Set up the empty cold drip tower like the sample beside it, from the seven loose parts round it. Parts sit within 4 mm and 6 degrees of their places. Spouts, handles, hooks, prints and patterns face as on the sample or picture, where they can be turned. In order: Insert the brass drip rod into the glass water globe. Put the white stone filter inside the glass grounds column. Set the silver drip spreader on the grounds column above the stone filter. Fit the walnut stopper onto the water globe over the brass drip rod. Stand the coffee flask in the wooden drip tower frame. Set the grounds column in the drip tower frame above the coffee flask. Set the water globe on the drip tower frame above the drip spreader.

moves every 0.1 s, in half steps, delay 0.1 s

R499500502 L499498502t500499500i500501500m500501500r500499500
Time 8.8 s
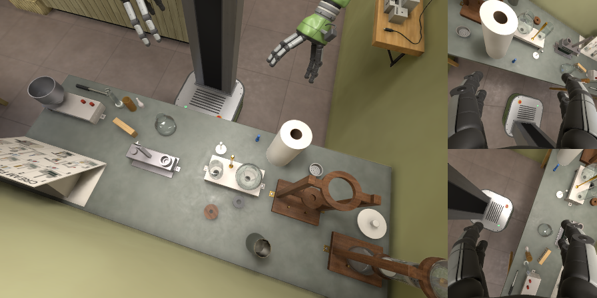C570 R453610392532594492506490401126t518426647i518574647m482574647r482426647e428579469 L559628367463581454407464511126t518574647i518426647m482426647r482574647e517590434

R490492492498502499500 L493492489501504498500t500494500i500506500m500506500r500494500
R476482477494504500500e502510482 L483482469502510494500t500488500i500512500m500512500r500488500e504496499
R459468457487506500500e500516466 L472470444505516491500t500489500i500511500m500511500r500489500e525494487
R445458442483506501500e497506459 L463460427506522489500t500491500i500511500m500511500r500489500
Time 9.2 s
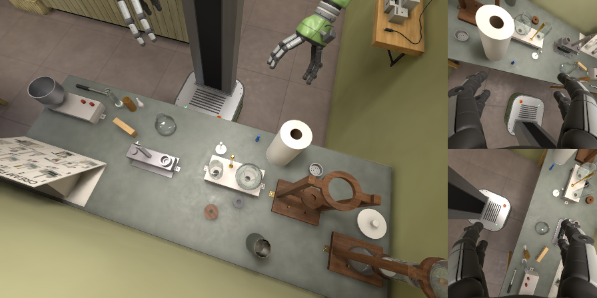C570 R450607389532594488504486401126t518426647i518574647m482574647r482426647e429580467 L557625363463582456407466515113t518564647i518436647m482436647r482564647e518590433

R436450433481508500500 L458452415506526487500t500494500i500511500m500511500r500489500
R434450432481508500500 L455450414505526485500t500495500i500511500m500511500r500489500
R434450432479510501500 L452448415501522485500t500495500i500511500m500511500r500489500
R435448435479510501500 L451446419498518487500t500493500i500511500m500511500r500489500
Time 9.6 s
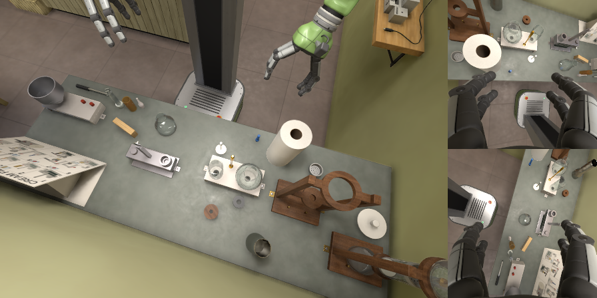C570 R437597375531592474498474404126t518426647i518574647m482574647r482426647e427580457 L548616345465588467408475530091t518556647i518449647m482449647r482551647e525587426

R435450435479510501500e490496472 L447446424494510487500t500492500i500511500m500511500r500489500e512490449
R435450436480508502500 L443444429491504489500t500492500i500512500m500512500r500489500e504496455
R443454443483508501500 L441442435488498492500t500491500i500512500m500512500r500488500
R452462453485506501500 L441440436488492492500t500491500i500512500m500512500r500488500
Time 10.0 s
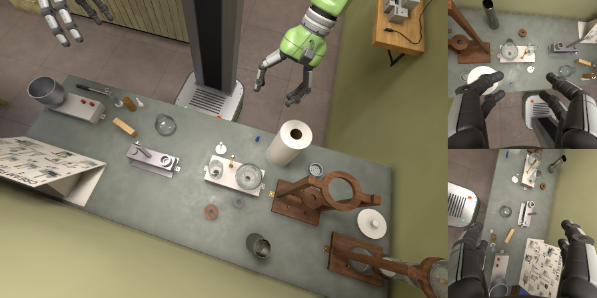C570 R423586360528587460493460409126t518426647i518574647m482574647r482426647e423577447 L537605329471589466408484537067t518546647i518463647m482463647r482538647e528584415

R466474468487504500500 L439440436488488492500t500491500i500512500m500512500r500488500
R479482481491504501500 L437440435490486491500t500489500i500506500m500506500r500493500
R488490492 L439442436495488490500t500488500i500506500m500506500r500494500
L441440435497488491500t500487500r500496500
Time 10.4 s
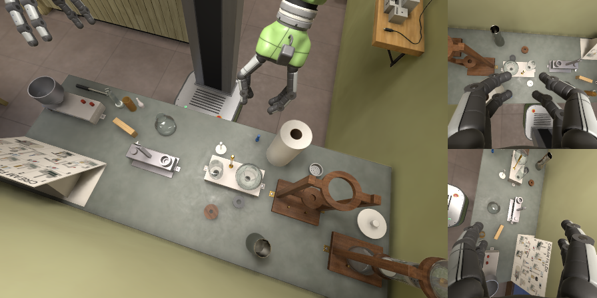C570 R417582353526584453490454412126t518426647i518574647m482574647r482426647e420575441 L524593314480589458405493530043t518533647i518474647m482474647r482526647e526580406

Re500498500 L448446441501488492500t500496499i500508498m500508498r500492498e476464431
L457456452502490492500t500490496i500518494m500518494r500482494
L469468467502494492500t500497499i500503499m500503499r500497499
L481478481501496496500t500492498i500506498m500506498r500494498
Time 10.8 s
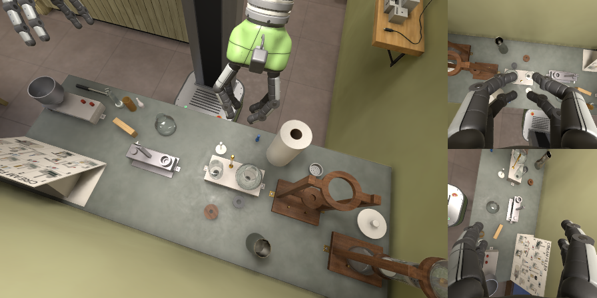C570 R416581353526584452490453412126t518426647i518574647m482574647r482426647e420575441 L514583302489590458403499523018t518521645i518487644m482487644r482513644e521572392

L492488493t500502502i500491503m500491503r500510503
L496494501
hold
Lr500503501
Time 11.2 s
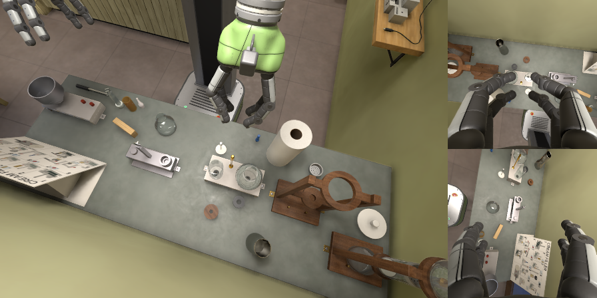C570 R416581353526584452490453412126t518426647i518574647m482574647r482426647e420575441 L512581300491591459402500521025t518521646i518480646m482480646r482520646e520569389

hold
L501498503501500498500i500499500m500499500
L501498503
hold
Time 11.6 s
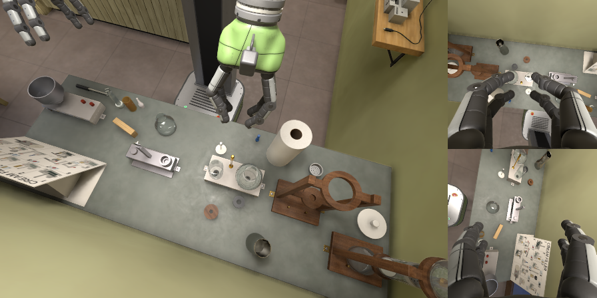C570 R416581353526584452490453412126t518426647i518574647m482574647r482426647e420575441 L512581300491591459402500521028t518522647i518478646m482478646r482522647e520569389

hold
hold
hold
R501498504 L501498504
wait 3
R499500504 L499500504
R499508504 L499506504
R499518504e497532491 L499518502e501520498
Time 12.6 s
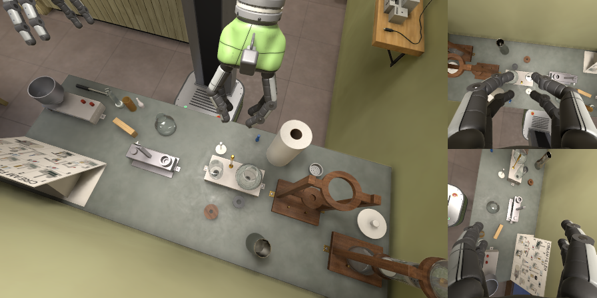C570 R416581353526584452490453412126t518426647i518574647m482574647r482426647e420575441 L512581300491591459402500521028t518522647i518478646m482478646r482522647e520569389

R499528502e495544490 L501528503e501532498
R500538500e498546493 L501538503e501540498
R502544501e499546497 L499542502e499546497
R501552504e500552500 L499552504e501554498
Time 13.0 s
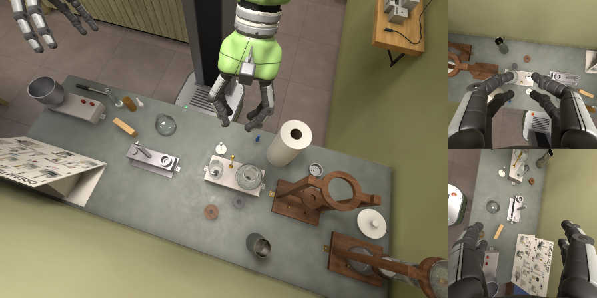C570 R416587353526584452490453412126t518426647i518574647m482574647r482426647e420583440 L512587300491591459402500521028t518522647i518478646m482478646r482522647e520575389

R501558504e501556503 L499556504e500558500
R499556504e499552502 L499554502e500554500
R499546502e500548500 L499548502e500548500
R499542502e499544497 L501542503e500544500
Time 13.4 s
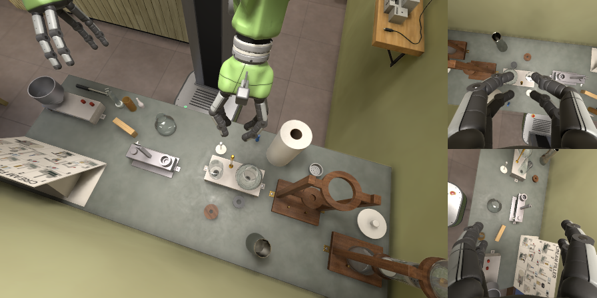C570 R416599353526584453490453412126t518426647i518574647m482574647r482426647e420594441 L512599300491591459402500521028t518522647i518478646m482478646r482522647e520586389

R499544502e498544499 L501542503e500544500
R499544502e500544500 L501544503e500544500
R499540502e498542499 L499540504e500542500
R501538503e499542497 L499538504e501542498
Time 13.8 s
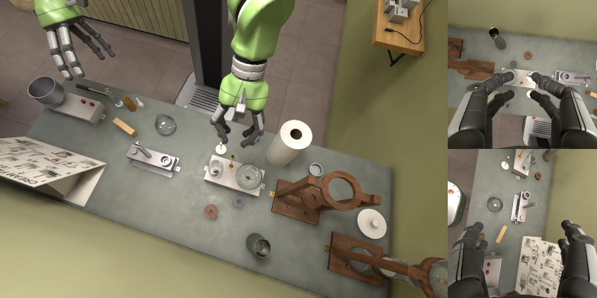C570 R416609353526584452490453412126t518426647i518574647m482574647r482426647e420603441 L512608300491591459402500521028t518522647i518478646m482478646r482522647e520596389

R501540504e498544499 L499540502e501542498
R499542504e500544500 L499542502e501544498
R499544502e500544500 L499544502e500544500
R499542502e499542497 L499540502e501542498
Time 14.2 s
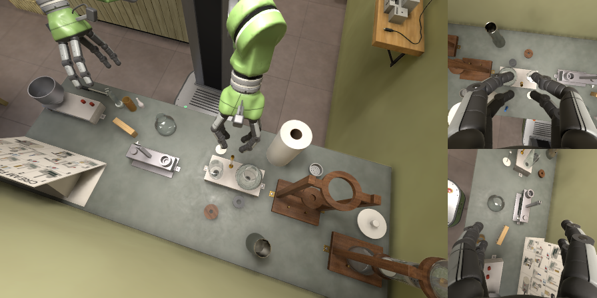C570 R416618353526584452490453412126t518426647i518574647m482574647r482426647e420612441 L512617300491591459402500521028t518522647i518478646m482478646r482522647e520605389

R499540502e499542497 L501538503e501542498
R499540502e498542499 L501538503e501542498
R501540503e500542500 L499540502e500542500
R501540503e500542500 L499540502e500542500
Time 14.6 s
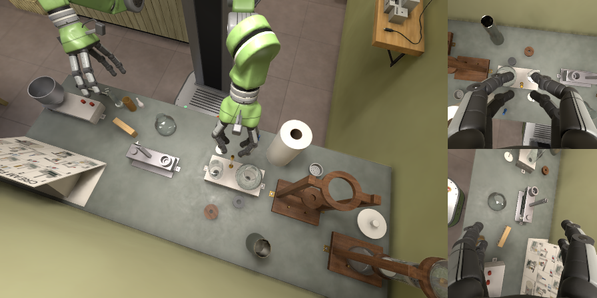C570 R416627353526584452490453412126t518426647i518574647m482574647r482426647e420621441 L512626300491591459402500521028t518522647i518478646m482478646r482522647e520614389

R499540502e500542500 L499540504e500542500
R499538502e498540499 L499538504e500540500
R499536502e498540499 L499536502e501540498
R499538502e498540499 L501536503e501540498
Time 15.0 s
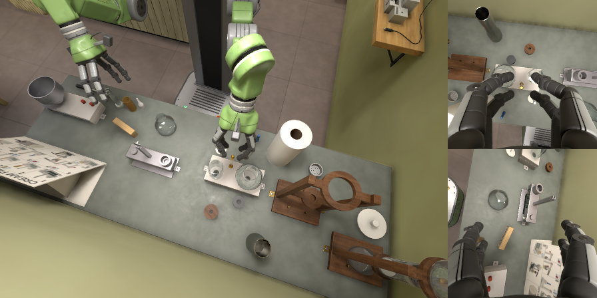C570 R416636353526584452490453412126t518426647i518574647m482574647r482426647e420630441 L512635301491591459402500521028t518522647i518478646m482478646r482522647e520622390

R499534502e499538497 L501534503e501538498
R501528503e499534497 L499526502e499532496
R501516503e497524495 L499516502e499522496
Re499512496
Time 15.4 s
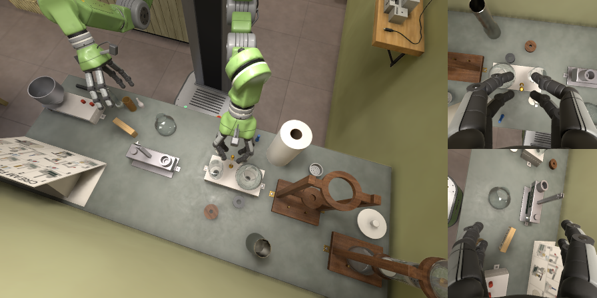C570 R416643353526584452490453412126t518426647i518574647m482574647r482426647e420638440 L512642301491591459402500521028t518522647i518478646m482478646r482522647e520630389

R499502504
hold
hold
hold
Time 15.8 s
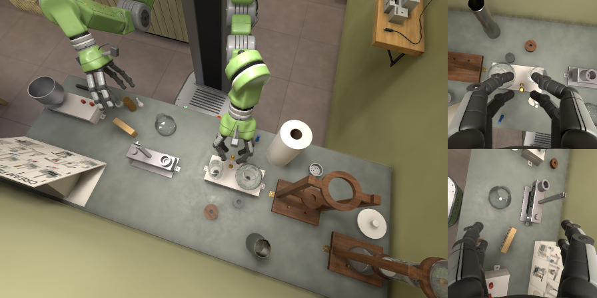C570 R416644353526584452490453412126t518426647i518574647m482574647r482426647e419639440 L512643301491591459402500521028t518522647i518478646m482478646r482522647e520631389

L500520500
L499542497
L499552497
L498548499
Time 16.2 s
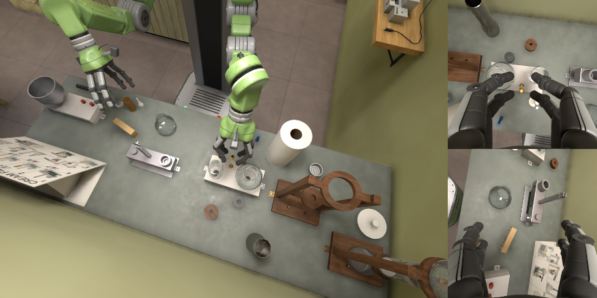C570 R416644353526584452490453412126t518426647i518574647m482574647r482426647e419639440 L512647300491591459402500521028t518522647i518478646m482478646r482522647e520634390

L500538500
R499498502 L500524500
L499510502497498501500
hold
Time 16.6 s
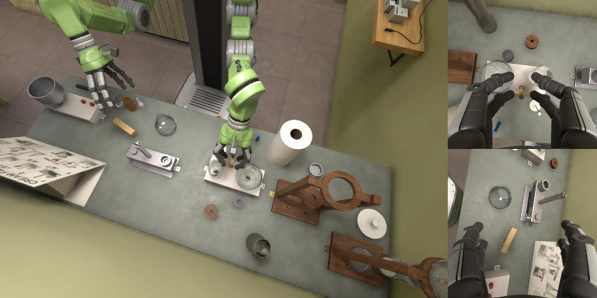C570 R416644353526584452490453412126t518426647i518574647m482574647r482426647e419639440 L512655299491591459402500521028t518522647i518478646m482478646r482522647e520638391

L499498502500500500500
hold
hold
hold
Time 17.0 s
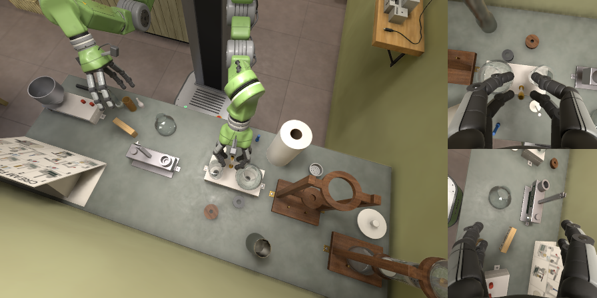C570 R416644353526584452490453412126t518426647i518574647m482574647r482426647e419639440 L512656299491591458402500521028t518522647i518478646m482478646r482522647e520638392

Lm500508499r500492499
Lm500510497r500489497
Lm500510497r500489497
L501500503m500509497r500490497
Lm500508498r500491497
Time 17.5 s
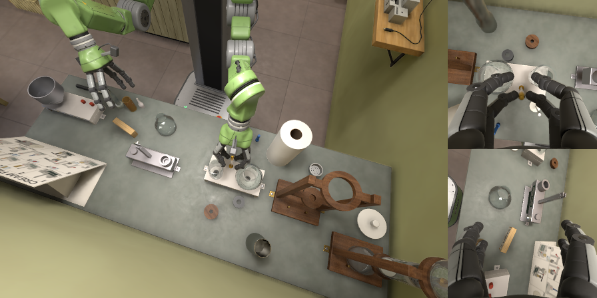C570 R416644353526584452490453412126t518426647i518574647m482574647r482426647e419639440 L512656299491591458402500521028t518522647i518478646m482487644r482513645e520638392

Lm500508497r500490496
hold
Lm500508497
L499498502
hold
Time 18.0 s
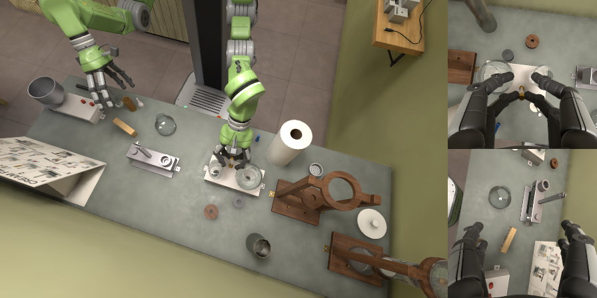C570 R416644353526584452490453412126t518426647i518574647m482574647r482426647e419639440 L512656299491591459402500521028t518522647i518478646m482488644r482511644e520639392

hold
L499474502
L501448503
L504418499
L509400497500498500500
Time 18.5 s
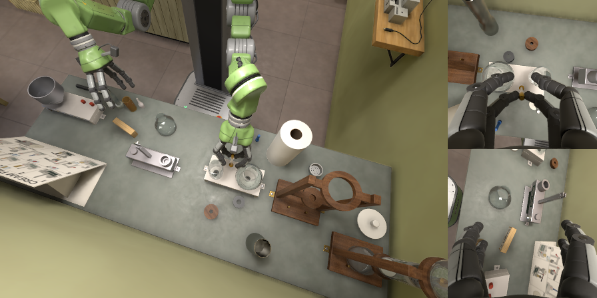C570 R416644353526584452490453412126t518426647i518574647m482574647r482426647e419639440 L512649299491591459402500521028t518522647i518478646m482488644r482511644e520636391

Re501502498 L519394494500496500500e506432462
L527400490500496500500
L533414483500496500500
L534432480
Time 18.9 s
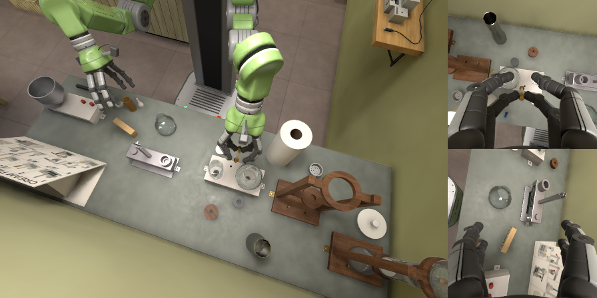C570 R416644353526584452490453412126t518426647i518574647m482574647r482426647e419639440 L516628297492590458402500519028t518522647i518478646m482488644r482511644e521622384

L539458471500502500500
L543482464498504499500
L536510468498504499500
L524532478
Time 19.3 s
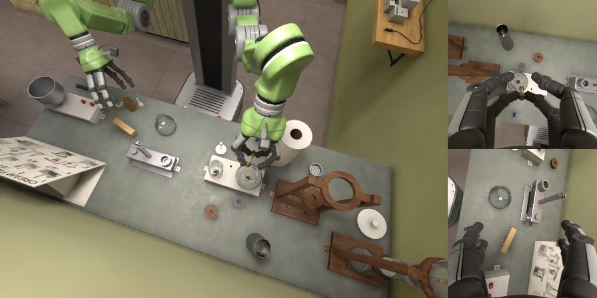C570 R416644353526584452490453412126t518426647i518574647m482574647r482426647e419639440 L525622290492591459402500520028t518522647i518478646m482488644r482511644e525613377

L511562491
L503580499
L499582504
L499566504500502500500
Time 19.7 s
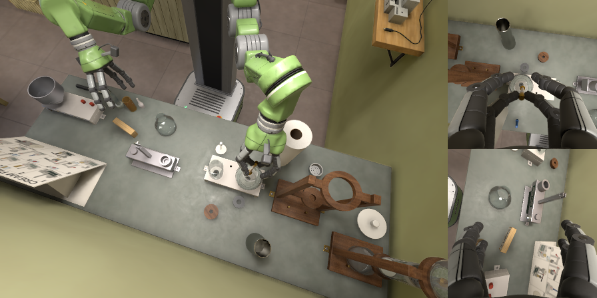C570 R416644353526584452490453412126t518426647i518574647m482574647r482426647e419639440 L527636288491591458402500520028t518522647i518478646m482488644r482511644e526620377

L499544504
L499524502
L497510503
hold
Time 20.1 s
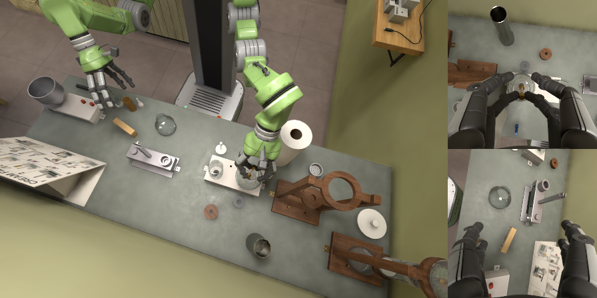C570 R416644353526584452490453412126t518426647i518574647m482574647r482426647e419639440 L527644288491591459402500521028t518522647i518478646m482488644r482511644e526627380

hold
hold
hold
L506502502
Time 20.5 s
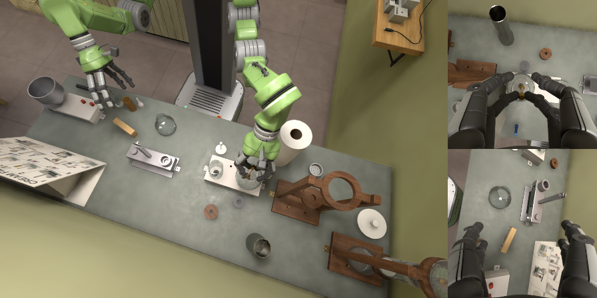C570 R416644353526584452490453412126t518426647i518574647m482574647r482426647e419639440 L527645288491591459402500521028t518522647i518478646m482488644r482511644e526627380

L510510501
L508514502
L503516503
L499516502
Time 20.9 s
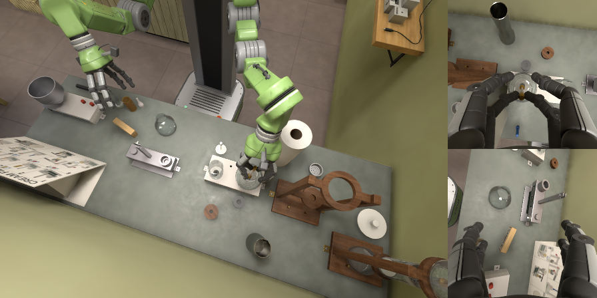C570 R416644353526584452490453412126t518426647i518574647m482574647r482426647e419639440 L528647288491591459402500521028t518522647i518478646m482488644r482511644e527628380

L499518502
L499522504
L499524504
L499522502
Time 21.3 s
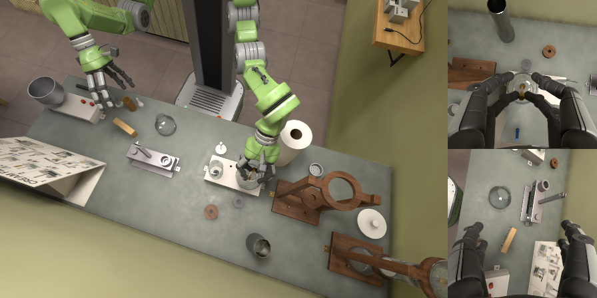C570 R416644353526584452490453412126t518426647i518574647m482574647r482426647e419639440 L529652288491591459402500521028t518522647i518478646m482488644r482511644e527631381

L499514502
L499508504
hold
L499498502
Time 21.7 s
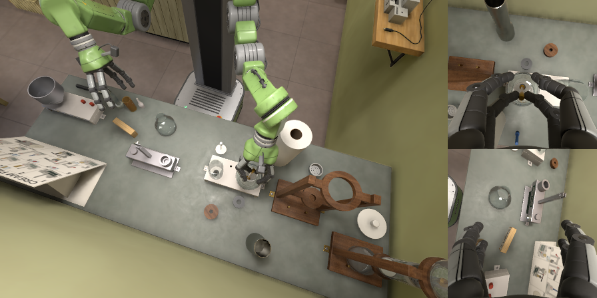C570 R416644353526584452490453412126t518426647i518574647m482574647r482426647e419639440 L528655288491591459402500521028t518522647i518478646m482488644r482510644e526633382

hold
Lm500495499r500505499
hold
Lm500495499r500505499
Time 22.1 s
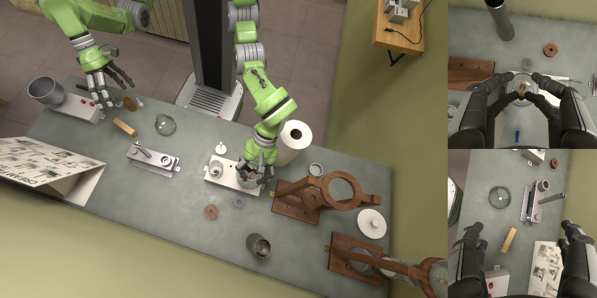C570 R416644353526584452490453412126t518426647i518574647m482574647r482426647e419639440 L529655288491591459402500521028t518522647i518478646m482486644r482512643e526633382

Lm500493500r500506500
Lm500494502r500507502
Lm500497502
Lm500500502r500502502
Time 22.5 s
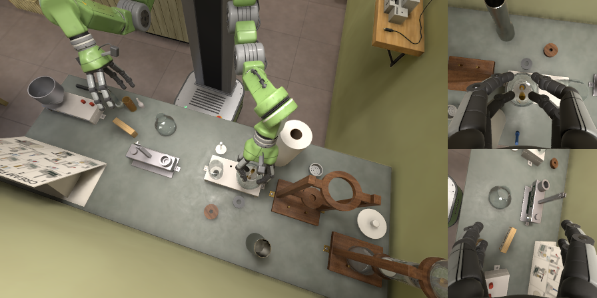C570 R416644353526584452490453412126t518426647i518574647m482574647r482426647e419639440 L529655288491591459402500521028t518522647i518478646m482479644r482520644e526633382

Lm500500502r500501502
Lm500500501
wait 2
L500478506
L499460510
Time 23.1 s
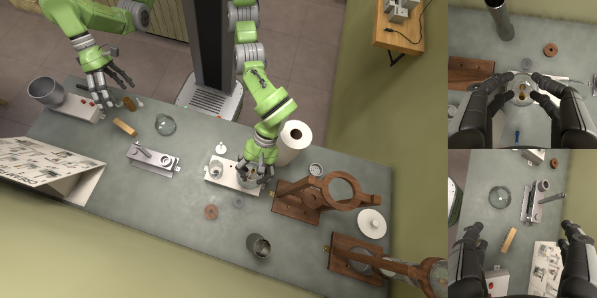C570 R416644353526584452490453412126t518426647i518574647m482574647r482426647e419639440 L528655288491591459402500521028t518522647i518478646m482478646r482522646e526633382

L492464518498502499500
L480480529500504500500
L463504549500508500500
L447522565497510501500
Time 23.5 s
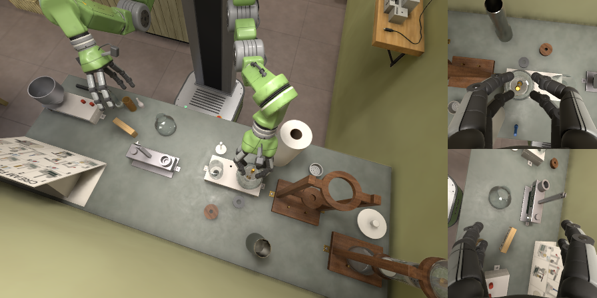C570 R416644353526584452490453412126t518426647i518574647m482574647r482426647e419639440 L526649292490590458403500523028t518522647i518478646m482478646r482522646e526631384

L440538575497508501500e476550572
Re501498503 L437544576496504501500e477554577
L437552576497498501500e480554582
L442552574497494503500
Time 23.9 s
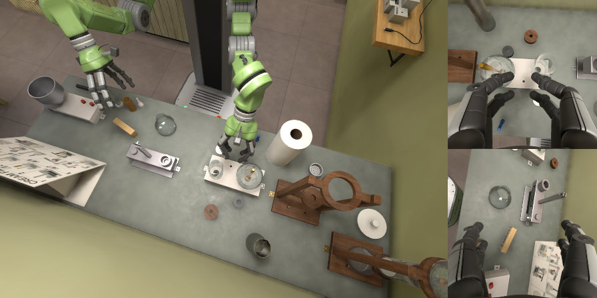C570 R416644353526584452490453412126t518426647i518574647m482574647r482426647e419639440 L513657307488589456404501527028t518522647i518478646m482478646r482522646e521640398

L452548564497492501500
L463538549499492502500
L474528534
L485516520500498500500
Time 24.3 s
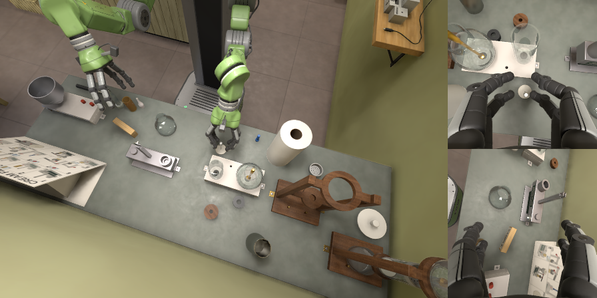C570 R416644353526584452490453412126t518426647i518574647m482574647r482426647e419639440 L504666319490588454402500522028t518522647i518478646m482478646r482522646e519648414

L492508510
hold
hold
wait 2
L499514502
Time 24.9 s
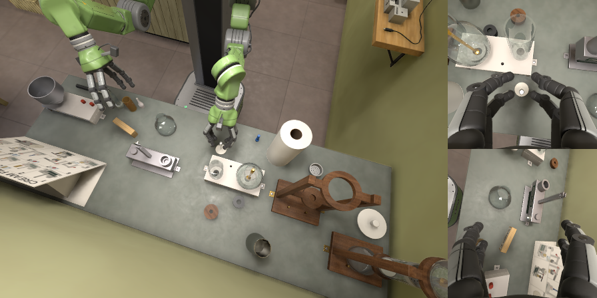C570 R416644353526584452490453412126t518426647i518574647m482574647r482426647e419639440 L502668321490588454402500521028t518522647i518478646m482478646r482522646e519650417

L499530502
L499536502
L500532500
L500524500
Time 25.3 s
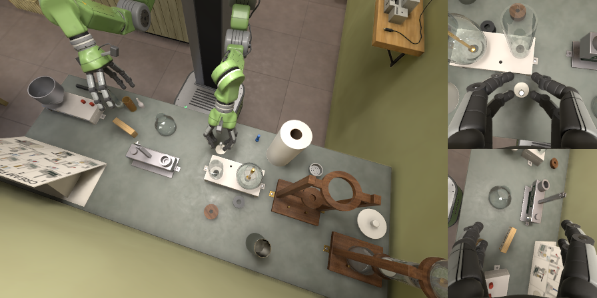C570 R416644353526584452490453412126t518426647i518574647m482574647r482426647e419639440 L502673321490588454402500521028t518522647i518478646m482478646r482522646e519651419

L500516500
L500506500
hold
hold
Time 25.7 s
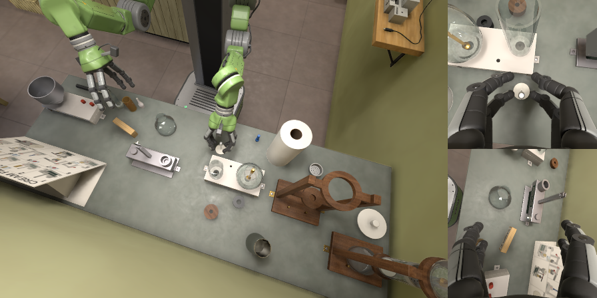C570 R416644353526584452490453412126t518426647i518574647m482574647r482426647e419639440 L502677320490588454402500521028t518522647i518478646m482478646r482522646e519653419

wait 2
Lm500508499r500492499
Lm500510497r500490497
Lm500510497r500490497
Lm500509497r500491497
Lm500508498r500492498
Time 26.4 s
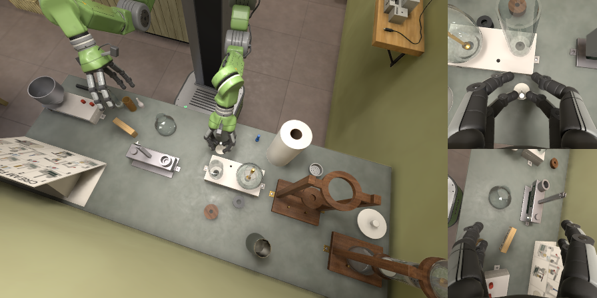C570 R416644353526584452490453412126t518426647i518574647m482574647r482426647e419639440 L502677320490588454402500521028t518522647i518478646m482487644r482513644e519653419

Lm500508498r500491498
Lr500492497
Lm500508497
hold
hold
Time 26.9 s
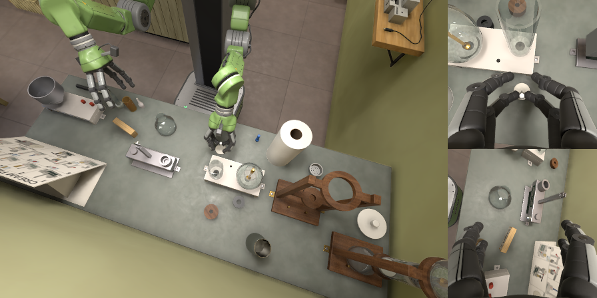C570 R416644353526584452490453412126t518426647i518574647m482574647r482426647e419639440 L502677320490588454402500521028t518522647i518478646m482488645r482511645e519653419

L500476500
L499450496500498500500
L499424485500496500500
L495410475500496500500
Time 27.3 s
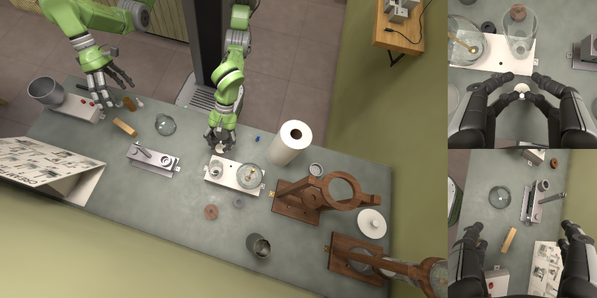C570 R416644353526584452490453412126t518426647i518574647m482574647r482426647e419639440 L502671320491588454402500520028t518522647i518478646m482488645r482511644e519651418

L495402469500494500500e489454437
L496400467500494500500e489452431
L497402465500494500500
R501500503 L495410465500496500500
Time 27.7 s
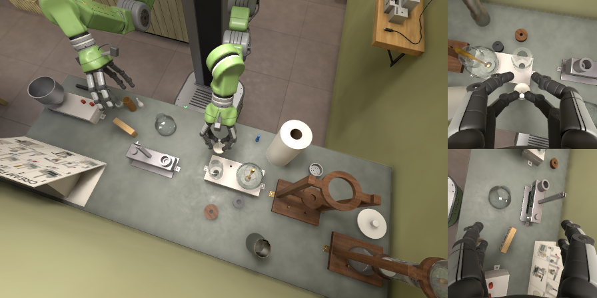C570 R416644353526584452490453412126t518426647i518574647m482574647r482426647e420639440 L501651313492588453401500516028t518522647i518478646m482488645r482511644e517642405

L494424460
L491444451498502499500
L490468440497506501500
L489488437499508502500
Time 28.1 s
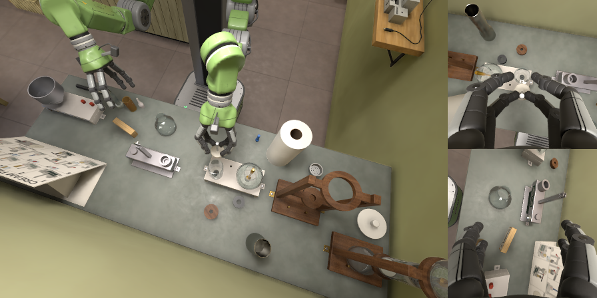C570 R416644353526584452490453412126t518426647i518574647m482574647r482426647e420639440 L500637303493588454401500516028t518522647i518478646m482488645r482511644e514630393

L491506451500508500500
L493518468
L498524487
L501518498
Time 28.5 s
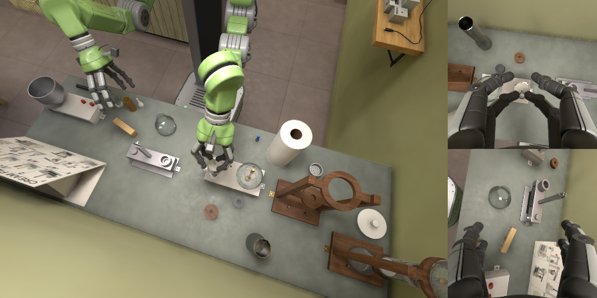C570 R416644353526584452490453412126t518426647i518574647m482574647r482426647e420639441 L498639293490589455402500520028t518522647i518478646m482488645r482511644e514627385

L499510502
hold
hold
hold
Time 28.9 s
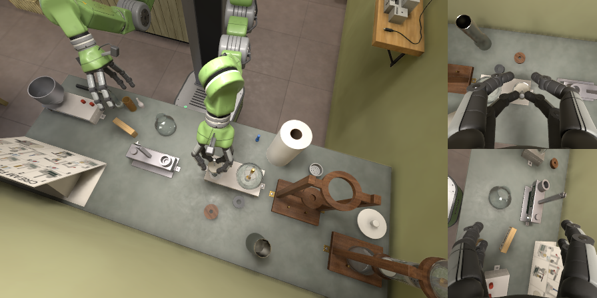C570 R416644353526584452490453412126t518426647i518574647m482574647r482426647e420639441 L498641293490588454402500520028t518522647i518478646m482488645r482511644e514628385

hold
L503500503
L505504504
L503508503
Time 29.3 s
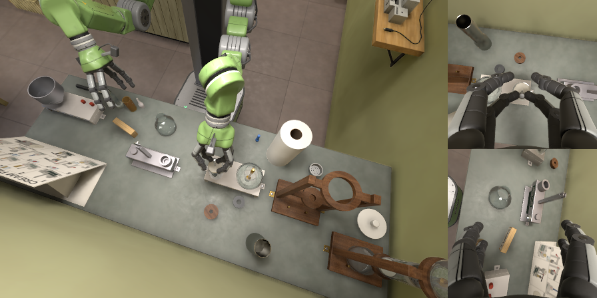C570 R416644353526584452490453412126t518426647i518574647m482574647r482426647e420639440 L498641293490588454402500520028t518522647i518478646m482488645r482511644e514629385

L501512503
L499522502
L499532504
L499544504
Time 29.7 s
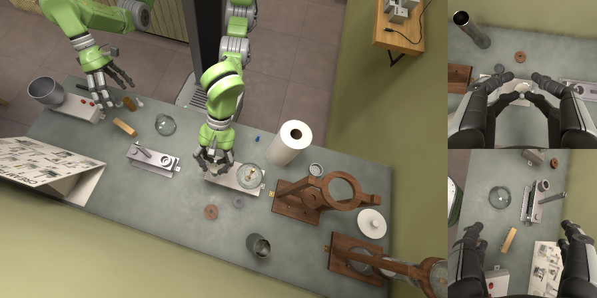C570 R416644353526584452490453412126t518426647i518574647m482574647r482426647e420639440 L498645293490588454402500520028t518522647i518478646m482488645r482511644e514631386

Re499498497 L501552503e503536511
L501552503
L501548503
L499532502
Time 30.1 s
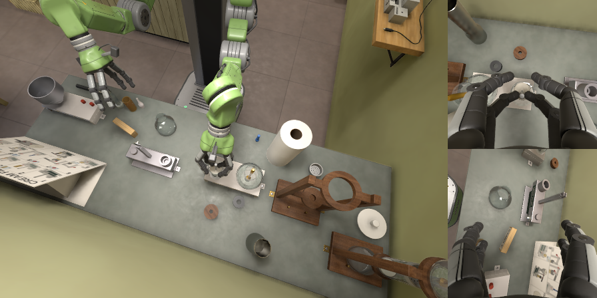C570 R416644353526584453490453412126t518426647i518574647m482574647r482426647e420639441 L498656293490588454402500520028t518522647i518478646m482488645r482511644e514637389

L499520502
L499508502
hold
hold
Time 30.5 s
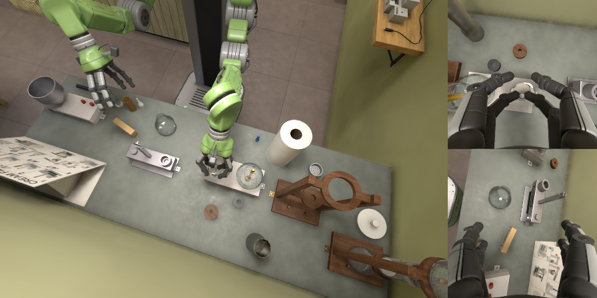C570 R416644353526584452490453412126t518426647i518574647m482574647r482426647e420639441 L498660293490588454402500520028t518522647i518478646m482488645r482511644e515640390

hold
Lm500495499r500505499
hold
Lm500495499r500505499
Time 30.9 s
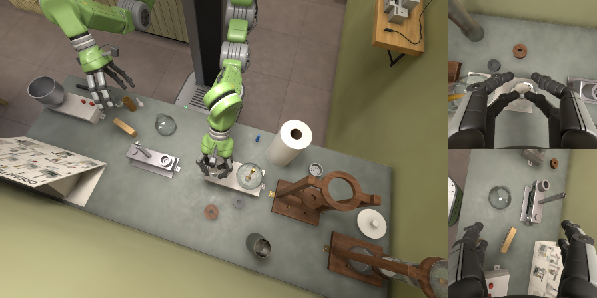C570 R416644353526584452490453412126t518426647i518574647m482574647r482426647e420639441 L498660293490588454402500520028t518522647i518478646m482486644r482513644e515640390

Lm500496501r500504501
Lm500499502r500501502
Lm500501502r500499502
hold
Lm500503501r500499501
Lm500501501
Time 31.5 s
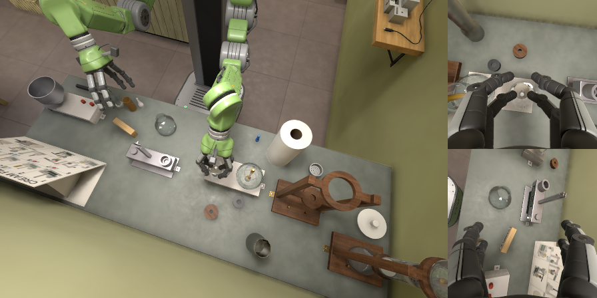C570 R416644353526584452490453412126t518426647i518574647m482574647r482426647e420639441 L498660293490588454402500520028t518522647i518478646m482484646r482516646e515640390

hold
Lm500499500
hold
L501496503t500501500i500499500m500493500r500507500
L503480503t500507500i500493500m500487500r500513500
L511462504t500512500i500488500m500481500r500518500
L532456504497496501500t500516500i500484500m500478500r500521501
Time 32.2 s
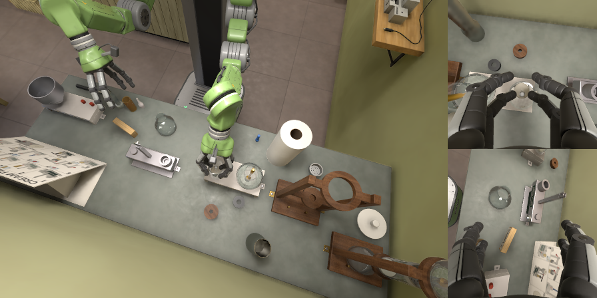C570 R416644353526584452490453412126t518426647i518574647m482574647r482426647e420639441 L499659293490588454402500520032t518524647i518476647m482480646r482521646e515639390

L555462505497492501500t500514500i500485500m500484500r500516500
L578464505497488501500t500508500m500491500r500509500
L595460506496484499500i500495500
L603460506496484499500
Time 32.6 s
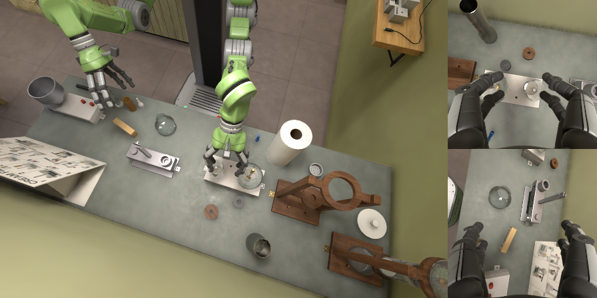C570 R416644353526584452490453412126t518426647i518574647m482574647r482426647e420639441 L509651294492587452401499515066t518542647i518459647m482459646r482541646e518636390

Re501498498 L603460508496484499500e534490492
L601460508496484499500
L601462506498484499500
L604466504500486500500
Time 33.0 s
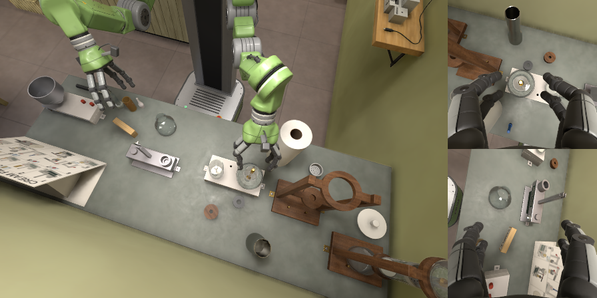C570 R416644353526584452490453412126t518426647i518574647m482574647r482426647e420639441 L531643295498586449400500504068t518542647i518458647m482458646r482542646e526633389

L604472503502488501500
L607482501506488500500
L608490497509490499500
Re501498498 L607498495513492500500e552468464
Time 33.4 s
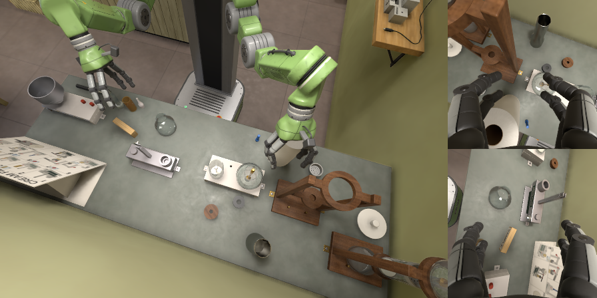C570 R416644353526584452490453412126t518426647i518574647m482574647r482426647e420639441 L554637295502587451400499494068t518542647i518458647m482458646r482542646e534627386

L607506495515494501500e554466463
L604520496515496501500e552470469
L597536498513496500500e548482476
L585558505
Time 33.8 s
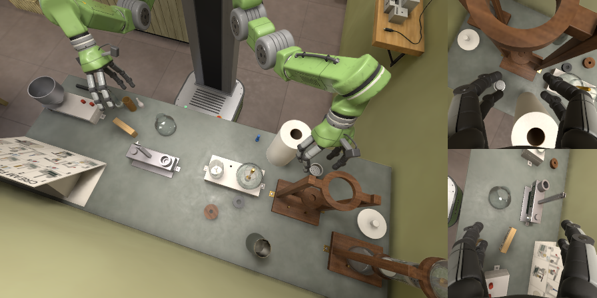C570 R416644353526584452490453412126t518426647i518574647m482574647r482426647e420638441 L577639293503592461401499490068t518542647i518458647m482458646r482542646e546619379

L570576510
L549590516495500496500
L532600519490500497500
L523604520486500498500
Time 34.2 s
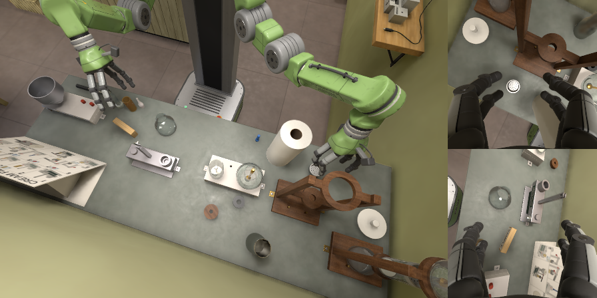C570 R417644353526584452490453412126t518426647i518574647m482574647r482426647e420638441 L592654295504593463401499489068t518542647i518458647m482458646r482542646e553624379

L520602521484500497500
L515588518486500498500
L512570514490500499500
L507546511494500498500
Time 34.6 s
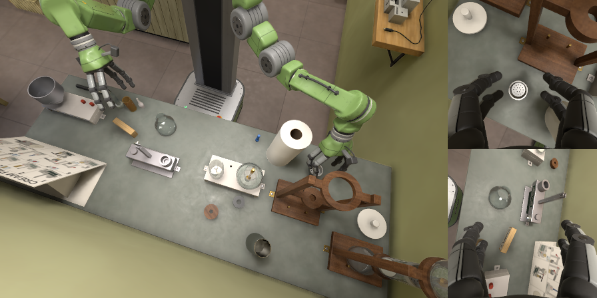C570 R416644353526584452490453412126t518426647i518574647m482574647r482426647e420638441 L597675298505589455401500489068t518542647i518458647m482458646r482542646e551639388

L504526508496500499500
L501510504
hold
hold
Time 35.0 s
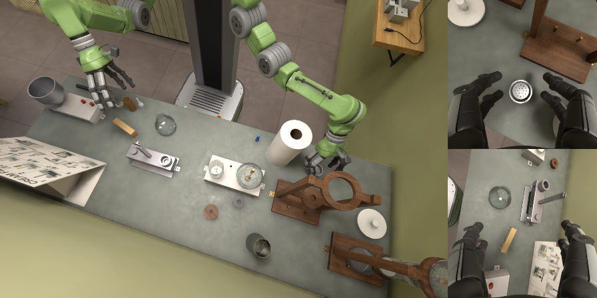C570 R416644353526584452490453412126t518426647i518574647m482574647r482426647e420638441 L598683299505587452401500489068t518542647i518458647m482458646r482542646e551643391

L499496502
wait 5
L497496501
hold
hold
hold
L500514500
L502532501
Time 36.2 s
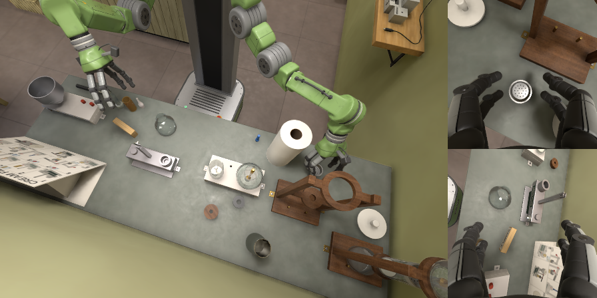C570 R416644353526584452490453412126t518426647i518574647m482574647r482426647e420638441 L598682299505587452401500489068t518542647i518458647m482458646r482542646e551643391

L501540498
L501536498
L500526500
L499516502
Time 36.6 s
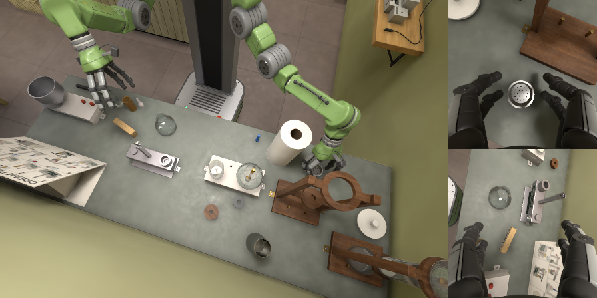C570 R417644353526584452490453412126t518426647i518574647m482574647r482426647e420638441 L599690298505588452401500489068t518542647i518458647m482458646r482542646e550644391

L499506502
hold
hold
Lm500509501r500491501
hold
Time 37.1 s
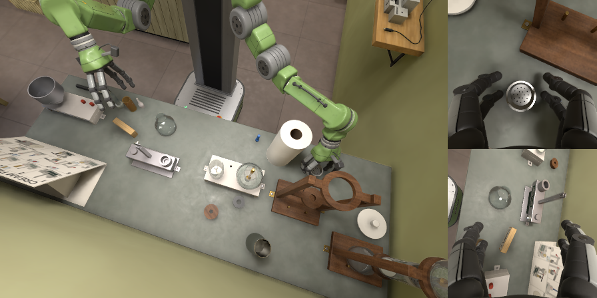C570 R416644353526584452490453412126t518426647i518574647m482574647r482426647e420638441 L599692298505587452401500489068t518542647i518458647m482458646r482542646e550645391

Lm500509500r500491500
Lm500509500r500491500
Lm500509500r500491500
Lm500509500r500491500
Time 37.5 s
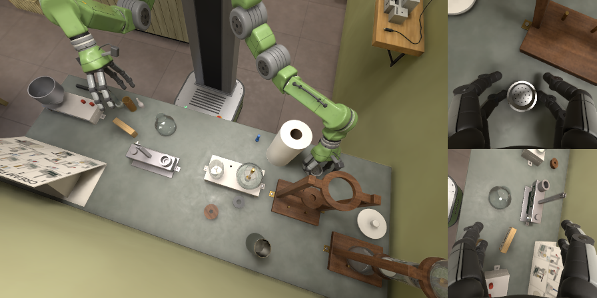C570 R417644353526584452490453412126t518426647i518574647m482574647r482426647e420638441 L599692298505587452401500489068t518542647i518458647m482467647r482533647e550645391

Lm500509499r500491499
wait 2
L499474502
L497446501500498500500
Re501498498 L496416501498492499500e501486492
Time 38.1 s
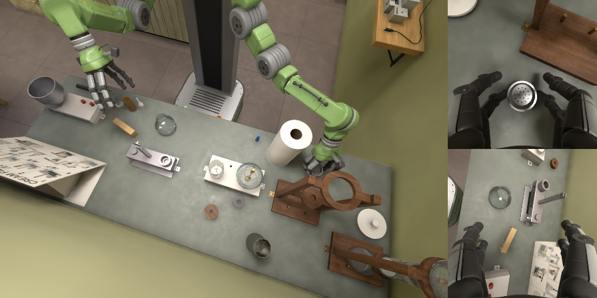C570 R417644353526584453490453412126t518426647i518574647m482574647r482426647e420638441 L599689298505587452401500489068t518542647i518458647m482467648r482532648e550645391

L493400502500488500500
L494386500500484500500
L494384500500484500500
L489388501500484500500
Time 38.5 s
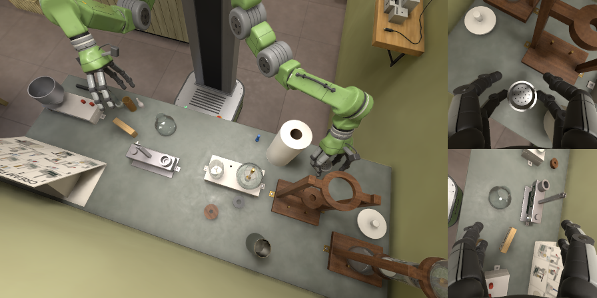C570 R416644353526584452490453412126t518426647i518574647m482574647r482426647e420638441 L598669298510587452402500480068t518542647i518458647m482467648r482532648e550640389

L485388501500484500500
L470394501500484500500
L454400500500486500500e483458480
L435414500500488500500e475468481
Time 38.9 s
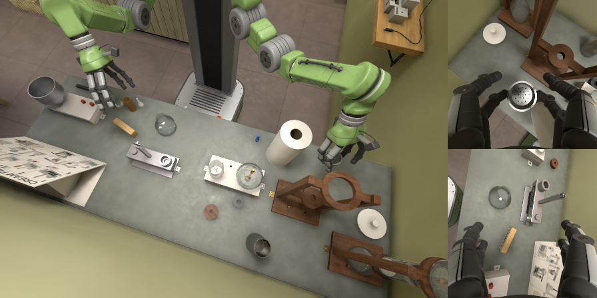C570 R417644353526584452490453412126t518426647i518574647m482574647r482426647e420638441 L593647298515587453405500468068t518542647i518458647m482467648r482532648e549630386

Re497506497 L418428499500490500500
L405450501502492501500
L397468500
L391480498500498500500
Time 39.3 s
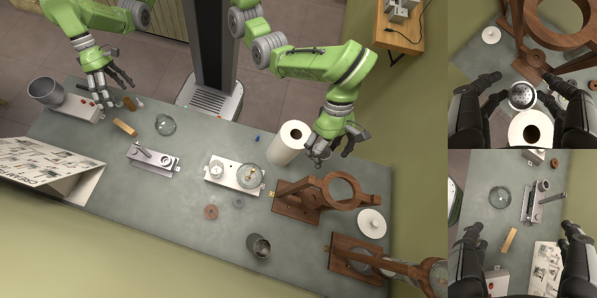C570 R416644353526584453490453412126t518426647i518574647m482574647r482426647e420639441 L576633298519587455408500462068t518542647i518458647m482467648r482532648e542625383

L389490497
L391498494502502501500
L392504490502504501500
L394512484499506502500
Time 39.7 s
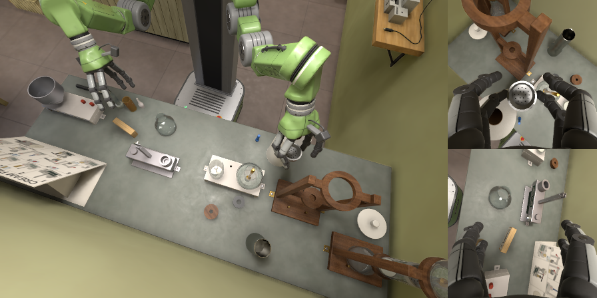C570 R416644353526584452490453412126t518426647i518574647m482574647r482426647e420639441 L553632296519587455408501462068t518542647i518458647m482467648r482532648e531624384

L395518480499510502500
L398524477500512500500
L402530472500514500500
L405536469499516502500
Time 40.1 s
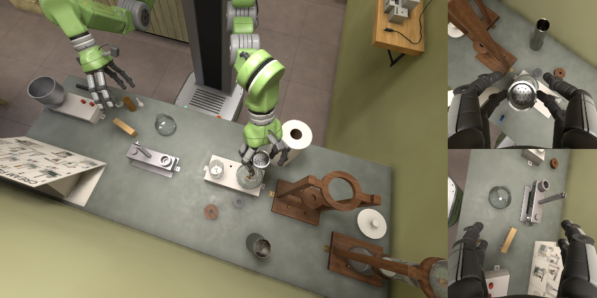C570 R416644353526584452490453412126t518426647i518574647m482574647r482426647e420639441 L531637291516587454405501468068t518542647i518458647m482467648r482532648e522626384

L410540466499518502500
L413546463500518500500
L418546463500518500500
L428538468497516501500
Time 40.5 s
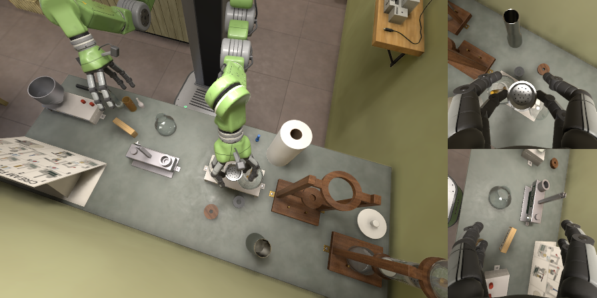C570 R416644353526584452490453412126t518426647i518574647m482574647r482426647e420639441 L512646283510588453402501480068t518542647i518458647m482467648r482532648e515628381

L443530475497514501500
L463520486499510502500
L479510493500506500500
L492502498
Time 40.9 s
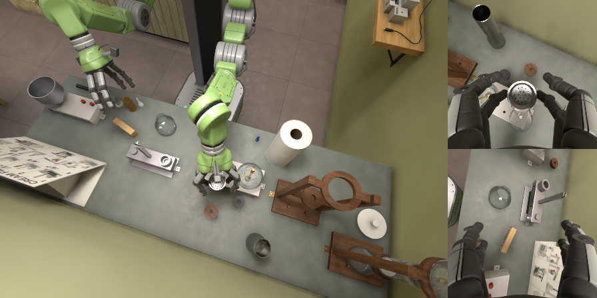C570 R416644353526584452490453412126t518426647i518574647m482574647r482426647e420639441 L501652278505588452401500489068t518542647i518458647m482467648r482532648e511629378

hold
L499498502499500502500
Le499514496
hold
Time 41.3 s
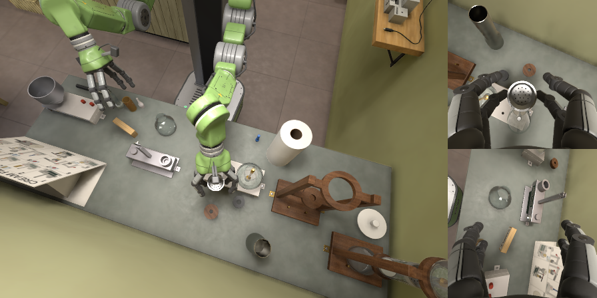C570 R416644353526584452490453412126t518426647i518574647m482574647r482426647e420639441 L500652278505587452401500489068t518542647i518458647m482467648r482532648e510629378

L501498503
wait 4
L501498503
hold
L501498503
hold
hold
L500500527
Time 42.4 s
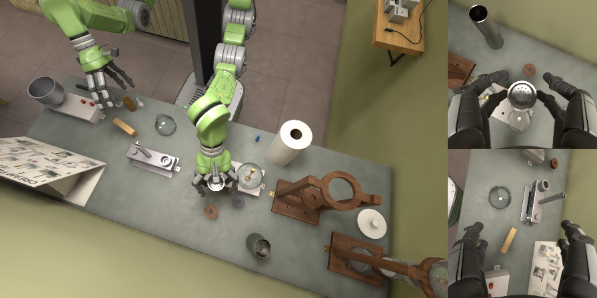C570 R416644353526584452490453412126t518426647i518574647m482574647r482426647e420639441 L500653278505587452401500489068t518542647i518458647m482467648r482532648e510630377

L497502554
L497502568
L497502566
L499510548
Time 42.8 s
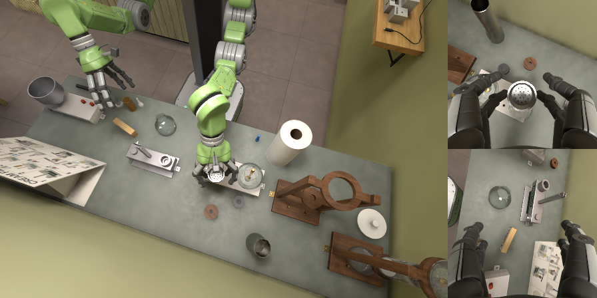C570 R416644353526584453490453412126t518426647i518574647m482574647r482426647e420639441 L500653287505587451401500489068t518542647i518458647m482467648r482532648e511634385

L498516527
L499520510
L499520504
L501516503
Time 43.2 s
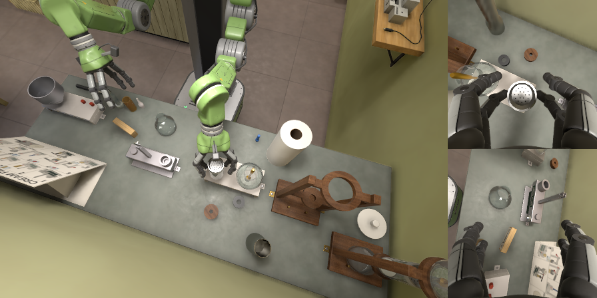C570 R416644353526584452490453412126t518426647i518574647m482574647r482426647e420639441 L500657293505587452401500489068t518542647i518458647m482467648r482532648e512637390

L501510503
L501504503
hold
L499500502
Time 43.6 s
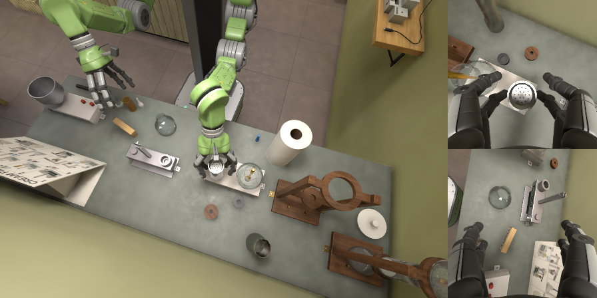C570 R416644353526584452490453412126t518426647i518574647m482574647r482426647e420639441 L500659293505587452401500489068t518542647i518458647m482467648r482532648e512639391

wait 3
Lm500489500r500511500
Lm500488501r500512501
Lm500488500r500512500
Lm500494499r500507499e499510497
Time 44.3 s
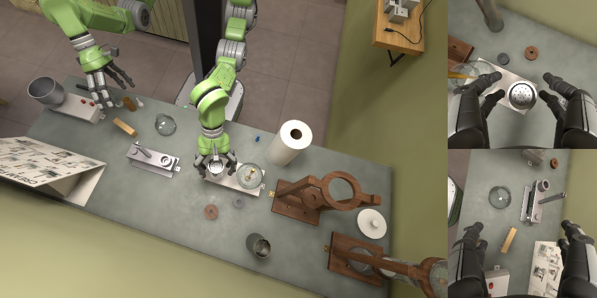C570 R416644353526584452490453412126t518426647i518574647m482574647r482426647e420639441 L500660293505587452401500489068t518542647i518458647m482458649r482541649e512639391

Lm500500498r500501498
Lr500499499
Lm500502499r500498499
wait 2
L499480504
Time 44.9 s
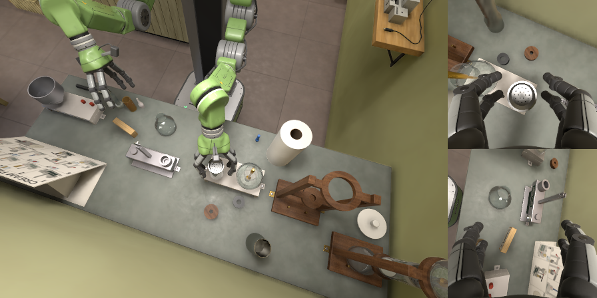C570 R416644353526584452490453412126t518426647i518574647m482574647r482426647e420639441 L500659293505587452401500489068t518542647i518458647m482457647r482543647e512639391

L499466502
L497472491
L496492473500496500500
L491518449500494500500
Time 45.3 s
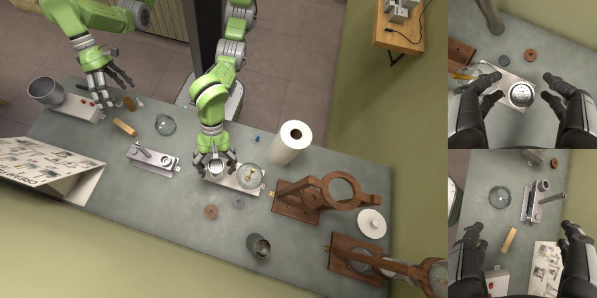C570 R416644353526584452490453412126t518426647i518574647m482574647r482426647e420639441 L499655292505587452401500489068t518542647i518458647m482458647r482542647e511637389

L489538431498492499500
L484554421496492499500
L482562420496492499500
L483568425494494500500
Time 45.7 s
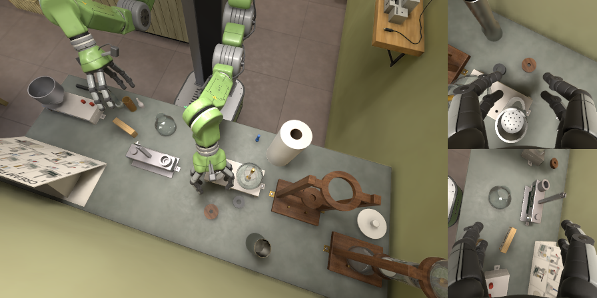C570 R416644353526584452490453412126t518426647i518574647m482574647r482426647e420639441 L497662279508587452401500484068t518542647i518458647m482458647r482542647e509634380

L485572430494494500500
L493566445494496500500
L497552459
L500538475
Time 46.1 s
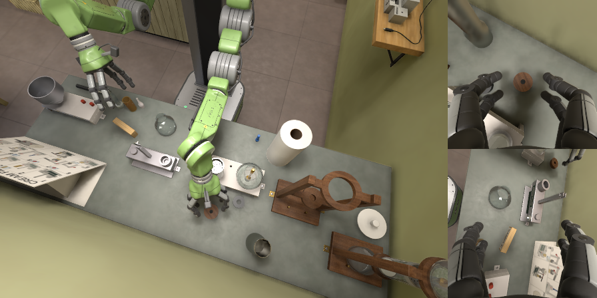C570 R416644353526584452490453412126t518426647i518574647m482574647r482426647e420639441 L494677264510586451402500479068t518542647i518458647m482458647r482543647e506631370

L501522485
L502510494498500499500
hold
hold
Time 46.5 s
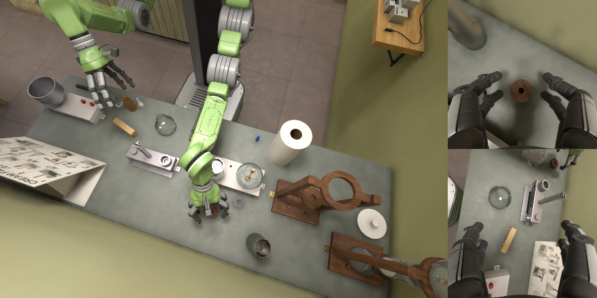C570 R416644353526584452490453412126t518426647i518574647m482574647r482426647e420639441 L495683260511586450402500479068t518542647i518458647m482458647r482543647e506630367

hold
hold
L500514500
L501530498
L503538497
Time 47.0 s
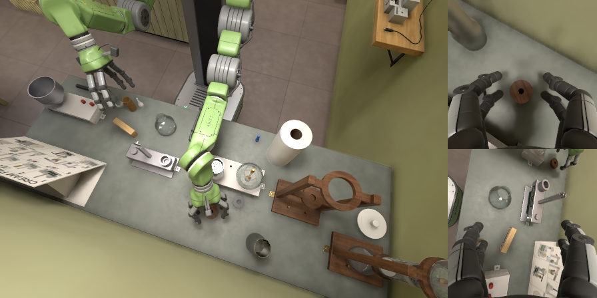C570 R416644353526584452490453412126t518426647i518574647m482574647r482426647e420639441 L494684259511586449402500479068t518542647i518458647m482458647r482543647e506631366

L503538499
L503528499
L500516500
L499506502
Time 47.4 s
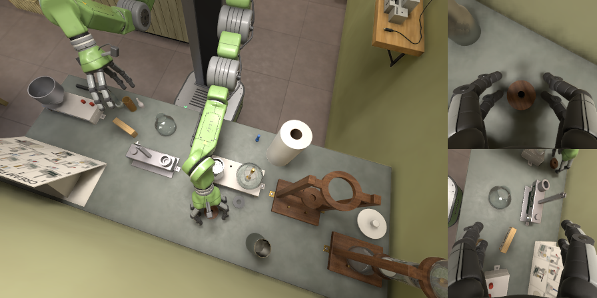C570 R416644353526584452490453412126t518426647i518574647m482574647r482426647e420639441 L495692258511586450402500479068t518542647i518458647m482458647r482543647e506631365

hold
hold
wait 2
Lm500509500r500491500
hold
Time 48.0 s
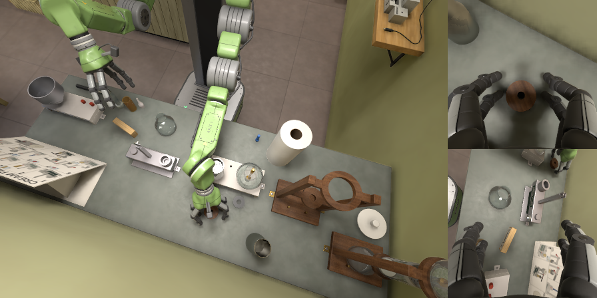C570 R416644353526584452490453412126t518426647i518574647m482574647r482426647e420639441 L495693258511586449402500479068t518542647i518458647m482458647r482543647e505631365

Lm500509500r500491500
Lm500508500r500492500
Lm500508500r500492500
Lm500508500r500492500
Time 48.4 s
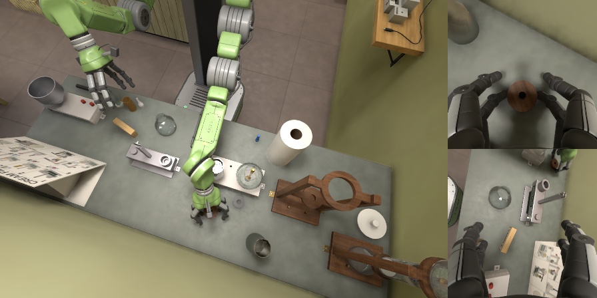C570 R416644353526584452490453412126t518426647i518574647m482574647r482426647e420639441 L495693258511586449402500479068t518542647i518458647m482467647r482533647e505631365

Lm500508500r500492500
hold
Lm500508499r500492499
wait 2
L505476504
L510450508
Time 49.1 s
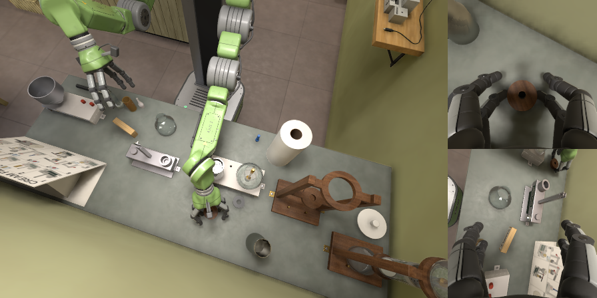C570 R416644353526584452490453412126t518426647i518574647m482574647r482426647e420639441 L495692258511586449402500479068t518542647i518458647m482467648r482532648e505631365

L526428517
L543420529e522512524
L554414534e525510527
L557412538e527502521
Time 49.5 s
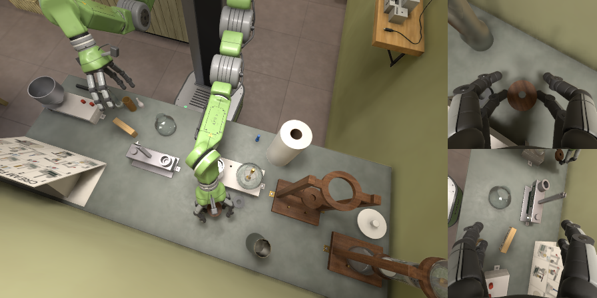C570 R416644353526584452490453412126t518426647i518574647m482574647r482426647e420639441 L500680261511585449402500479068t518542647i518458647m482467648r482532648e508633369

L562410537
L561412539
L559412538
L558414536
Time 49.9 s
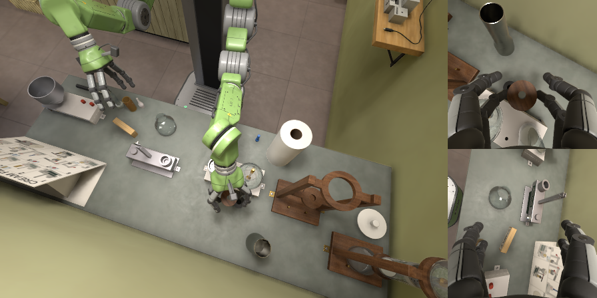C570 R416644353526584453490453412126t518426647i518574647m482574647r482426647e420638441 L512662269510585449402500480068t518542647i518458647m482467648r482532648e514633374

L551424531
L540438526
L528458518
L517474512
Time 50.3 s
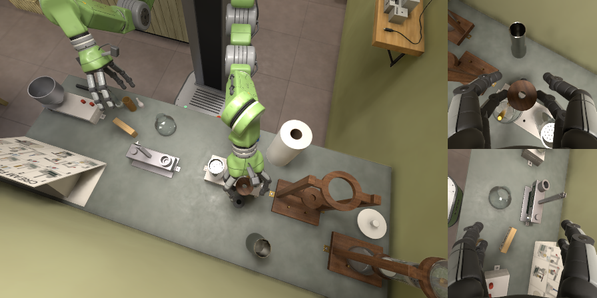C570 R416644353526584452490453412126t518426647i518574647m482574647r482426647e420638441 L523646275510585449402500480068t518542647i518458647m482467648r482532648e519629376

L508488507
hold
L499496502
hold
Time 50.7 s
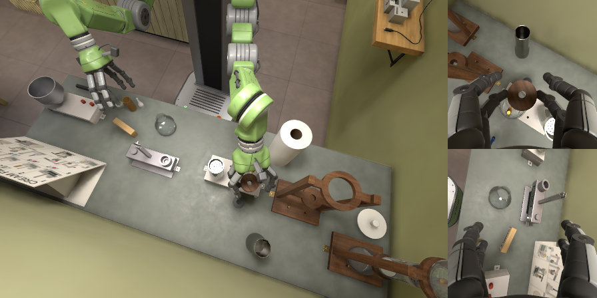C570 R416644353526584452490453412126t518426647i518574647m482574647r482426647e420638441 L525643277511586449402500479068t518542647i518458647m482467648r482532648e520627376

hold
hold
L507500523
L517502545
L521504557
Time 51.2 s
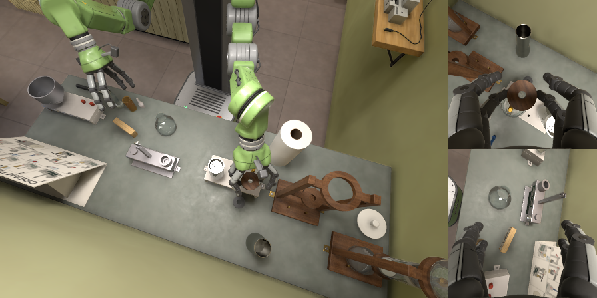C570 R416644353526584453490453412126t518426647i518574647m482574647r482426647e420638441 L526643279511586449402500479068t518542647i518458647m482467648r482532648e520628377

L521504553
L513512536
L505522516
L500526506
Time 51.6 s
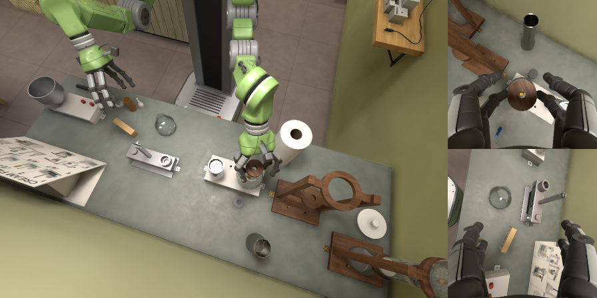C570 R416644353526584452490453412126t518426647i518574647m482574647r482426647e420638441 L530645288511585449402500479068t518542647i518458647m482467648r482532648e522632385

L499524502
L499526502
L501532503
L501534504e500524506
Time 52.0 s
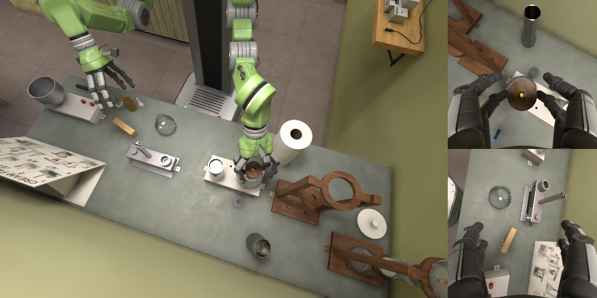C570 R416644353526584452490453412126t518426647i518574647m482574647r482426647e420638441 L530651288511586450402500479068t518542647i518458647m482467648r482532648e522635387

L499530504
L499522502
L499512502
L499506502
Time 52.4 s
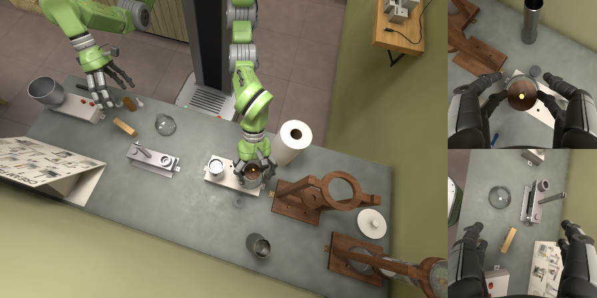C570 R416644353526584452490453412126t518426647i518574647m482574647r482426647e420639440 L530658288511586450402500479068t518542647i518458647m482467648r482532648e522639388

L499500502
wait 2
Lm500489500r500511500
Lm500488501r500512501
Lm500488500r500512500
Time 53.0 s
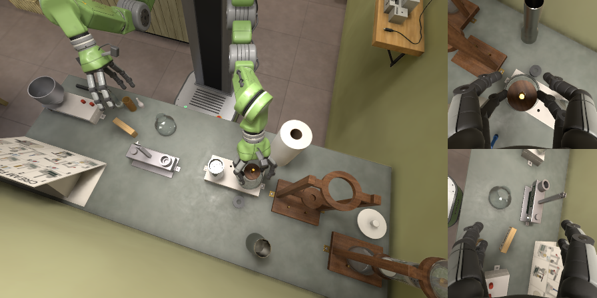C570 R416644353526584452490453412126t518426647i518574647m482574647r482426647e420639440 L530658289511586449402500479068t518542647i518458647m482466648r482534648e522640389

Lm500494499r500506499
Lm500500499r500501499
Lm500502499r500498499
Lm500502499r500498499
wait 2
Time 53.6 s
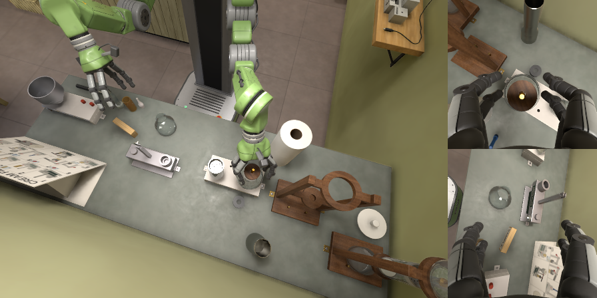C570 R416644353526584452490453412126t518426647i518574647m482574647r482426647e420639440 L530658288511586449402500479068t518542647i518458647m482457647r482542647e522640389

L498476506t500502500i500498500m500498500r500502500
L496456511
L491452516i500499500m500499500r500501500
L482464524
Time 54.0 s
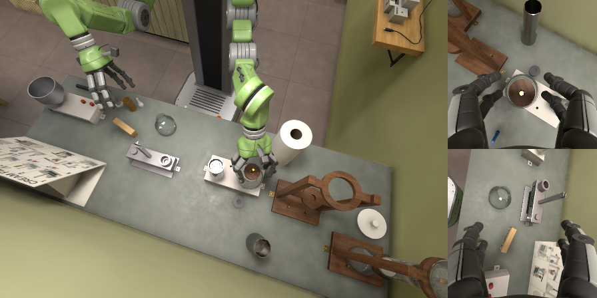C570 R416644353526584452490453412126t518426647i518574647m482574647r482426647e420639440 L529653290511585449402500479071t518544647i518456647m482456647r482544647e522638388

L463482536498502499500
L445498547498504499500
L430508559498506499500
L422510565498508499500
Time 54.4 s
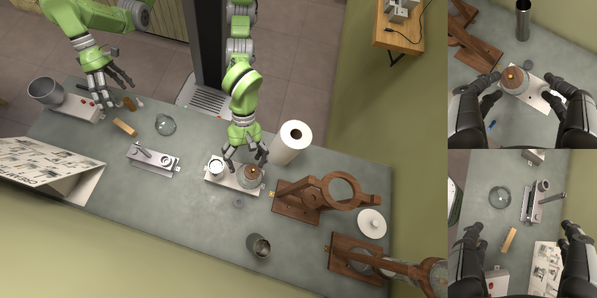C570 R416644353526584453490453412126t518426647i518574647m482574647r482426647e420639440 L520650298510585448402500481071t518544647i518456647m482456647r482544647e519638393

L419512568498508499500
L419510568496508501500
L419512568496508501500
L420512571494510500500
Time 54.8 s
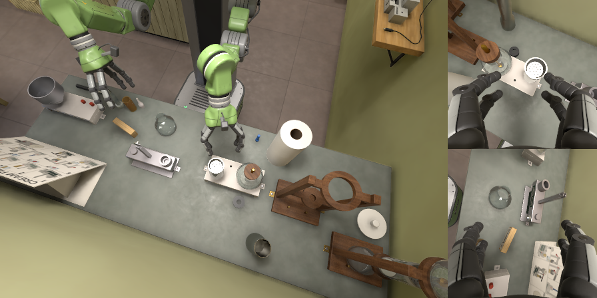C570 R416644353526584452490453412126t518426647i518574647m482574647r482426647e420639440 L503652312507583445401500487071t518544647i518456647m482456647r482544647e515643406

L420512571492514499500
L422512571490516499500
L423512574487520500500
L425512576485522501500
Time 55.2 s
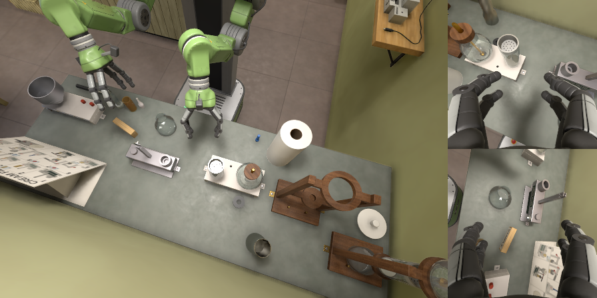C570 R416644353526584452490453412126t518426647i518574647m482574647r482426647e420639440 L487654326502579438400500497071t518544647i518456647m482456647r482544647e515647420

L425514574482524503500
L425518574480526502500
L428524573480528502500
L427532569480528504500
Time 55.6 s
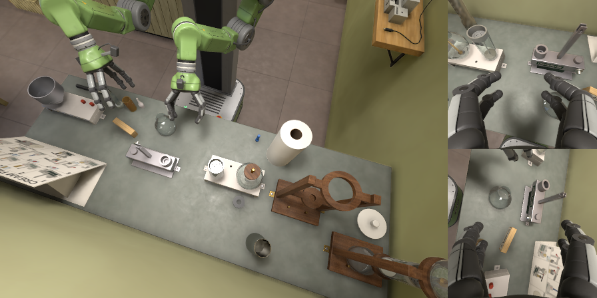C570 R416644353526584452490453412126t518426647i518574647m482574647r482426647e420639440 L470657342490570429401500514071t518544647i518456647m482456647r482544647e522652433

L428538565479528506500
L431540562480526508500
L443538551483524507500
L456534538487520506500
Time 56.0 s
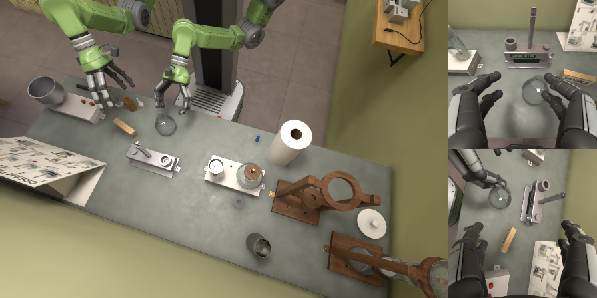C570 R416644353526584452490453412126t518426647i518574647m482574647r482426647e420639440 L455665355473558423405500533071t518544647i518456647m482456647r482544647e533656439

L470524526492512504500
L482514515495508503500
L491506508
hold
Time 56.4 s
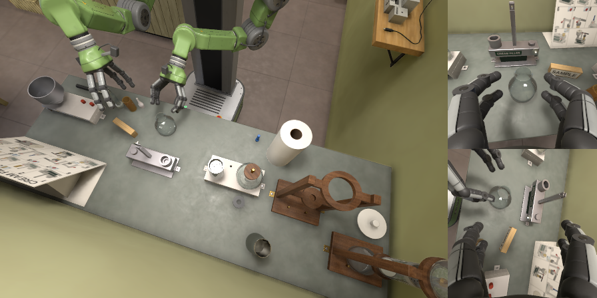C570 R416644353526584452490453412126t518426647i518574647m482574647r482426647e420639440 L449669359465553423409500541071t518544647i518456647m482456647r482544647e538657439

hold
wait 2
L495516490
L488536479
L486544472
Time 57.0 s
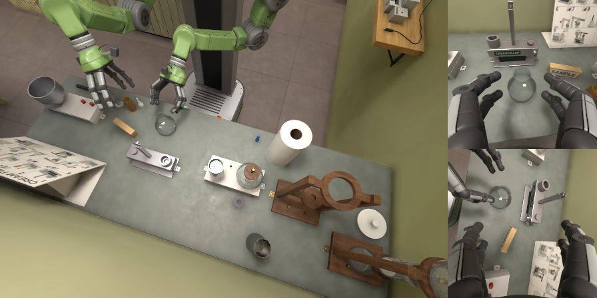C570 R416644353526584452490453412126t518426647i518574647m482574647r482426647e420639440 L449671359465553423409500541071t518544647i518456647m482456647r482544647e537658439

L489542475
L494532481
L495522490
L497510495
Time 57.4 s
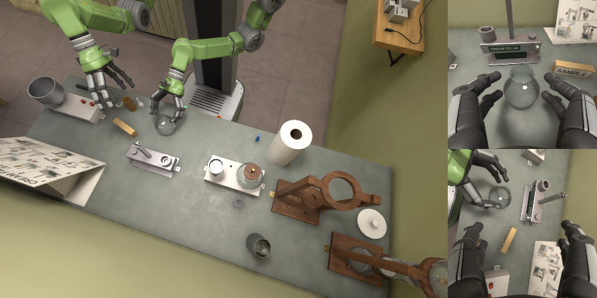C570 R416644353526584452490453412126t518426647i518574647m482574647r482426647e420639440 L446679353465553423409500541071t518544647i518456647m482456647r482544647e534660439

hold
hold
L501498503
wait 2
Lt500491500i500509500
Lt500482500i500512500
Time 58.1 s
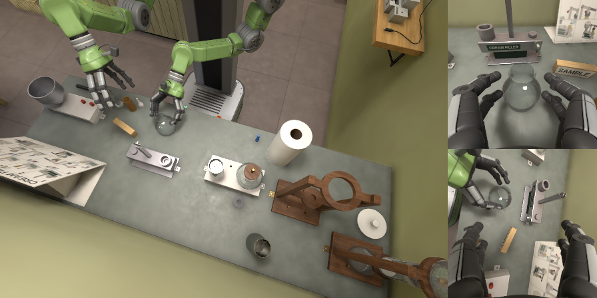C570 R416644353526584452490453412126t518426647i518574647m482574647r482426647e420639440 L446681352465553423409500541071t518544647i518456647m482456647r482544647e533660439

Lt500483500i500511500
Li500510500
Li500509500
hold
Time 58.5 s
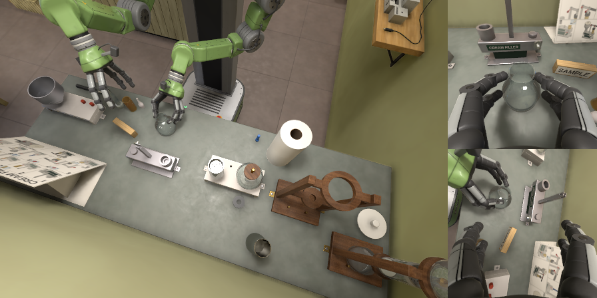C570 R416644353526584452490453412126t518426647i518574647m482574647r482426647e420639440 L446681352465553423409500541041t518526647i518469647m482456647r482544647e533660439

Lt500498499i500510499
Lt500496499i500512498
Lt500494498i500513497
Lt500491498i500513497
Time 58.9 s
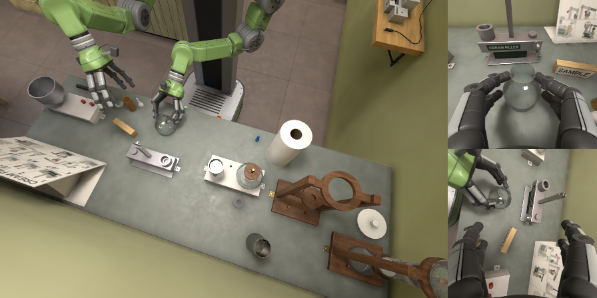C570 R416644353526584452490453412126t518426647i518574647m482574647r482426647e420639440 L446681352465553423409500541038t518527647i518473647m482456647r482544647e533660439

Lt500489497i500513496
Lt500487497
L501496503
L504478499500498500500
L509456497500496500500
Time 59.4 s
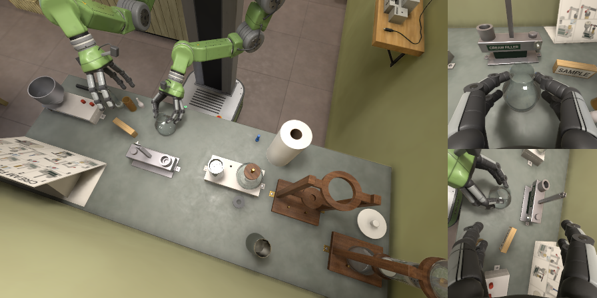C570 R416644353526584452490453412126t518426647i518574647m482574647r482426647e420639440 L446680352465553423409500541036t518525647i518472647m482456647r482544647e534660439

L530446487500488500500
L552444477498478499500
L571442471498470499500
L579438465500466500500
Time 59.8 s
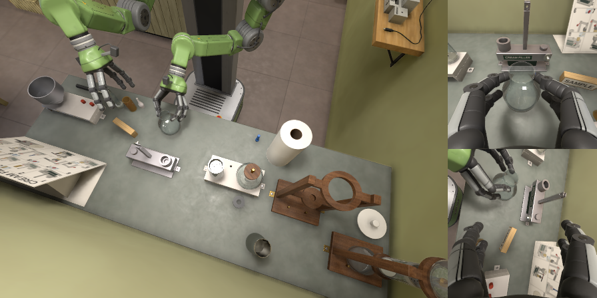C570 R416644353526584452490453412126t518426647i518574647m482574647r482426647e420639440 L454670348474553419405500530036t518525647i518472647m482456647r482544647e533659439

L584436462500464500500
L584434462498464499500
L584434462498464499500
L585436460498462499500
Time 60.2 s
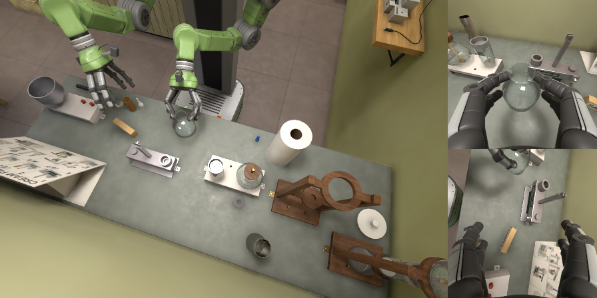C570 R416644353526584452490453412126t518426647i518574647m482574647r482426647e420639440 L471656340494553415400500506036t518525647i518472647m482456647r482544647e529657438

L585436460500462500500
L585436460500464500500
L584434462498464499500
L584436462498464499500
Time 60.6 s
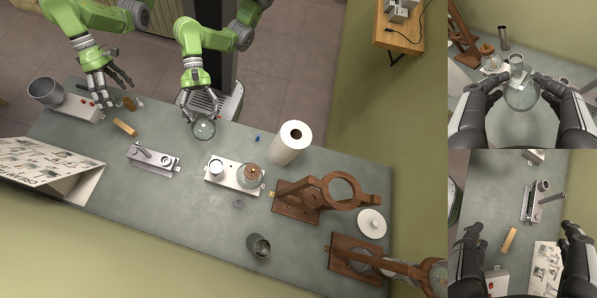C570 R416644353526584452490453412126t518426647i518574647m482574647r482426647e420639440 L490644332516553417402499481036t518525647i518472647m482456647r482544647e522654433

L585434460499464497500
L585436460501464498500
L588440462500470500500
L593446465498476499500
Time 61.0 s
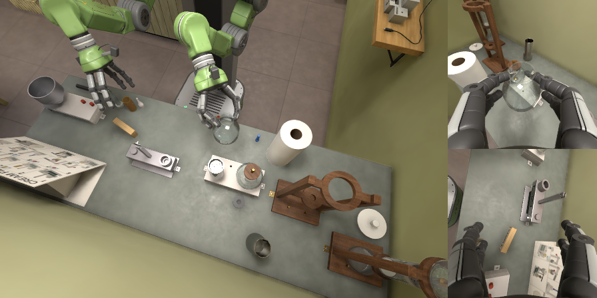C570 R416644353526584452490453412126t518426647i518574647m482574647r482426647e420639440 L508631323536553424410500457036t518525647i518472647m482456647r482544647e515650422

L597452467498482499500
L600458470
L606466472
L609474475498506499500
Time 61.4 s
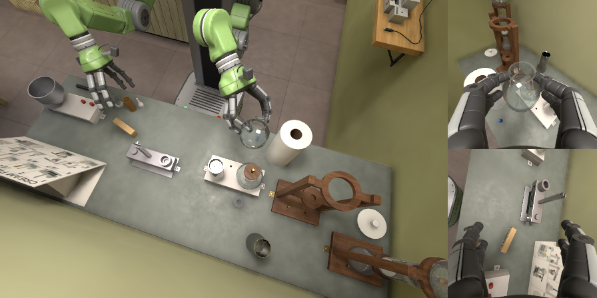C570 R416644353526584452490453412126t518426647i518574647m482574647r482426647e420639440 L529622316544553428415500448036t518525647i518472647m482456647r482544647e515645413

L612480478498514499500
L613488482498522499500
L615494483498526499500
L614496485498528499500
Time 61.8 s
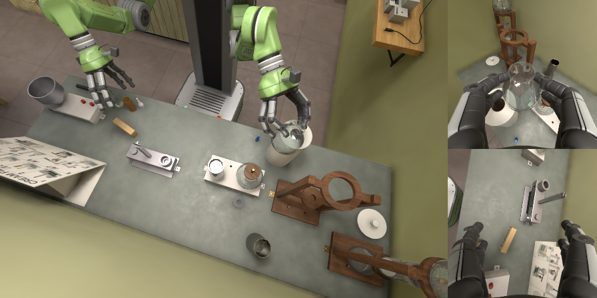C570 R416644353526584452490453412126t518426647i518574647m482574647r482426647e420639440 L552619311535553423409499458036t518525647i518472647m482456647r482544647e522643410

L616496485498530499500
L614498485498532499500
L615500483498532499500
L615506483498532499500
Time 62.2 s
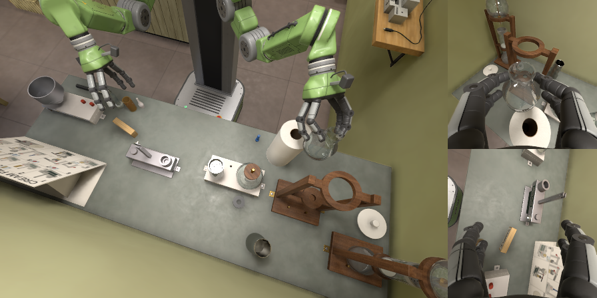C570 R416644353526584452490453412126t518426647i518574647m482574647r482426647e420639440 L575619307517553417402499480036t518525647i518472647m482456647r482544647e534640406

L607518480498532499500
L593534478498532499500
L569556474498532499500
L544574474498530499500
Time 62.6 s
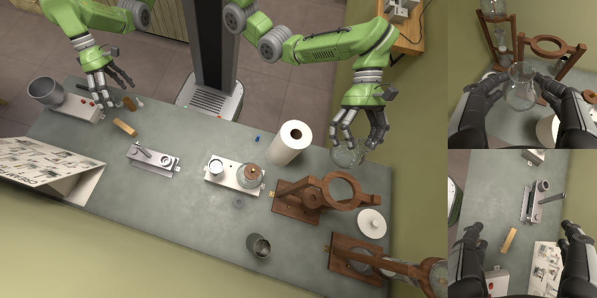C570 R417644353526584452490453412126t518426647i518574647m482574647r482426647e420639440 L596624302497553415400499503036t518525647i518472647m482456647r482544647e551635400

L513590473498528499500
L492600472498524499500
L475602473500520500500
L468602475500518500500
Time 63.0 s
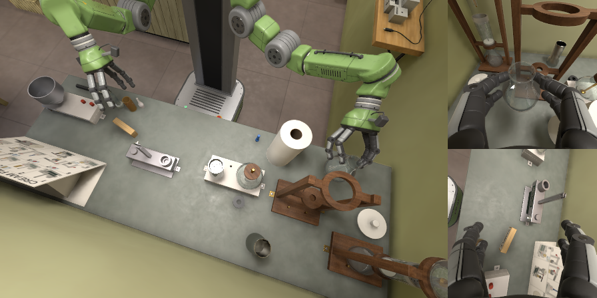C570 R417644353526584452490453412126t518426647i518574647m482574647r482426647e420639440 L598644295480553417403499523036t518525647i518472647m482456647r482544647e557637397

L466602476500518500500
L467598479498516499500
L471582480498514499500
L475568486500512500500
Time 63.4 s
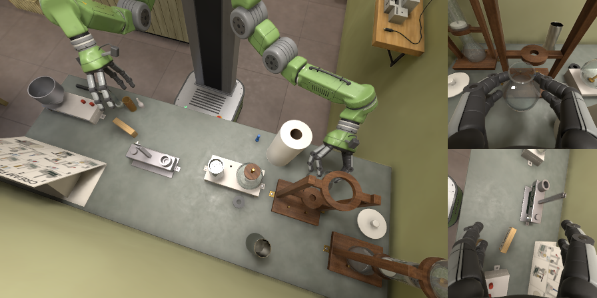C570 R417644353526584452490453412126t518426647i518574647m482574647r482426647e420639440 L591666290470553420406499535036t518525647i518472647m482456647r482544647e556642395

L484542491500508500500
L490526497500504500500
L496508499
hold
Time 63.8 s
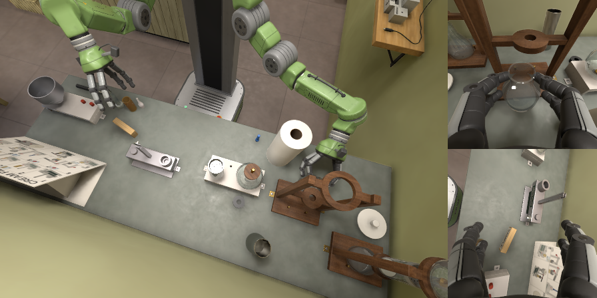C570 R417644353526584452490453412126t518426647i518574647m482574647r482426647e420639440 L587675288465553422408499540036t518525647i518472647m482456647r482544647e557643393

hold
hold
hold
hold
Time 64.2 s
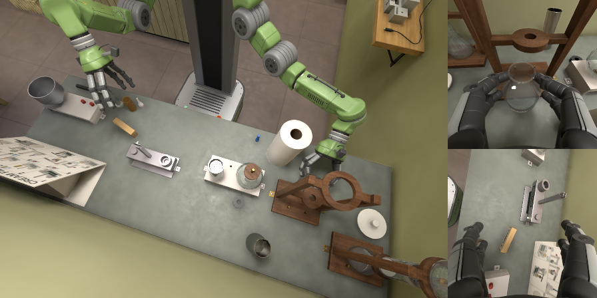C570 R417644353526584452490453412126t518426647i518574647m482574647r482426647e420639440 L587675288466553422408499540036t518525647i518472647m482456647r482544647e556644393

hold
L497496503
hold
hold
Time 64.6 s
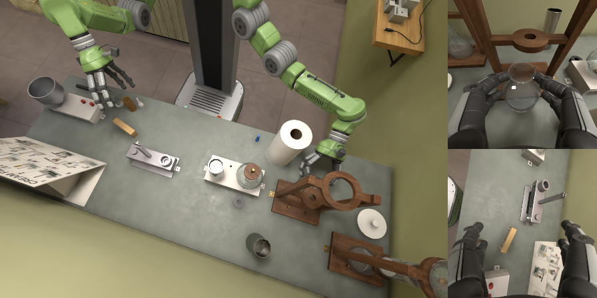C570 R417644353526584452490453412126t518426647i518574647m482574647r482426647e420639440 L587675288466553422408499540036t518525647i518472647m482456647r482544647e556644393

L499496502
hold
L498496499
L489498488
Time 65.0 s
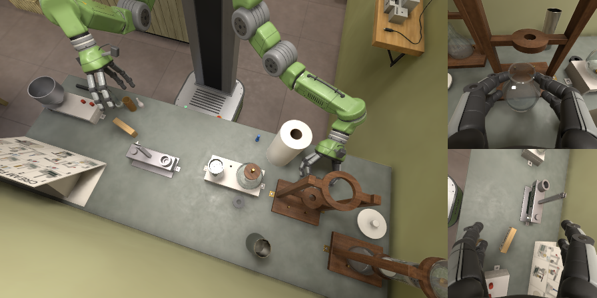C570 R417644353526584452490453412126t518426647i518574647m482574647r482426647e420639440 L587675288466553422408499540036t518525647i518472647m482456647r482544647e556644393

L478498472
L469498460
L466496455
L470498463
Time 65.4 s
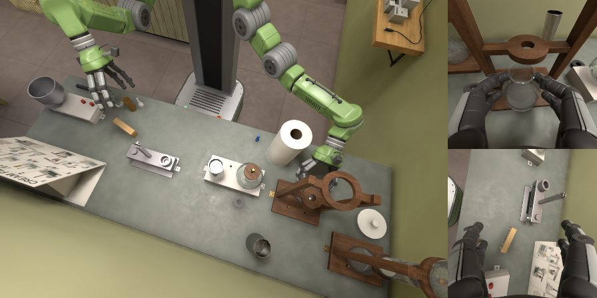C570 R417644353526584452490453412126t518426647i518574647m482574647r482426647e420639440 L583675281465553422408499540036t518525647i518472647m482456647r482544647e555643390

L478498472
L486504485
L492506493
hold
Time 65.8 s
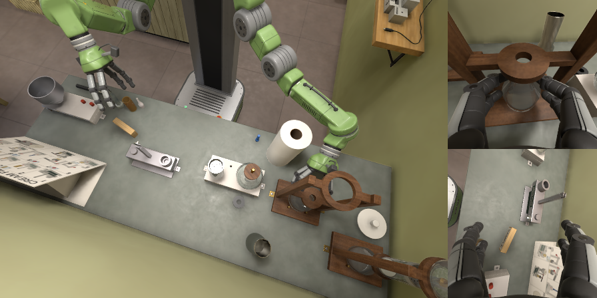C570 R416644353526584452490453412126t518426647i518574647m482574647r482426647e420639440 L579676275466553422408499540036t518525647i518472647m482456647r482544647e554641386

L497500501
hold
hold
Lt500516500i500490500
Li500489500
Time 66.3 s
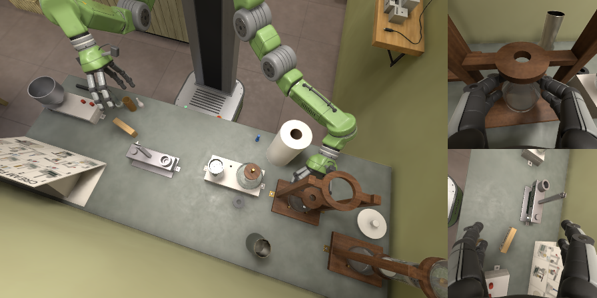C570 R416644353526584452490453412126t518426647i518574647m482574647r482426647e420639440 L578677275466553422408500540037t518525647i518472647m482456647r482544647e554642386

Lt500517499i500488500
Lt500506499i500495500
Lt500498500i500500499
Lt500494501i500502500
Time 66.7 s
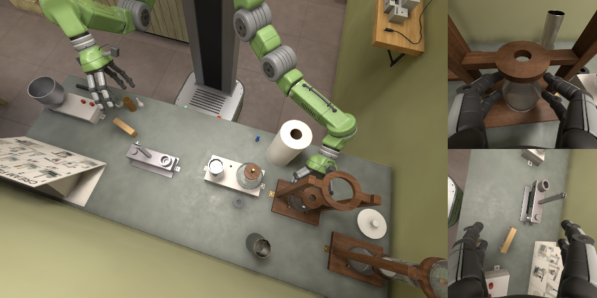C570 R417644353526584452490453412126t518426647i518574647m482574647r482426647e420639440 L578677275466553422408499540065t518542646i518461647m482456647r482544647e554642386

Li500502500
hold
Lt500499500
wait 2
L509494524t500506500i500494500m500501500r500499500
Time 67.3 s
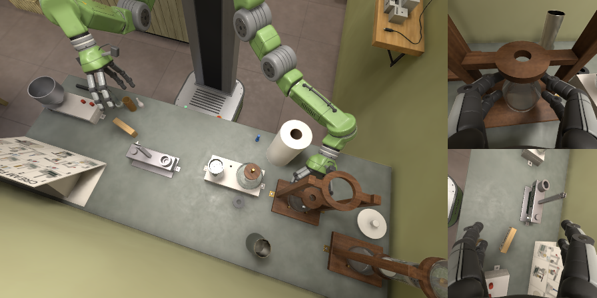C570 R417644353526584452490453412126t518426647i518574647m482574647r482426647e420639440 L578677275466553422408499540057t518536647i518464647m482456647r482544647e554642386

L519490544
L524480554501498498500
L524466548503496497500
L524444531507490498500
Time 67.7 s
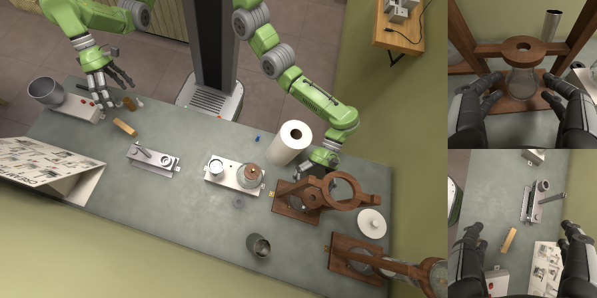C570 R417644353526584452490453412126t518426647i518574647m482574647r482426647e420639440 L582675282467553422408500539067t518542647i518459647m482457647r482543647e554644391

L523424514511484497500
L522406505514478496500
L518396504515476494500
L504398506512476496500
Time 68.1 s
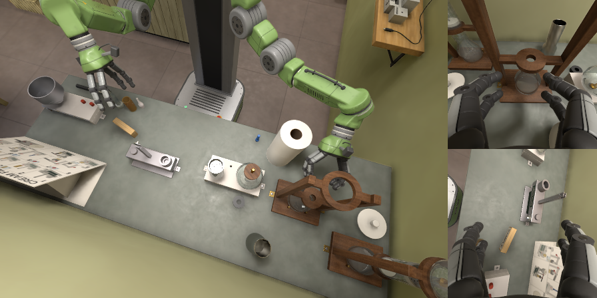C570 R417644353526584453490453412126t518426647i518574647m482574647r482426647e420639440 L587661286476559423404499529068t518542647i518458647m482457647r482543647e553640392

L484408510509474497500
L455426515506476500500
L431442519502476501500
L411458521498478499500
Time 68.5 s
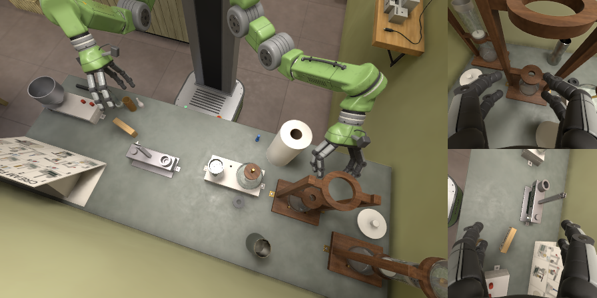C570 R417644353526584452490453412126t518426647i518574647m482574647r482426647e420639440 L585642288492565424401500511068t518542647i518458647m482457647r482543647e549634392

L400470522496480501500
Re500498500 L396478523494482500500e438530534
L395478525494482500500
L393478524494482500500
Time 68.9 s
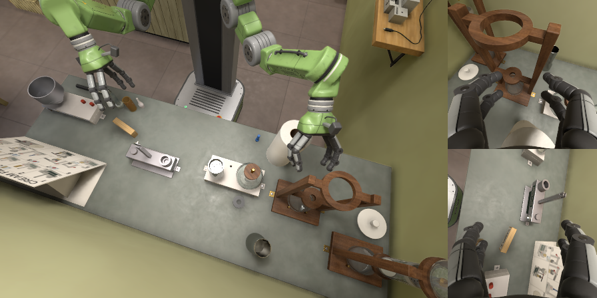C570 R416644353526584452490453412126t518426647i518574647m482574647r482426647e420639440 L565635292504563422400500495068t518542647i518458647m482457647r482543647e536638399

L393478524494482500500
L393480524494482500500
L395478525494482500500
L395484525492484498500
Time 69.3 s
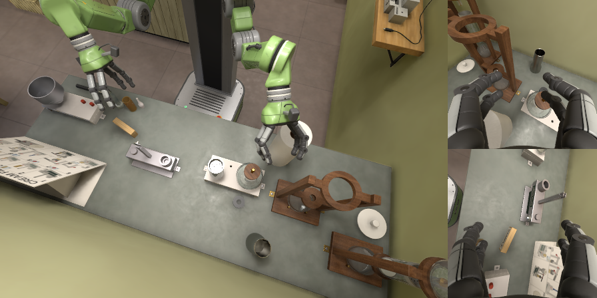C570 R416644353526584453490453412126t518426647i518574647m482574647r482426647e420639441 L543631297515559421402500481068t518542647i518458647m482457647r482543647e524642407

L395492525492484498500
L397508525490486497500
L399524526489490496500
L409548527487496496500
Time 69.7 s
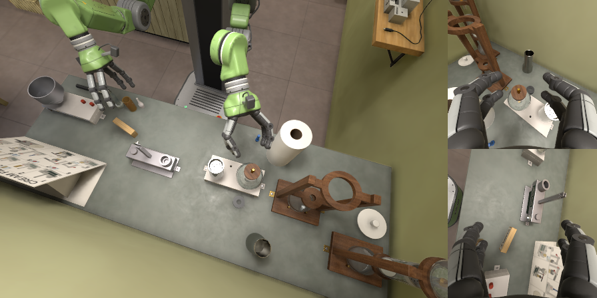C570 R416644353526584452490453412126t518426647i518574647m482574647r482426647e420639441 L521629302526554420405500470068t518542647i518458647m482457647r482543647e517644412

L424566526485500495500
L441584525485504495500
L455594523485508495500
L466600520484512497500
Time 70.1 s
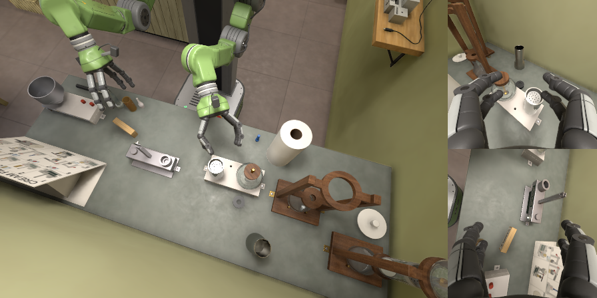C570 R416644353526584452490453412126t518426647i518574647m482574647r482426647e420639441 L504642307528544415405500468068t518542647i518458647m482457647r482543647e516651422

L473598518484512497500
L478586516487512496500
L483568513490510497500
L489544509494506500500
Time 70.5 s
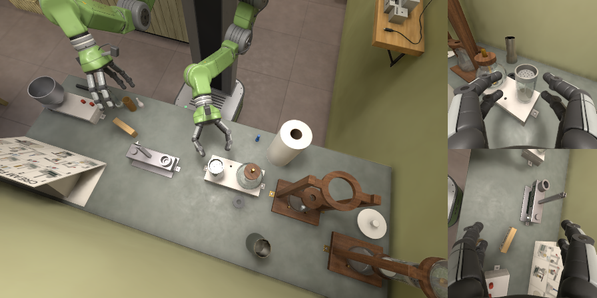C570 R416644353526584452490453412126t518426647i518574647m482574647r482426647e420639441 L498662311522534409403500476068t518542647i518458647m482457647r482543647e522658433

L494526504496504501500
L497512503
hold
hold
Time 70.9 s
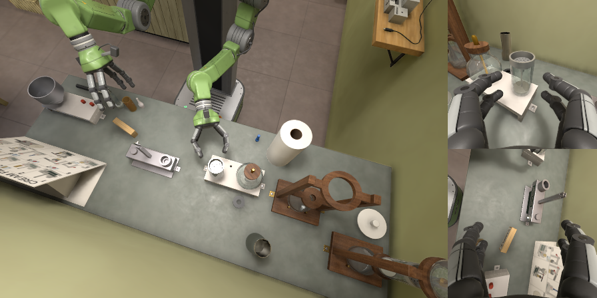C570 R416644353526584452490453412126t518426647i518574647m482574647r482426647e420639441 L496669312519531407402499479068t518542647i518458647m482457647r482543647e523660435

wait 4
L502498501
hold
L502500501
hold
hold
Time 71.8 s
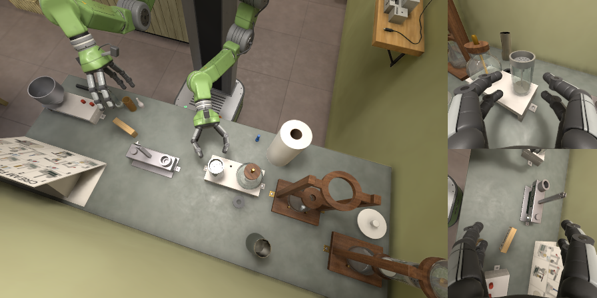C570 R416644353526584452490453412126t518426647i518574647m482574647r482426647e420639441 L496669311519531407402499479068t518542647i518458647m482457647r482543647e523660435

L506504481
L511512461
L512516451
L511514453
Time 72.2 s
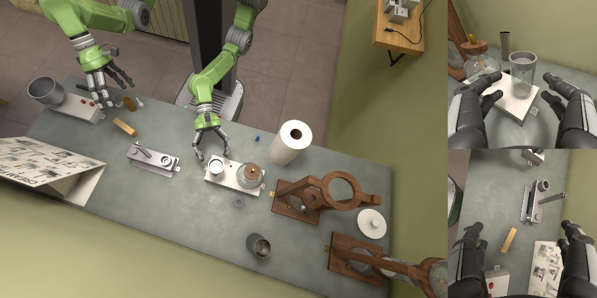C570 R416644353526584452490453412126t518426647i518574647m482574647r482426647e420639441 L497670307519531407402499479068t518542647i518458647m482457647r482543647e522661433

L507510465
L505506478
L502502492
hold
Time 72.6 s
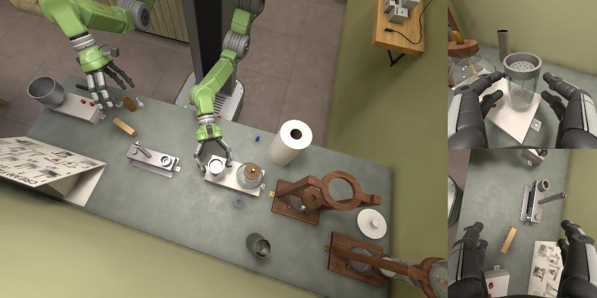C570 R416644353526584452490453412126t518426647i518574647m482574647r482426647e420639441 L499673299519531407402500479068t518542647i518458647m482457647r482543647e519661427

hold
hold
Lt500498500i500503500m500503500r500497500
Lt500492500i500508500m500508500r500492500
L499498502t500488500i500512500m500512500r500488500
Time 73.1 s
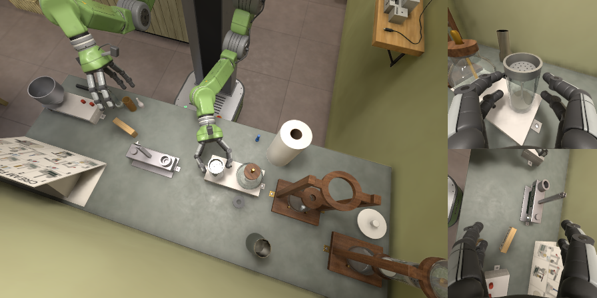C570 R416644353526584452490453412126t518426647i518574647m482574647r482426647e420639441 L499673299519531407402499479066t518541647i518459647m482459647r482541647e519661427

Lt500488500i500512500m500512500r500488500
Lt500497499i500504499m500504499r500496499
Lt500493498i500511498m500509498r500491498
Lt500487496i500519495m500516496r500485496
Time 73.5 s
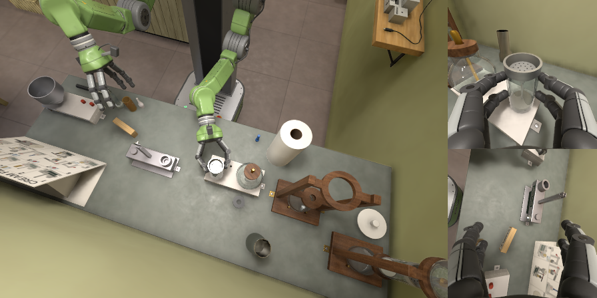C570 R416644353526584452490453412126t518426647i518574647m482574647r482426647e420639441 L499673299519531407402499479049t518533647i518467647m482468647r482531647e519661427

Lt500485496i500521494m500519495r500482495
Lm500518495
hold
hold
Lm500517496
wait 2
L499474502
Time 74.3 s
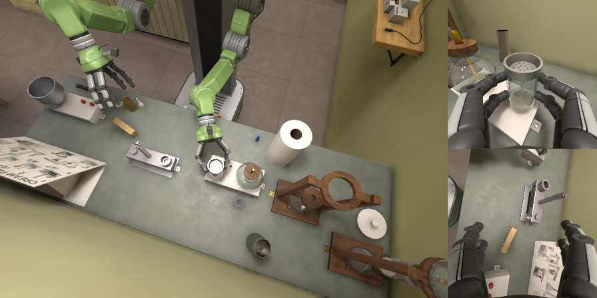C570 R416644353526584452490453412126t518426647i518574647m482574647r482426647e420639441 L499673299519531407402499479047t518531646i518469646m482470646r482530646e519661427

L501446503
L504416501498498499500
L510400501
L521392499500492500500
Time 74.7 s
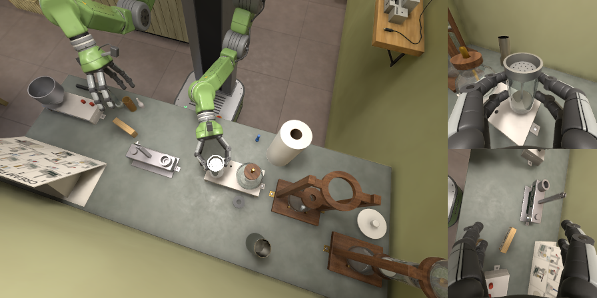C570 R416644353526584452490453412126t518426647i518574647m482574647r482426647e420639441 L499664299520531407402500479047t518531646i518469646m482470646r482530646e518659426

L534394499500488500500
L539396498498486499500
L540398499498486499500
L545400498500488500500
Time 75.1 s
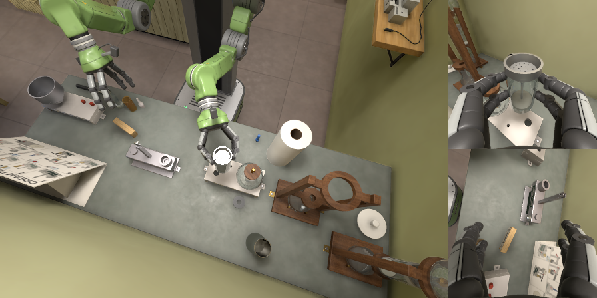C570 R416644353526584452490453412126t518426647i518574647m482574647r482426647e420639441 L505642298526531409404500472047t518531646i518469646m482470646r482530646e516655421

L551402500500490500500
L563412502
L575422503
L587436505498502499500
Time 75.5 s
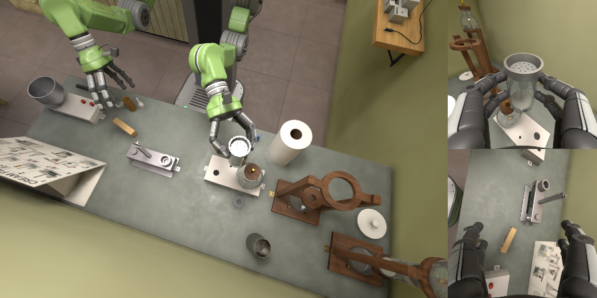C570 R416644353526584452490453412126t518426647i518574647m482574647r482426647e420639441 L516623298533531411406500466047t518531646i518469646m482470646r482530646e515649413

L596448508498506499500
L602464510500512500500
L606476511500516500500
L608486512500516500500
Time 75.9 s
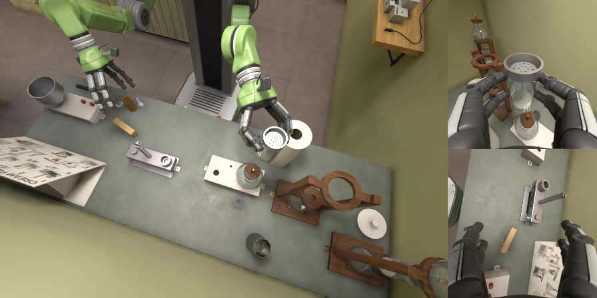C570 R416644353526584452490453412126t518426647i518574647m482574647r482426647e420639441 L536612299528531409404500470047t518531646i518469646m482470646r482530646e520645412

L608490510498518499500
L608490510498518499500
L608494512499520502500
L608500512499520502500
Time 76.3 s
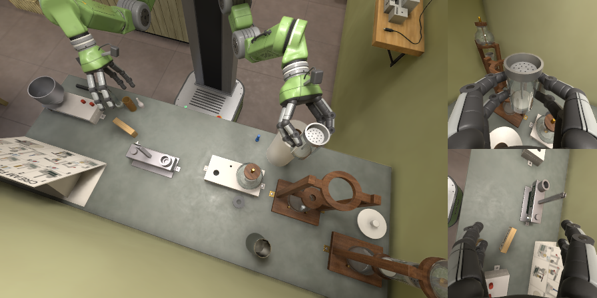C570 R416644353526584452490453412126t518426647i518574647m482574647r482426647e420639441 L559610300516531406401500483047t518531646i518469646m482470646r482530646e528644411

L606512511498522499500
L597532506498524499500
L583552504500528500500
L568570499500528500500
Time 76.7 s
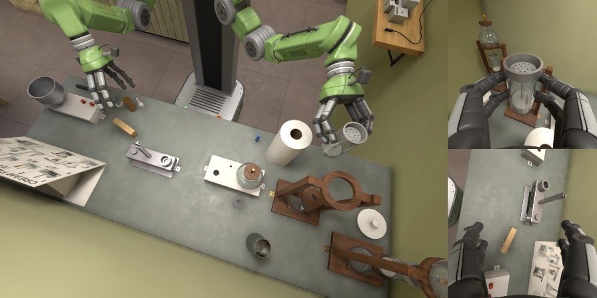C570 R417644353526584452490453412126t518426647i518574647m482574647r482426647e420639441 L581614301500531405400500500047t518531646i518469646m482470646r482530646e541641408

L550578495498528499500
L525572487498526499500
L502558480500526500500
L481540475500522500500
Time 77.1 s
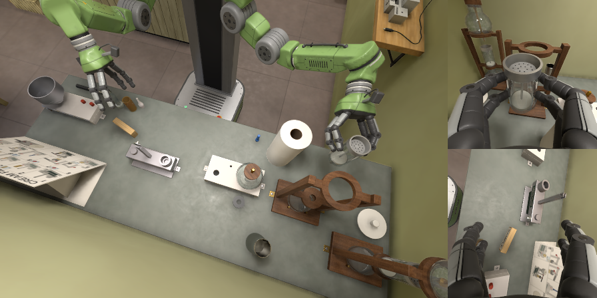C570 R417644353526584452490453412126t518426647i518574647m482574647r482426647e420639441 L591630300480530407402500521047t518531646i518469646m482470646r482530646e551642405

L469528473500518500500
L469514479500512500500
L479504487500506500500
L490498497
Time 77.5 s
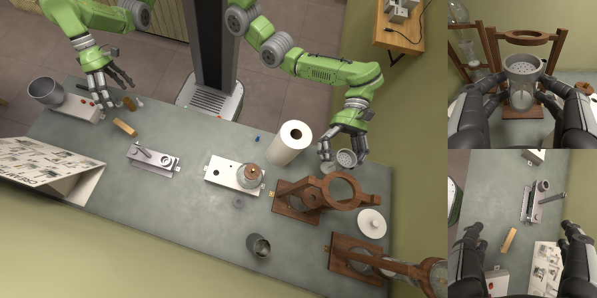C570 R416644353526584452490453412126t518426647i518574647m482574647r482426647e420639441 L586637294467531411406500534046t518531646i518469646m482470646r482530646e553641401

hold
L499496504500502500500
hold
hold
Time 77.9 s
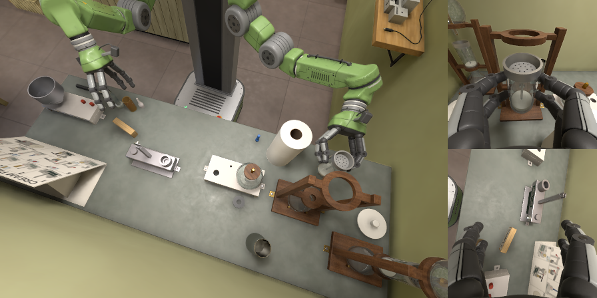C570 R417644353526584452490453412126t518426647i518574647m482574647r482426647e420639441 L585638293466531411406499535046t518531646i518469646m482470646r482530646e553641400

hold
hold
L497494503
L496494505
hold
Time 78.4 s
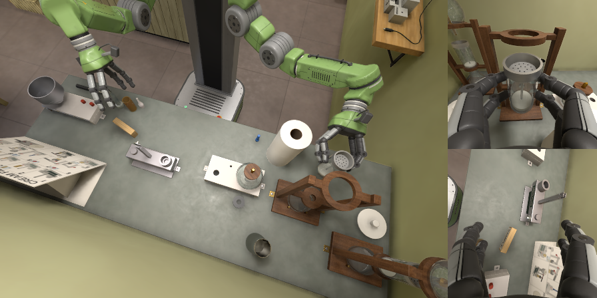C570 R417644353526584452490453412126t518426647i518574647m482574647r482426647e420639441 L585637293466531411407499536046t518531646i518469646m482470646r482530646e553641400

hold
hold
L493496489
L487496475
L482496458
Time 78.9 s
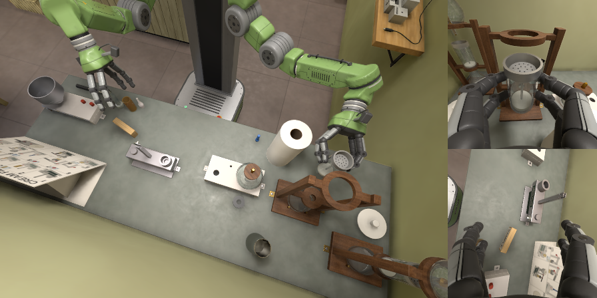C570 R417644353526584452490453412126t518426647i518574647m482574647r482426647e420639441 L585637292466531411407499535046t518531646i518469646m482470646r482530646e553641400

L480496451
L479494447
L480494451
L483494461
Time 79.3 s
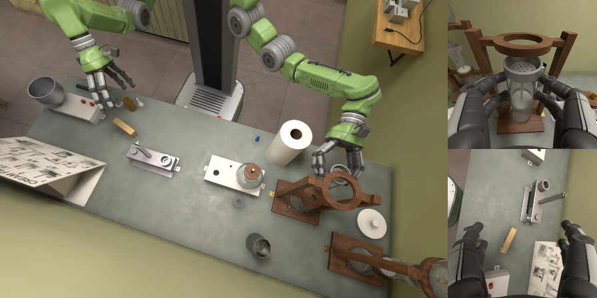C570 R417644353526584452490453412126t518426647i518574647m482574647r482426647e420639441 L581638282466531411407499536046t518531646i518469646m482470646r482530646e553639394

L486496472
L491500482
L493502489
L497506497
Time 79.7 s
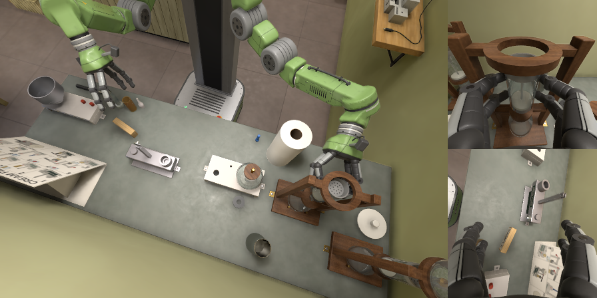C570 R417644353526584452490453412126t518426647i518574647m482574647r482426647e420639441 L578638274466531411407499536046t518531646i518469646m482470646r482530646e553637390

L499508502
L499512504
L499516504
L499526504
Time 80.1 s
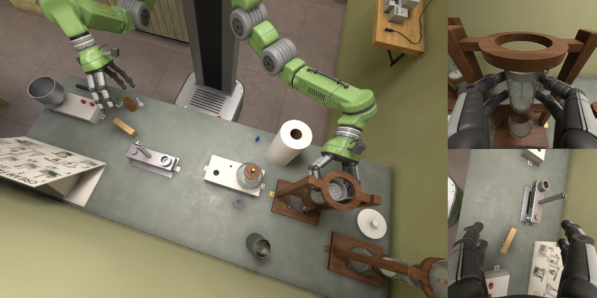C570 R417644353526584452490453412126t518426647i518574647m482574647r482426647e420639441 L578640274466531411407499536046t518531646i518469646m482470646r482530646e553638389

L499532504
L499530504
L499522504
hold
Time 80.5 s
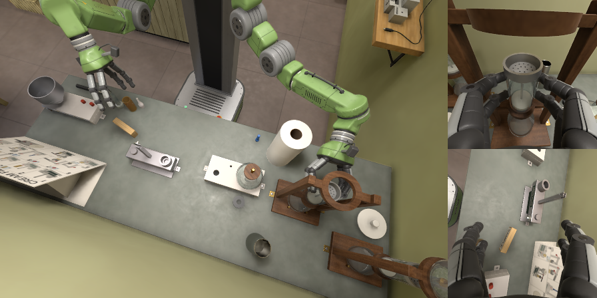C570 R417644353526584453490453412126t518426647i518574647m482574647r482426647e420639441 L578647274466531411407499536046t518531646i518469646m482470646r482530646e553640390

hold
hold
L499498504t500511500i500492501m500492501r500507501
Lt500513501r500508501
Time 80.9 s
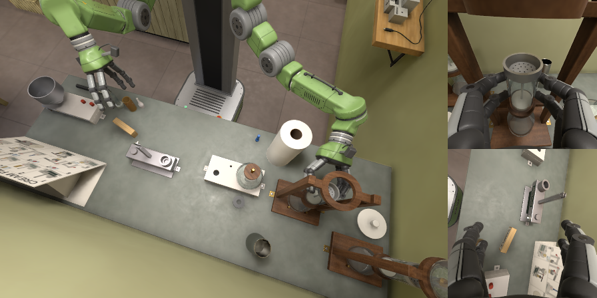C570 R416644353526584452490453412126t518426647i518574647m482574647r482426647e420639441 L578648274466530411406500535046t518531646i518469646m482470646r482530646e552641390

Lt500514501i500492501m500492501r500508501
L499500504t500507500i500493500m500494500r500507500
Lt500499499i500496499m500495499r500506499
Lt500496499i500498499m500497499r500503499
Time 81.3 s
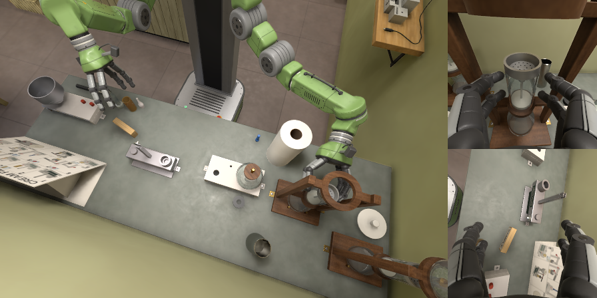C570 R416644353526584452490453412126t518426647i518574647m482574647r482426647e420639441 L578648274466531411407500535069t518545647i518460647m482461647r482538647e552641390

Lm500499500r500501500
Lt500498500i500501500
hold
hold
L508496526t500506500i500494500m500494500r500506500
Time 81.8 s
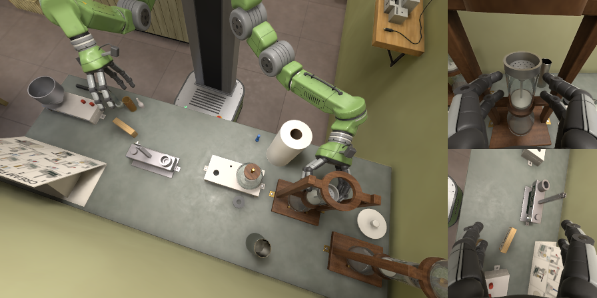C570 R417644353526584452490453412126t518426647i518574647m482574647r482426647e420639441 L578649274466531411407499535066t518541646i518459647m482459647r482541647e552641390

L515496549t500512500i500488500m500489500r500512500
L519486559501498498500t500516500i500484500m500484500r500516500
L514474555503494499500t500514501i500484500m500484500r500516500
L500450544507488498500t500511500i500489500
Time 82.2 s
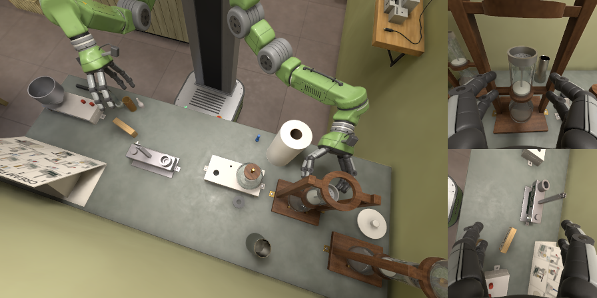C570 R417644353526584452490453412126t518426647i518574647m482574647r482426647e420639441 L581647283468531411406500534094t518556647i518446647m482446647r482555647e552643395

L486428531512480496500
L471416524516476495500
L460422525516474497500t500499500
L446444531513474498500t500499500
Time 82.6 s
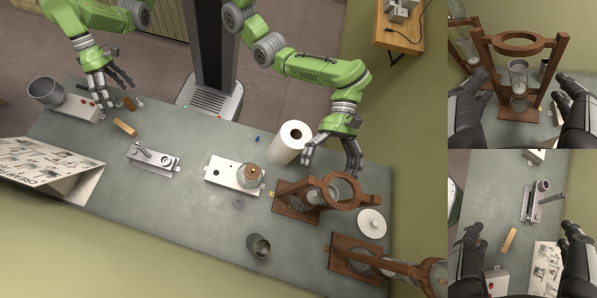C570 R416644353526584453490453412126t518426647i518574647m482574647r482426647e420639441 L578633289482540410402500520110t518563647i518438647m482438647r482562647e546641400

L431470536513476500500
L415498542511478499500
L402514542511480499500
L395520531513480500500
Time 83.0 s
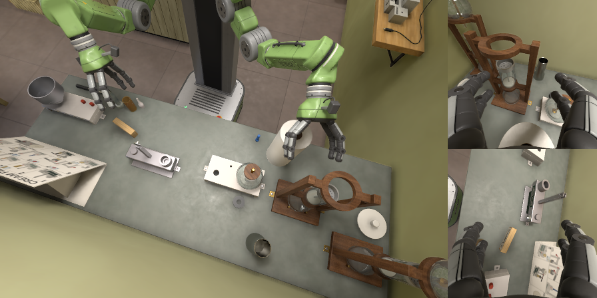C570 R417644353526584453490453412126t518426647i518574647m482574647r482426647e420639441 L563629297498548412400500502109t518563647i518438647m482438647r482562647e535641407

L391518517513480500500
L393520499515482501500
L399524486518484504500
L418540488520486504500
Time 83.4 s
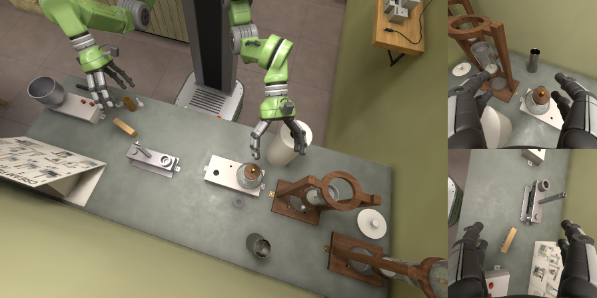C570 R416644353526584452490453412126t518426647i518574647m482574647r482426647e420639441 L541634299510556418401500488109t518563647i518438647m482438647r482562647e524642414

L437558498520486504500
L457578509518484504500
L470590515518484504500
L479588518515488505500
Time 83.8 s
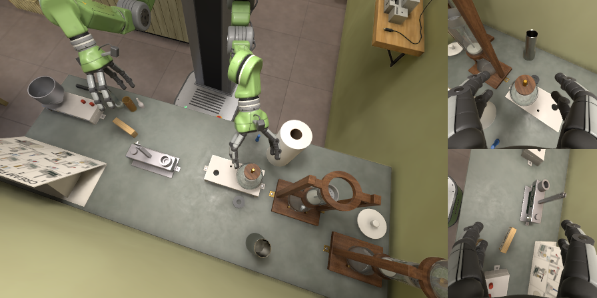C570 R416644353526584452490453412126t518426647i518574647m482574647r482426647e420639441 L529648299518567428403500476109t518563647i518438647m482438647r482562647e520642412

L484570516513490504500
L490548511510492503500
L494528506506496502500
L497512503
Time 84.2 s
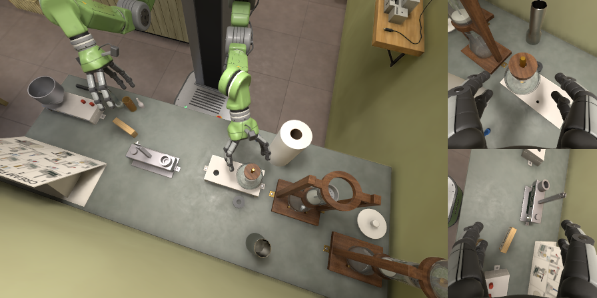C570 R416644353526584452490453412126t518426647i518574647m482574647r482426647e420639441 L526662302521574436405500469109t518563647i518438647m482438647r482562647e519644414

hold
L501498503500500500500
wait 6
L502500501
hold
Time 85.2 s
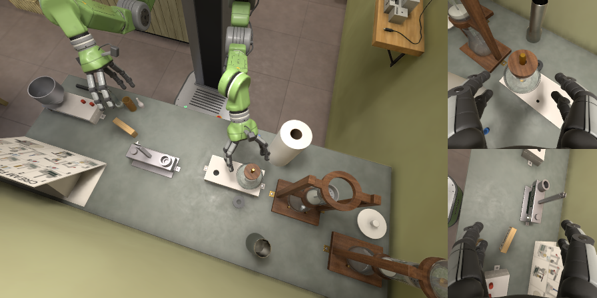C570 R416644353526584452490453412126t518426647i518574647m482574647r482426647e420639441 L526663302521574436405500469109t518563647i518438647m482438647r482562647e519644414

hold
L499498502
L500500500
L502514492
L508528482
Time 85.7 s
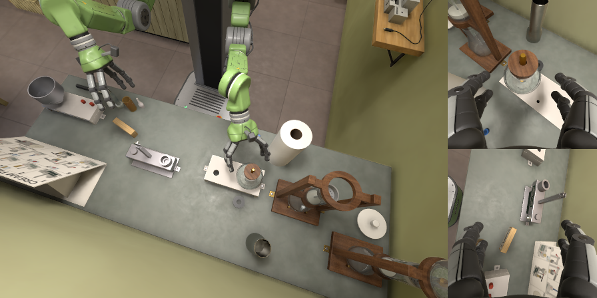C570 R416644353526584452490453412126t518426647i518574647m482574647r482426647e420639441 L526663302521574436405500469109t518563647i518438647m482438647r482562647e519644414

L511540474
L510544470
L509542471
L509534478
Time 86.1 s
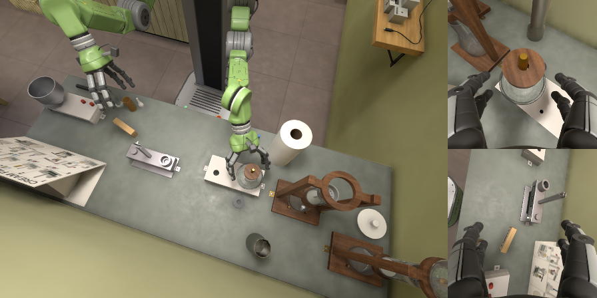C570 R416644353526584452490453412126t518426647i518574647m482574647r482426647e420639441 L528672296521574436405500469109t518563647i518438647m482438647r482562647e519646410

L507524485
L502514492
L501506498
hold
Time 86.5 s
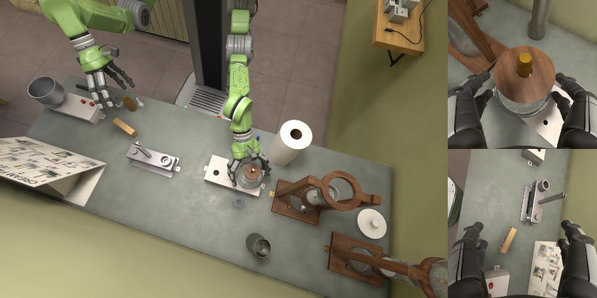C570 R416644353526584452490453412126t518426647i518574647m482574647r482426647e420639441 L529677292521574436405500469109t518563647i518438647m482438647r482562647e520647408

hold
Lt500497500i500502500m500501500r500498500
Lt500492500i500507500m500507500r500492500
Lt500488500i500511500m500510500r500489500
L499496502i500511500m500510500r500489500
Lt500494500i500511500m500510500r500489500
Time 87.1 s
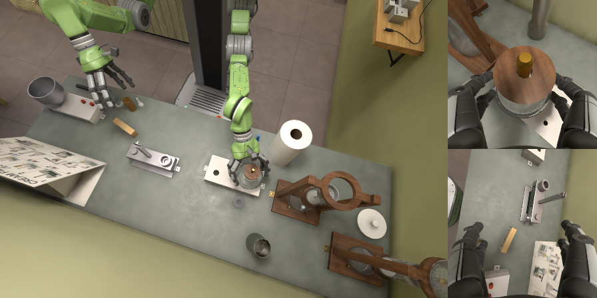C570 R416644353526584452490453412126t518426647i518574647m482574647r482426647e420639441 L529677292521574436405500469090t518553647i518446647m482446647r482553647e520647408

Lt500496500i500504500m500509500r500496500
Lt500502500i500501500m500500499r500499500
Lt500500501i500510500m500509500r500489500
Lt500492501i500520499m500518500r500479499
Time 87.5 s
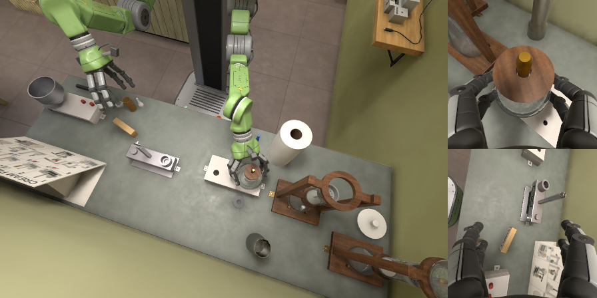C570 R416644353526584452490453412126t518426647i518574647m482574647r482426647e420639441 L529677292521574436405500469085t518551647i518450647m482449647r482551647e520647408

Lt500487500i500526497m500526498r500472497
Lm500524498
Lt500487500i500523498m500523498
hold
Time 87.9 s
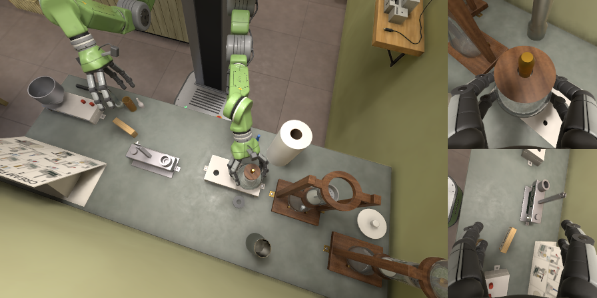C570 R416644353526584452490453412126t518426647i518574647m482574647r482426647e420639441 L529677292521574436405500469081t519550647i518453647m482452647r482551647e520647408

hold
Lr500472497
hold
hold
L499472502
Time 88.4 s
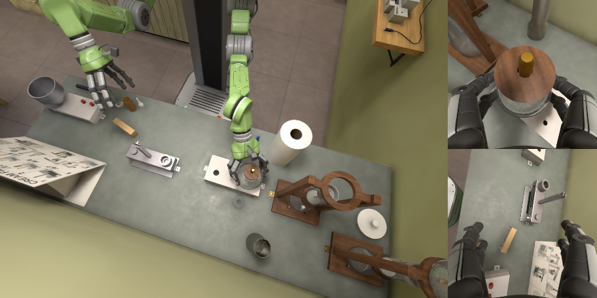C570 R416644353526584452490453412126t518426647i518574647m482574647r482426647e420639441 L529677292521574436405500469081t519550647i518453647m482452647r482551647e520647408

L499442502
L505410504500494500500
L510394508500486500500
L516384509500480500500
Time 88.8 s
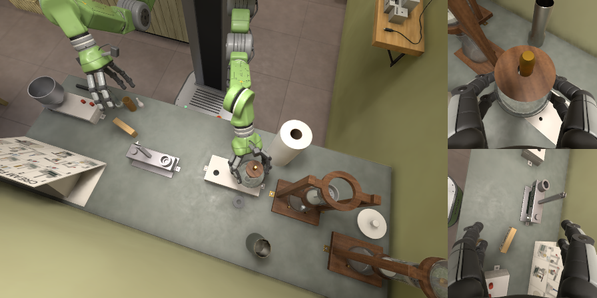C570 R416644353526584452490453412126t518426647i518574647m482574647r482426647e420639441 L530664293522574437406500466081t519550647i518453647m482452647r482551647e520644406

L521384513500476500500
L525386513500476500500
L530388510501480498500
L536388505501486498500
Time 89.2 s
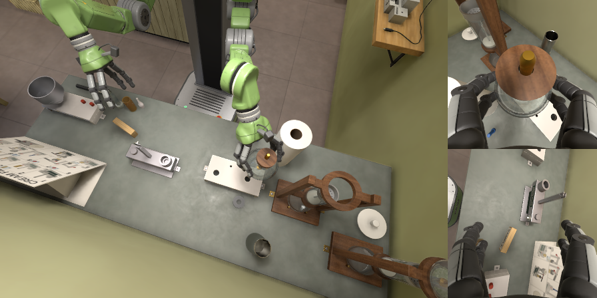C570 R416644353526584452490453412126t518426647i518574647m482574647r482426647e420639441 L535640295532574441412499452081t519550647i518453647m482452647r482551647e519634399

L539390504
L544392500500500500500
L549396497500506500500
L552396494498508499500
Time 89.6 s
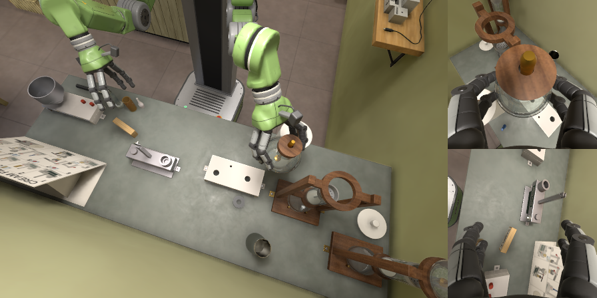C570 R416644353526584452490453412126t518426647i518574647m482574647r482426647e420639441 L544618295534574443414500449081t519550647i518453647m482452647r482551647e521622392

L558402490498510499500
L565418475500514500500
L572440460500514500500
L577466443498514499500
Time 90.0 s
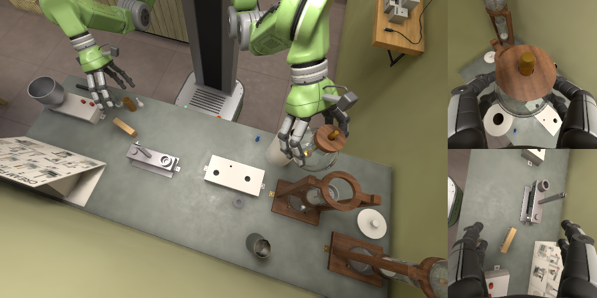C570 R416644353526584452490453412126t518426647i518574647m482574647r482426647e420639441 L556600290529575440410500457081t519550647i518453647m482452647r482551647e528608384

L581486434498516499500
L574502436498514499500
L560510446496512499500
L537526464496508499500
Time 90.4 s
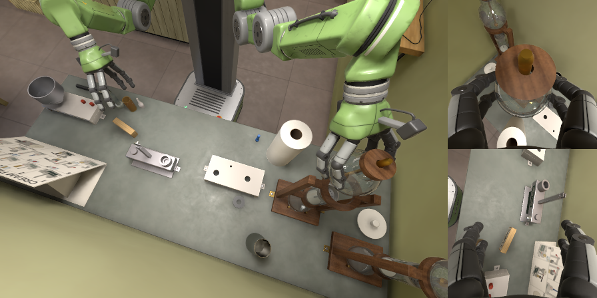C570 R417644353526584452490453412126t518426647i518574647m482574647r482426647e420639441 L572598276523575438406500466081t519550647i518453647m482452647r482551647e539599374

L521538480496504499500
L507536492498502499500
L500524500
L499512504
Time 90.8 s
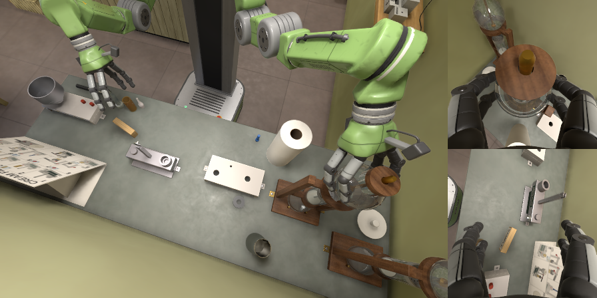C570 R416644353526584452490453412126t518426647i518574647m482574647r482426647e420639441 L577605272521574437405500469081t519550647i518453647m482452647r482551647e542601372

L499502504498500499500
hold
hold
Le510528476
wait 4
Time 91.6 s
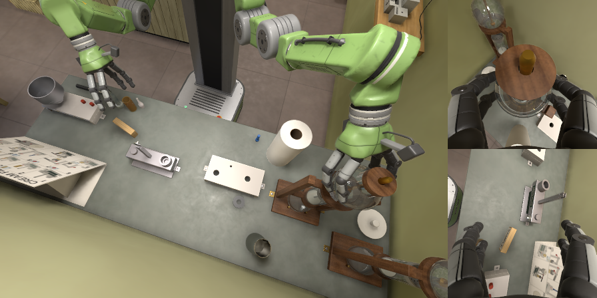C570 R417644353526584452490453412126t518426647i518574647m482574647r482426647e420639441 L577606272521574436405500469081t519550647i518453647m482452647r482551647e542603373

L496494505
Le508528475
Le510528476
L499496504
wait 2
L499502502
L499508502
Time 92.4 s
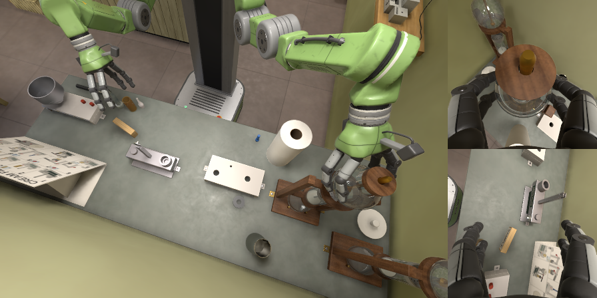C570 R417644353526584452490453412126t518426647i518574647m482574647r482426647e420639441 L577606272521574436405500469081t519550647i518453647m482452647r482551647e542603373

L501514503
L501514504
L499514504
L497514503
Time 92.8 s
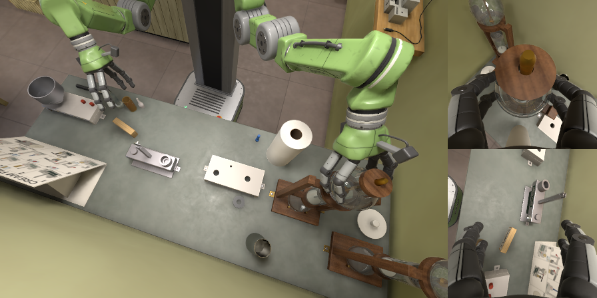C570 R417644353526584452490453412126t518426647i518574647m482574647r482426647e420639441 L577609272521574436405500469081t519550647i518453647m482452647r482551647e542605373

L497512503
L499512504
hold
hold
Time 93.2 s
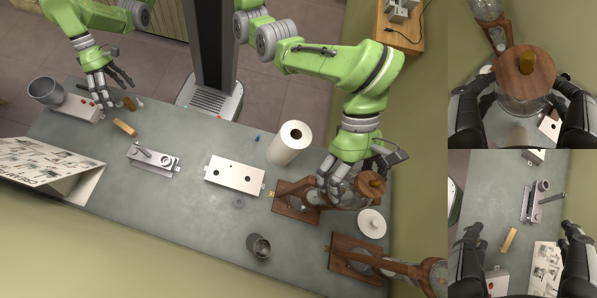C570 R416644353526584452490453412126t518426647i518574647m482574647r482426647e420639441 L577613272521574436405500469081t519550647i518453647m482452647r482551647e542607374

Li501523498m501522498r501471498
hold
hold
hold
Lt500509499i500492500m500493500r500507500
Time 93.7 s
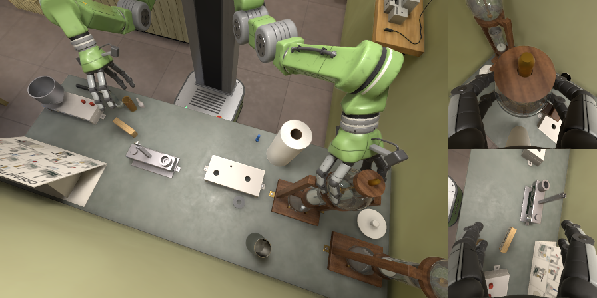C570 R417644353526584452490453412126t518426647i518574647m482574647r482426647e420639441 L577613272521574436405500469081t519550647i518453647m482452647r482551647e542607374

Lt500513498i500490499m500490499r500510499
Lt500515497r500510499
L499500504t500509499i500491499m500492499r500508499
Lt500503501i500495500m500496500r500504500
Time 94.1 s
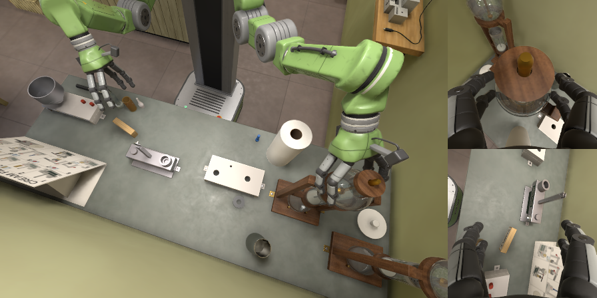C570 R416644353526584452490453412126t518426647i518574647m482574647r482426647e420639441 L577613272521574436405500469104t519564645i518444646m482443646r482560646e542607374

Lr500501500
Lt500497501i500498501m500498501r500499501
Lt500496500
Lt500496500r500499500
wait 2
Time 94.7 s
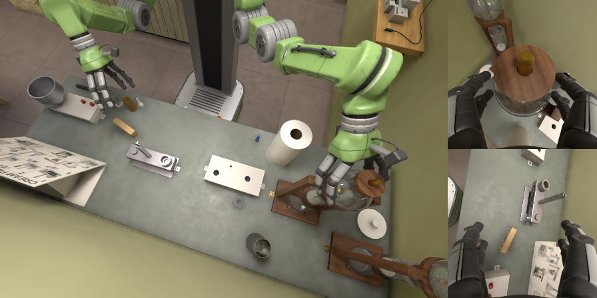C570 R416644353526584452490453412126t518426647i518574647m482574647r482426647e420639441 L577613272521574436405500469106t519561647i518439647m482439647r482561647e542607374

L495482515t500506500i500494500m500494500r500507500
L490466530t500508500i500492499m500492499r500508500
L484448549502500501500
L479440565i500497500
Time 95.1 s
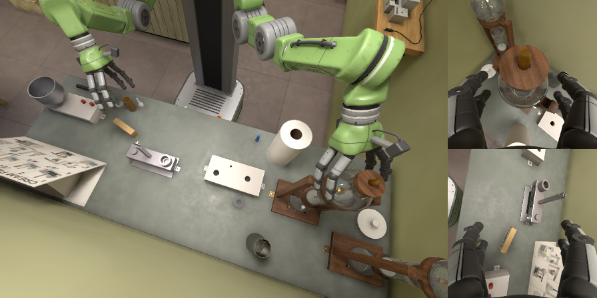C570 R417644353526584453490453412126t518426647i518574647m482574647r482426647e420639441 L576609276521574436405500469119t519568647i518433647m482433647r482568647e541607375

L474446574506500502500i500499500m500499500
Re499498497 L475458578508500502500e493494523
Re501496498 L478470567510500503500e496500513
Re500496500 L483480551508500502500e498500508
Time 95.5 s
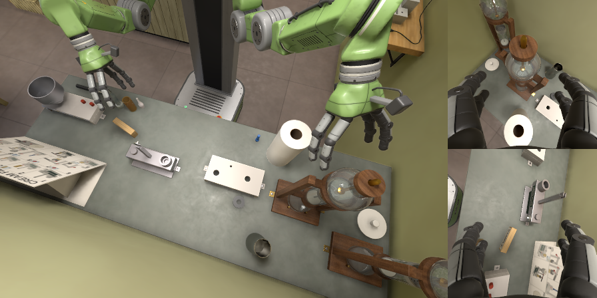C570 R416644353526584453490453412126t518426647i518574647m482574647r482426647e420638441 L571599291520576438405500469122t519569646i518431647m482431646r482569646e539604381

L488486536506500502500
L492490525
hold
hold
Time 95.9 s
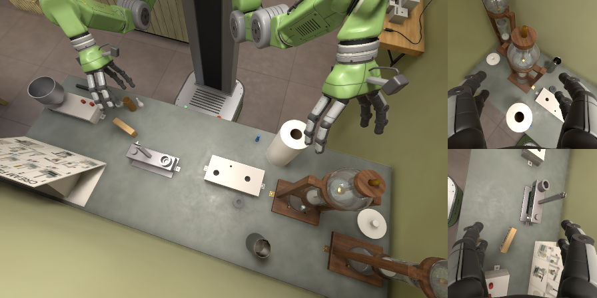C570 R416644353526584452490453412126t518426647i518574647m482574647r482426647e420638441 L569597297520578441405500469122t519569646i518431647m482431646r482569646e538604384

hold
hold
L499498504
hold
Le503504490
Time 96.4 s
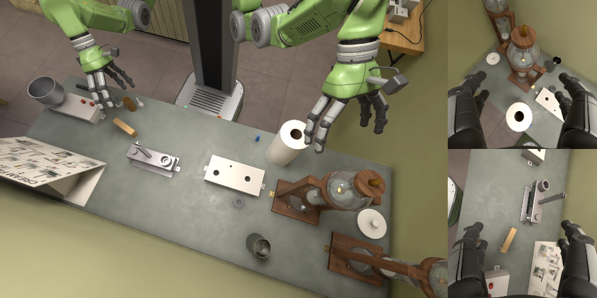C570 R416644353526584452490453412126t518426647i518574647m482574647r482426647e420638441 L569597297519578441405500469122t519569646i518431647m482431646r482569646e538604384

hold
hold
hold
hold
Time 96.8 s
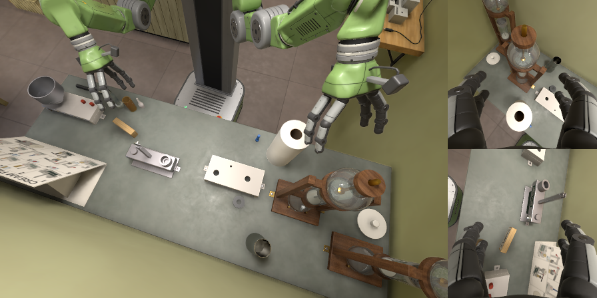C570 R416644353526584452490453412126t518426647i518574647m482574647r482426647e420638441 L569597297519578441405500469122t519569646i518431647m482431646r482569646e539604383

hold
hold
hold
hold
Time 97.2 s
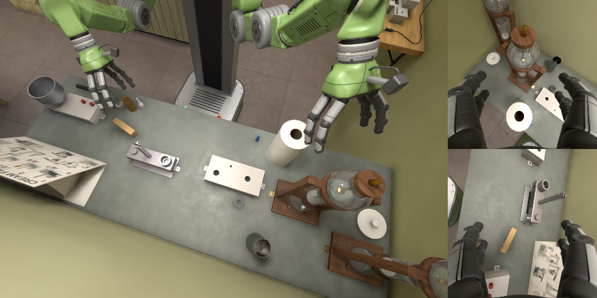C570 R416644353526584452490453412126t518426647i518574647m482574647r482426647e420638441 L569597297519578441405500469122t519569646i518431647m482431646r482569646e539604383

hold
hold
hold
hold
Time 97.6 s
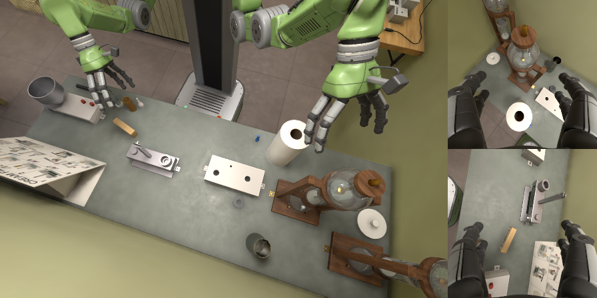C570 R416644353526584452490453412126t518426647i518574647m482574647r482426647e420638441 L569597297519578441405500469122t519569646i518431647m482431646r482569646e539604383

done
